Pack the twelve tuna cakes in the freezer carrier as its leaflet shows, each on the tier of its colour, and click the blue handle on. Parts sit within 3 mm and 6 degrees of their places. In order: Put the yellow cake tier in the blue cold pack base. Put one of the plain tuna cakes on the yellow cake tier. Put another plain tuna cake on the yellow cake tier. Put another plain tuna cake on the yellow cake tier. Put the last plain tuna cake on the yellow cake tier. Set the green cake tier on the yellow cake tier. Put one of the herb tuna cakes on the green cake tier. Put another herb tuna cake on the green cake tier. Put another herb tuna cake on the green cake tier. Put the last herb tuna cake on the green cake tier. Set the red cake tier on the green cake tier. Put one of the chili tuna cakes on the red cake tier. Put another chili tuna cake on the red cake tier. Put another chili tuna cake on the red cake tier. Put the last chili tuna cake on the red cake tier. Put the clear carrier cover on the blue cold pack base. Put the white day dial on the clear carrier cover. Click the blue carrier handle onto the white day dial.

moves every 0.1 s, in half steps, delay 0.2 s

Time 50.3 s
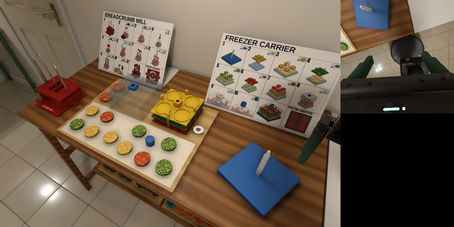C545 R562579285500600500572500431110e524517201

hold
B500502501
B500509503
B501518505
B501527508
R497500503 B501535511
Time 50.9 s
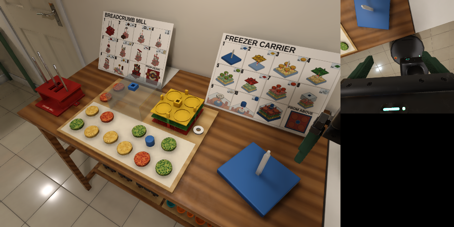C545 R559579288500600500573500432110e522517204

B501543513
B501550515
B501556517
B501561519
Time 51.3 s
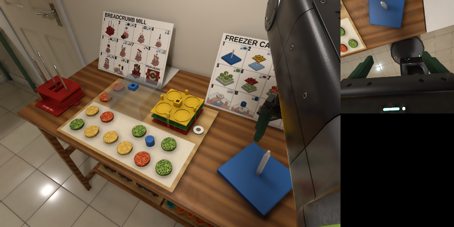C545 R543579302500600500576500434110e509517217

B501566520
B501569520
B501571521
B501571522
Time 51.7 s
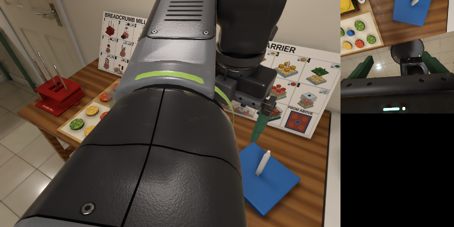C545 R516579323500600500579500439110e487517235

B501571522
B501570521
B501567520
B501563519
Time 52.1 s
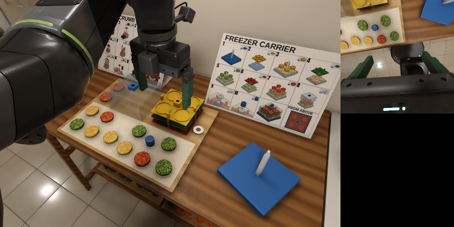C545 R485579344500600500583500444110e462517255

B501558518
B501552516
B501545514
B501538511
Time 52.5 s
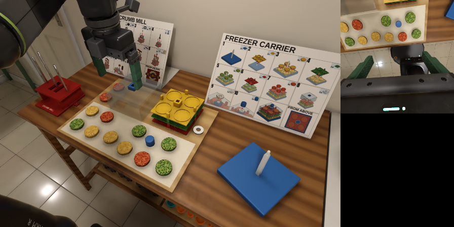C545 R459579360500600500586500449110e441517269

B501530509
B501521507
B501512504
hold
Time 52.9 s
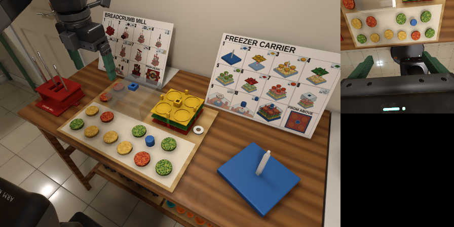C545 R444579368500600500587500451110e429517277

hold
hold
hold
R500488500
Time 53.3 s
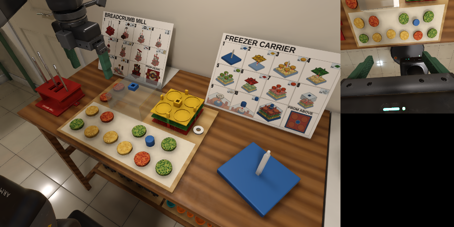C545 R444579368500600500587500451110e428517277

R504480501500502500500
R518490510502510499500
R532508520506518495460
R542526527508526494460
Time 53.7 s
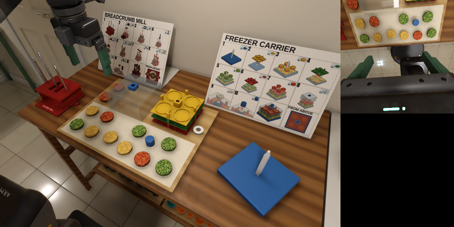C545 R445577369500600500586500449110e428517278

R545536530511532493460
R548540529511534491500
R544538528511534491460
R542536525509536490476
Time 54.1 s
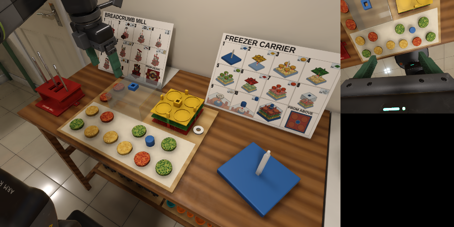C545 R454584376506600506573500431072e429518283

R541534525510536488500
R539534524508534488500
R537534522508534488500
R538536520508534488500
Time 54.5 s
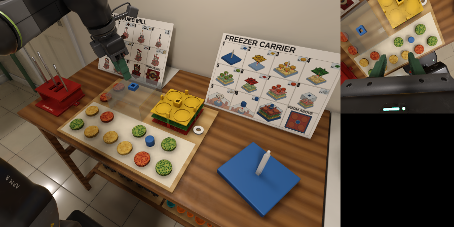C545 R463591381516598509552500415048e429518288

R538532520506534487500
R538532520504534487500
R536532519504534487500
R537532517504534487500
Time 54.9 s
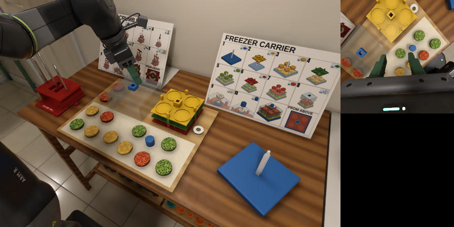C545 R471599386527596508529499404048e430520296

R537532517504536487500
R538534518502536488500
R538534518502534488500
R538534518500534485500
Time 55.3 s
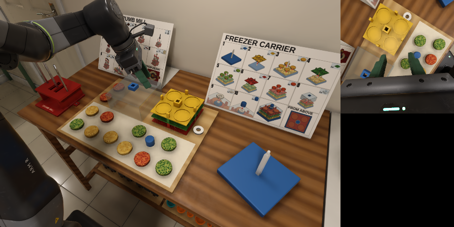C545 R480607390538592499500500400048e432522306

R538534518500534485500
R538536518498534487500
R540538518498534487500
R544540522496534486500
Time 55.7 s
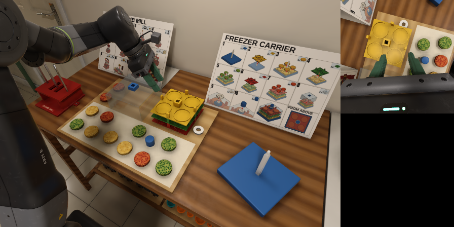C545 R487614394545589489477500403048e435527319

R544544522495534488500
R542544521497530491500
R537538517497522491500
R524530509497514495500
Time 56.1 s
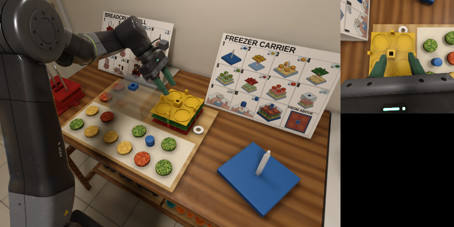C545 R497623399548584475454500411048e440537335

R510522503
R502510499
R501502498501500498500
hold
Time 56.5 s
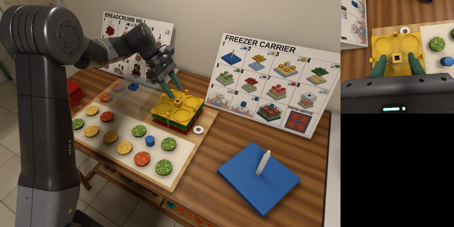C545 R500628401548583471449499414048e442541340

hold
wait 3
R499496496
hold
hold
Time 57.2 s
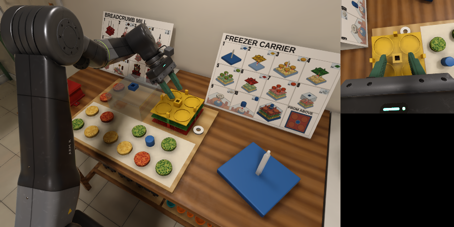C545 R500628401549582471448500414048e442541340

hold
R501510498
R502524499
R502536501
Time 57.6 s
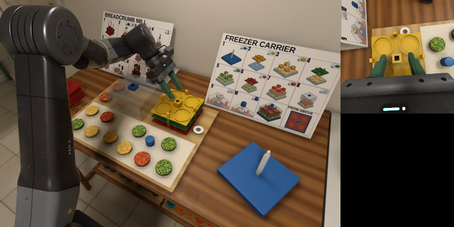C545 R500629400549582471448500414048e442541341

R502542501502498501500
R501540498
R501530498
R501520498
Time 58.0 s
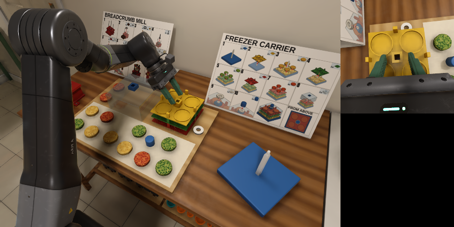C545 R500637401549583472449500414048e443544343

R501512498500500500460
R501506498500500500460
R499502498500500500460
R499500498
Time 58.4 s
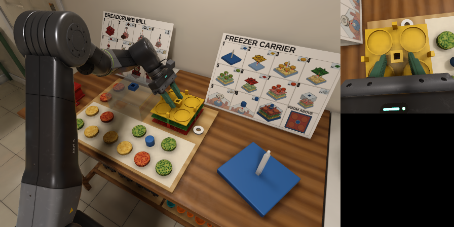C545 R500641401549583471449500414048e443545345

R501498498500500500460
R501498498500500500474
hold
hold
hold
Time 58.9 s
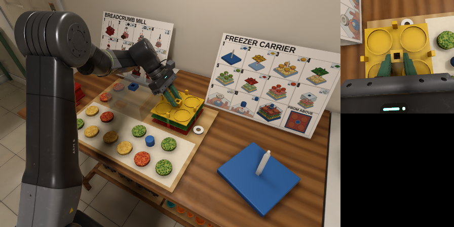C545 R500641401549583471449500414025e443545345

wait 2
R501486496
R507474492500502500500
R526464470500504500500
R545460447500506500500
R563458429500510500500
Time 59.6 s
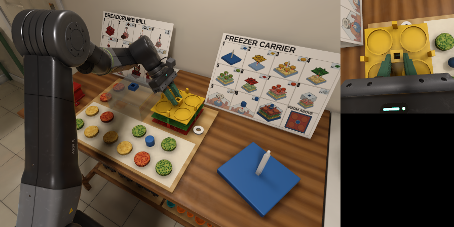C545 R503637399548583471448500415025e444543342

R570460421500512500500
R574462416500514500500
R574462414500516500500
R574462416500516500500
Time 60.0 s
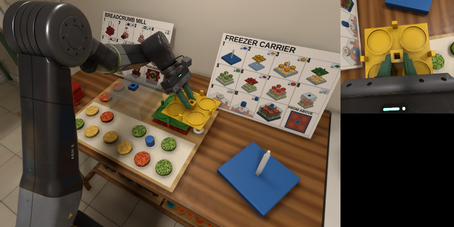C545 R517629382545583467441500419025e450537332

R574464416499518498500
R574464416499518498500
R574464416498516499500
R572464415500516500500
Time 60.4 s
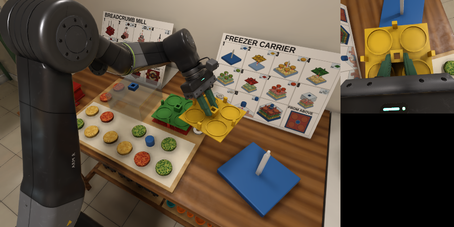C545 R535620362540583461430500428025e456533323

R572466415501516498500
R574470416501516498500
R573478418498514499500
R564492427498510499500
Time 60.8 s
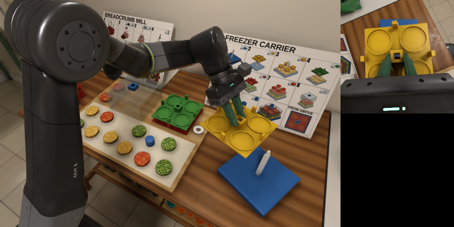C545 R548615346536583457423500436025e463532316

R549506442500508500500
R527516466
R510518488
R499512498
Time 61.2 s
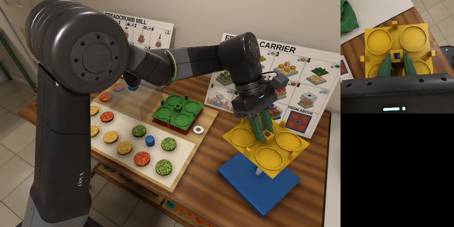C545 R560616334533583455419500441025e469533313

hold
hold
hold
hold
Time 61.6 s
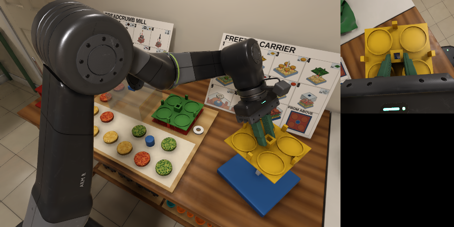C545 R560617334533583455419500441025e470534313

hold
R498498501
hold
R496498501
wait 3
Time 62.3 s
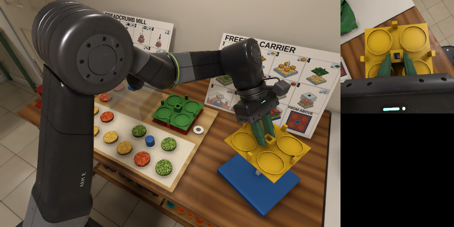C545 R559617334533583455419500441025e470534313

R502502492
R507508485
R507514483498500499500
R504518487
R502524492
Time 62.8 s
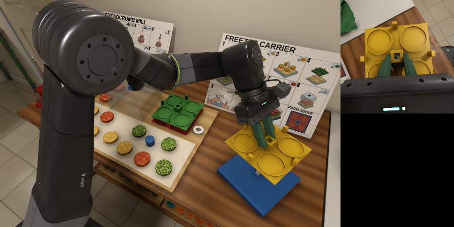C545 R561619332533583455419500441025e471534313

R499526496501500498500
R499528498
R498532499
R498546499
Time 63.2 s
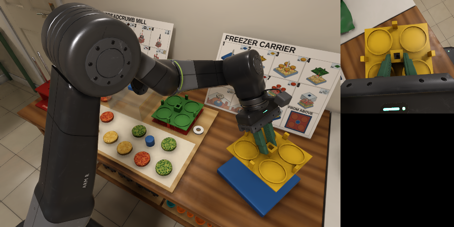C545 R561625331534582454419500441025e473535314

R496562499
R496576499
R496580499
R498566499
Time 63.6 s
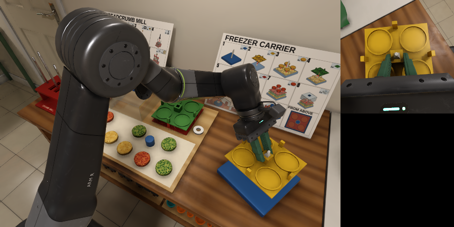C545 R561636331534582454419500441025e477539318

R498548499
R498530499
R496516499
hold
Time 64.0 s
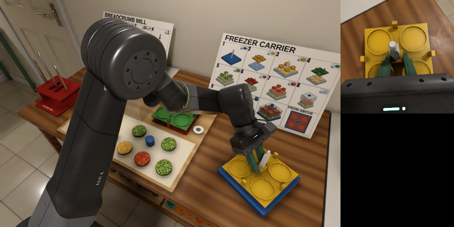C545 R561650331534582454419500441025e481544321

R498500499
hold
hold
R498498499500500500522
hold
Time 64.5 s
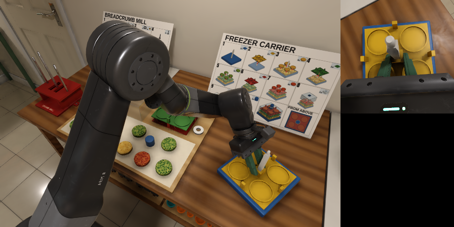C545 R561651331534583455420500441025e482544321

hold
hold
R496498499
hold
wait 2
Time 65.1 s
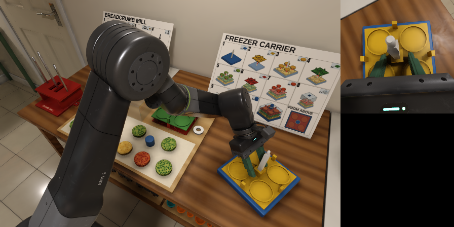C545 R561651331534582455420500441047e481544321

R498486499
R498470499500500500529
R498442499
R498420499
R491400502
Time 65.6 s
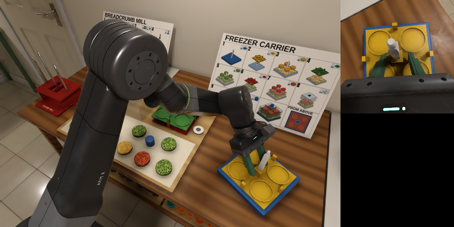C545 R561647331533583454420500441047e479542319

R480394502502496501500
R457406510503490503500
R435428516505484504500
R411464523508476507500
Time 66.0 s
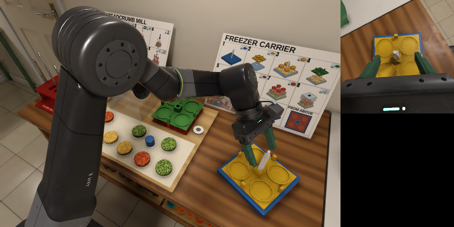C545 R559626332534583456421500439076e469533312

R398496526510470509500
R396516527509466513500
R400524528510466514500
R405526525510466514500
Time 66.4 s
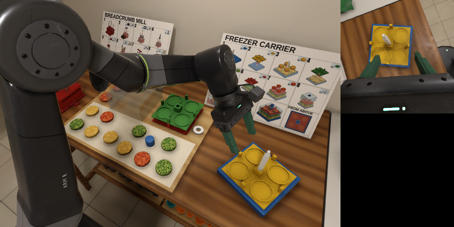C545 R540621337537587468434500425076e454525305

R407526524508466515500
R410524523507464517500
R411524523507464517500
R412522521506466516500
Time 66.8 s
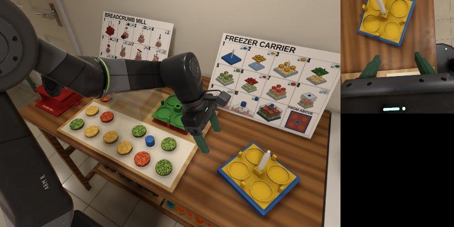C545 R520626343534592483455500411076e444521298

R412522521506466516500
R410524521505466518500
R410524523503464518500
R408524522501464517500
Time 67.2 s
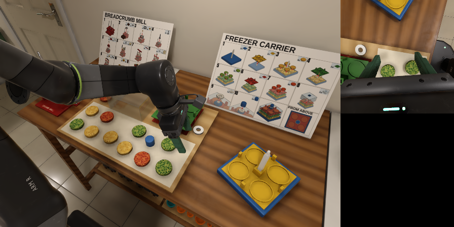C545 R501631348526596495480500402076e438520294

R406524522501466517500
R404524521499466518500
R399526524499464518500
R394528524497466516500
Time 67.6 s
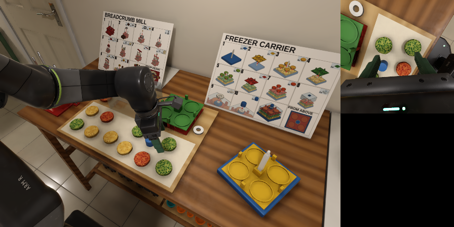C545 R481636352515599501505500400076e434519293

R393528522497468516500
R404526519496474513500
R424524517497480510500
R453522511498488508500
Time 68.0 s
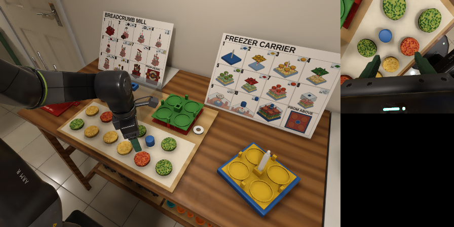C545 R459642357504600501530500404076e431520296

R478520504
R493512502
hold
hold
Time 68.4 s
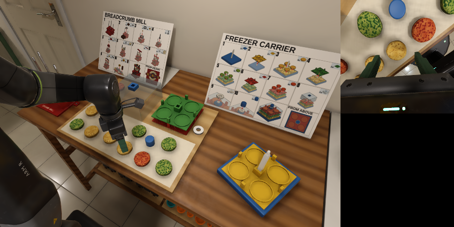C545 R451646359500600500536500407076e430520300

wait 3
R502500499
hold
hold
R501500498
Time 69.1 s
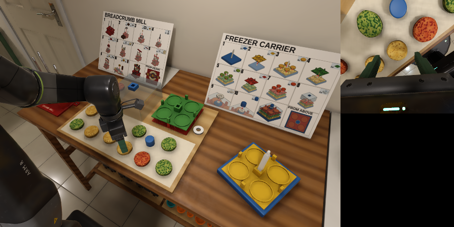C545 R451647359500600500536500407076e430520300

hold
R501502498
R500514500
R498528499
R498538499
R501538498
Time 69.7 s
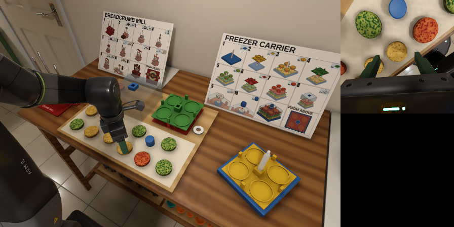C545 R451650359500600500536500407076e430521303

R501528498
R500516500502500501472
R500508500
R501504498
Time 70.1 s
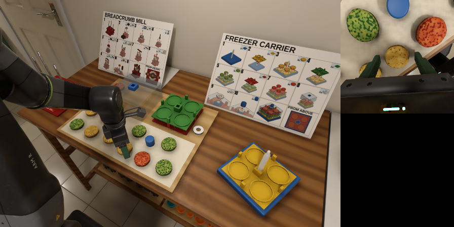C545 R451656360500600500536500407076e431523308

hold
hold
hold
hold
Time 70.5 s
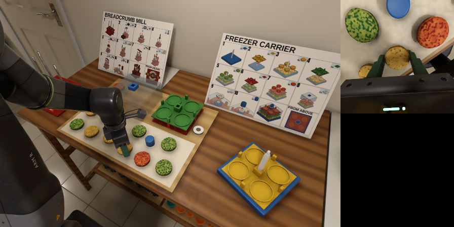C545 R451657360500600500536500407053e431523309

hold
R501500498500500500495
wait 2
R501486498500500500504
R502472499
R514452496
R530440492500498500500
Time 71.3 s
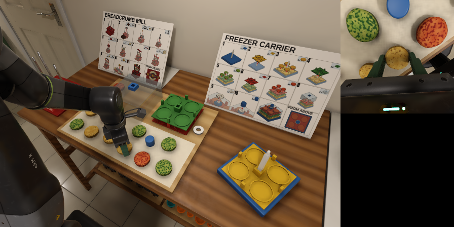C545 R451654359500600500536500407053e431522306

R559440484
R586448478498496499500
R601456476499494498500
R606462476499494498500
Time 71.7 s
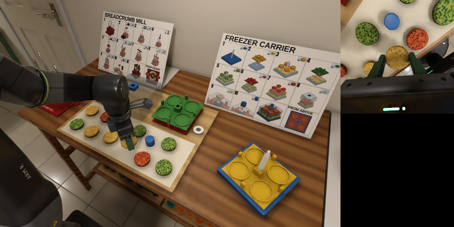C545 R463642357499600500538501407052e433520296

R606466474501494498500
R606466474501494498500
R606466474499494498500
R606466474498492499500
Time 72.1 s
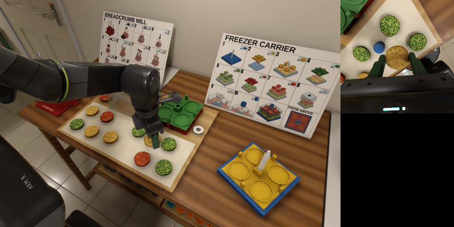C545 R485634351500600501542501409052e438520294

R608466474498492499500
R608466474499492498500
R606466474499492498500
R606466474500492500500
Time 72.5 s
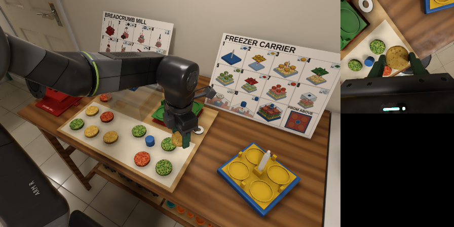C545 R507627345500600500547500412052e445521295

R606466474500494500500
R606466474501494498500
R604466475499492498500
R604466475499492498500
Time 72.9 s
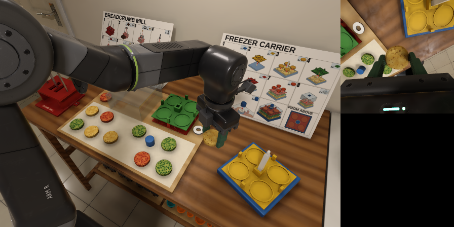C545 R530620340499600501552501414052e456524298

R604466475500494500500
R604466473500494500500
R604472473501494498500
R600484474499494498500
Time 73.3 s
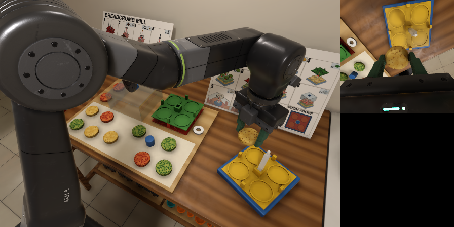C545 R553613334499600500556501417052e470529301

R589518477
R572554482500498500500
R550584488501498498500
R528600492501498498500
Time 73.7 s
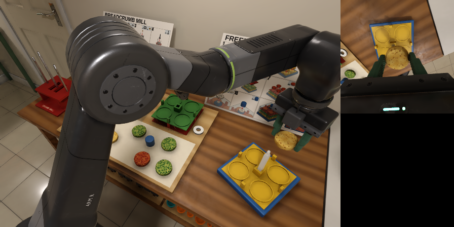C545 R572616329499600500559500419052e486539303

R509606497
R502606499
R498592499
R496572499
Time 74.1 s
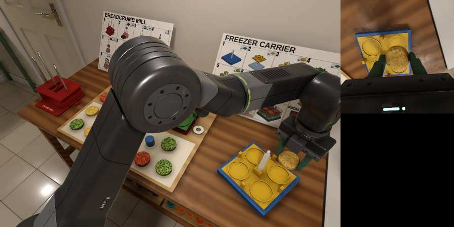C545 R577639328500600500559500419052e494546306

R496548499
R496530499
R496516499
R498508499
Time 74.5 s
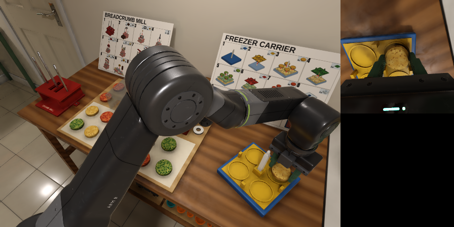C545 R577651328500600500559500419052e497549308

R498502499
R498500499
hold
hold
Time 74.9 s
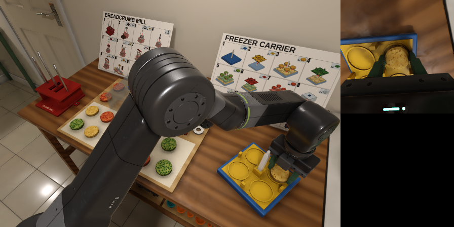C545 R577652328500600500559500419052e497550308

R498498499500500500523
hold
hold
hold
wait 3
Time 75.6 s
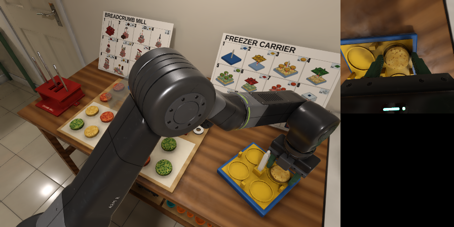C545 R577652328500600500559500419076e498550308

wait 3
R496496501
hold
hold
R496498499
hold
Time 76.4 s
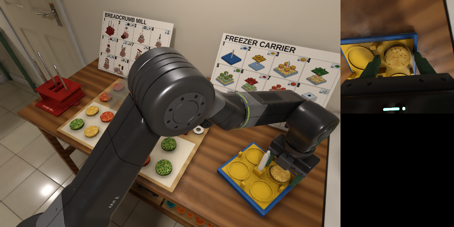C545 R576652328500600500559500419075e497549308

R498496499
R498486499
R496470499
R494440500
R491416502
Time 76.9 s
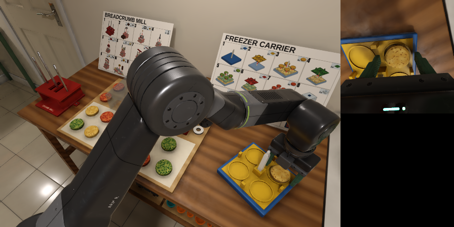C545 R576649328500600500559500419075e496548307

R482398503
R470394508
R452398513
R436408518
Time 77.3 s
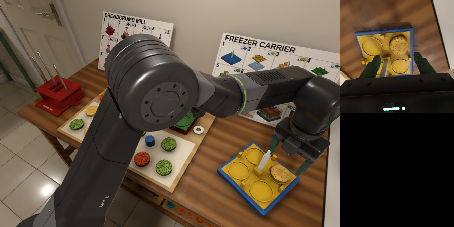C545 R573629329500600500559500419075e488541305

R415430524
R399452530
R390478532
R390496532
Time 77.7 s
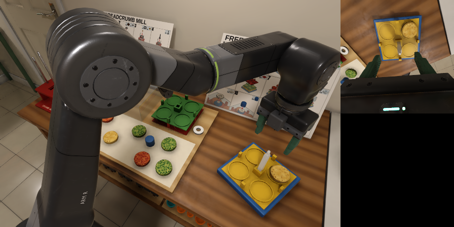C545 R554614335500600500559500419075e473531302

R388510531
R388514533
R388516533
R388516531
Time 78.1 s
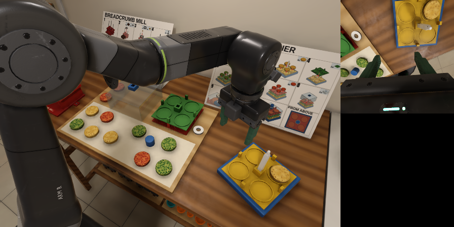C545 R533615342500600500559500419075e457524299

R388516531
R390516533
R390516533
R390516532
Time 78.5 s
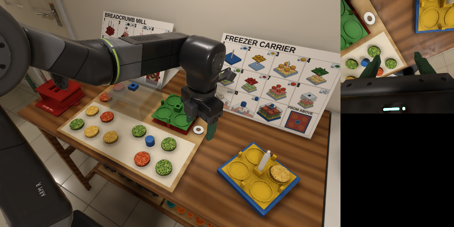C545 R510619349500600500559500419075e445521296

R390518532
R390518532
R390516533
R390516533
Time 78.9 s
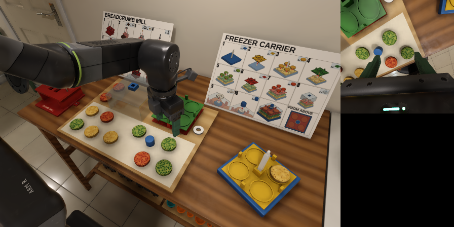C545 R486623356501600500559499419075e437519292

R390518533
R390520532
R392524532
R394528533
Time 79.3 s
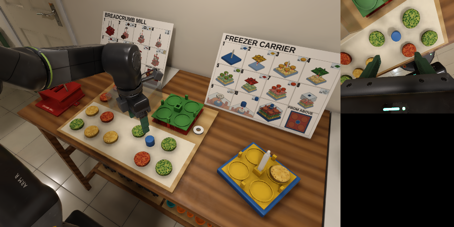C545 R463627364501600500559499419075e432519292

R396540531
R405550530
R428558522
R454560515
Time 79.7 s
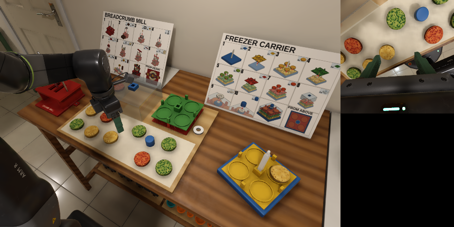C545 R441635370501600500559499419075e427520298

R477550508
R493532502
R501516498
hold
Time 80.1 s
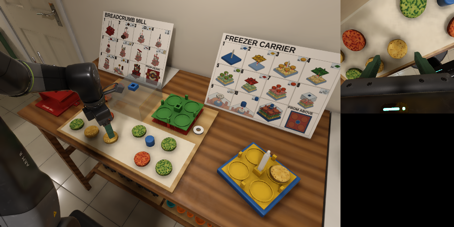C545 R435646372500600500559500419075e425522307

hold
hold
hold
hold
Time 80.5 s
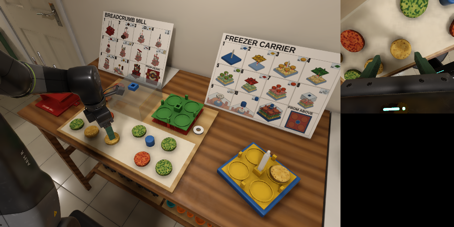C545 R435647372500600500559500419075e425523307

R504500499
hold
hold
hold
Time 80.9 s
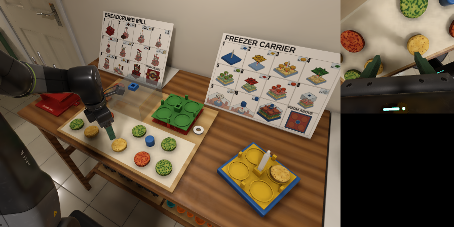C545 R435647372500600500559500419075e425523308

R507498492
R518498481
R536498465
R550500452
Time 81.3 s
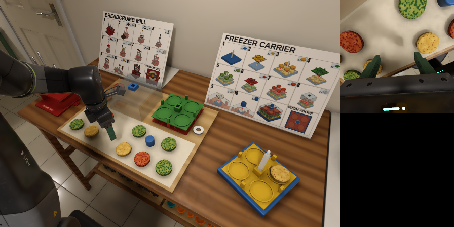C545 R437647371500600500559500419075e426522306

R555500450
R549500454
R536498465
R522498477
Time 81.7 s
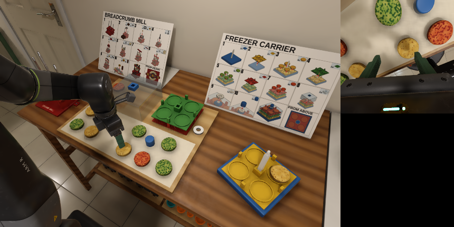C545 R447647361500600500559500420075e429521300

R510500488
R503500497
hold
hold
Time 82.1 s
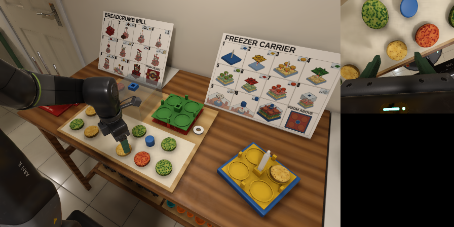C545 R450647358500600500559500419075e430520298

R500514500
R500530500
R500538500
R500536500
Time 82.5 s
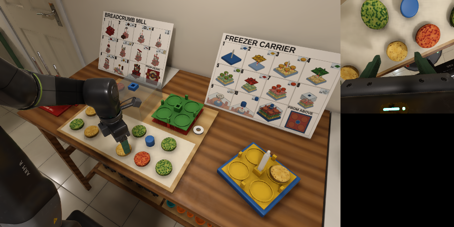C545 R450650358500600500559500419075e430521301

R501528498
R501518498500500500473
R501508498
R501504498
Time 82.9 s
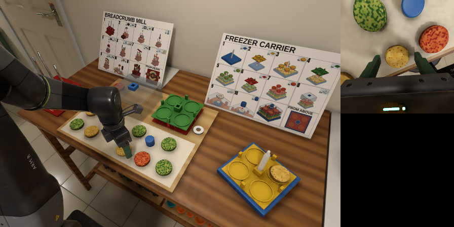C545 R450656358500600500559500419075e430523307

hold
R500500500
hold
hold
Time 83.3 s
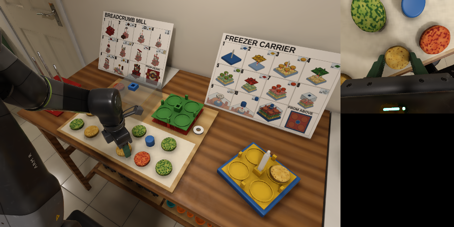C545 R450657358500600500559500419054e430523308

R500500500500500500494
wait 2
R501486498
R502472499
R516450496
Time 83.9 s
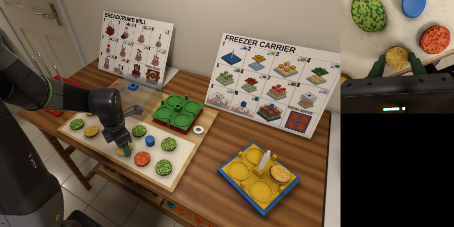C545 R450656358500600500559500419053e430523307

R535434496
R563432492
R587440489
R602454487
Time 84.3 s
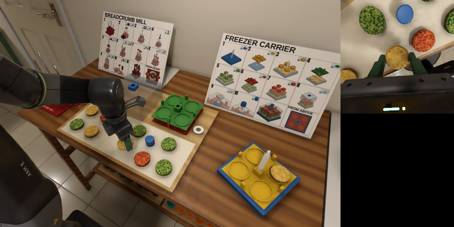C545 R457643357500600500559500420053e432520297

R608464489
R610472487
R612476488
R612478488
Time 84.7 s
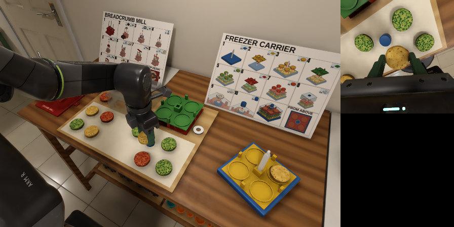C545 R480635355499600500559501419053e437520295

R612480488
R613480486
R612480488
R610480487
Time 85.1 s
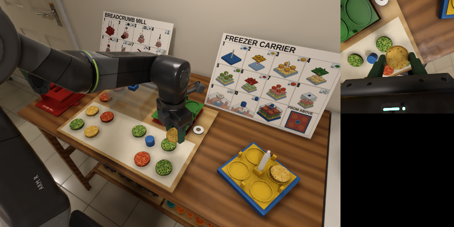C545 R504630352499600500559500419053e446522299

R610480487
R610480487501500498500
R610482487
R611490486
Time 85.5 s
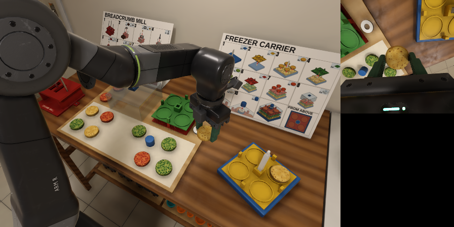C545 R527626349499600500559500420053e458526304

R610502487
R606522488
R597542490
R576568490
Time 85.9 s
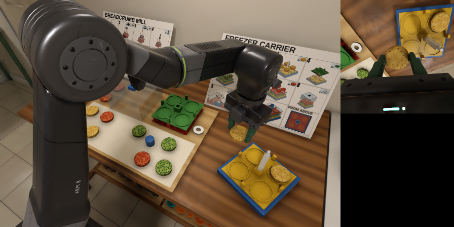C545 R551627347499600500559501419053e474534309

R552584493
R526582495
R511570499
R500548500
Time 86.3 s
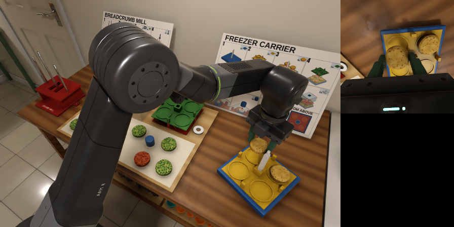C545 R564643345499600500559500419053e487544313

R496530499
R496516499
R498510499
R498504499
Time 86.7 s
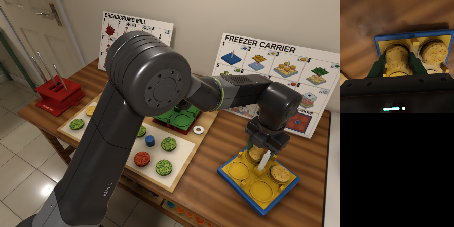C545 R564651345500600500559500419053e490546315

hold
hold
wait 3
R494498500
hold
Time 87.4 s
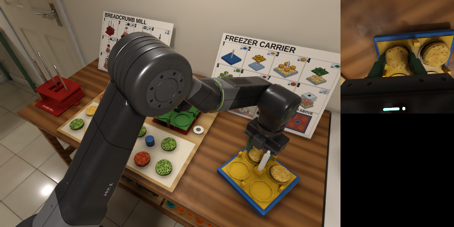C545 R564652345500600500559500419053e490547315

R496496501
hold
hold
R498498499500500500523
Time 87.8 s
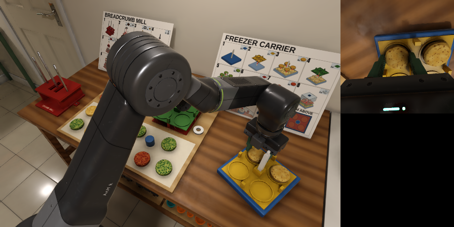C545 R564652345500600500559500419053e489546315

hold
hold
hold
hold
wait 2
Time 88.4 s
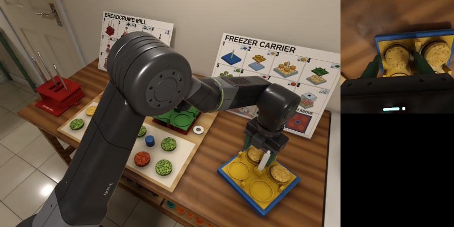C545 R564652345500600500559500419076e490546315

hold
R496486499
R496468499
R498440499
R498416499
R489398501
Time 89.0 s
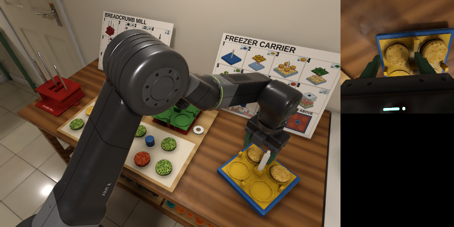C545 R564646345500600500559500419076e487544314

R478394504
R453404509
R429424514500502500500
R404460519
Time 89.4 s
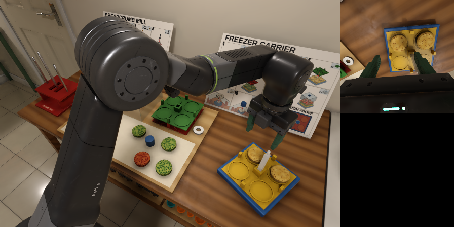C545 R559625346500600500559500419076e479537310

R392492524500502500500
R387510527
R386516524500504500500
R387518522
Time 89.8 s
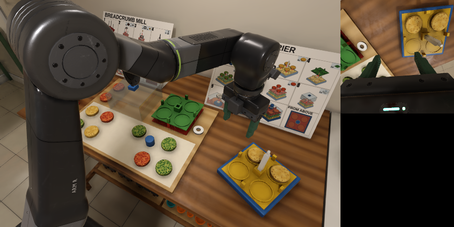C545 R538621352501600500558500419076e464529306

R387520522499502502500
R388520525499502502500
R388520525502504501500
R388518525502504501500
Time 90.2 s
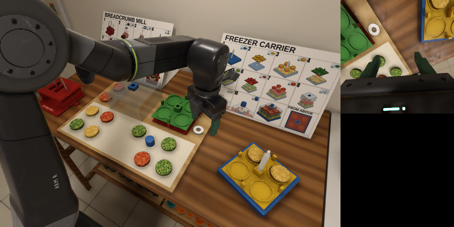C545 R514625357500600500556499417076e451524304

R387518522
R389520523499502502500
R389520523499504502500
R388520525
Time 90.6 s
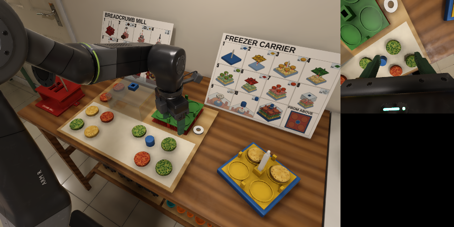C545 R490630362501600500554499416076e441522301

R388520525502504501500
R388520525
R390520525501504502500
R390520525
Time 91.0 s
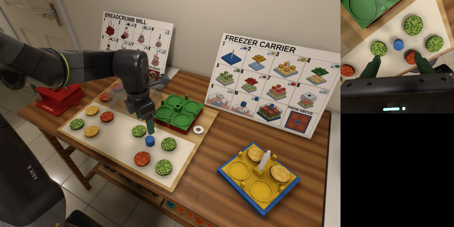C545 R467634368501600500552500414076e434521300

R390520525499502502500
R388520525500502500500
R388520525502502501500
R388520525501502502500
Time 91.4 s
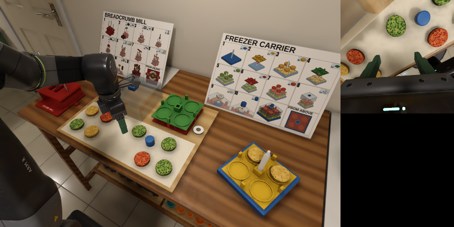C545 R443639374501600500550499413076e428521304

R392520524
R406518522501502502500
R423518519
R452518513499502502500
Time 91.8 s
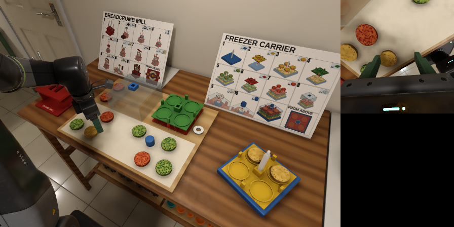C545 R421643379501600500549500413076e420523309

R477518506
R494510500
R501504498
R502500499
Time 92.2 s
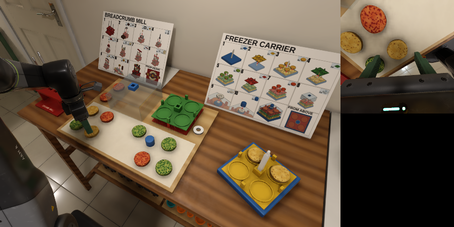C545 R414646380500600500548499412076e417525313

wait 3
R502498499
R505500497
hold
hold
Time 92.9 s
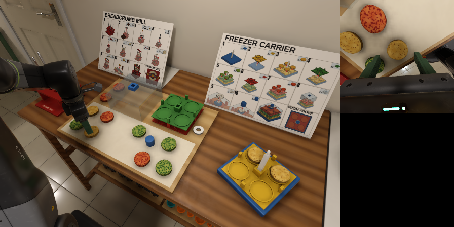C545 R414647380500600500548500412076e417525313

R501498498
hold
R501504498
R502520501
R502532501
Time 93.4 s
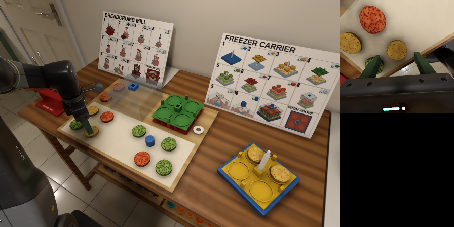C545 R414647380500600500548500412076e417525313

R502538501
R502534499
R501524498
R501512498502500501473
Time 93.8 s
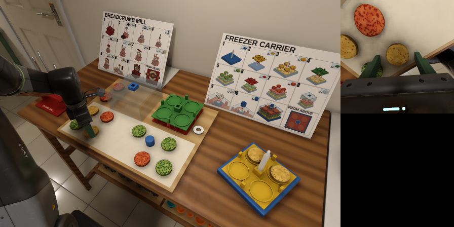C545 R414655381500600500548500412076e416528318

R501506498
hold
hold
hold
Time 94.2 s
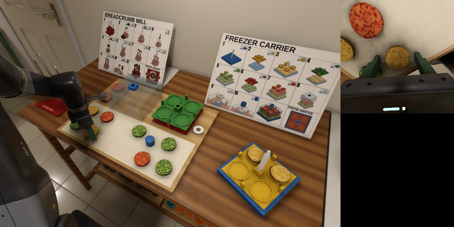C545 R414657381500600500548500412068e415528320

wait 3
R501498498500500500495
hold
hold
R502488499500500500504
R507476496
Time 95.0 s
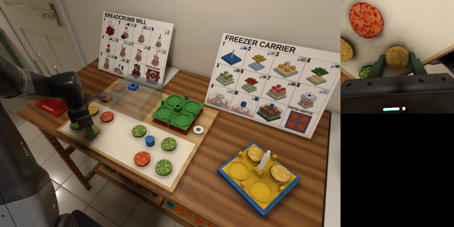C545 R414657381500600500548500412053e415528320

R527470485
R552470474500498500500
R577472465
R594478459
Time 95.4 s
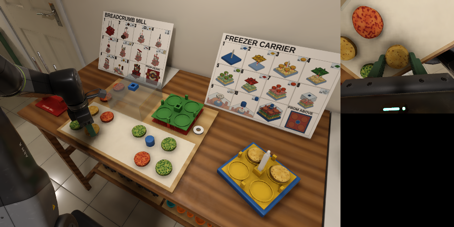C545 R418652379500600500548500412052e419525314

R599482455501498498500
R602484454
R602484454499498498500
R601486455498496499500
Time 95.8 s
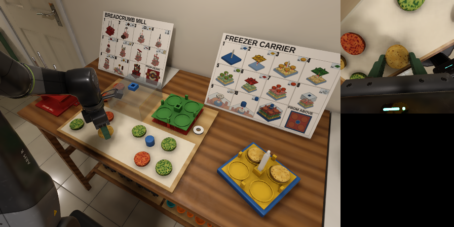C545 R437647370500600501550501413052e427522305

R601486455
R602486454501498498500
R602486454499498498500
R601488455499496498500
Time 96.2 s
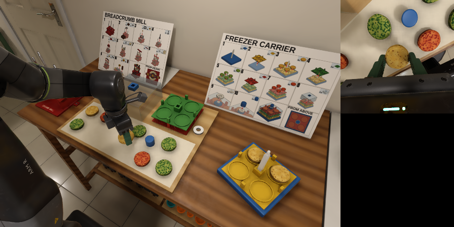C545 R459645361499600500551501414052e433520300

R601488455
R602486454499496498500
R601486455
R603486456501498498500
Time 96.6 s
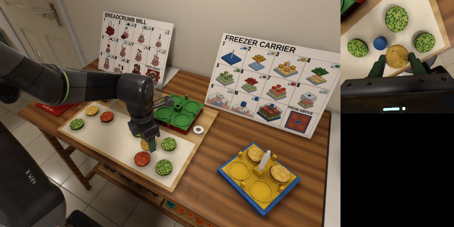C545 R480642351499600500553501415052e439520297

R603488456501496498500
R601488455
R601486455498498499500
R601486455498498499500
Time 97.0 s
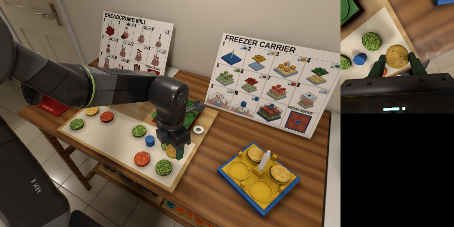C545 R504639340500600501555501417052e447521297

R603486456499496498500
R601488455499496498500
R601490455
R601492455498498499500
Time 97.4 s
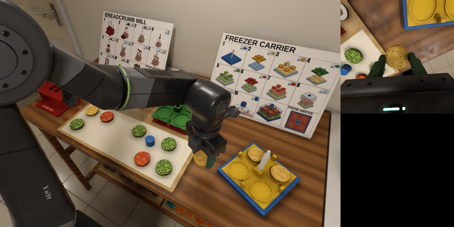C545 R523636332500600501557501418052e457524297

R601498455
R597508456501498498500
R589528460501498498500
R577544465
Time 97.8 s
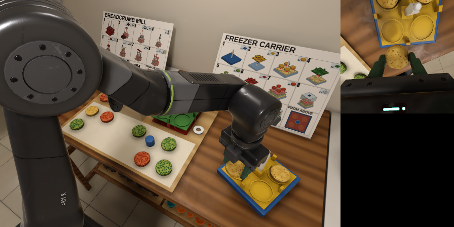C545 R547636321499600500558501419052e471529298

R553556476
R525556487
R506542495
R498526499501498498500
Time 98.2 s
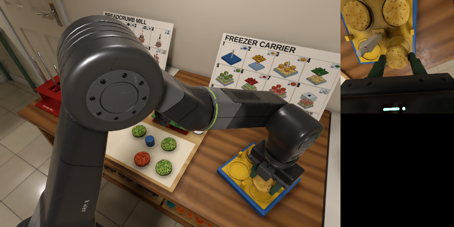C545 R559646315499600500559500419052e484537299

R498514501
R498510501500500500500
R498504499
hold
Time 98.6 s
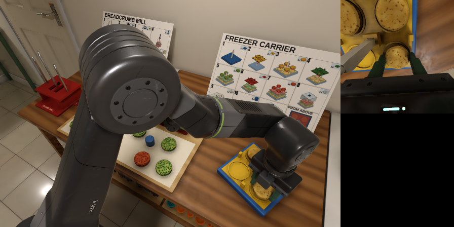C545 R560651315500600500559500420052e486538300

hold
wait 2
R496498499
R494498500
hold
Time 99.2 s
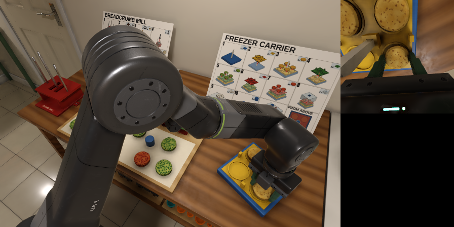C545 R560652315500600500559500419052e486538300

hold
hold
R498498499500500500524
hold
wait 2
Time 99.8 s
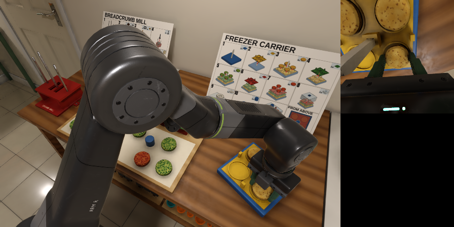C545 R559652315500600500559500419052e486538300

hold
hold
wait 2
R496486499
R494470500
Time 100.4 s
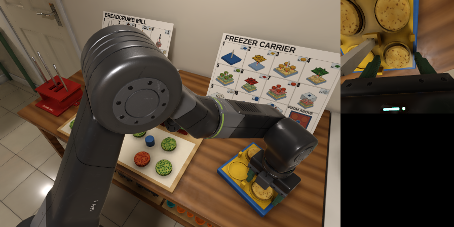C545 R559652315500600500559500419076e486538300

R483450509
R467438519
R439442536
R417456548
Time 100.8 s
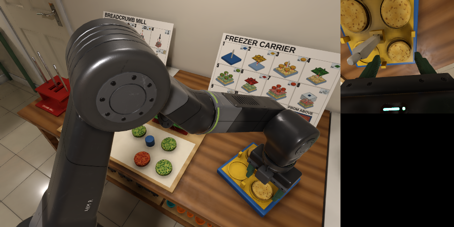C545 R556643318500600500559500419076e480534299

R404472555
R402484556
R401494558
R403498558
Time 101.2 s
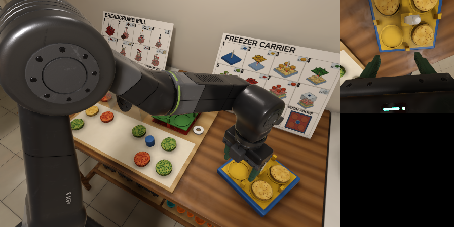C545 R537636329500600500559500419076e465527300

R403498558
R401498558
R401500558
R403500556
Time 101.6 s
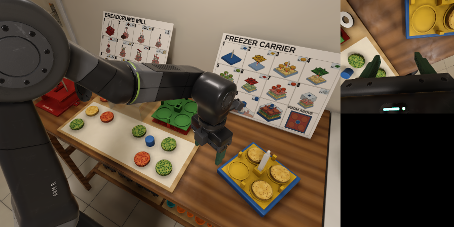C545 R517636342500600500559499419076e453524300

R403500556
R401500558
R401502558
R403502558
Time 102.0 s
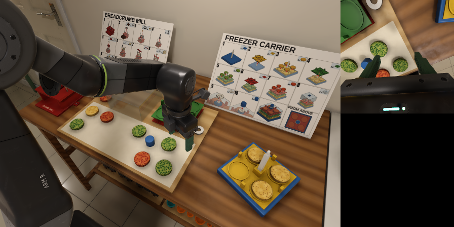C545 R496636354501600500559499419076e444522301

R405500559
R403500558
R403500558
R403500558
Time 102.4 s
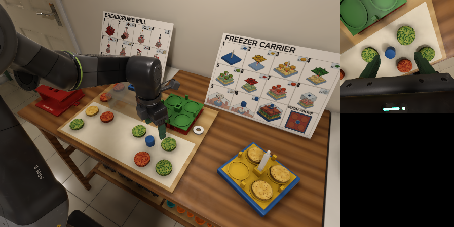C545 R476637367501600500559499419076e438522304

R403500558
R402502560
R404502561
R405500559
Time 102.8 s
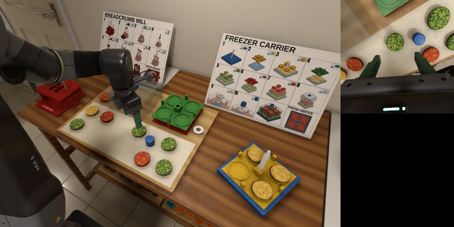C545 R455637379501600500559499419076e431523309

R403500558
R403502558
R405504559
R405504559
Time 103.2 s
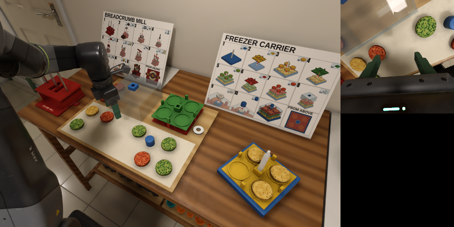C545 R434637392501600500559499419076e424526317

R405510557
R408516554
R424524544
R443530535
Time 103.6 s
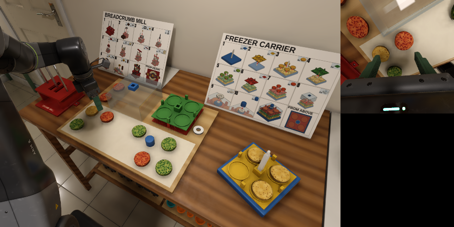C545 R414640405501600499559499419076e416532327

R469530520
R488524505
R499512498
hold
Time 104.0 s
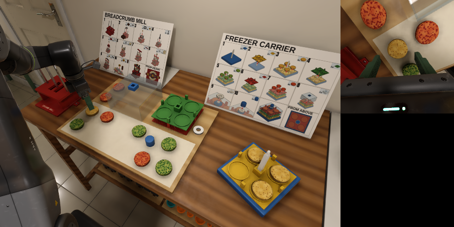C545 R406646410501600500559499419076e411536333

hold
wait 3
R505498497
hold
R503498497
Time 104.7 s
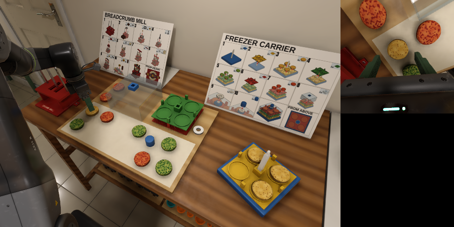C545 R406647410500600500559500419076e411536333

hold
hold
R502514499
R504528499
R502538499
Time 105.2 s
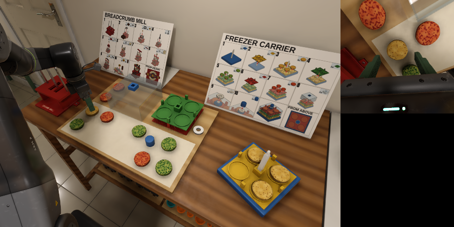C545 R406647410500600500559500419076e411537334

R501536498
R501528498
R501516498502500501473
R501508496
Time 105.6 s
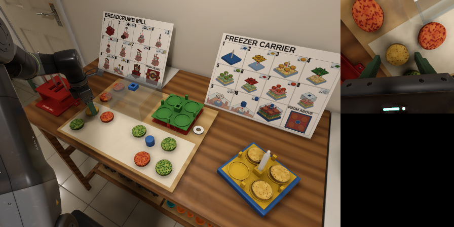C545 R407655410500600500559500419076e410539337

R501504496
hold
hold
hold
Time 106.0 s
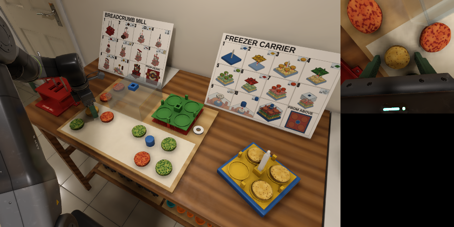C545 R407657410500600500559500419058e410540338

hold
R501498498500500500494
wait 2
R501486498500500500504
R503470497
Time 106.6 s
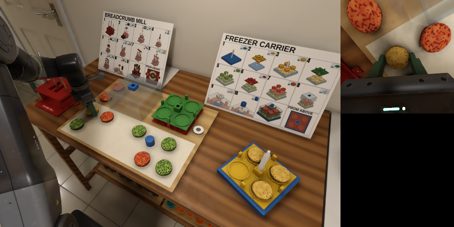C545 R407657410500600500559500419052e410540338

R518448489
R538436478
R565442463
R588458451
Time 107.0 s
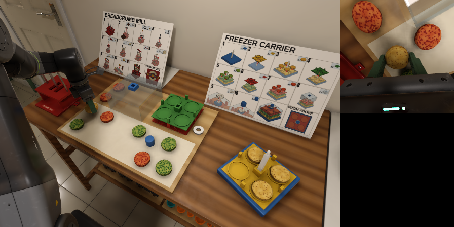C545 R411647408500600500559500419052e413535332

R598474444
R601486443
R603496443
R603500441
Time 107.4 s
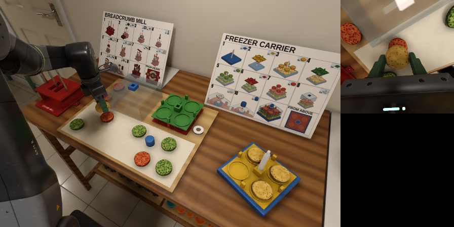C545 R430641397500600500559501419052e423529322

R603500441
R603500443
R603502443
R603502443
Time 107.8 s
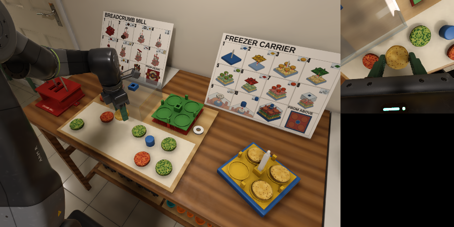C545 R452642385500600500559501419052e431525315

R603502443
R603502443
R603502443
R603502443
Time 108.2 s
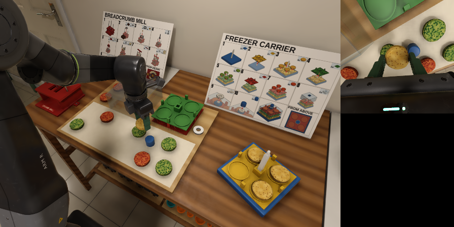C545 R474642373499600500559501419052e439524311

R603502443
R603502443
R603502443
R603502443
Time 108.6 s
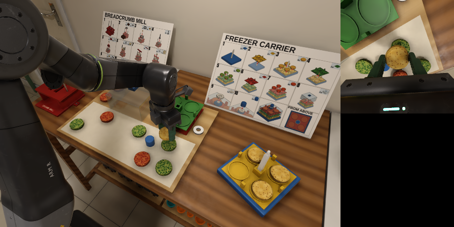C545 R498643359499600501559501419052e447525308

R605502444
R604502446
R602504445
R602504445
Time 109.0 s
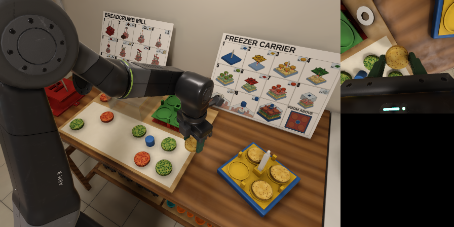C545 R517644349499600501559501419052e458527307

R600506445
R598510446
R583516454
R563522465
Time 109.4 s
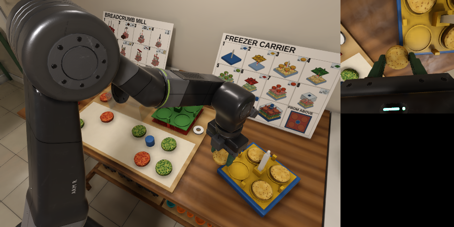C545 R539645337499600501559501419052e471531306

R533524481
R508522494
R496516499
R496510501
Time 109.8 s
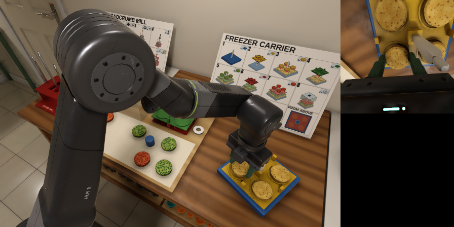C545 R547650332500600500559500419052e478535307

R498504499
hold
hold
hold
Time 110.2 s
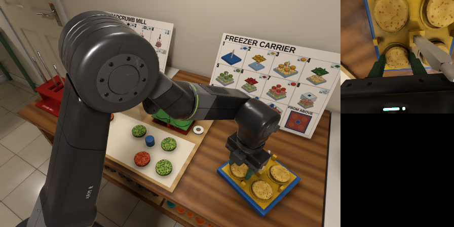C545 R547652332500600500559500419052e479536307

hold
hold
R494498500
R493498502
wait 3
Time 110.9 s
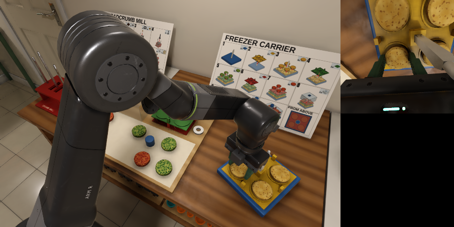C545 R547652333500600500559500419052e479536307

R498498499500500500524
hold
hold
hold
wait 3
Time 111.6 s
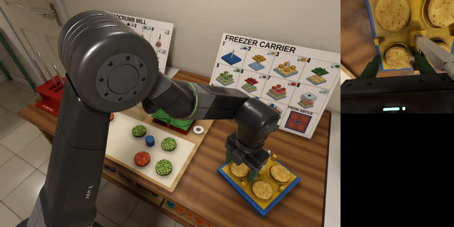C545 R547652333500600500559500419076e479536307

hold
R496486499
R496472501500500500472
R488452511500498500500
R479438527500496500500
R462440551500492500500
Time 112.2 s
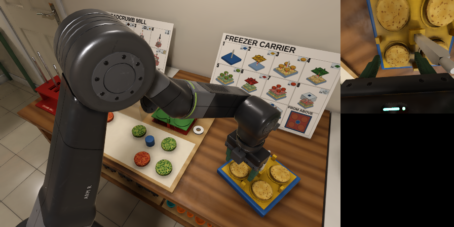C545 R546647334500600500560500420066e476534306

R447454572500490500500
R438470586500488500500
R435480589500486500500
R435490589500482500500
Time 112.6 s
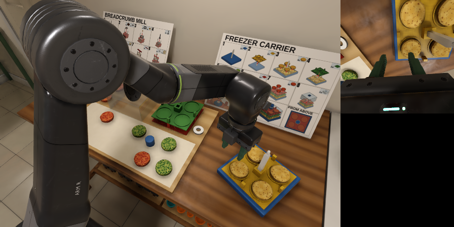C545 R538637345500600500564500423048e467531309

R435494589502482501500
R435496589502482501500
R435498589500482500500
R435498589500482500500
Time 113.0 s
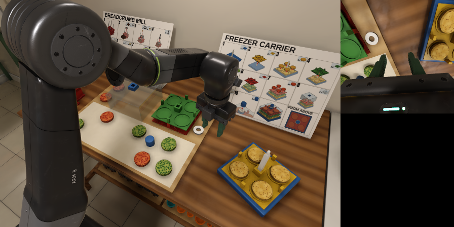C545 R525635365500600500573500432048e461531316

R435498589502482501500
R436498587502484501500
R438500586502486501500
R446502574500488500500
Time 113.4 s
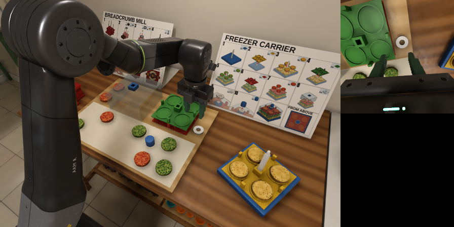C545 R512635384500600500582500442048e456534324

R457504560500492500500
R473508536502496501500
R487510517
R495506503
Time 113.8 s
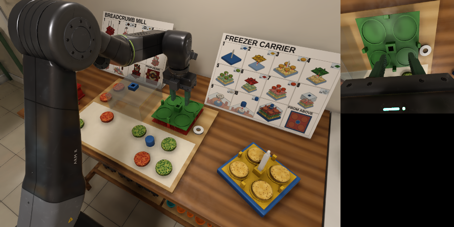C545 R501636400500600499586499448048e453537332

hold
hold
hold
hold
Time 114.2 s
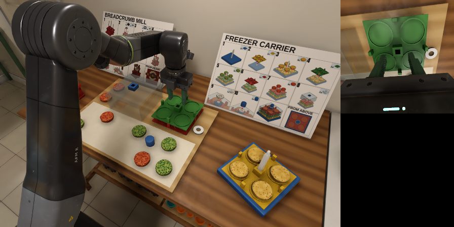C545 R500637401500600500586500449048e453538332

R501500498
R502500499
hold
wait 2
R499514498500498500500
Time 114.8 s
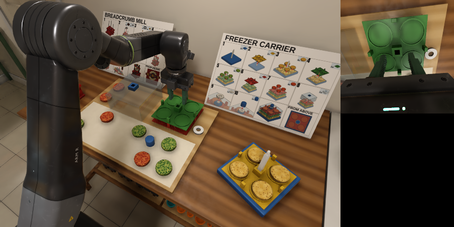C545 R501638401500600500586500449048e453538332

R499528498
R499538498
R499536498
R501526498
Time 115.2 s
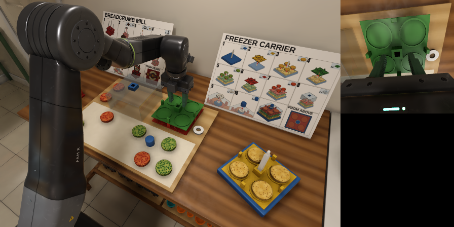C545 R501643401500600500586500449048e454539334

R501516498500500500460
R499508498500500500460
R499504498500500500460
R499500498500500500466
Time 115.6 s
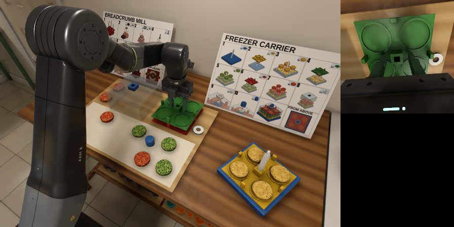C545 R501647401500600500586500449034e455541336

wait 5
R501488498
R504474495
R517454480500502500500
R531442461500504500500
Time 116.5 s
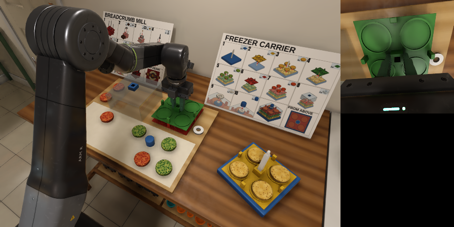C545 R501646401500600500586500449026e455540335

R549440442500508500500
R561448429500510500500
R567454422500512500500
R568458420500514500500
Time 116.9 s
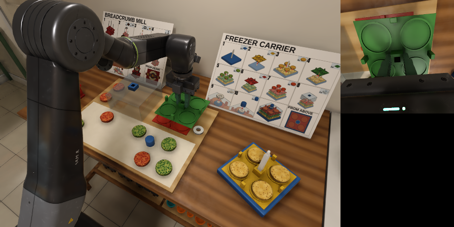C545 R509635391500600500584500446026e457535325

R568462420500514500500
R571464419498514499500
R571464419498516499500
R569464418501516498500
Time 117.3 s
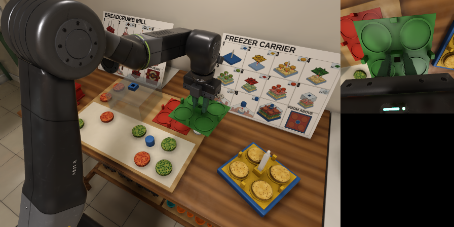C545 R523627374499600500578501438026e461531316

R569464418501516498500
R568464420498516499500
R570466421498514499500
R569470418500514500500
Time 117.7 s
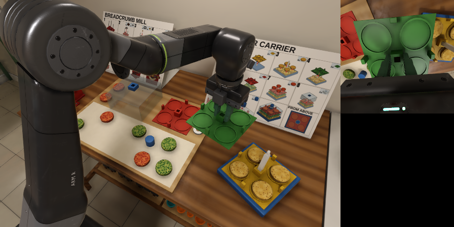C545 R538619357500600500570501429026e466530309

R569474416500514500500
R568478420500512500500
R558494432499510498500
R543508446499506498500
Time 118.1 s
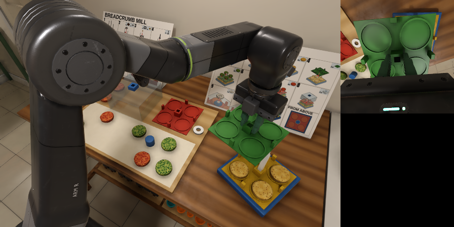C545 R554614340499600500563501422026e473531303

R524516470
R508518488500502500500
R499510498
hold
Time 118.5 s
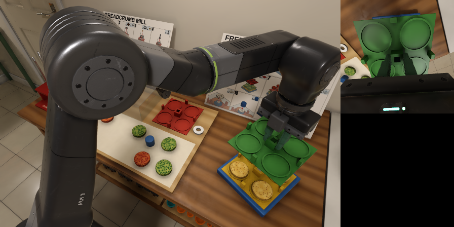C545 R562616330500600500560500420026e477533302

R496498499
hold
hold
hold
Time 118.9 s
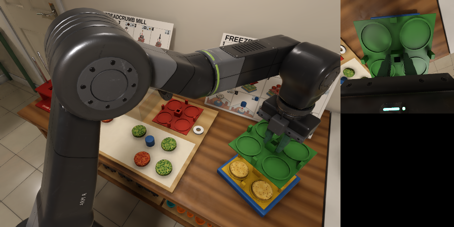C545 R562617330500600500559500419026e477533302

R496496501
R494496500
hold
R496496499
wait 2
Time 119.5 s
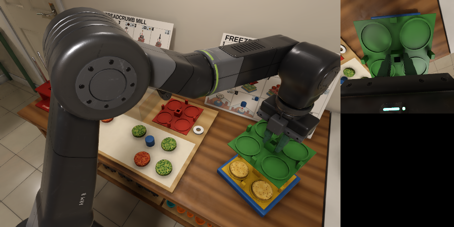C545 R562617330500600500559500419026e477533302

R496506499
R496514499
R498522499
R498524499
R496528499
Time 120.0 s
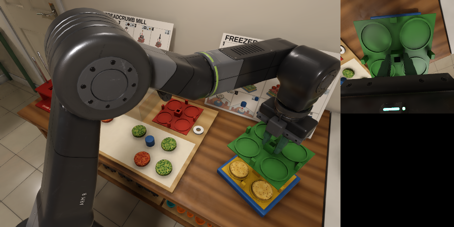C545 R562620330500600500559500419026e478534302

R496528499
R496532499
R498538499
R498552499
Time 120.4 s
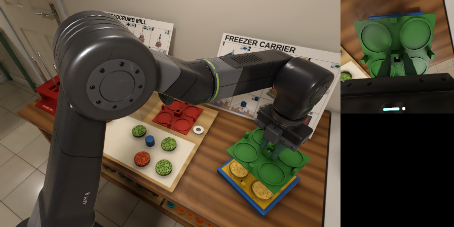C545 R562627330500600500559500419026e479535303

R496562499
R496558499
R496542499
R496526499
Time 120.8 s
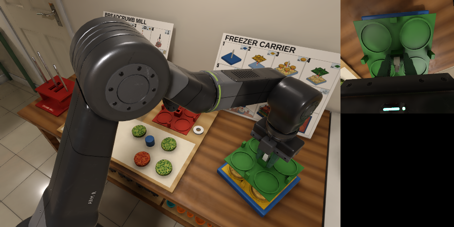C545 R562639330499600500559500419026e483538305

R498516499
hold
hold
hold
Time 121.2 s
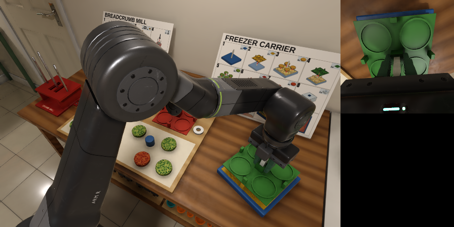C545 R562644330500600500559500419026e485539306

R496498499500500500522
hold
hold
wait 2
R498498499
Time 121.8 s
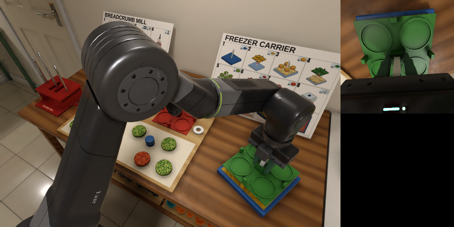C545 R561644330500600500559500419047e485539306

hold
hold
R498486499
R496470499501500498528
R494446498
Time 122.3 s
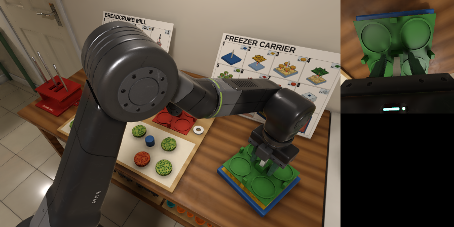C545 R562643330499600500559500419048e485539306

R489424501
R476410503
R457406504
R431424506
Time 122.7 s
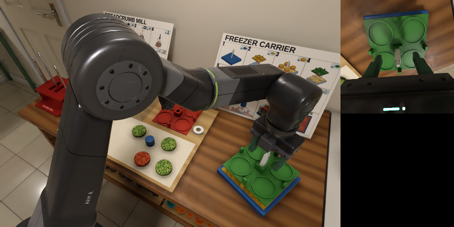C545 R559629331500600500559500419076e478534303

R410450508
R397482509
R391506509
R393524509
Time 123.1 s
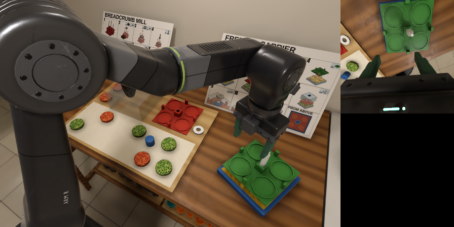C545 R542618332501600500559500419076e462526298

R395534510
R397538509
R397540509
R397542509
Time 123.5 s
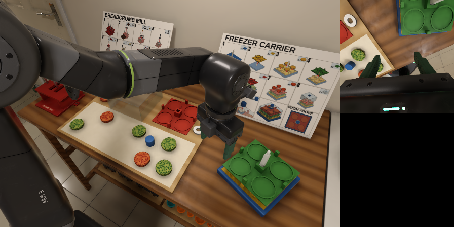C545 R520624335501600500559500419076e449521294

R399546509
R403548508
R410552508
R427552507
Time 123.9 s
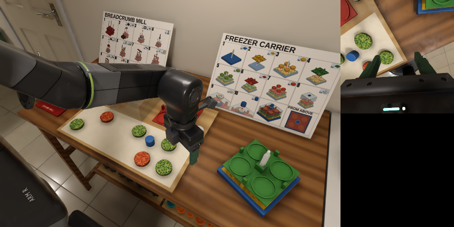C545 R499634337501600500559499419076e441519291

R446550505
R472540502
R490526499
R498514499
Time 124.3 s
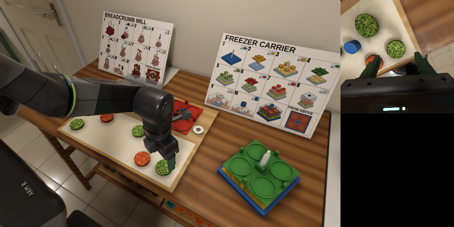C545 R487645338501600500559499419076e440520294

hold
hold
hold
hold
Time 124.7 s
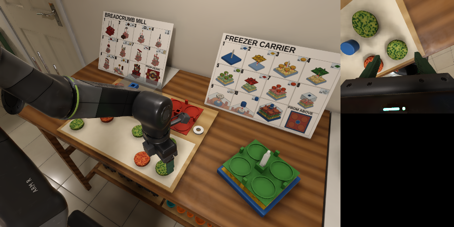C545 R487647338500600500559500419076e441520295

hold
R502500499
hold
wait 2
R500514500
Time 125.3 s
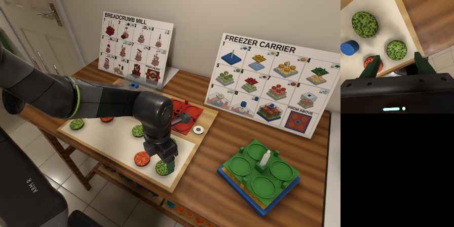C545 R487647338500600500559500419076e441520295

R499530502
R499538502
R500538500
R501528498
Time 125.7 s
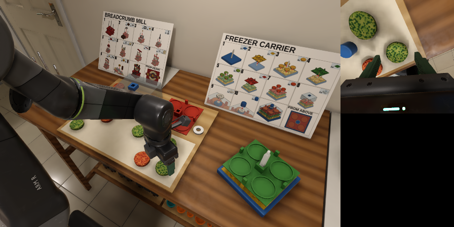C545 R487652339500600500559500419076e443521299

R500518500500500500473
R498508499
R498504499
hold
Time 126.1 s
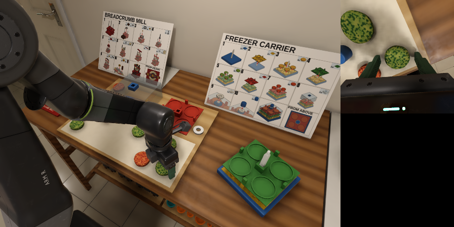C545 R487656339500600500559500419076e446523303

hold
hold
hold
hold
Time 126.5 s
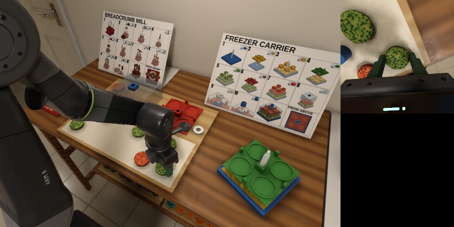C545 R487657339500600500559500419053e446523303

R501500498500500500495
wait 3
R500486500500500500504
R504472499
R526456495
R552446493
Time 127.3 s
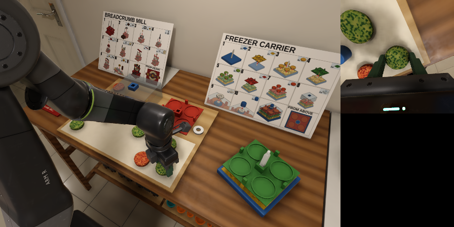C545 R487655339500600500559500419052e445522301

R576440492
R589440489
R595440489
R595440489
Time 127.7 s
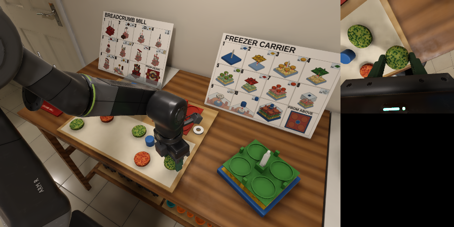C545 R500643337500600500559500419052e447521296

R595442489
R597442490
R597442490
R595442489
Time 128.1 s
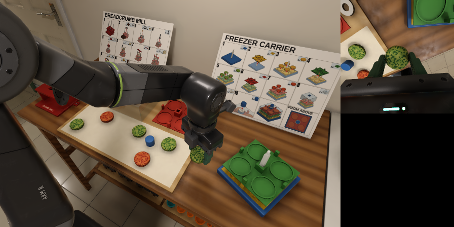C545 R520631335500600500559500419052e454523296

R595442489
R595442489
R598448488
R600456486
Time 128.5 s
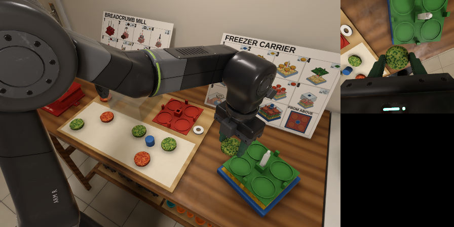C545 R541618332500600500559500419052e464526298

R602480487
R599506490
R584546492
R563578492
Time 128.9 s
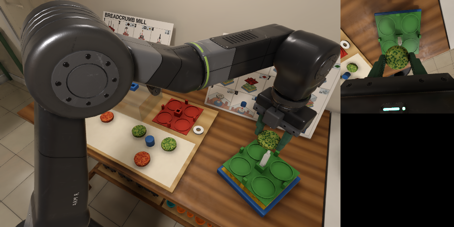C545 R563612330499600500559500419052e480535302

R537598495
R520600498
R507590498
R502574499
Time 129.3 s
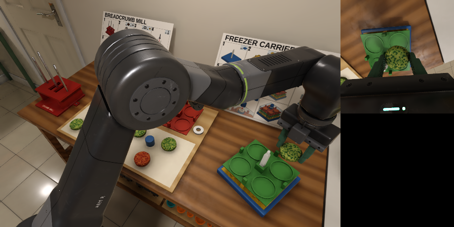C545 R576629328499600500559500419052e491543305

R498550499
R496530499
R496516499
R498508499
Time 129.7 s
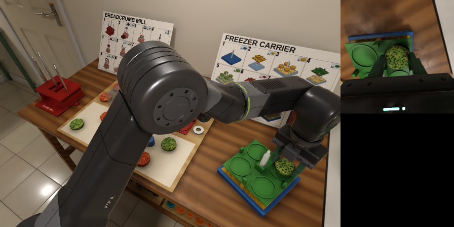C545 R577643328500600500559500419052e495547307

R498502499
hold
hold
hold
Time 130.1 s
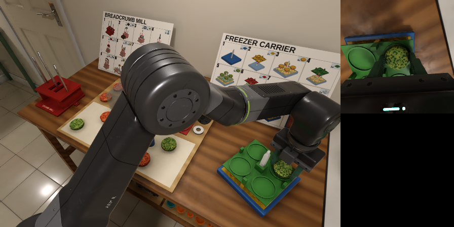C545 R577645328500600500559500419052e495547307

hold
hold
R496496501
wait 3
R496498499500500500524
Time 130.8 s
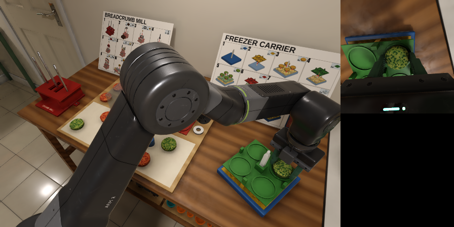C545 R576645328500600500559500419052e495547307

hold
hold
R498498499
hold
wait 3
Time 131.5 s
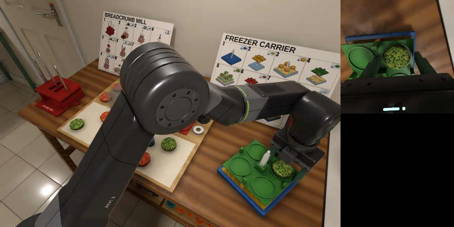C545 R576645328500600500559500419076e495547307

R498486499
R496470499
R494442500
R489420503
R474406509
R456404514
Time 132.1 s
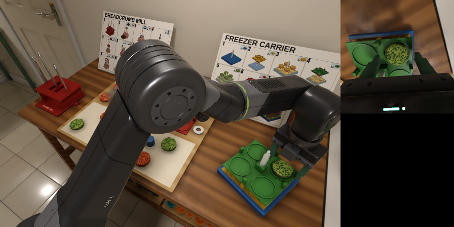C545 R576637328500600500559500419076e491544305

R432420525
R413446532
R400478539
R394500539
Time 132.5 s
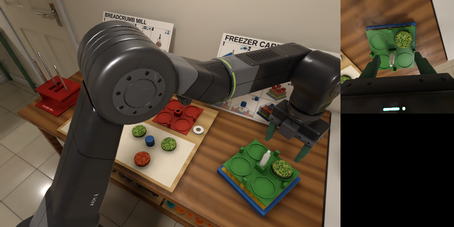C545 R565619333500600500559500419076e478534304

R394518539
R397526538
R397530538
R397532538
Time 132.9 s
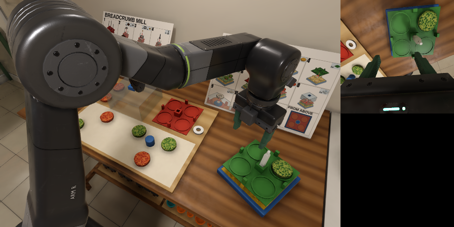C545 R544620341500600500559500419076e464528303

R397532538
R397532538
R399534538
R401538537
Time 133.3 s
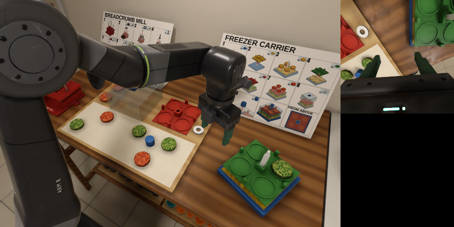C545 R522627350500600500559499419076e454525303

R404542536
R406544534
R422548529
R444548521
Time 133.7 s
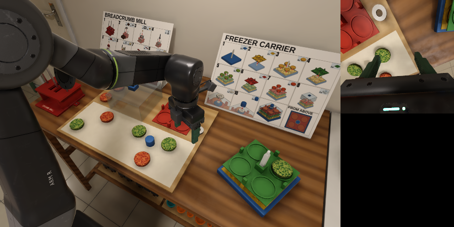C545 R501636358500600499559499419076e447524306

R470540510
R487526502
R496514499
hold
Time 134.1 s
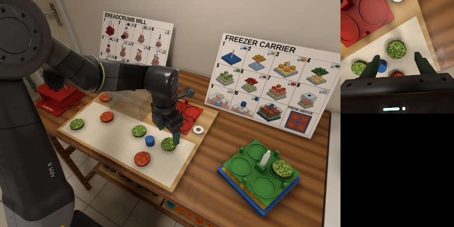C545 R491646362500600499559499419076e446525310

hold
R501498498
hold
hold
R501498498
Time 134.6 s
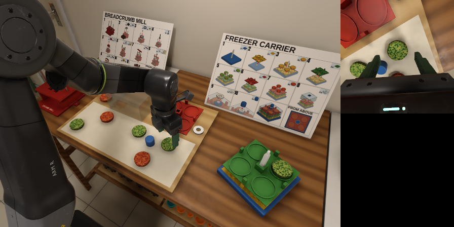C545 R491647362500600500559500419076e446525311

R502500499
hold
hold
hold
R499514498
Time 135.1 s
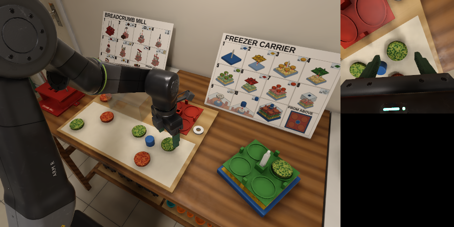C545 R491647362500600500559500419076e447525311

R497528497
R497538497
R498538499
R500528500
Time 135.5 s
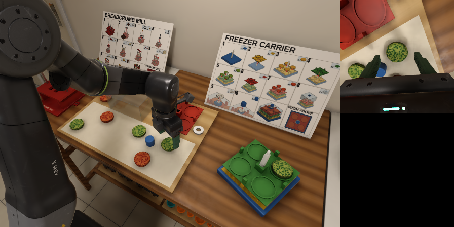C545 R491651362500600500559500419076e448527314

R501516498500498500473
R499508498
hold
hold
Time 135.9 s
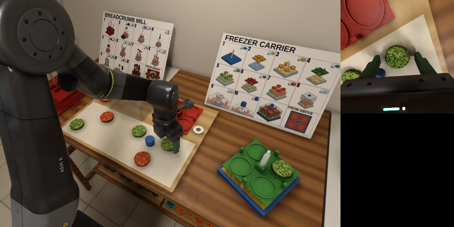C545 R491656362500600500560500420076e450529317

hold
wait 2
R501500498500500500495
hold
hold
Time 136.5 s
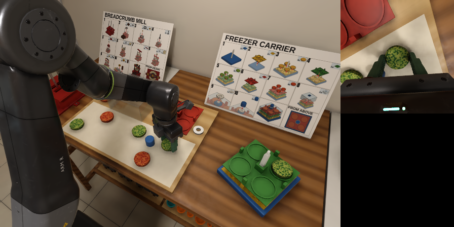C545 R491657362500600500560500420053e450529317

R501488498500502500504
R505474497
R525462493
R552456487
R579456480
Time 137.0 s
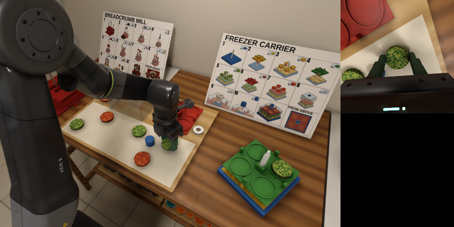C545 R492653362500600500559500419053e450527314

R594458478
R599460476
R599462476
R599464476
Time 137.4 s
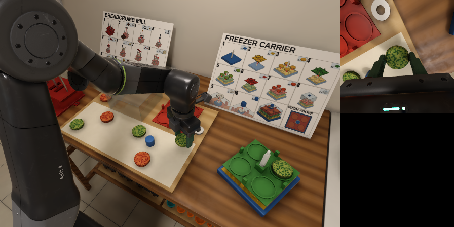C545 R512643357499600500559500419053e456528311

R601464476
R601464476
R601468476
R602476474
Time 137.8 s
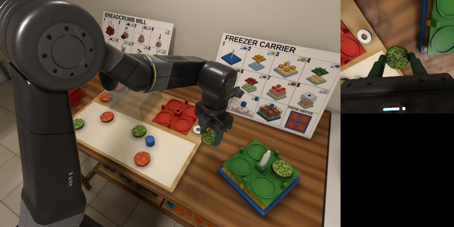C545 R531637353499600500559500419053e466531310

R602484474501500498500
R597502477
R584522479
R557542486
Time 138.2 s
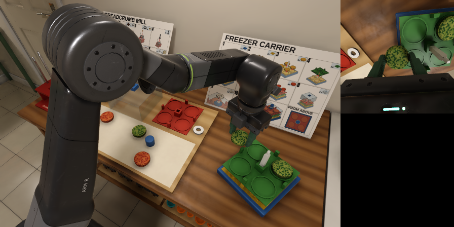C545 R553632348499600500559500419053e479537311

R527550494
R507542498
R498528499
R496514499
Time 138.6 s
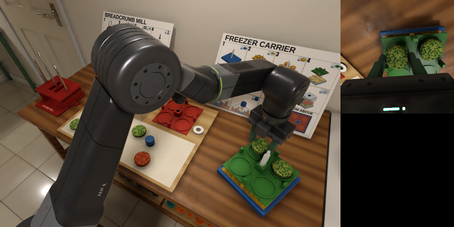C545 R564642345499600500559500419053e487544313

R496508499
R498504499
hold
hold
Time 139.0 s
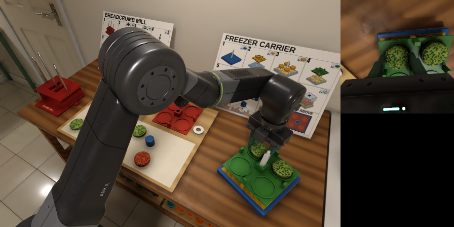C545 R564645345500600500559500419053e488544314

hold
hold
hold
R494496500
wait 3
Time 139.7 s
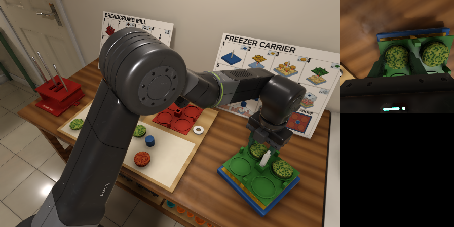C545 R564645345500600500559500419053e487544314

R498498499500500500523
hold
hold
hold
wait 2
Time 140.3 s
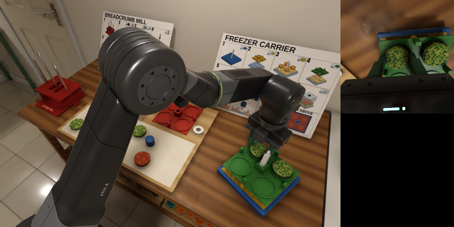C545 R564645345500600500559500419075e487544314

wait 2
R498486499
R496470499
R494442500
R489420503500498500500
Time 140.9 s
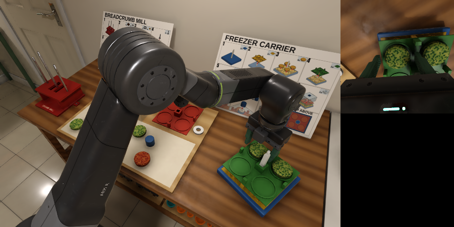C545 R564643345500600500559500419076e486543313

R472404508500496500500
R454404513500494500500
R429422520500490500500
R408448527500486500500
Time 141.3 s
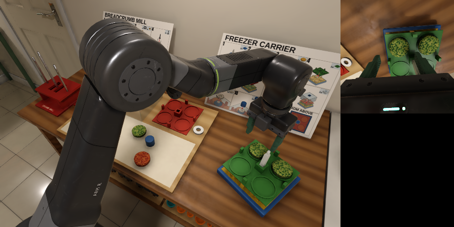C545 R560627346500600500561500421076e478537310

R396480531500484500500
R393502535500482500500
R393520535500480500500
R394528533500478500500
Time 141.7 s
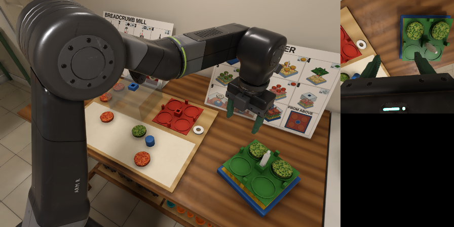C545 R538618354500600500570500429076e464529307

R395534531499478502500
R395534531499478502500
R395534531502478501500
R395534531502478501500
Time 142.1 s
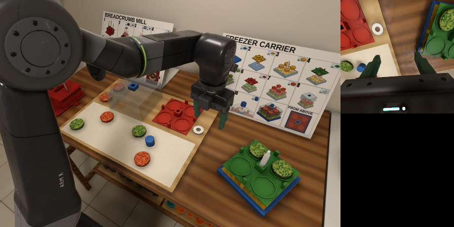C545 R519624360500600499579500439076e453526307

R396534531500478500500
R396534533500478500500
R396534531501478502500
R396534531501480502500
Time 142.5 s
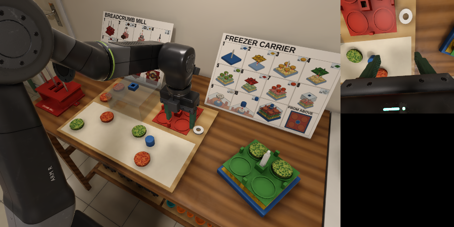C545 R497632367501600500588499453076e445524308

R396534531500482500500
R401534531500484500500
R413532526501488502500
R429528520501490502500
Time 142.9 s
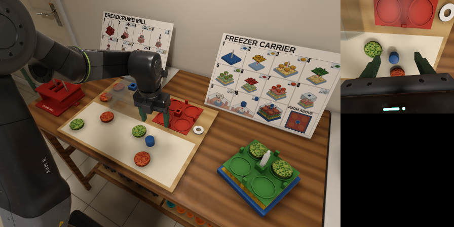C545 R475640375501600499594499466076e438524312

R456524514
R479518506
R494510500
hold
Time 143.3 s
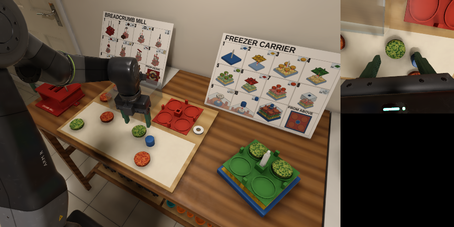C545 R462646379500600500596500472076e435526315

R501500498500498500500
hold
hold
hold
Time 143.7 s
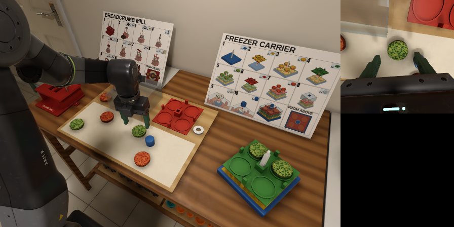C545 R462647379500600500596500473076e435526316

hold
hold
R503500497
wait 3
R498512499
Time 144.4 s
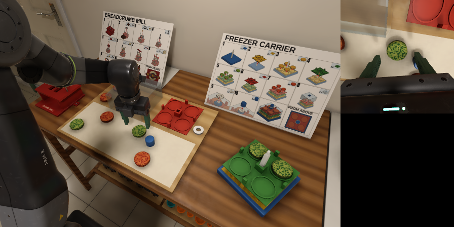C545 R462647379500600500596500473076e435526316

R498528499
R501538498
R501536498
R501528498
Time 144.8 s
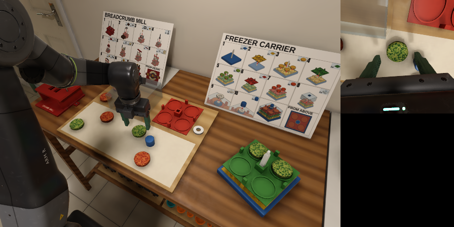C545 R462651379500600500596500473076e436527319

R500516500500502500473
R501508498
R501504498
hold
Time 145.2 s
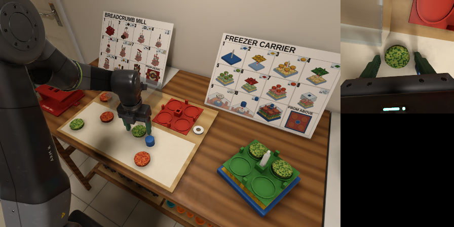C545 R462656379500600499596500472076e436529323

hold
hold
R499500498500500500494
hold
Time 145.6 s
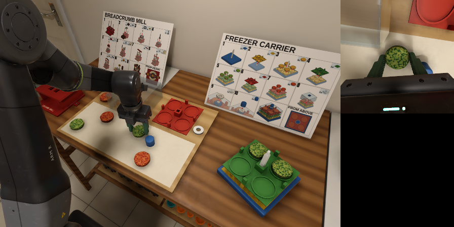C545 R462657379500600500596500472053e436529323

hold
R499488498
R501474496
R513452491
R526436483502502501500
R550434467502506501500
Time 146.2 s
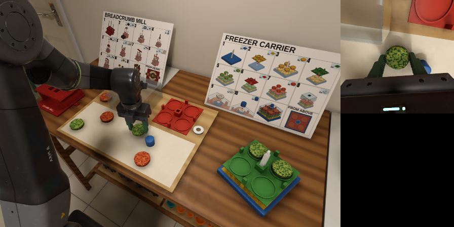C545 R463652378500600499596500472052e436527319

R571444452500510500500
R583456446498514499500
R588466443499516498500
R591476442499518498500
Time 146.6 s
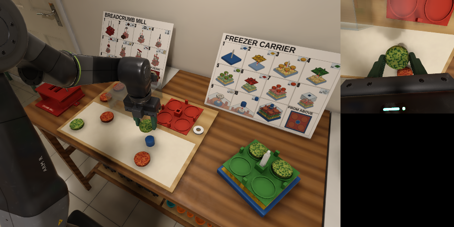C545 R476639370499600500594501465052e439523308

R591482440500518500500
R591484440500518500500
R591484440499520498500
R591484442499522498500
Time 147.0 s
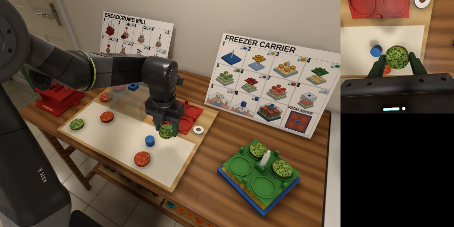C545 R495635357499600501588501453052e444522302

R591486442498522499500
R591486440498520499500
R591486440499520498500
R591486442501520498500
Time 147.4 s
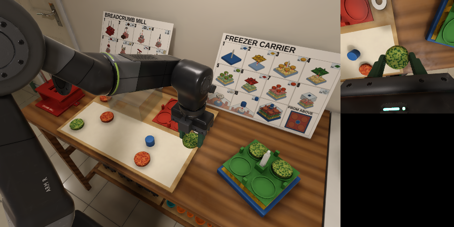C545 R515632345499600500580501440052e452523300

R591486442500520500500
R591488442498520499500
R591490442499518498500
R589498441501516498500
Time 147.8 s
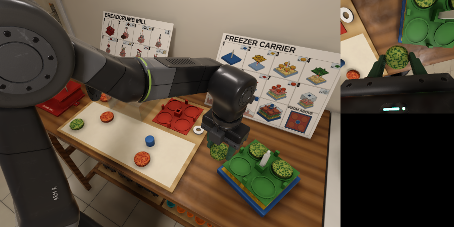C545 R534629332499600500570501429052e461525298

R589508441500516500500
R581528447498514499500
R570544456499510498500
R544554472501506498500
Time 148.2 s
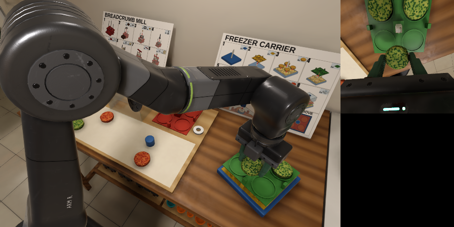C545 R553632320499600500562501421052e474531298

R519554485
R504540495
R499526498
R496514499
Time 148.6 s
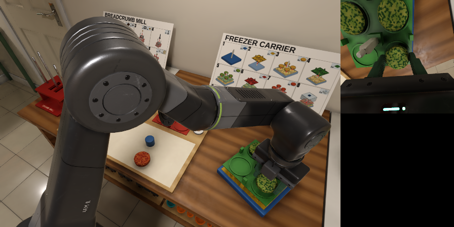C545 R560643316500600500560501420052e483535299

R498508499
R498504501
hold
R496498499
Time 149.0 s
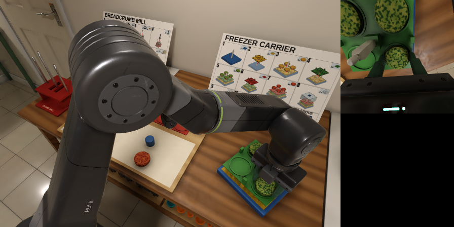C545 R560645316500600500560500420052e484536299

hold
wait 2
R496496501
hold
hold
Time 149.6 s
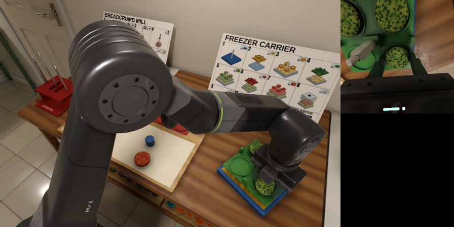C545 R560645316500600500560500420052e483536299

hold
R498498499500502500523
hold
hold
hold
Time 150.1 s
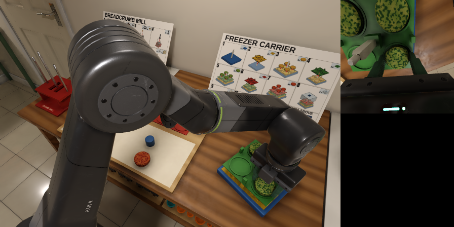C545 R560645316500600500559500419052e483536299

hold
hold
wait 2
R496488501
R493474502
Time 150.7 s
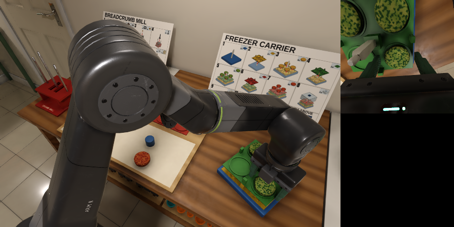C545 R560645316500600500559500419075e483536299

R476460510
R455456518
R428464530
R409478539
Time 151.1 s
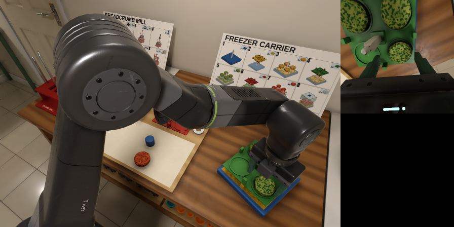C545 R555638318500600500559500419075e477532298

R399490545
R397498544
R397502544
R397504544
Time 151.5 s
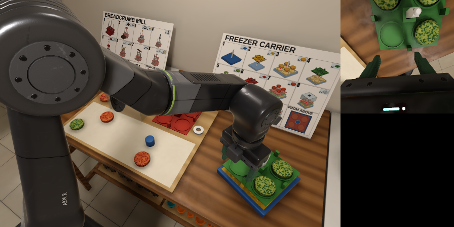C545 R535636327500600500559500419075e463526298

R397504544
R397504544
R397504544
R399506545
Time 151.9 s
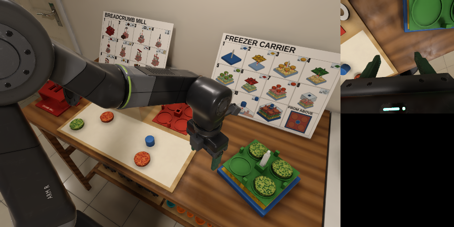C545 R513637337500600500559500419075e451522297

R399506545
R399506545
R399504545
R397506544
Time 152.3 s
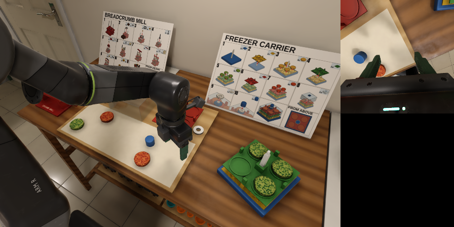C545 R492638347500600500559500419075e441520296

R397506544
R398506546
R400506547
R398506546
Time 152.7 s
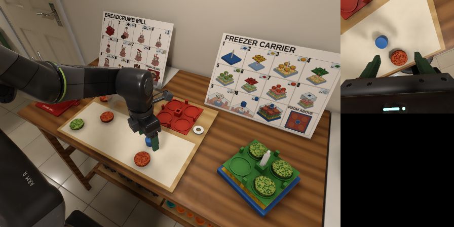C545 R470639356501600500559499419075e435520296

R398504546
R399504545
R401506545
R398506546
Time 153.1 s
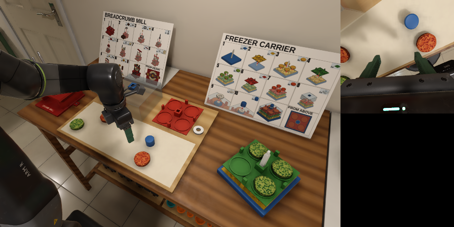C545 R449641366501600500559499419075e429520300

R398506546
R398506546
R400506547
R400506547
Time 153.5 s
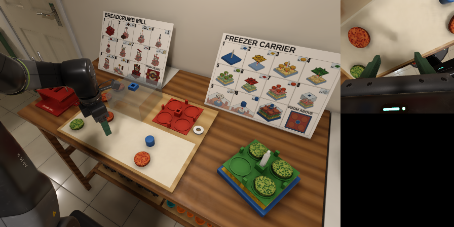C545 R427642376501600500559499419075e422522307

R400506547
R403508544
R416508537
R432508532
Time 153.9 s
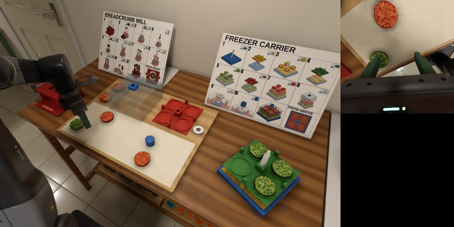C545 R406644386501600500559499419075e414526315

R458510521
R481512509
R496508501
R500502500
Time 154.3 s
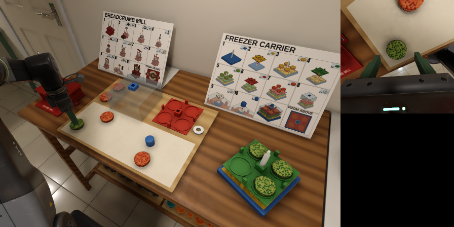C545 R396646391501600500559500419075e409529320

hold
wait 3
R503500497
R505500497
hold
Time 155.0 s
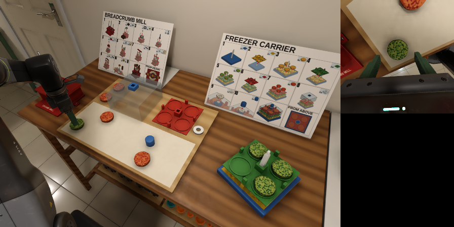C545 R396647391500600500559500419075e408529320

hold
R501498498
R501500498
R501512498
R502528499
R502536499
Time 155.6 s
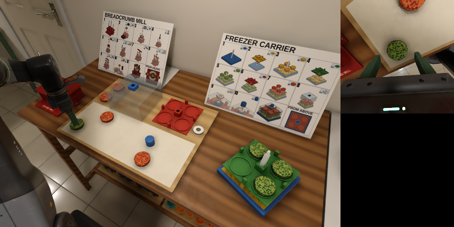C545 R396647391500600500559500419075e408530321

R502538499
R501528498
R501516498500498500473
R501508498
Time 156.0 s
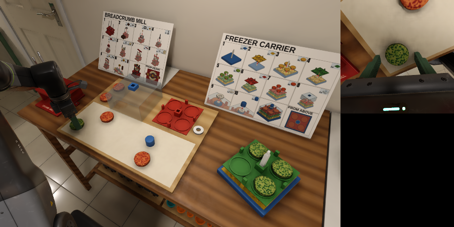C545 R396655391500600500559500419075e407532325

hold
hold
R501500498
hold
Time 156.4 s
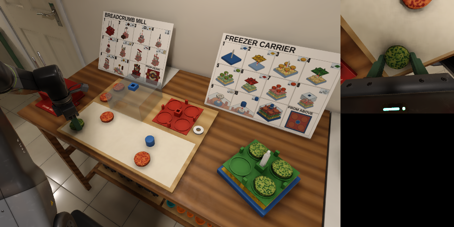C545 R396657391500600500560500420054e406533326

R501500498500502500495
hold
hold
R502486499500500500504
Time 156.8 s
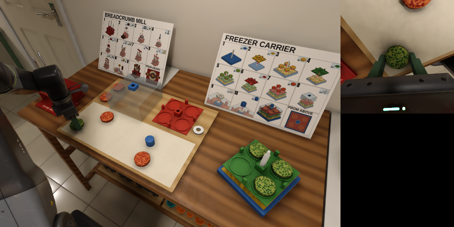C545 R396657391500600500559500419053e406533326

R507474496
R531470488
R559472476
R588476466
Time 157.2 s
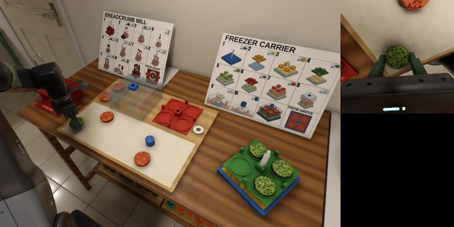C545 R399653390500600500559500419052e408531323

R601480462
R606486459
R607488457
R609488458
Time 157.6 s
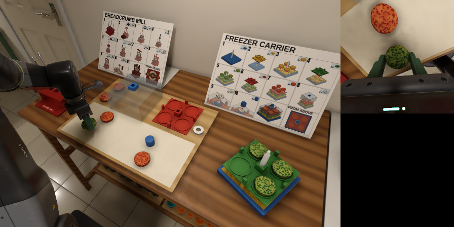C545 R419649382500600500559500419052e418526315

R609488458
R609490458
R609490458
R610490460
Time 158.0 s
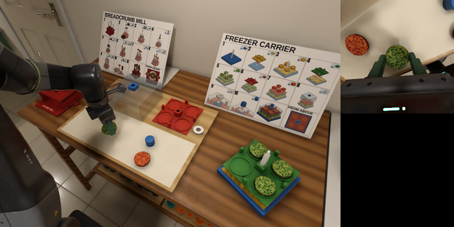C545 R441646373499600500559500419052e427523309

R608490460
R609490458
R609490458
R608490460
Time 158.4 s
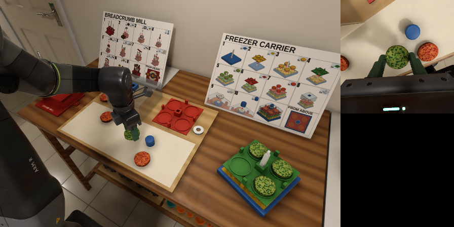C545 R464644365499600500559501419052e435522304

R608490460
R611490458
R611490458
R608490460
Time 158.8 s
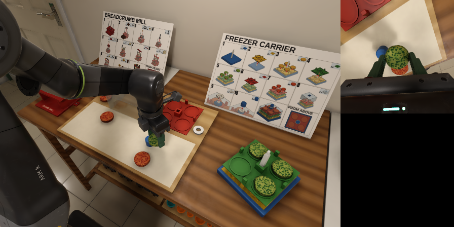C545 R487643356499600500559501419052e443522303

R608490460
R608490460
R609490458
R610490460
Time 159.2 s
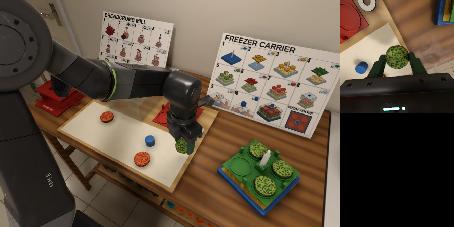C545 R510641347499600500559501419052e452524303

R608492460
R606496459
R601500462
R585506467
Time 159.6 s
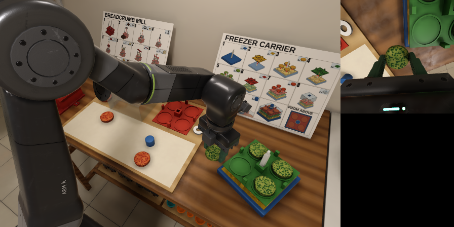C545 R533639338499600500559501419052e465528304

R564514475
R534520485
R510522495
R498516499
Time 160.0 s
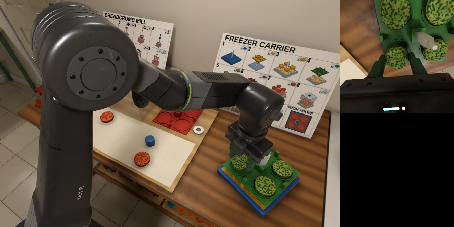C545 R547642333499600500559500419052e475533305

R498508501
R498504499
R496500499
hold
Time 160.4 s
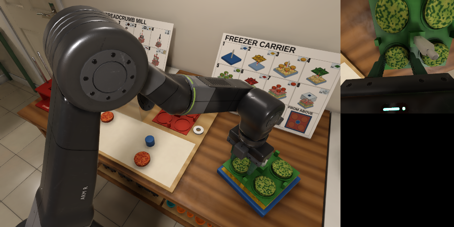C545 R547645333500600500559500419052e476534305

hold
hold
R498498499
R496498501
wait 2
R496498499
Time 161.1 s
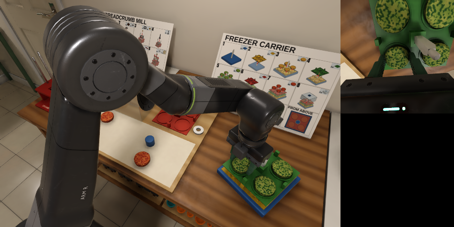C545 R547645333500600500559500419052e476534306

hold
hold
R498498499500500500524
hold
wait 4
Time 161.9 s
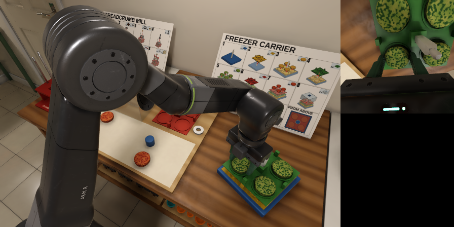C545 R547645333500600500559500419076e476534306

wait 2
R498488499
R496474501
R485462516500498500500
R473458536500494500472
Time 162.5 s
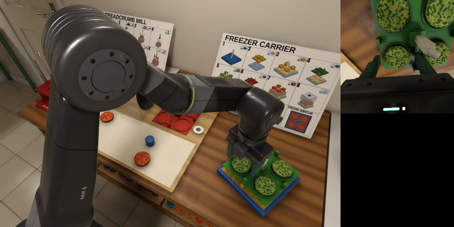C545 R547643333500600500559500419076e475533305

R457468560500490500500
R443482577500488500500
R437494585500486500500
R436500587500484500500
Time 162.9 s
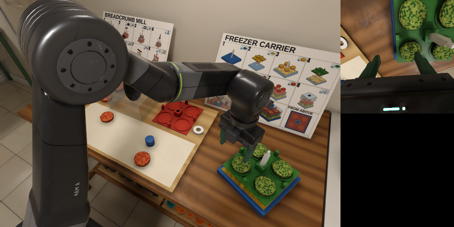C545 R539636345500600500564500423062e468531308

R436506587502484501500
R436508587502484501500
R436508587502482501500
R438508588500482500500
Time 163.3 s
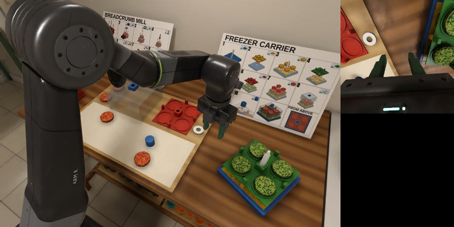C545 R526638364500600500573500431048e463532315

R438508588500482500500
R437510585502482501500
R438510586502484501500
R442512583502486501500
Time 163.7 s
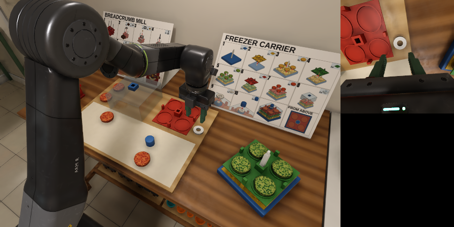C545 R511640385500600499582500443048e458534324

R449510572502490501500
R458510556502492501500
R473512534
R487514515500498500500
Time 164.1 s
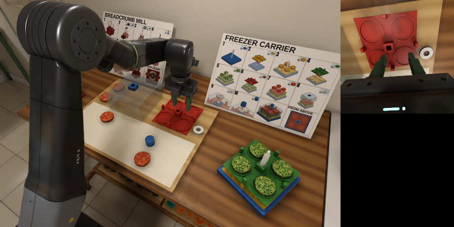C545 R502642399500600500586500449048e455539333

hold
R498502499
hold
hold
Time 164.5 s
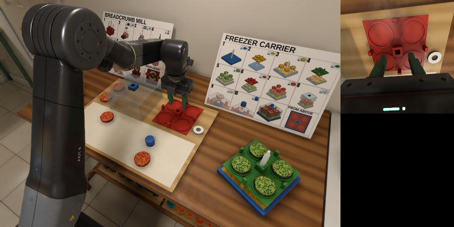C545 R500644401500600500586500449048e454540335

hold
R501498498
hold
R503498497
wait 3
R498514499
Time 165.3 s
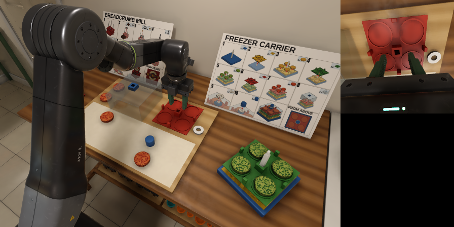C545 R501644401500600500586500449048e454540335

R498528499
R499538498
R499536498
R499528498
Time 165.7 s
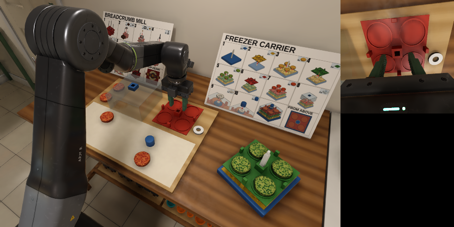C545 R501648401500600500586500449048e455541337

R499516498500500500460
R501508498500500500460
R501504498500500500460
hold
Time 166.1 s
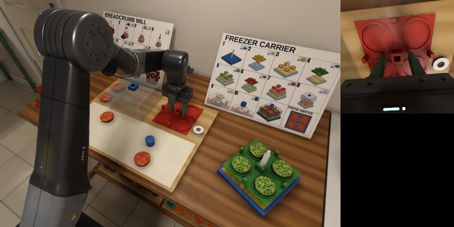C545 R501654401500600499586500449048e456543339

hold
R498498499502500501474
hold
hold
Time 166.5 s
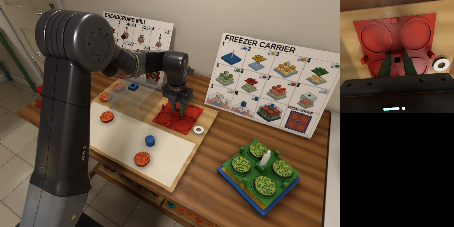C545 R501654401500600500586500449026e456543339

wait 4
R498498499
hold
hold
hold
R499486498
R501470496
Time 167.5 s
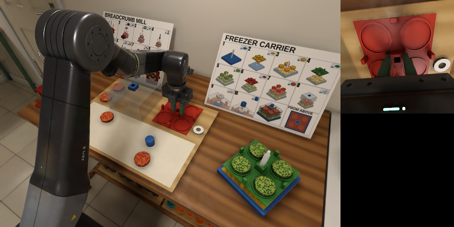C545 R500654401500600500586500450026e456543339

R511446485500502500500
R526428470500504500500
R542424450500506500500
R556432433500508500500
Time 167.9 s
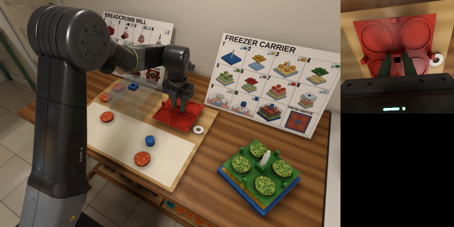C545 R503644398500600500586501448026e455539333

R565442424498512499500
R570448421498514499500
R571456419500514500500
R571460417501514498500
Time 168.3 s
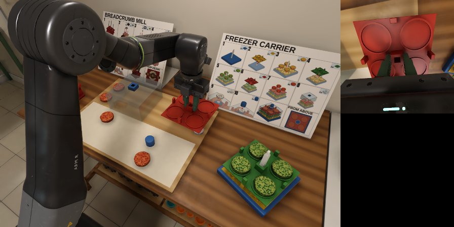C545 R516632383499600500581500441026e458533322

R571460417499516498500
R571462417498516499500
R571462419500516500500
R571462417500516500500
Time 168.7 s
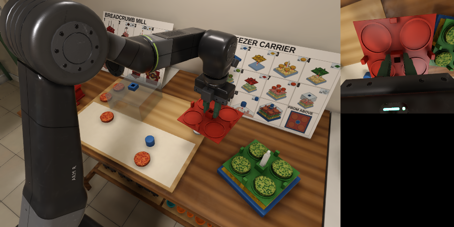C545 R531623365500600500574500433026e463531313

R571462417500516500500
R571466417498514499500
R571470417498514499500
R569476418500512500500
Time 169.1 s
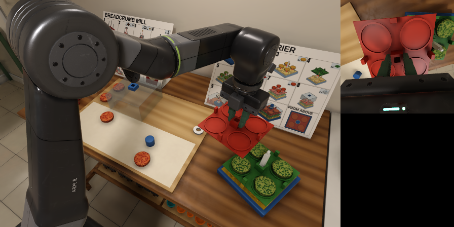C545 R547616347499600500566501425026e469530306

R560490426501510498500
R547504441499508498500
R527514466
R510518488
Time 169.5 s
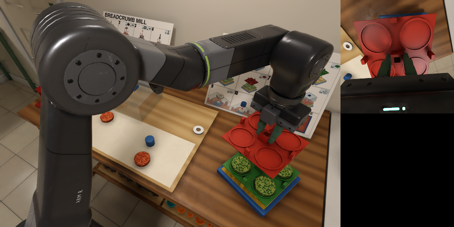C545 R560614332500600500560500420026e475532302

R499512498
hold
hold
hold
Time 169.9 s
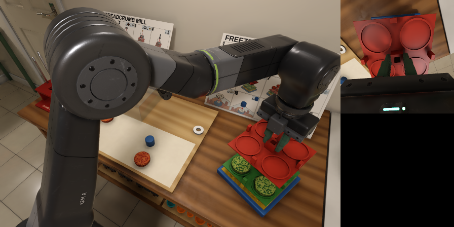C545 R562617330500600500559500420026e477533302

R498506499
R498516501
R496524501
R496526499
R496526499
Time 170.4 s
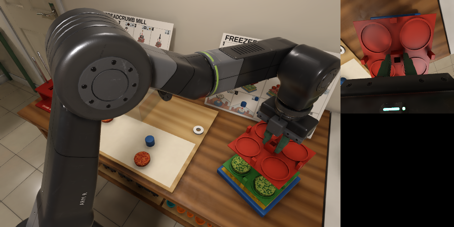C545 R562620331500600500559500420026e478534302

R498528499
R498534499
R496542499
R496544499
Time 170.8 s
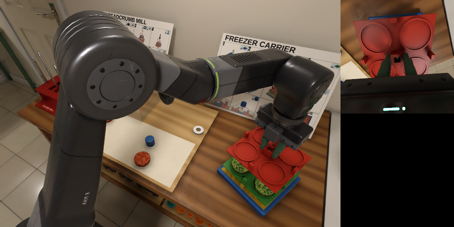C545 R562626331500600500559500420026e480535303

R496540499
R496528499
R498514499
R496504499
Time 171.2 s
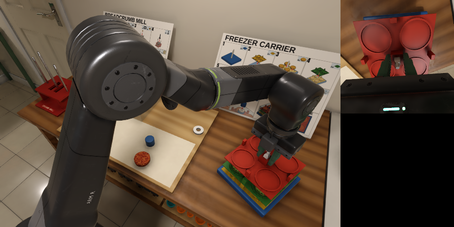C545 R562636331500600500559500420026e482537305

hold
hold
hold
R498498499500500500522
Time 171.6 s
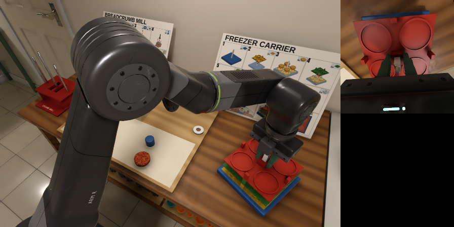C545 R562637331500600500559500420026e482537305

hold
hold
hold
hold
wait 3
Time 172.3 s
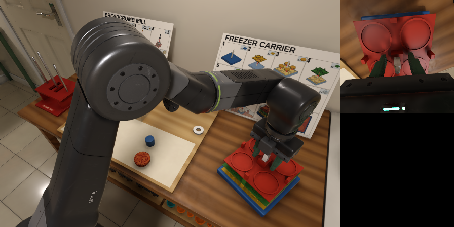C545 R562637331500600500559500420048e483537305

hold
hold
R496498499
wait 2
R496484499
R496468499500500500528
R494440500
R487418500
R470404503
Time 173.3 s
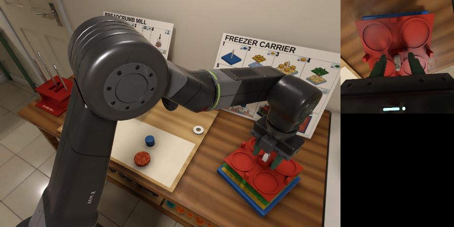C545 R561633331500600500559500420048e480536304

R448406507
R421432514
R401466516
R390500519
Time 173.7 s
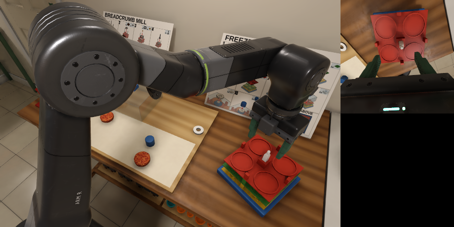C545 R554614332500600500559500420076e468528300

R388522518
R390536517
R392542518
R394546518502500501500
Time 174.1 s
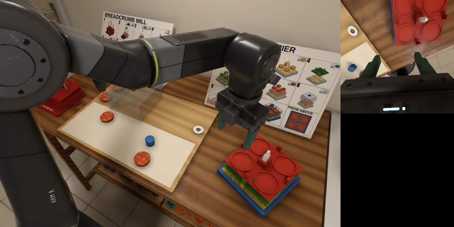C545 R528616337500600499559499420076e453522295

R395546516
R395546516
R395546516
R395546516
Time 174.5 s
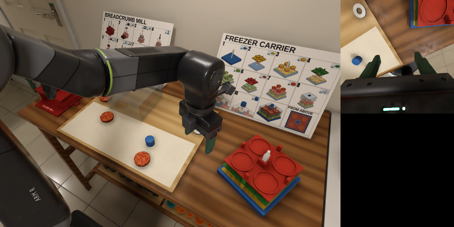C545 R506626341501600500559500420076e443520292

R397546517
R396548519
R399548517
R412542515
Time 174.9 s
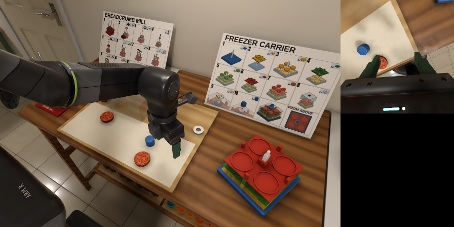C545 R486635344501600500559500420076e437519291

R428536511
R454530507
R478522504
R493512502
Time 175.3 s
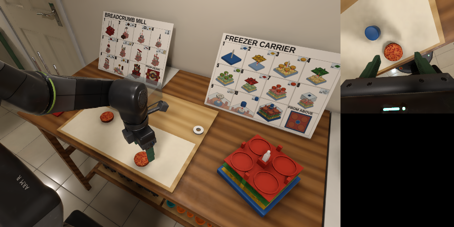C545 R469644347501600500559499420076e434519293

hold
hold
hold
hold
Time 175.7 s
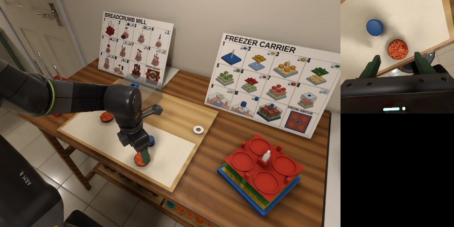C545 R467647348500600500559500420076e434519295

hold
R502500501
R504500501
hold
R501500498
hold
R501502498
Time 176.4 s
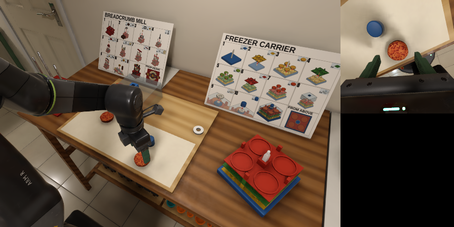C545 R468647348500600500559500420076e434520295

R500514500
R501528498
R501538498
R501538498
R498528499
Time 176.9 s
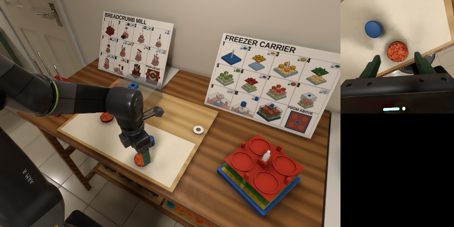C545 R468651348500600500559500420076e436521300

R500516500500500500473
R501510498
hold
hold
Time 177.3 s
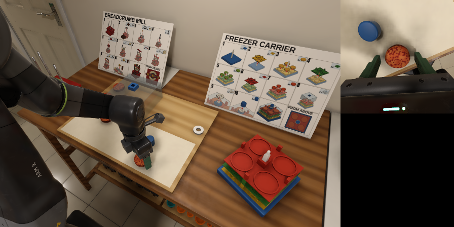C545 R468657348500600500559500420076e437522304

hold
R498500499
hold
hold
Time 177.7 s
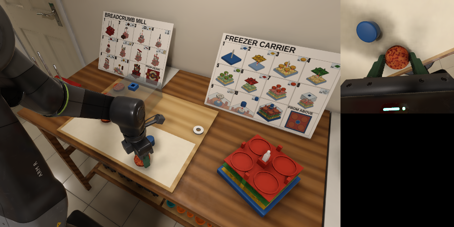C545 R468657348500600500559500420053e437522304

R500500500500500500495
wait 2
R501486498500500500504
R505472497
R526460495
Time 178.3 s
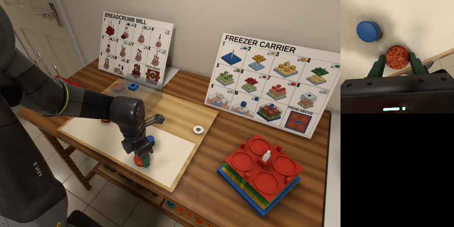C545 R468657348500600500559500420053e437522304

R553454491
R580452485
R597452483
R606454482
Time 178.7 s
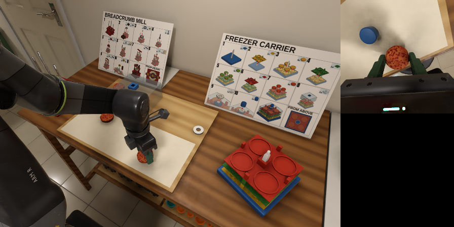C545 R476648346500600500559500420052e438520297

R606456482
R606456482
R606456482
R606458480
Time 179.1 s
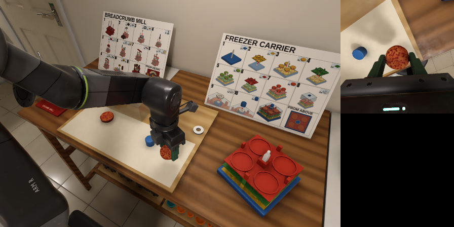C545 R498638342499600500559500420052e445521296

R606458480
R606456482
R606456482
R604456481
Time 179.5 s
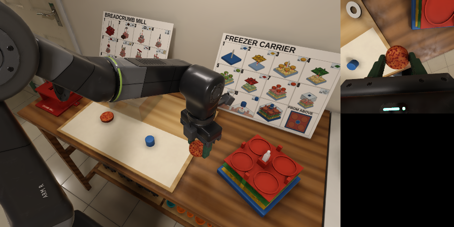C545 R523628338499600500559500420052e454523297

R604456481
R604456481
R604458481
R604460481
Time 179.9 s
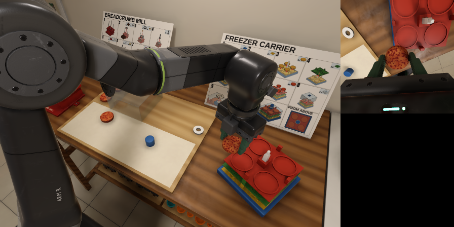C545 R543620334499600500559500420052e466528300

R604466481
R595494483
R582526485
R555562492
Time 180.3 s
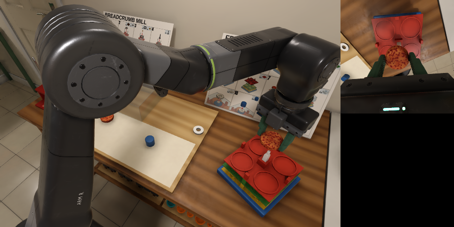C545 R566612330499600500559500420052e482536303

R529588494
R509590498
R501576498
R496552499
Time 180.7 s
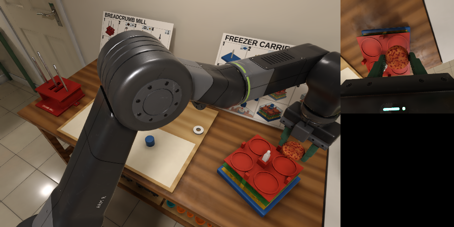C545 R577627328499600500559500420052e491543305

R496532499
R496516501
R498508499
R498504499
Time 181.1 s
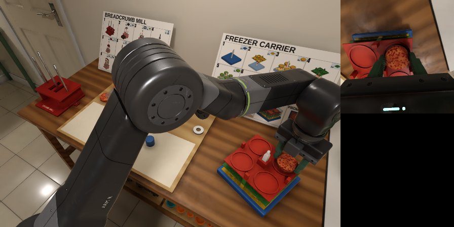C545 R577638328500600500559500420052e493545306

hold
hold
hold
hold
R494498498
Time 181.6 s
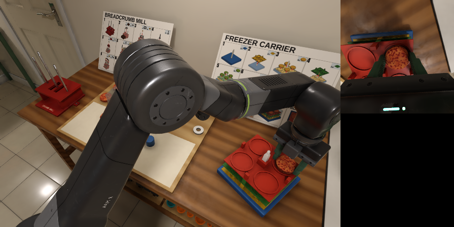C545 R577639328500600500559500420052e493545306

hold
hold
hold
R496498501500500500523
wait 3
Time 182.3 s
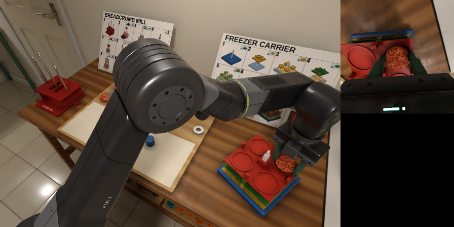C545 R576639328500600500559500420053e493545306

hold
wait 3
R498486499
R496470499
R489446503
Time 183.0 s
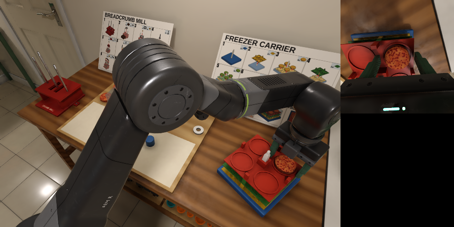C545 R576639328500600500559500420075e493545306

R479428508
R452426521
R428438532
R409456539
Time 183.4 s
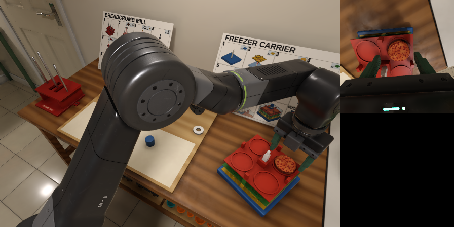C545 R573627330500600500559500420075e486539305

R401476543
R399492545
R398500546
R396504546
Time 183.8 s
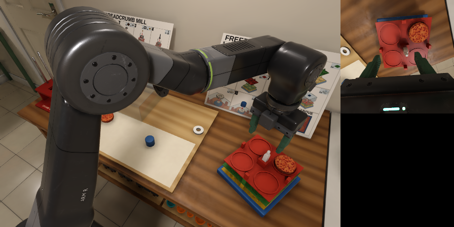C545 R554619339500600500559500420075e471531304

R396506546
R397508544
R399510545
R399508545
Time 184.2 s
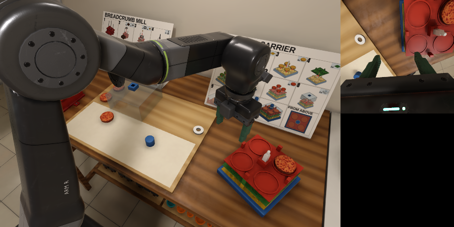C545 R533621349500600499559499420075e458526304

R399508545
R399508545
R399510545
R399510545
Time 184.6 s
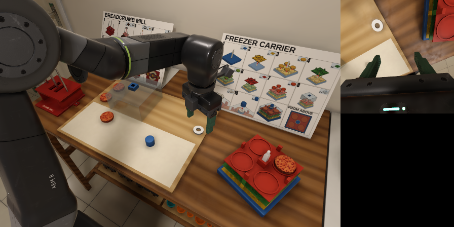C545 R511623359500600499559499420075e448523303

R399508545
R399508545
R399510545
R399510545
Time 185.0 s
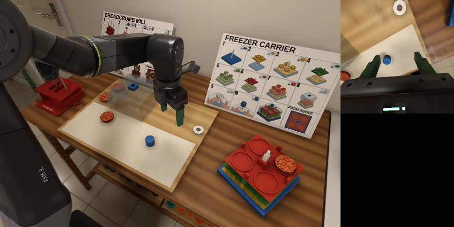C545 R490625369501600499559499420075e441522304

R399508545
R401508545
R401510545
R401512545
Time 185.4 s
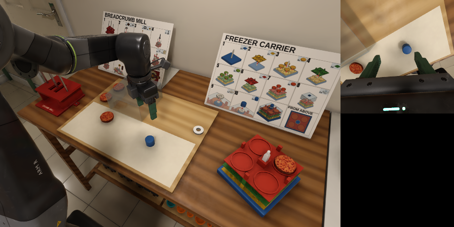C545 R468627379501600499559499420075e434523307

R401512545
R401516545
R403524544
R408534543
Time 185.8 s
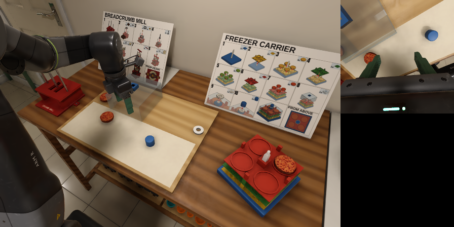C545 R447630389501600499559499420075e428524313

R415544539
R437552529
R461556518
R483544507
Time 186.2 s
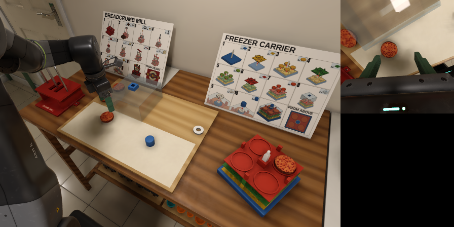C545 R428638398501600499559499420075e421529323

R494528500
R501512498
hold
hold
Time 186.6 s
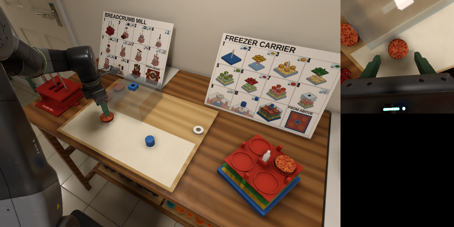C545 R424647400500600499559499420075e420531327

R501498496
R501500496
R502514499
R504528499
R505536497
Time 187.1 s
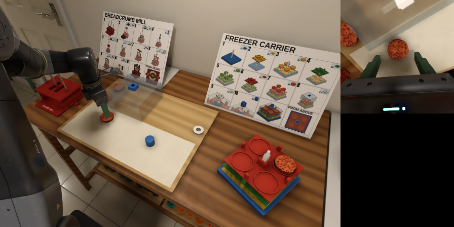C545 R425647400500600500559500420075e420532328

R503536497502500501500
R501528498
R501516498500500500473
R501508498
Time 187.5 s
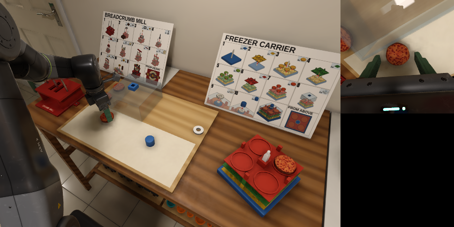C545 R425655400500600500559500420075e419534332

hold
R501500498
hold
hold
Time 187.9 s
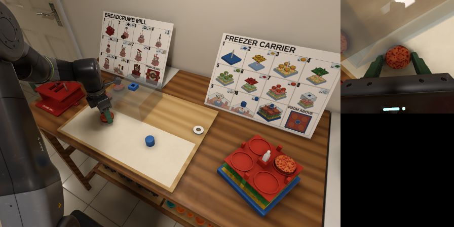C545 R425657400500600500559500420054e419535333

R501498498502500501495
hold
hold
hold
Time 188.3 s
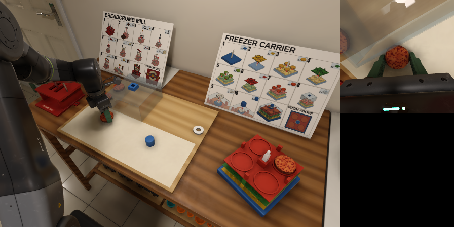C545 R425657400500600500559500420053e419535332

hold
R503498497
R506498495
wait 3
R501486498500500500504
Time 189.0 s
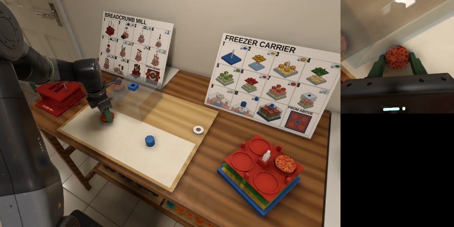C545 R426657400500600500559500420053e419535332

R501470496
R506446495
R512424493
R531410486
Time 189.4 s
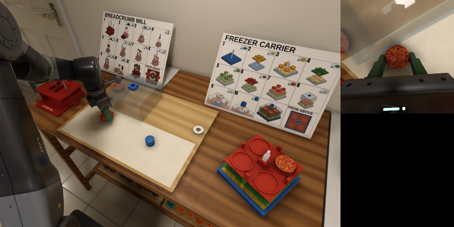C545 R426653400500600500559500420052e420532329

R551410478
R572422470
R586438465
R595456462
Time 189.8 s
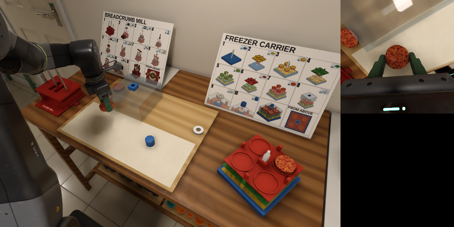C545 R434635397500600501559501420052e425526317

R600470459
R603482458
R605488459
R605492459
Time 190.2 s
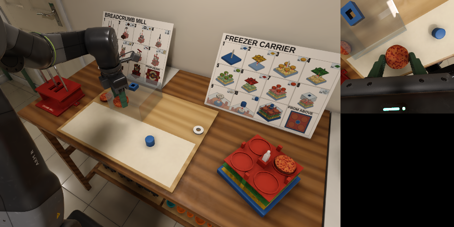C545 R454626389499600501559501420052e432523309

R605492459
R605492459
R605492459
R605492457
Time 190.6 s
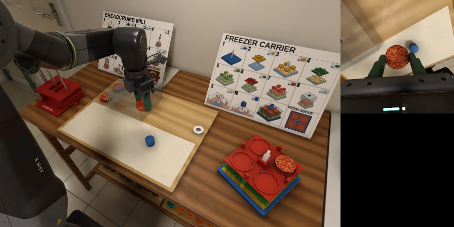C545 R479624379499600501559501420052e439523307

R605492459
R605492459
R605494459
R603492458
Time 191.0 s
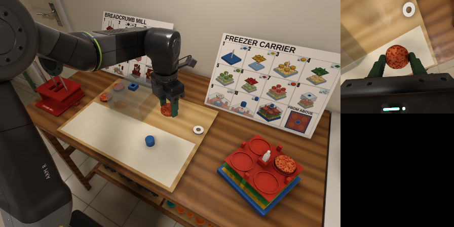C545 R498623371499600501559501420052e447524306

R603492458
R603492458
R605492459
R604494460
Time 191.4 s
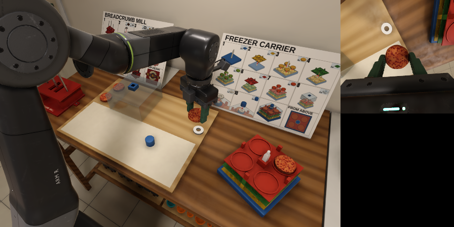C545 R521621362499600501559501420052e457527308

R603496458
R601504457
R600514459
R593530463
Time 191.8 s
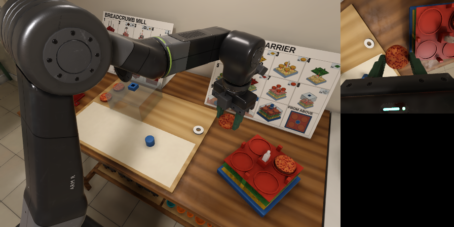C545 R543621353499600501559501420052e470532309

R579546467
R553556478
R527558487
R507544496
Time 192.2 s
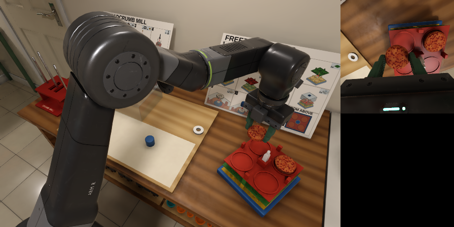C545 R562629346499600501559501420052e483540311

R498528499
R496514499
R496510499
hold
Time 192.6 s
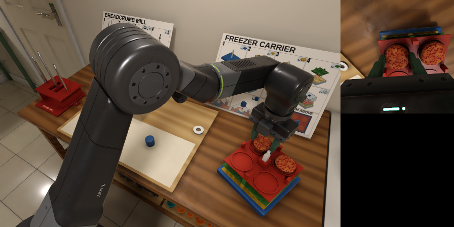C545 R564637345500600500559501420052e486542312

hold
hold
hold
hold
R496498501
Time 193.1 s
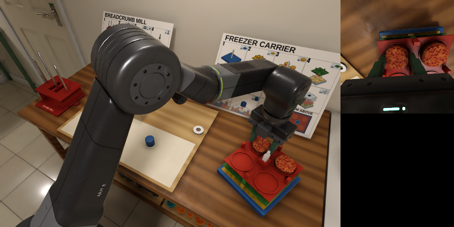C545 R564639345500600501559501420052e486542312

hold
R496496501
hold
hold
R496498499498500499524
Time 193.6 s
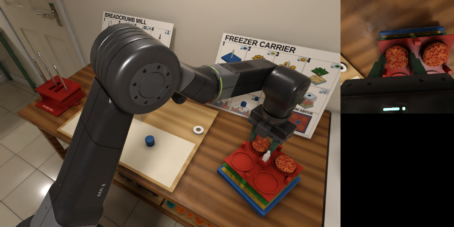C545 R564638345500600501559501420052e485542312

hold
hold
hold
hold
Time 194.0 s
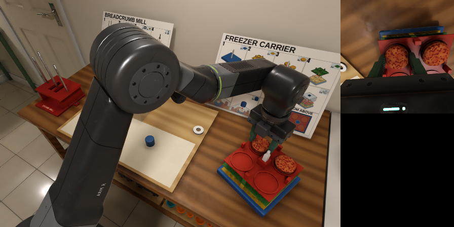C545 R564638345500600500559500420060e485542312

hold
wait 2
R498486499
R496472501
R483452509502502501500
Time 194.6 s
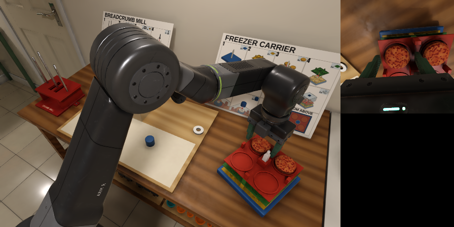C545 R564638345500600500559500420076e485542312

R465438519500504500500
R440440534501506498500
R417456546500508500500
R405474553500508500500
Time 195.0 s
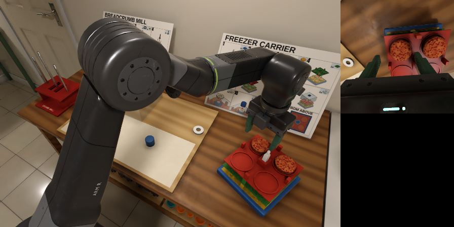C545 R559628348500600500558500418076e478537311

R402486554500510500500
R400492555500512500500
R400496555499512502500
R400500555501512502500
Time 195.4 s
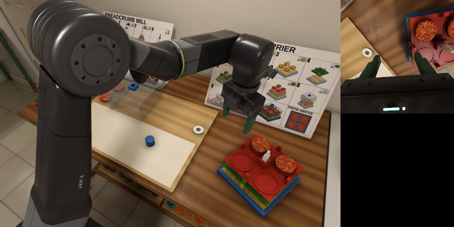C545 R539623360500600500552500414076e465531312

R402502554502512501500
R400500553502512501500
R400500555500514500500
R402500556500514500500
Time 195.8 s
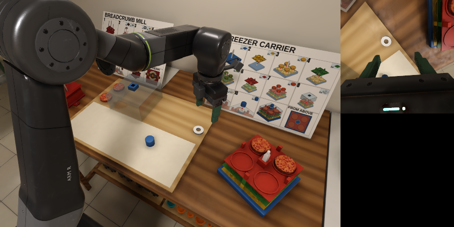C545 R519623372500600500544500410076e455528313

R402500554502514501500
R402500554501514502500
R402500554499514502500
R402502556500516500500
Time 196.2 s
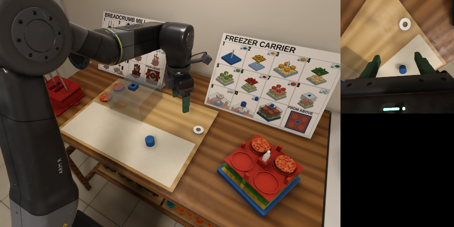C545 R498624384501600500534500406076e446527316

R402502554502516501500
R402500554501514502500
R402500554501514502500
R402500554502514501500
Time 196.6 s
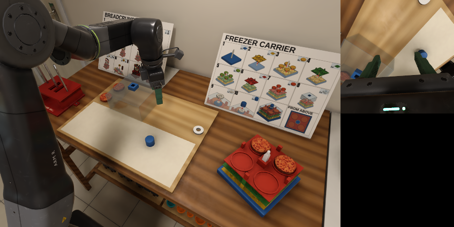C545 R474624398500600500522500402076e439528321

R402502554500512500500
R402502554500512500500
R402502554502514501500
R405502553501512502500
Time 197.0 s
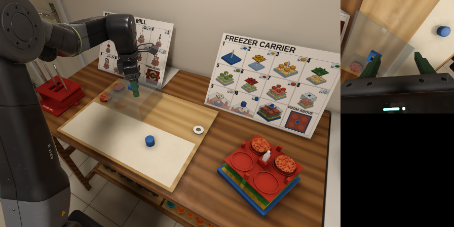C545 R456625409501600499513499401076e432531327

R405506553501510502500
R405516553502510501500
R407528551500510500500
R417546546500508500500
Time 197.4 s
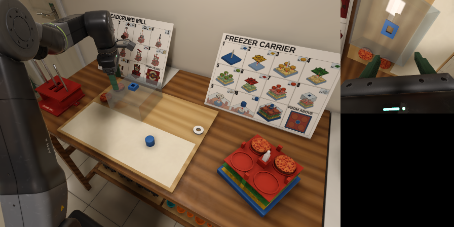C545 R436626421500600500504500400076e423536335

R430560539501506502500
R451566525501504502500
R473564513
R491550503502502501500
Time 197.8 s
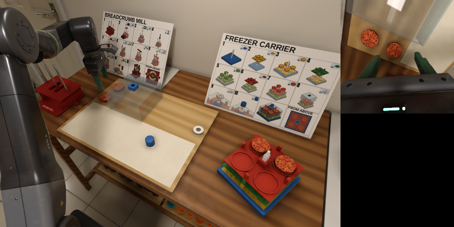C545 R419637431500600500499500400076e416545345

R498530499
R501512498
hold
hold
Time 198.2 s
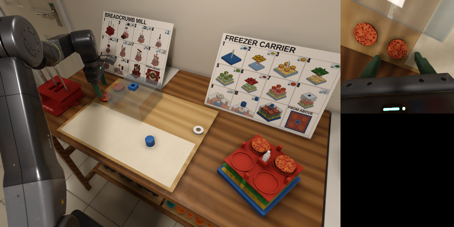C545 R416646432500600500498500400076e415548348

hold
hold
hold
R504498495
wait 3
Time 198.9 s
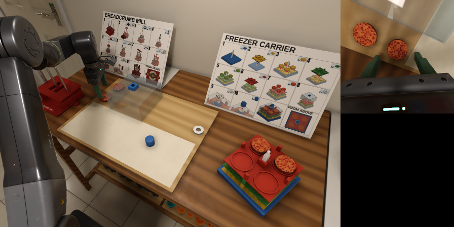C545 R417647432500600500498500400076e415547348

R502512499
R504528499
R504538499
R503536497
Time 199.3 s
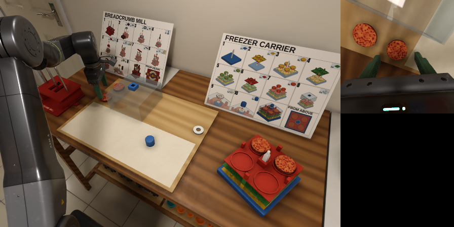C545 R417649432500600500498500400076e415549349

R501526496
R501516498500500500473
R501508498
R501504498
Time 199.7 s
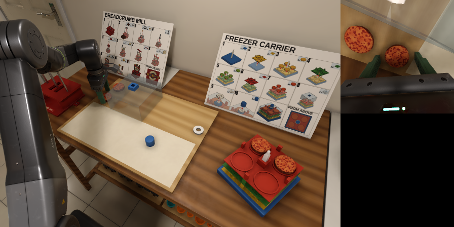C545 R417656432500600500498500400076e415551351

hold
hold
hold
R501500498500500500494
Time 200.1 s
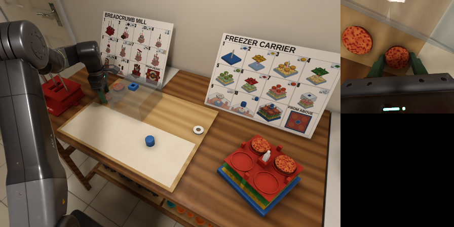C545 R417656432500600500498500400053e415551352

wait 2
R501488498
R501472498
R501442496
R504420495
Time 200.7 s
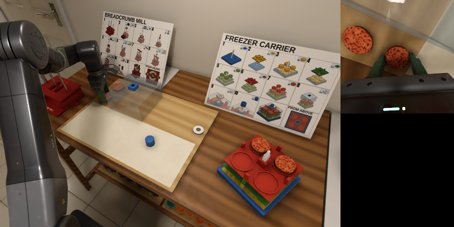C545 R417654432500600500498500400053e415550351

R512402489500498500500
R526400477
R548414460500496500500
R567436445500494500500
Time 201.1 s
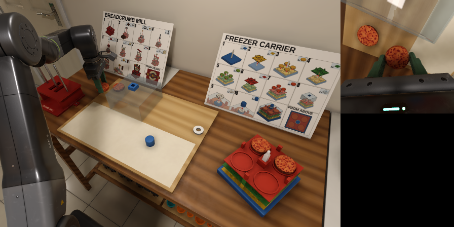C545 R420636430500600500499500400053e417543343

R580460435500492500500
R586476430500492500500
R587486428500490500500
R587488428499490498500
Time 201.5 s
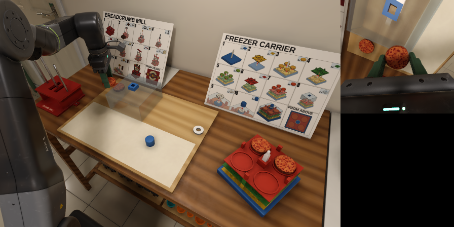C545 R438626415499600501505501400053e425534331

R587488426499488498500
R589488429500488500500
R589488429500488500500
R587488428498488499500
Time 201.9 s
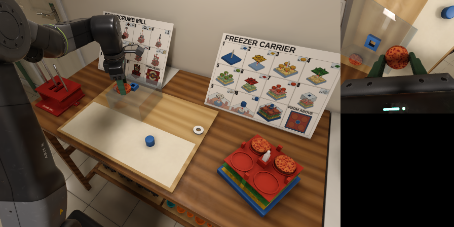C545 R457624400499600500514501401053e432528320

R587488428499488498500
R587488428501488498500
R587488428500486500500
R587488428500486500500
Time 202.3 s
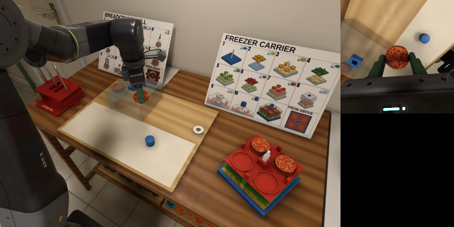C545 R473622387500600500522500402053e437524310

R589490429499486498500
R589488429499488498500
R586490430498488499500
R586490430500486500500
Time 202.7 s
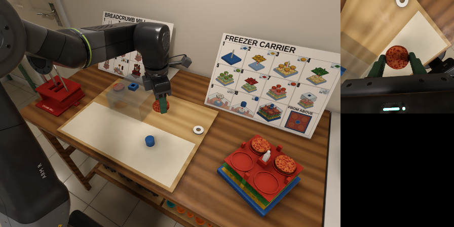C545 R491620372500600500531500405053e442522303

R587488428501486498500
R587488428499486498500
R586488430498488499500
R586490430498488499500
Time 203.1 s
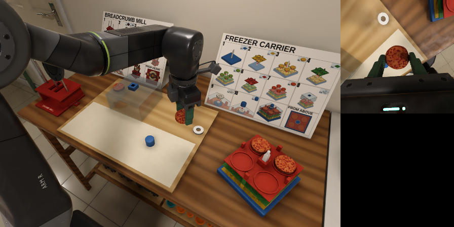C545 R510617356500600501541501409053e447522299

R588490431499488498500
R586490430499488498500
R586488430500488500500
R586488430500490500500
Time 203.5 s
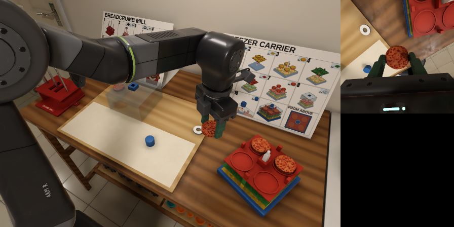C545 R528616341500600500549500413053e454523297

R586490430499490498500
R586494430499490498500
R582510431498492499500
R575530437500494500500
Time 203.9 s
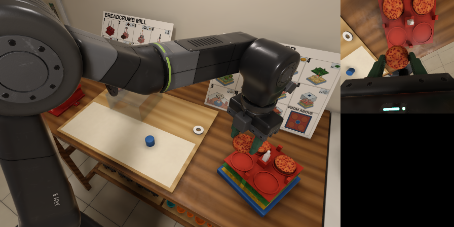C545 R547614326500600500556500417053e464526296

R556558454501496498500
R533580473501496498500
R512580487
R501568496
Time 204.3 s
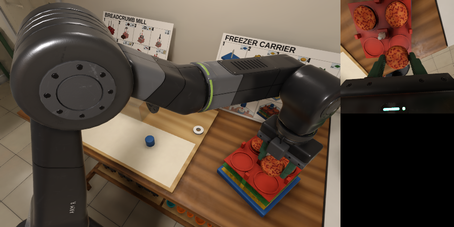C545 R560625316499600501559501419053e476531296

R496546499
R496530501
R498516499
R498510499
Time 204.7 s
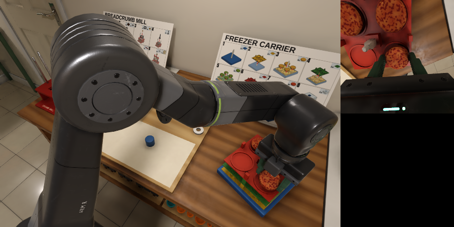C545 R560637316500600500559500420053e480534298

hold
hold
hold
hold
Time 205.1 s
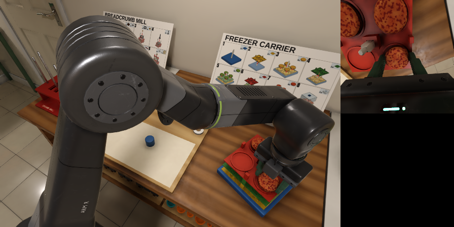C545 R560638316500600500559500420053e481534298

hold
R494498500
R493498502
hold
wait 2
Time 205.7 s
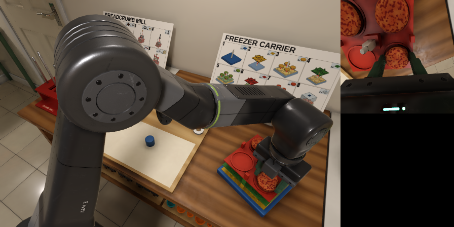C545 R560638316500600500559500420053e481534298

R498498499500500500523
hold
hold
hold
hold
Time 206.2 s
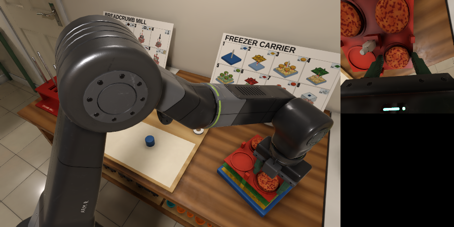C545 R560638316500600500559501420076e481534298

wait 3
R496486499
R493472502
R480458517500502500500
R462454536500504500500
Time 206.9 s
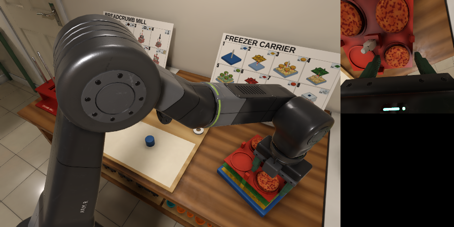C545 R559636316500600500559501419076e480533298

R441460557500508500500
R427474570500510500500
R418484578500510500500
R417490579500510500500
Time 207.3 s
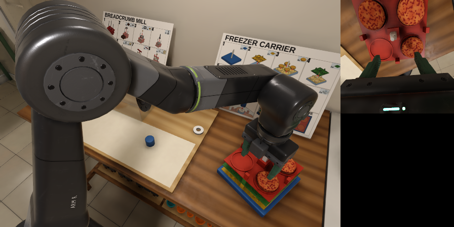C545 R549628327500600500555500417076e470529299

R417494579500512500500
R417496579500514500500
R417496579502514501500
R417498579502514501500
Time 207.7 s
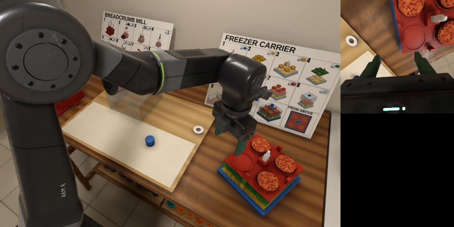C545 R531627345500600499547499412076e460526303

R417498579502514501500
R419498580502514501500
R419498580501516502500
R417498579499516502500
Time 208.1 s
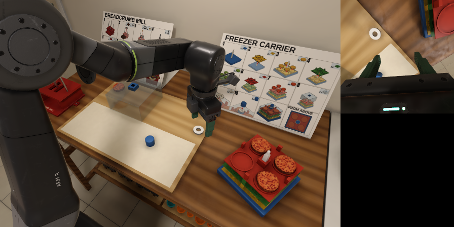C545 R514626362501600500538500407076e453525307

R417498579500516500500
R419498580502516501500
R420498578502516501500
R420498578502516501500
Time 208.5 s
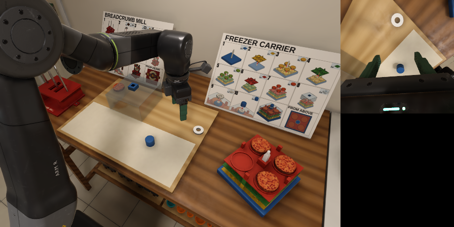C545 R497626380500600500526499403076e447527314

R418498578502516501500
R419498580501516502500
R419496580501516502500
R420498578500516500500
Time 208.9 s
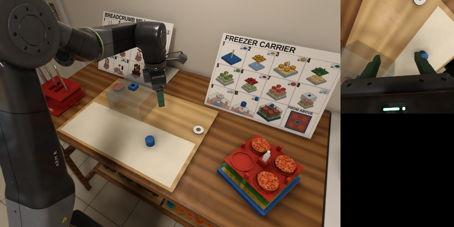C545 R480626397500600500514500401076e442529322

R418498578500514500500
R420498578502514501500
R420498578502514501500
R420498578502514501500
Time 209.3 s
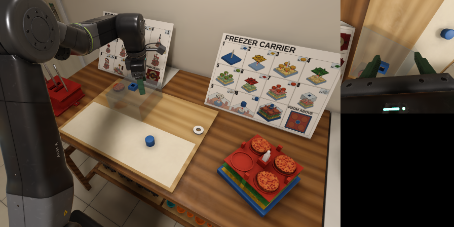C545 R463626415500600500503500400076e436534332

R420500578502514501500
R420504578502512501500
R420512576499510502500
R423524575499510502500
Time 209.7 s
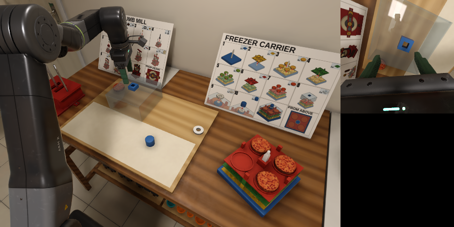C545 R446626432501600500493500400076e429543344

R431542569502510501500
R440558559502508501500
R459566540502504501500
R477566522502502501500
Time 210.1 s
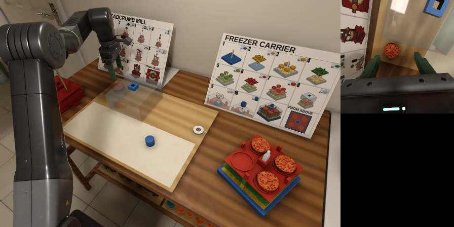C545 R431635447500600499486499401076e422556357

R491550508
R498530499
R501512496
hold
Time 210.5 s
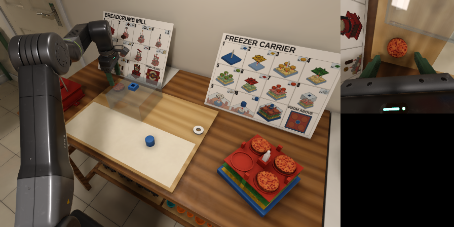C545 R428646451500600500485500401076e420562362

hold
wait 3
R505498497
R506498495
hold
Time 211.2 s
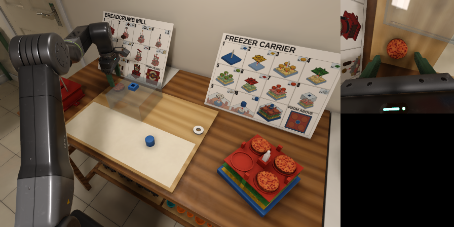C545 R428647450500600500485500401076e420562362

hold
hold
R503514497
R505528497
R505538497
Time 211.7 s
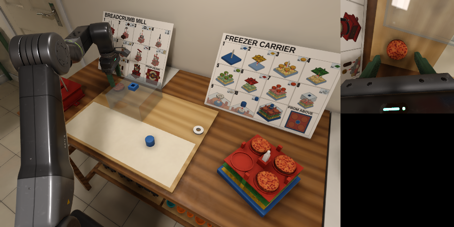C545 R428647450500600500485500401076e420562362

R501534498
R501526498
R501516498500500500473
R501508496
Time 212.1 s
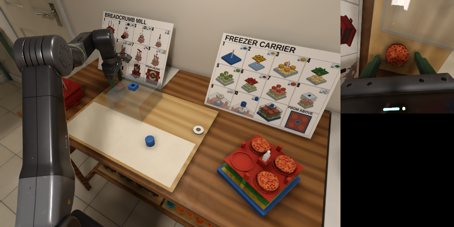C545 R429655450500600500485500401076e420565363

R501504496
hold
R501498498
hold
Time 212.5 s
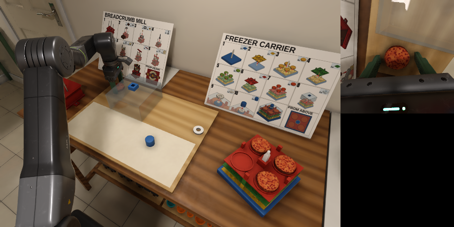C545 R429657450500600500485500401057e420565364

hold
R501498498500500500494
hold
hold
R501486498
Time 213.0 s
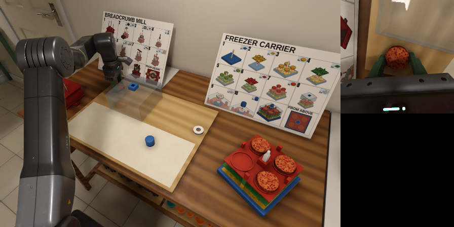C545 R429657450500600500485500401053e420565364

R501470496
R502442494
R507422492
R515404484500498500500
R527398473500496500500
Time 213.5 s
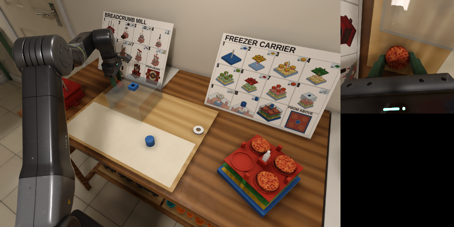C545 R429649450500600500485500401053e421561361

R540404458500494500500
R554420445500494500500
R565438436500492500500
R572454428500488500500
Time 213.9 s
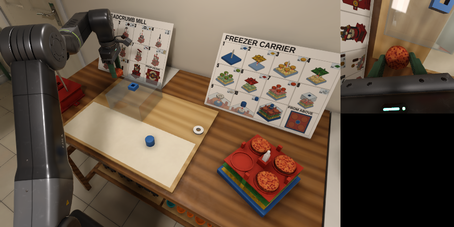C545 R436629443500600500488500401053e425550351

R576470423500486500500
R578484421500486500500
R581492420498486499500
R581496420498486499500
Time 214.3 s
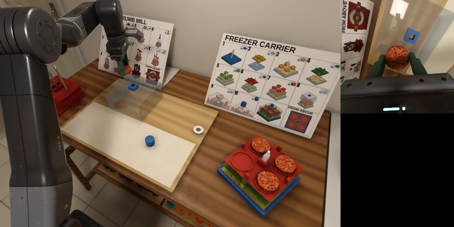C545 R451620428500600501497501400053e432538338

R581496420500484500500
R581496420500482500500
R581496420499482498500
R579498419499484498500
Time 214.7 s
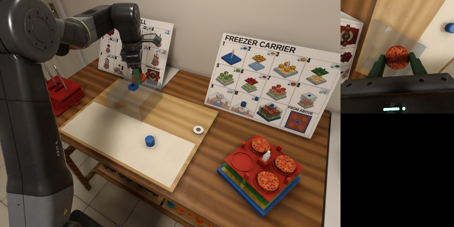C545 R470620409499600501510501401053e438532327

R579496419500484500500
R581496420500482500500
R581496420498482499500
R578498421499482498500
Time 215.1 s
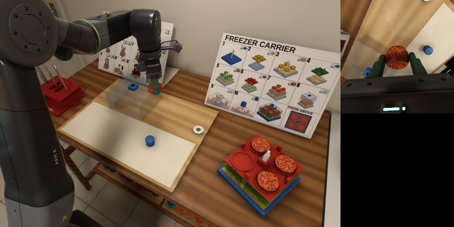C545 R487620392499600500523501403053e444528317

R578498421501482498500
R579496419500482500500
R581496420498484499500
R578498421498484499500
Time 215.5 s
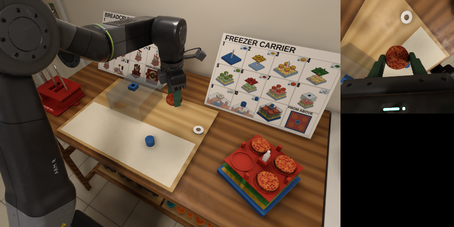C545 R502619378500600501534501406053e448525310

R578498421501484498500
R579498419501484498500
R579498419498484499500
R578502421498486499500
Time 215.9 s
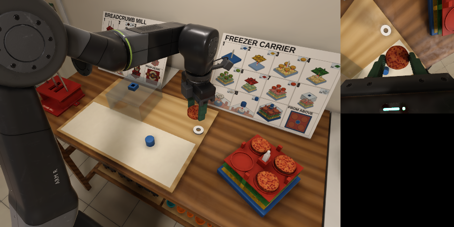C545 R519619361500600501546501411053e454525305

R578510423499488498500
R575520425499488498500
R570536429500490500500
R560552439500492500500
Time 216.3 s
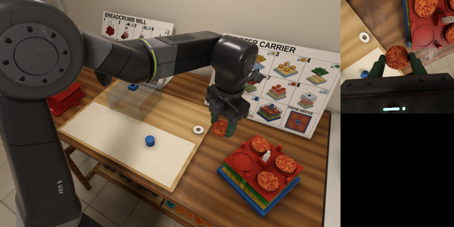C545 R536621344500600500555500416053e462527302

R539560460
R519558479499498498500
R504544493
R499528498
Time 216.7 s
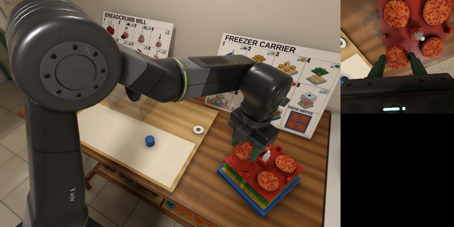C545 R547632333499600500559501419053e472531303

R496516499
R498508499
R498504499
hold
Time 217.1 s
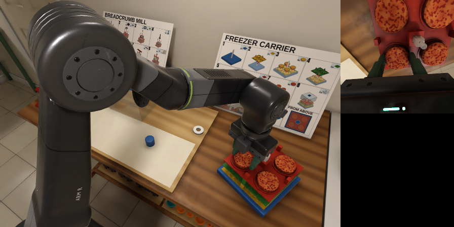C545 R548638332500600500559500419053e473532304

R496498499
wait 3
R496498501
hold
R496498501
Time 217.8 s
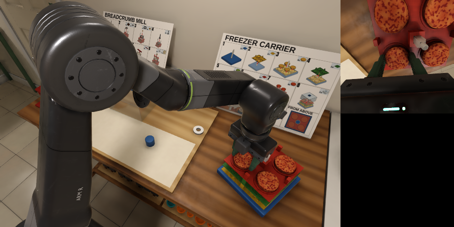C545 R547639332500600500559500419053e473532304

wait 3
R496498499500500500523
hold
hold
R498498499
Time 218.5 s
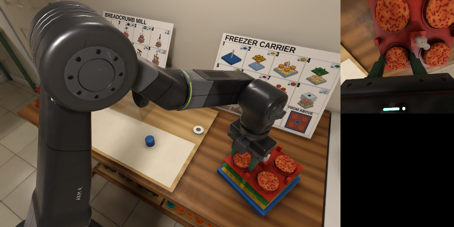C545 R547639333500600500559500419053e473532304

hold
hold
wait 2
R498488499
R496474501
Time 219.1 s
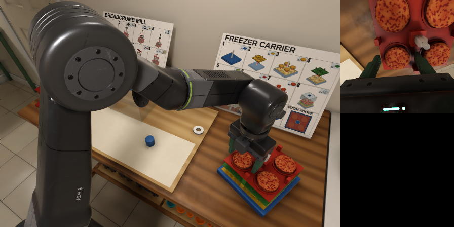C545 R547639333500600500559500419076e473532304

R481460513500498500500
R466452529500496500478
R446458548500494500500
R431470563500494500500
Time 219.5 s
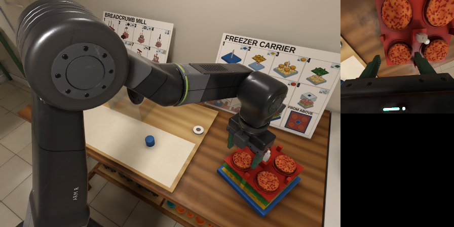C545 R544632336500600500560500420076e469529303

R420480570500492500500
R419486574502490501500
R419490574502490501500
R421492574502490501500
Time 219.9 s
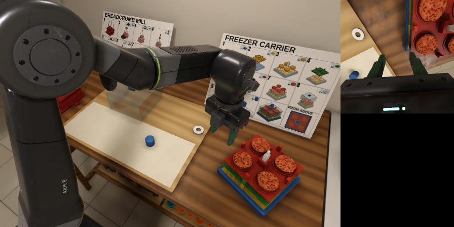C545 R528627350500600500565500424054e459527305

R420494572500490500500
R420496572500488500500
R419496574502488501500
R419496574501488502500
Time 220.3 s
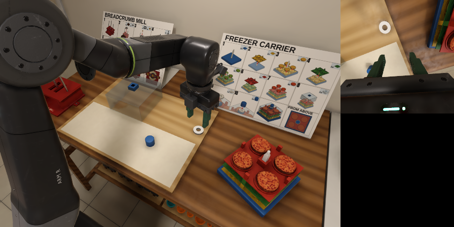C545 R512626367501600500570499429054e452526309

R420494572499488502500
R422494572500488500500
R422494572502488501500
R422496572502488501500
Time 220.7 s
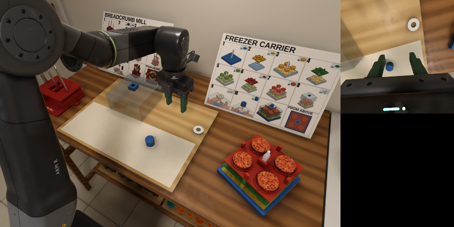C545 R495625383500600499577499436054e446527315

R420496572502488501500
R420496572502490501500
R422494572499490502500
R422496572499490502500
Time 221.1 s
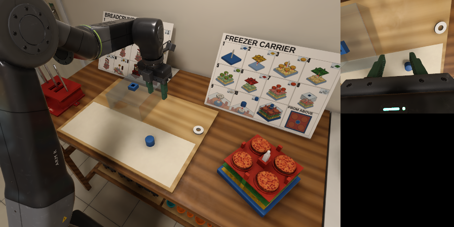C545 R478624399501600500582500442054e441529322

R422496570502490501500
R425496567502492501500
R434498559502494501500
R448502547502496501500
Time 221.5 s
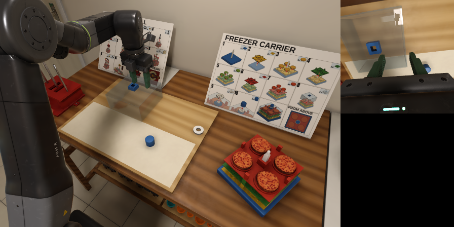C545 R462623414500600500585500448054e435534331

R469506528
R486510512500498500500
R495506503
hold
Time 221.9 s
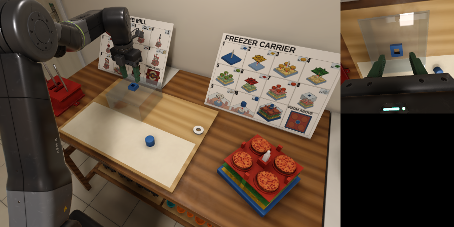C545 R454625422500600500587499450054e432537337

hold
hold
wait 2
R504500495
hold
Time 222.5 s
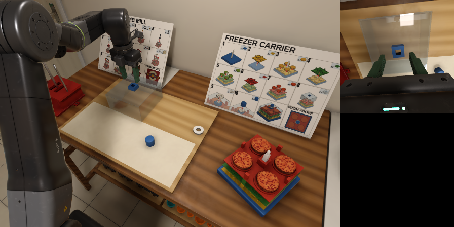C545 R454625422500600500587500450054e432537337

R503498497
hold
hold
R501514496500498500500
R501528496
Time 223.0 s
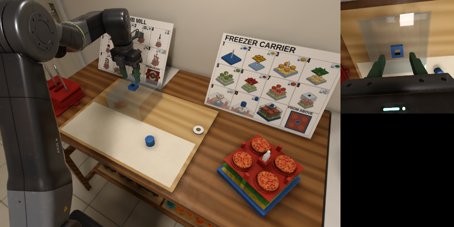C545 R455626422500600500587500450054e432537337

R502536499499498502500
R501536498
R501528498
R499516498502500499460
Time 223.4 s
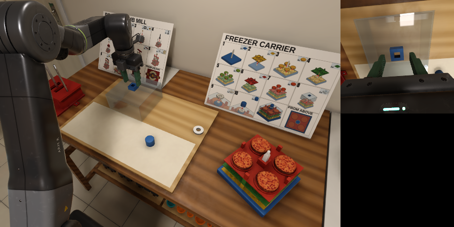C545 R455633422500600499587500451054e433539339

R501508496502500499460
R501504496500500500460
R501500498
R501498498500500500461
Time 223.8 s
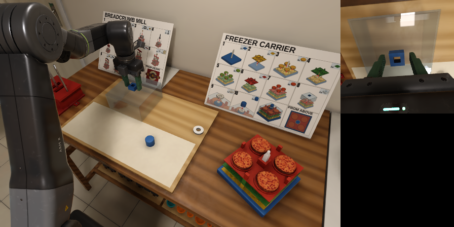C545 R455635422500600500587500451050e433539340

R501498498
hold
hold
hold
R503486497
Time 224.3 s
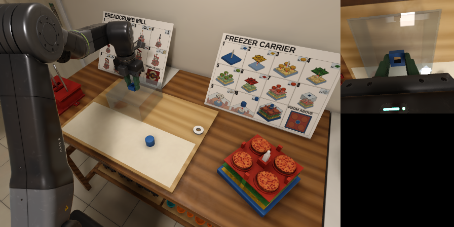C545 R455636422500600500587500451032e433540340

R507474492
R528462475
R551458455500504500500
R571456438500506500500
R580458430500508500500
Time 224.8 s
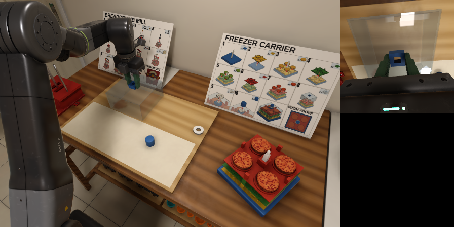C545 R459630419500600500587500451032e435536335

R585460427500508500500
R585462427500510500500
R585464427500510500500
R583464427500510500500
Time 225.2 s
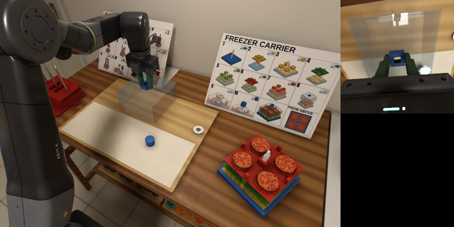C545 R476622404500600500584500446032e441530323

R583464427498510499500
R585462427499512498500
R585462427501512498500
R585462427500512500500
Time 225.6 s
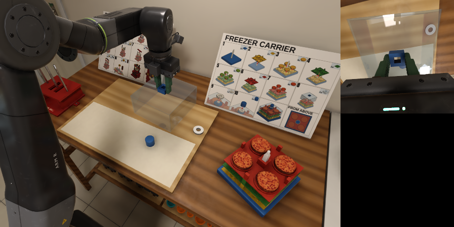C545 R493615389499600500580500440032e446527314

R584464429500512500500
R584464429500512500500
R583464427500512500500
R583464427499510498500
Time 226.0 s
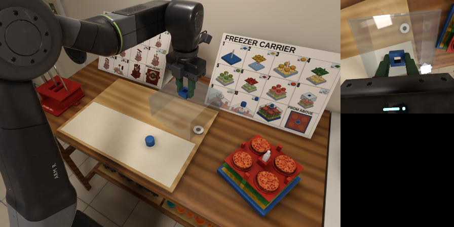C545 R511608374499600500574501433032e451525308

R582464429499510498500
R582464429500510500500
R583464427500512500500
R583466427498510499500
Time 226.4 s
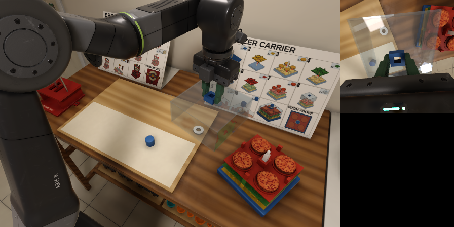C545 R529600358500600500569500427032e457526304

R583474427499510498500
R585486427501510498500
R580504430500508500500
R572526436500506500500
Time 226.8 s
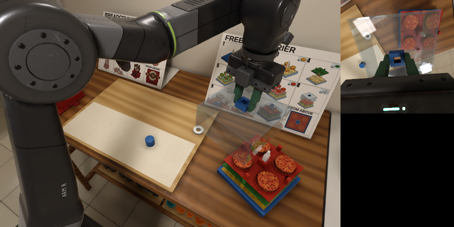C545 R547595343500600500563500422032e466528301

R551548455
R527558473499502498500
R507550490
R499530496
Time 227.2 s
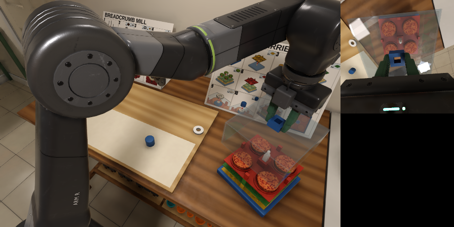C545 R561602331499600501560501420032e475532301

R496512499
hold
hold
hold
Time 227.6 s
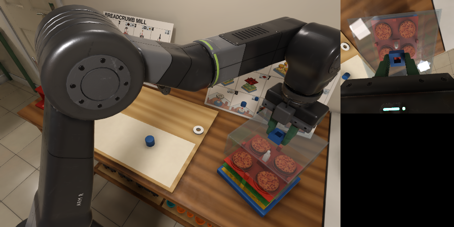C545 R562608330500600500560500420032e476532301

hold
hold
R496498501
R494496500
R494496500
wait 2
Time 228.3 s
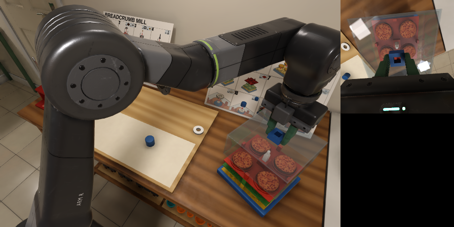C545 R562608330500600500560500420032e475532301

R498506499
R496516499
R496524499
R498528499
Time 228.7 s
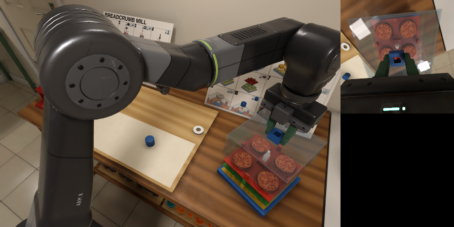C545 R562610330500600500560500420032e476532301

R496532499
R496534499
R496534499
R498534499
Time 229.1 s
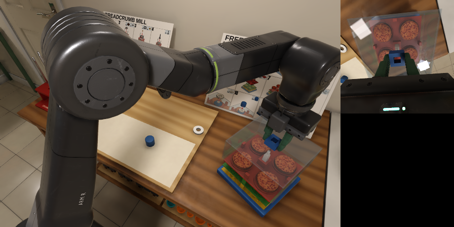C545 R562617331500600500560500420032e477533302

R498534499
R496534499
R496532499
R496530499
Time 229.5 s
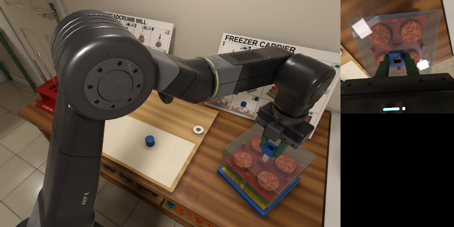C545 R562625331500600500560500420032e479535303

R498522499
R496514499
hold
hold
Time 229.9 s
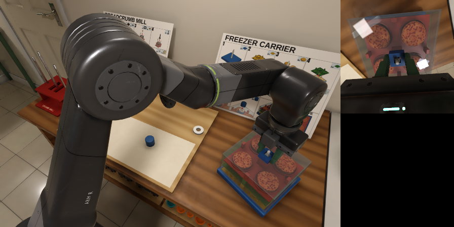C545 R562631331500600500560500420032e481536304

hold
R498498499500500500522
hold
hold
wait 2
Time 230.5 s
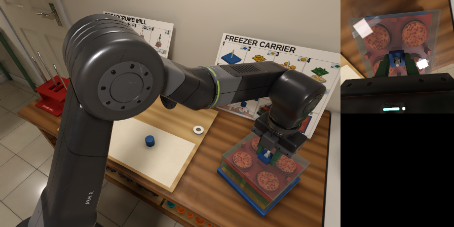C545 R562632331500600500560500420032e481536304

hold
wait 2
R496488499
R496474499500500500506
R493450504
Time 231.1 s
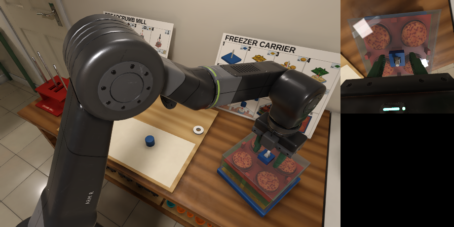C545 R562632331500600500560500420054e481536304

R486436510
R470440529500494500500
R454458547500490500500
R441484564500486500500
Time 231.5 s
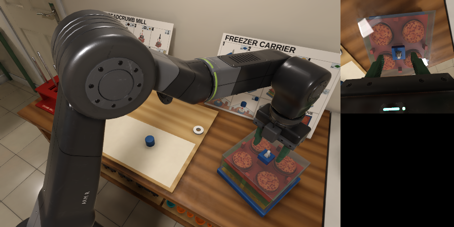C545 R560621332500600500560500420060e476533303

R432510571500482500500
R430530573502480501500
R432536571502480501500
R433542570500480500500
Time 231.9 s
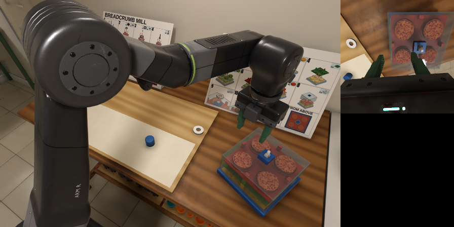C545 R548620346500600500569500428060e469531307

R433544570500480500500
R435546570502480501500
R436548566502482501500
R439552563500484500500
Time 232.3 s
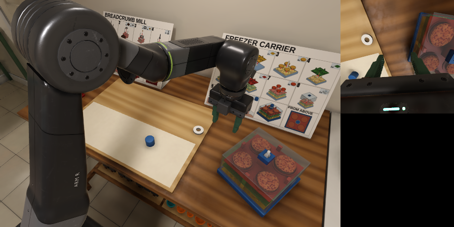C545 R534630362500600500579500439060e465532314

R443554558500486500500
R456554547502490501500
R469550532502494501500
R483538516
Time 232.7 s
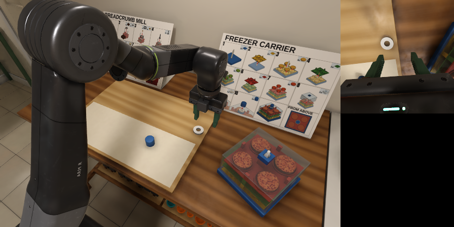C545 R521643376500600500586500448060e463535323

R493526504
hold
R499502498
hold
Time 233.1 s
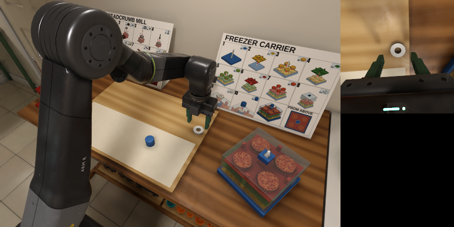C545 R519649378500600500586500449060e464537326

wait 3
R501498498
hold
R501500498
hold
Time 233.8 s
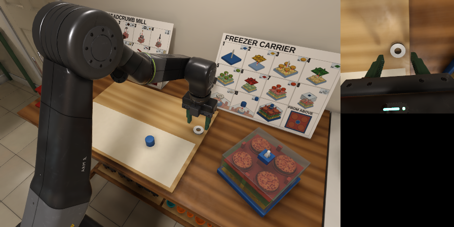C545 R519649378500600500586500449060e464537326

hold
hold
R500510500
R501524502500498500500
R501534502
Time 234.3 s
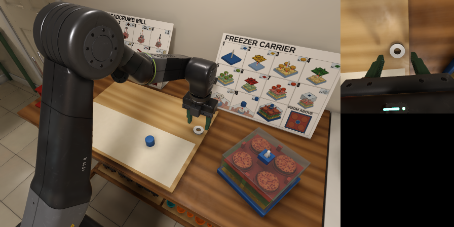C545 R519649378500600500586500449060e464538326

R500532500
R499524498
R499516498
hold
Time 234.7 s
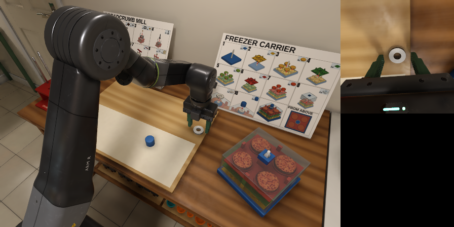C545 R520656379499600500587500450060e466541329

hold
R500498500501500498460
R500498500501500498460
R498500499500500500460
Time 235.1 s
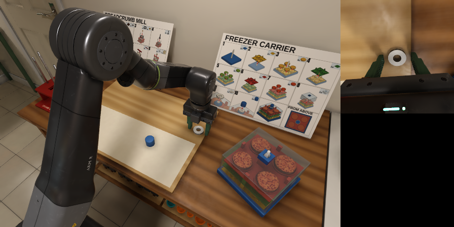C545 R520658379500600500587500450060e466541330

hold
R499498498500500500460
R499498498500500500490
R500498500500500500490
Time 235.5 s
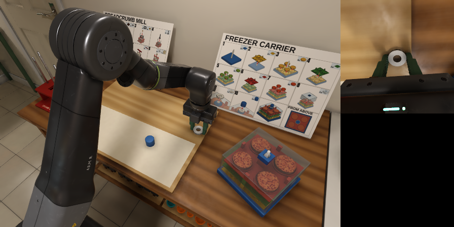C545 R520658379500600500587500450039e466541330

R500498500500500500490
hold
hold
hold
hold
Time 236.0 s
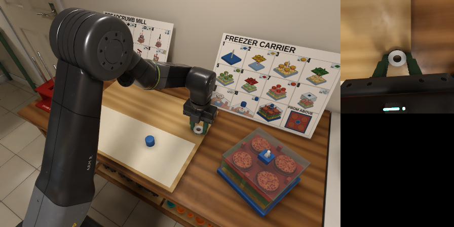C545 R520658379500600500587500450039e466541330

R499486498
R501472496
R512452483500504500500
R526438468500506500500
R542430450500510500500
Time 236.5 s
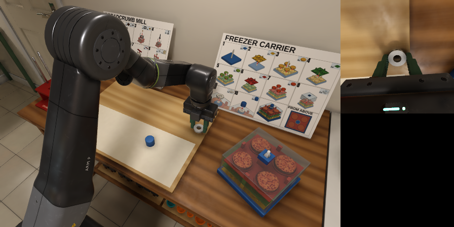C545 R521652378500600500586500449039e465539327

R553430437500514500500
R559434428500516500500
R562440427498518499500
R564442427498520499500
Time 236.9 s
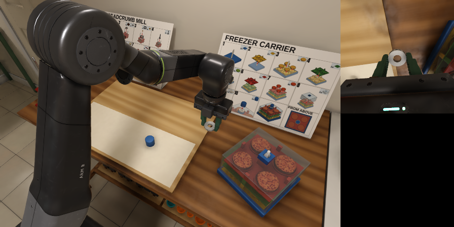C545 R531638365500600501581501442039e466534317

R564442427500522500500
R562444425500522500500
R562448425498522499500
R564450425498520499500
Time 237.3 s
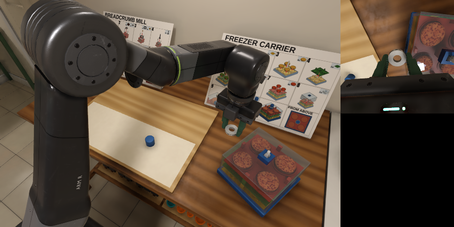C545 R547624347499600500570501428039e470532308

R562458427500518500500
R553476435500514500500
R541494448499510498500
R524510470
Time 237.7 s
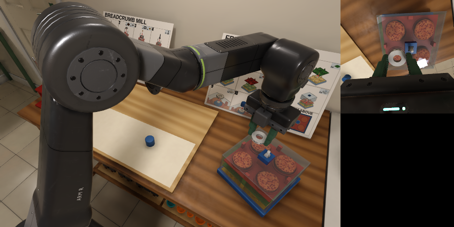C545 R558618334499600500561501421039e475533303

R508516488
R499512498500500500500
hold
hold
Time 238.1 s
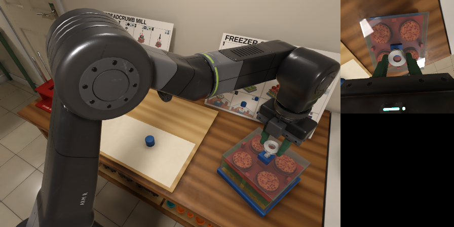C545 R562620330500600500559500419039e478534302

hold
hold
hold
R496498501
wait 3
R496508499
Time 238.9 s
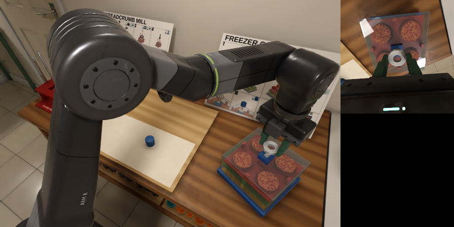C545 R562620330500600500559500419039e478534302

R496518499
R496526499
R498528499
R498524499
R496518499
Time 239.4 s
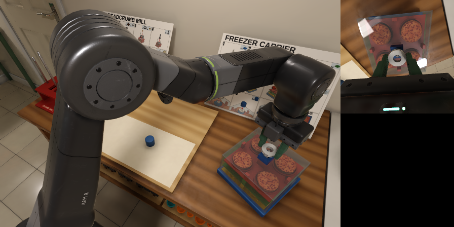C545 R561625330500600500559500419039e479535303

hold
hold
hold
R496498499500500500517
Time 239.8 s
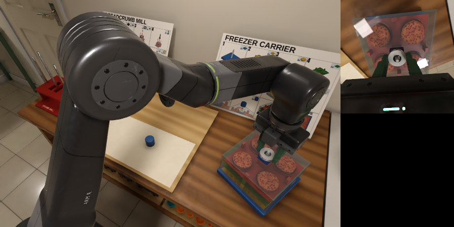C545 R561628330500600500559500419039e480535303

hold
hold
hold
hold
hold
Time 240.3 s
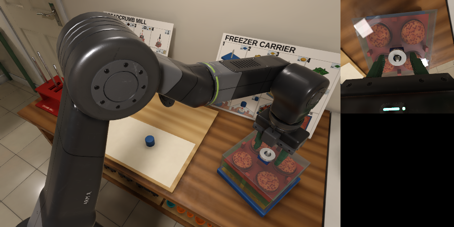C545 R561628330500600500559500419056e480535303

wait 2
R498484499
R496470501500500500497
R482454505
R461450511
R432464525
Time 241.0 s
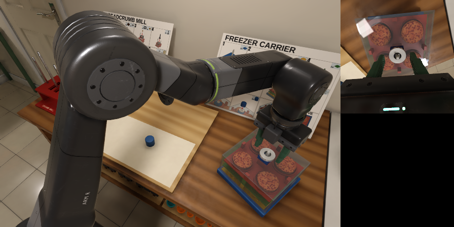C545 R560623331500600500559500419056e477534302

R408486535
R394506539
R394518539
R396526540
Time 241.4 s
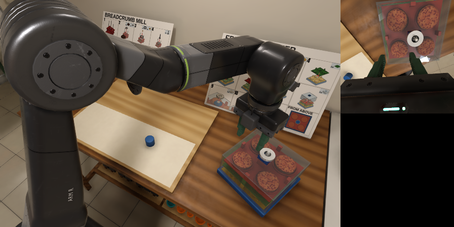C545 R543619338500600500559500420053e465527301

R396530540
R397532538
R397532538
R397532538
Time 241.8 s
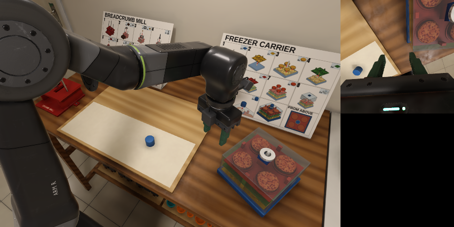C545 R521626347500600499559499419053e454524301

R397534538
R399534538502500501500
R399534538
R399534538
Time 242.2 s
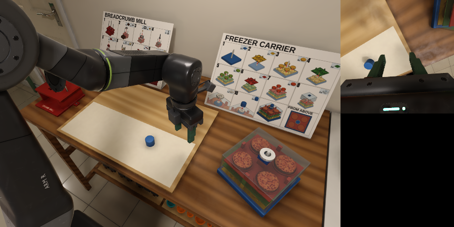C545 R500633355500600500559499419053e445522301

R401534537
R415532533
R431528527
R456522516
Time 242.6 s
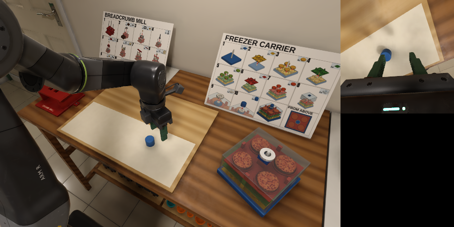C545 R479641363501600500559499419053e439522304

R479518506
R493510502
hold
hold
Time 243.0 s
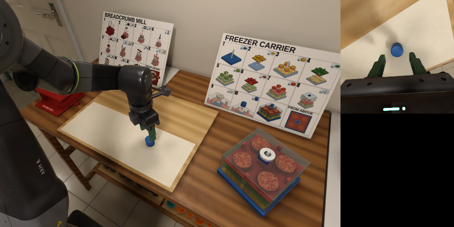C545 R473645366500600500559500419053e438523307

hold
hold
R501500498
R502500499
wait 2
R501500498
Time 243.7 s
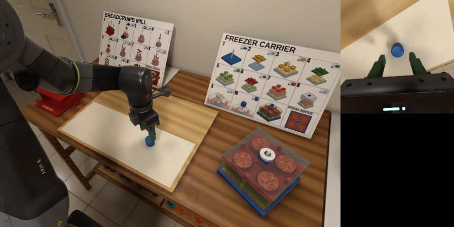C545 R473645366500600500559500419053e438523308

hold
R501502498
R501514498
R501530498
R501542498
R499544498
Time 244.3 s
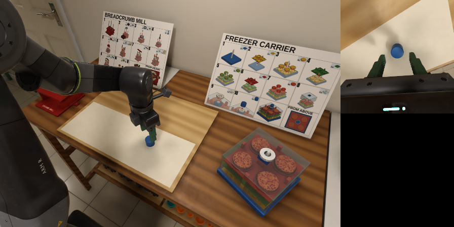C545 R474647366500600500559500419053e439524310

R498532499
R500518500500500500460
R501510498500500500460
R501506498500500500460
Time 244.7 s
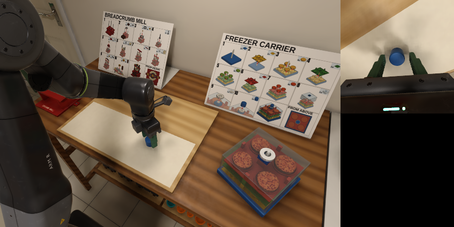C545 R474655366500600500559500419053e441526315

hold
hold
R499498498500500500466
hold
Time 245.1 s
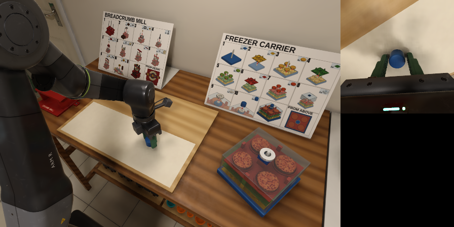C545 R474656366500600500559500419033e441527316

hold
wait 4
R501486498
R507474496
R531462486
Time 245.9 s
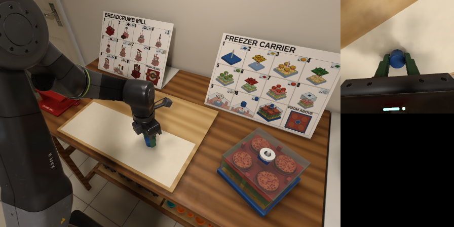C545 R474655366500600500559500419033e441526315

R559456476
R581450468
R591452463
R596452460
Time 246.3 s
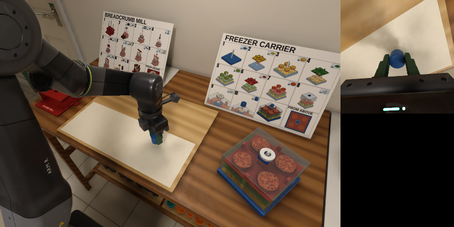C545 R487645360499600500559500419033e443524308

R598452461
R598452461
R598454461
R598456461
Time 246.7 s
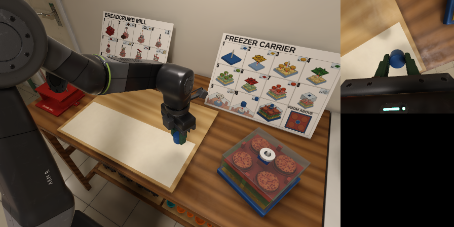C545 R505636353499600500559501419033e449523303

R597456463
R597454463
R597454463
R596456460
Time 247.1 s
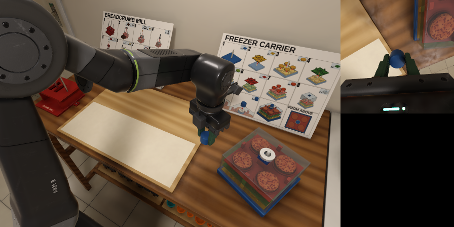C545 R526627345499600500559500419033e457525301

R596456460
R598460461
R595468462
R583484467
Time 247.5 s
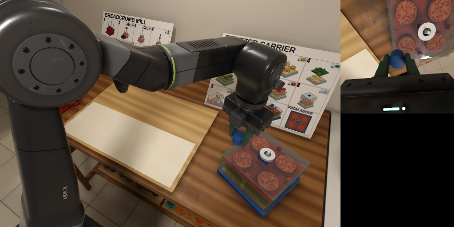C545 R547618336499600500559500419033e467528301

R564500474
R536512484
R512518493
R501512498
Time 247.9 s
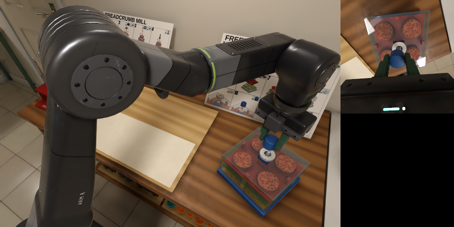C545 R562617331499600500559500419033e477533302

hold
hold
hold
hold
hold
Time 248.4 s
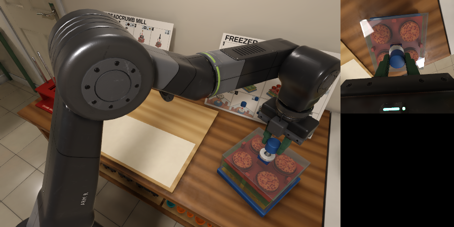C545 R562619330500600500559500419033e478534302

R494496500
hold
hold
R496498499
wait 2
R496504499
R496512499
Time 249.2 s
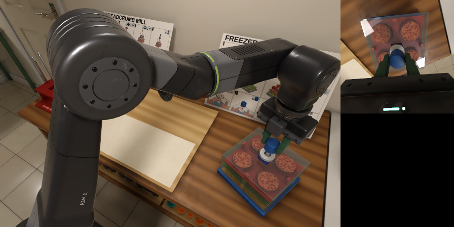C545 R562619331500600500559500419033e478534302

R496518499
R498520499
R498520499
R496520499
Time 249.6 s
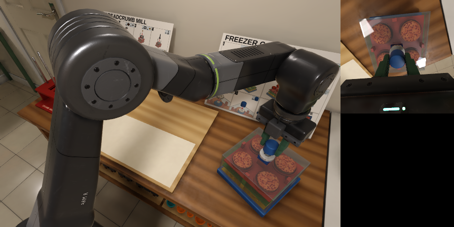C545 R562622330500600500559500419033e478534303

R496518499501500498500
R496516499
hold
R496514499
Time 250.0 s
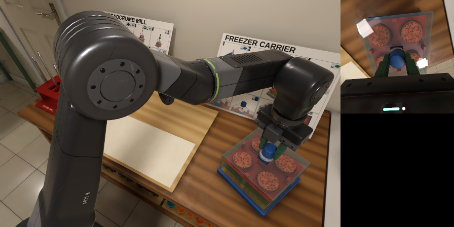C545 R562625331501600500559500419033e479534303

R496506499
R496500499
R496494499
R496488499
hold
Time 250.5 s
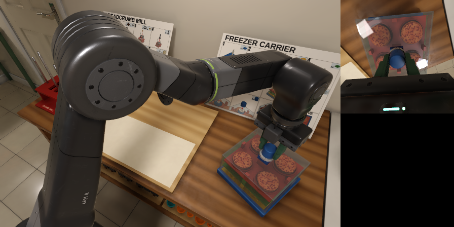C545 R562625331501600500559500420033e479534303

hold
R496492499
R496496499500500500537
R496498499
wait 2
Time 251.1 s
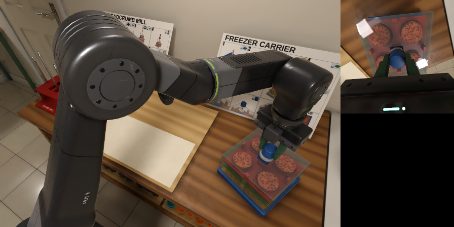C545 R562625331500600500559500420033e479534303

hold
hold
hold
hold
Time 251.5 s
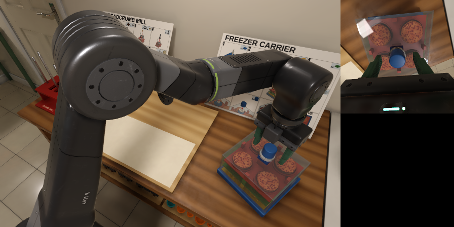C545 R562625331500600500559500419070e479534303

R496496499
R496486499
R498470499
R496442499
R493418496
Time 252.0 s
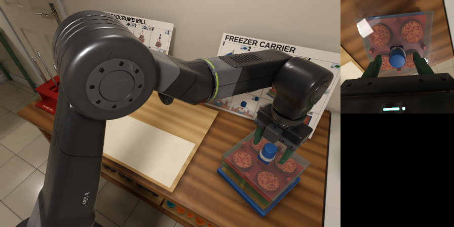C545 R562623331500600500559500419070e478534302

R476412482
R459422471
R445448460
R442476457
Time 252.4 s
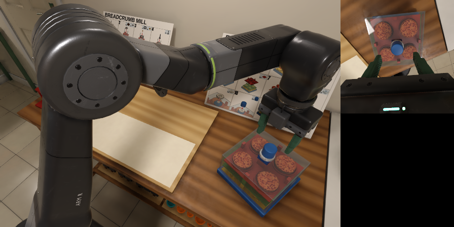C545 R559607328500600500559500420070e471529298

R454492465
R469498478
R485500489
hold
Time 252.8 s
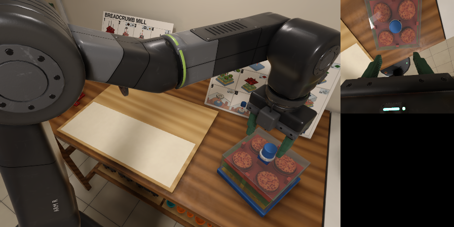C545 R548602321500600500559500419070e462524292

hold
hold
hold
hold
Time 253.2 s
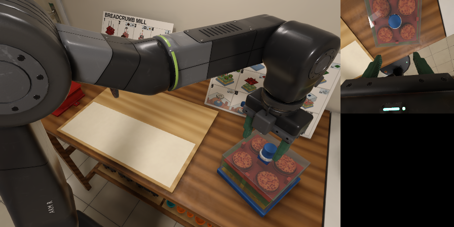C545 R547603320500600500559500419070e461524292

hold
hold
hold
hold
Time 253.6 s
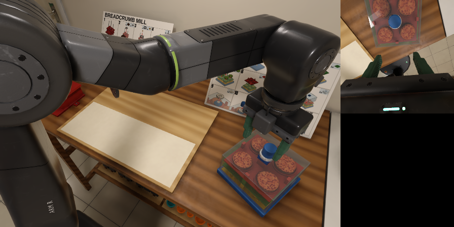C545 R547603320500600500559500419070e461524292

hold
hold
hold
hold
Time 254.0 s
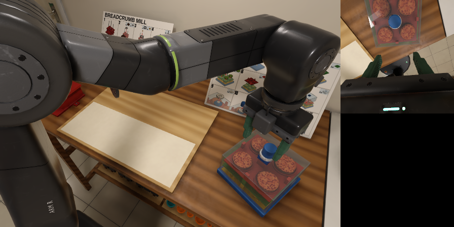C545 R547603320500600500559500419070e461524292

done
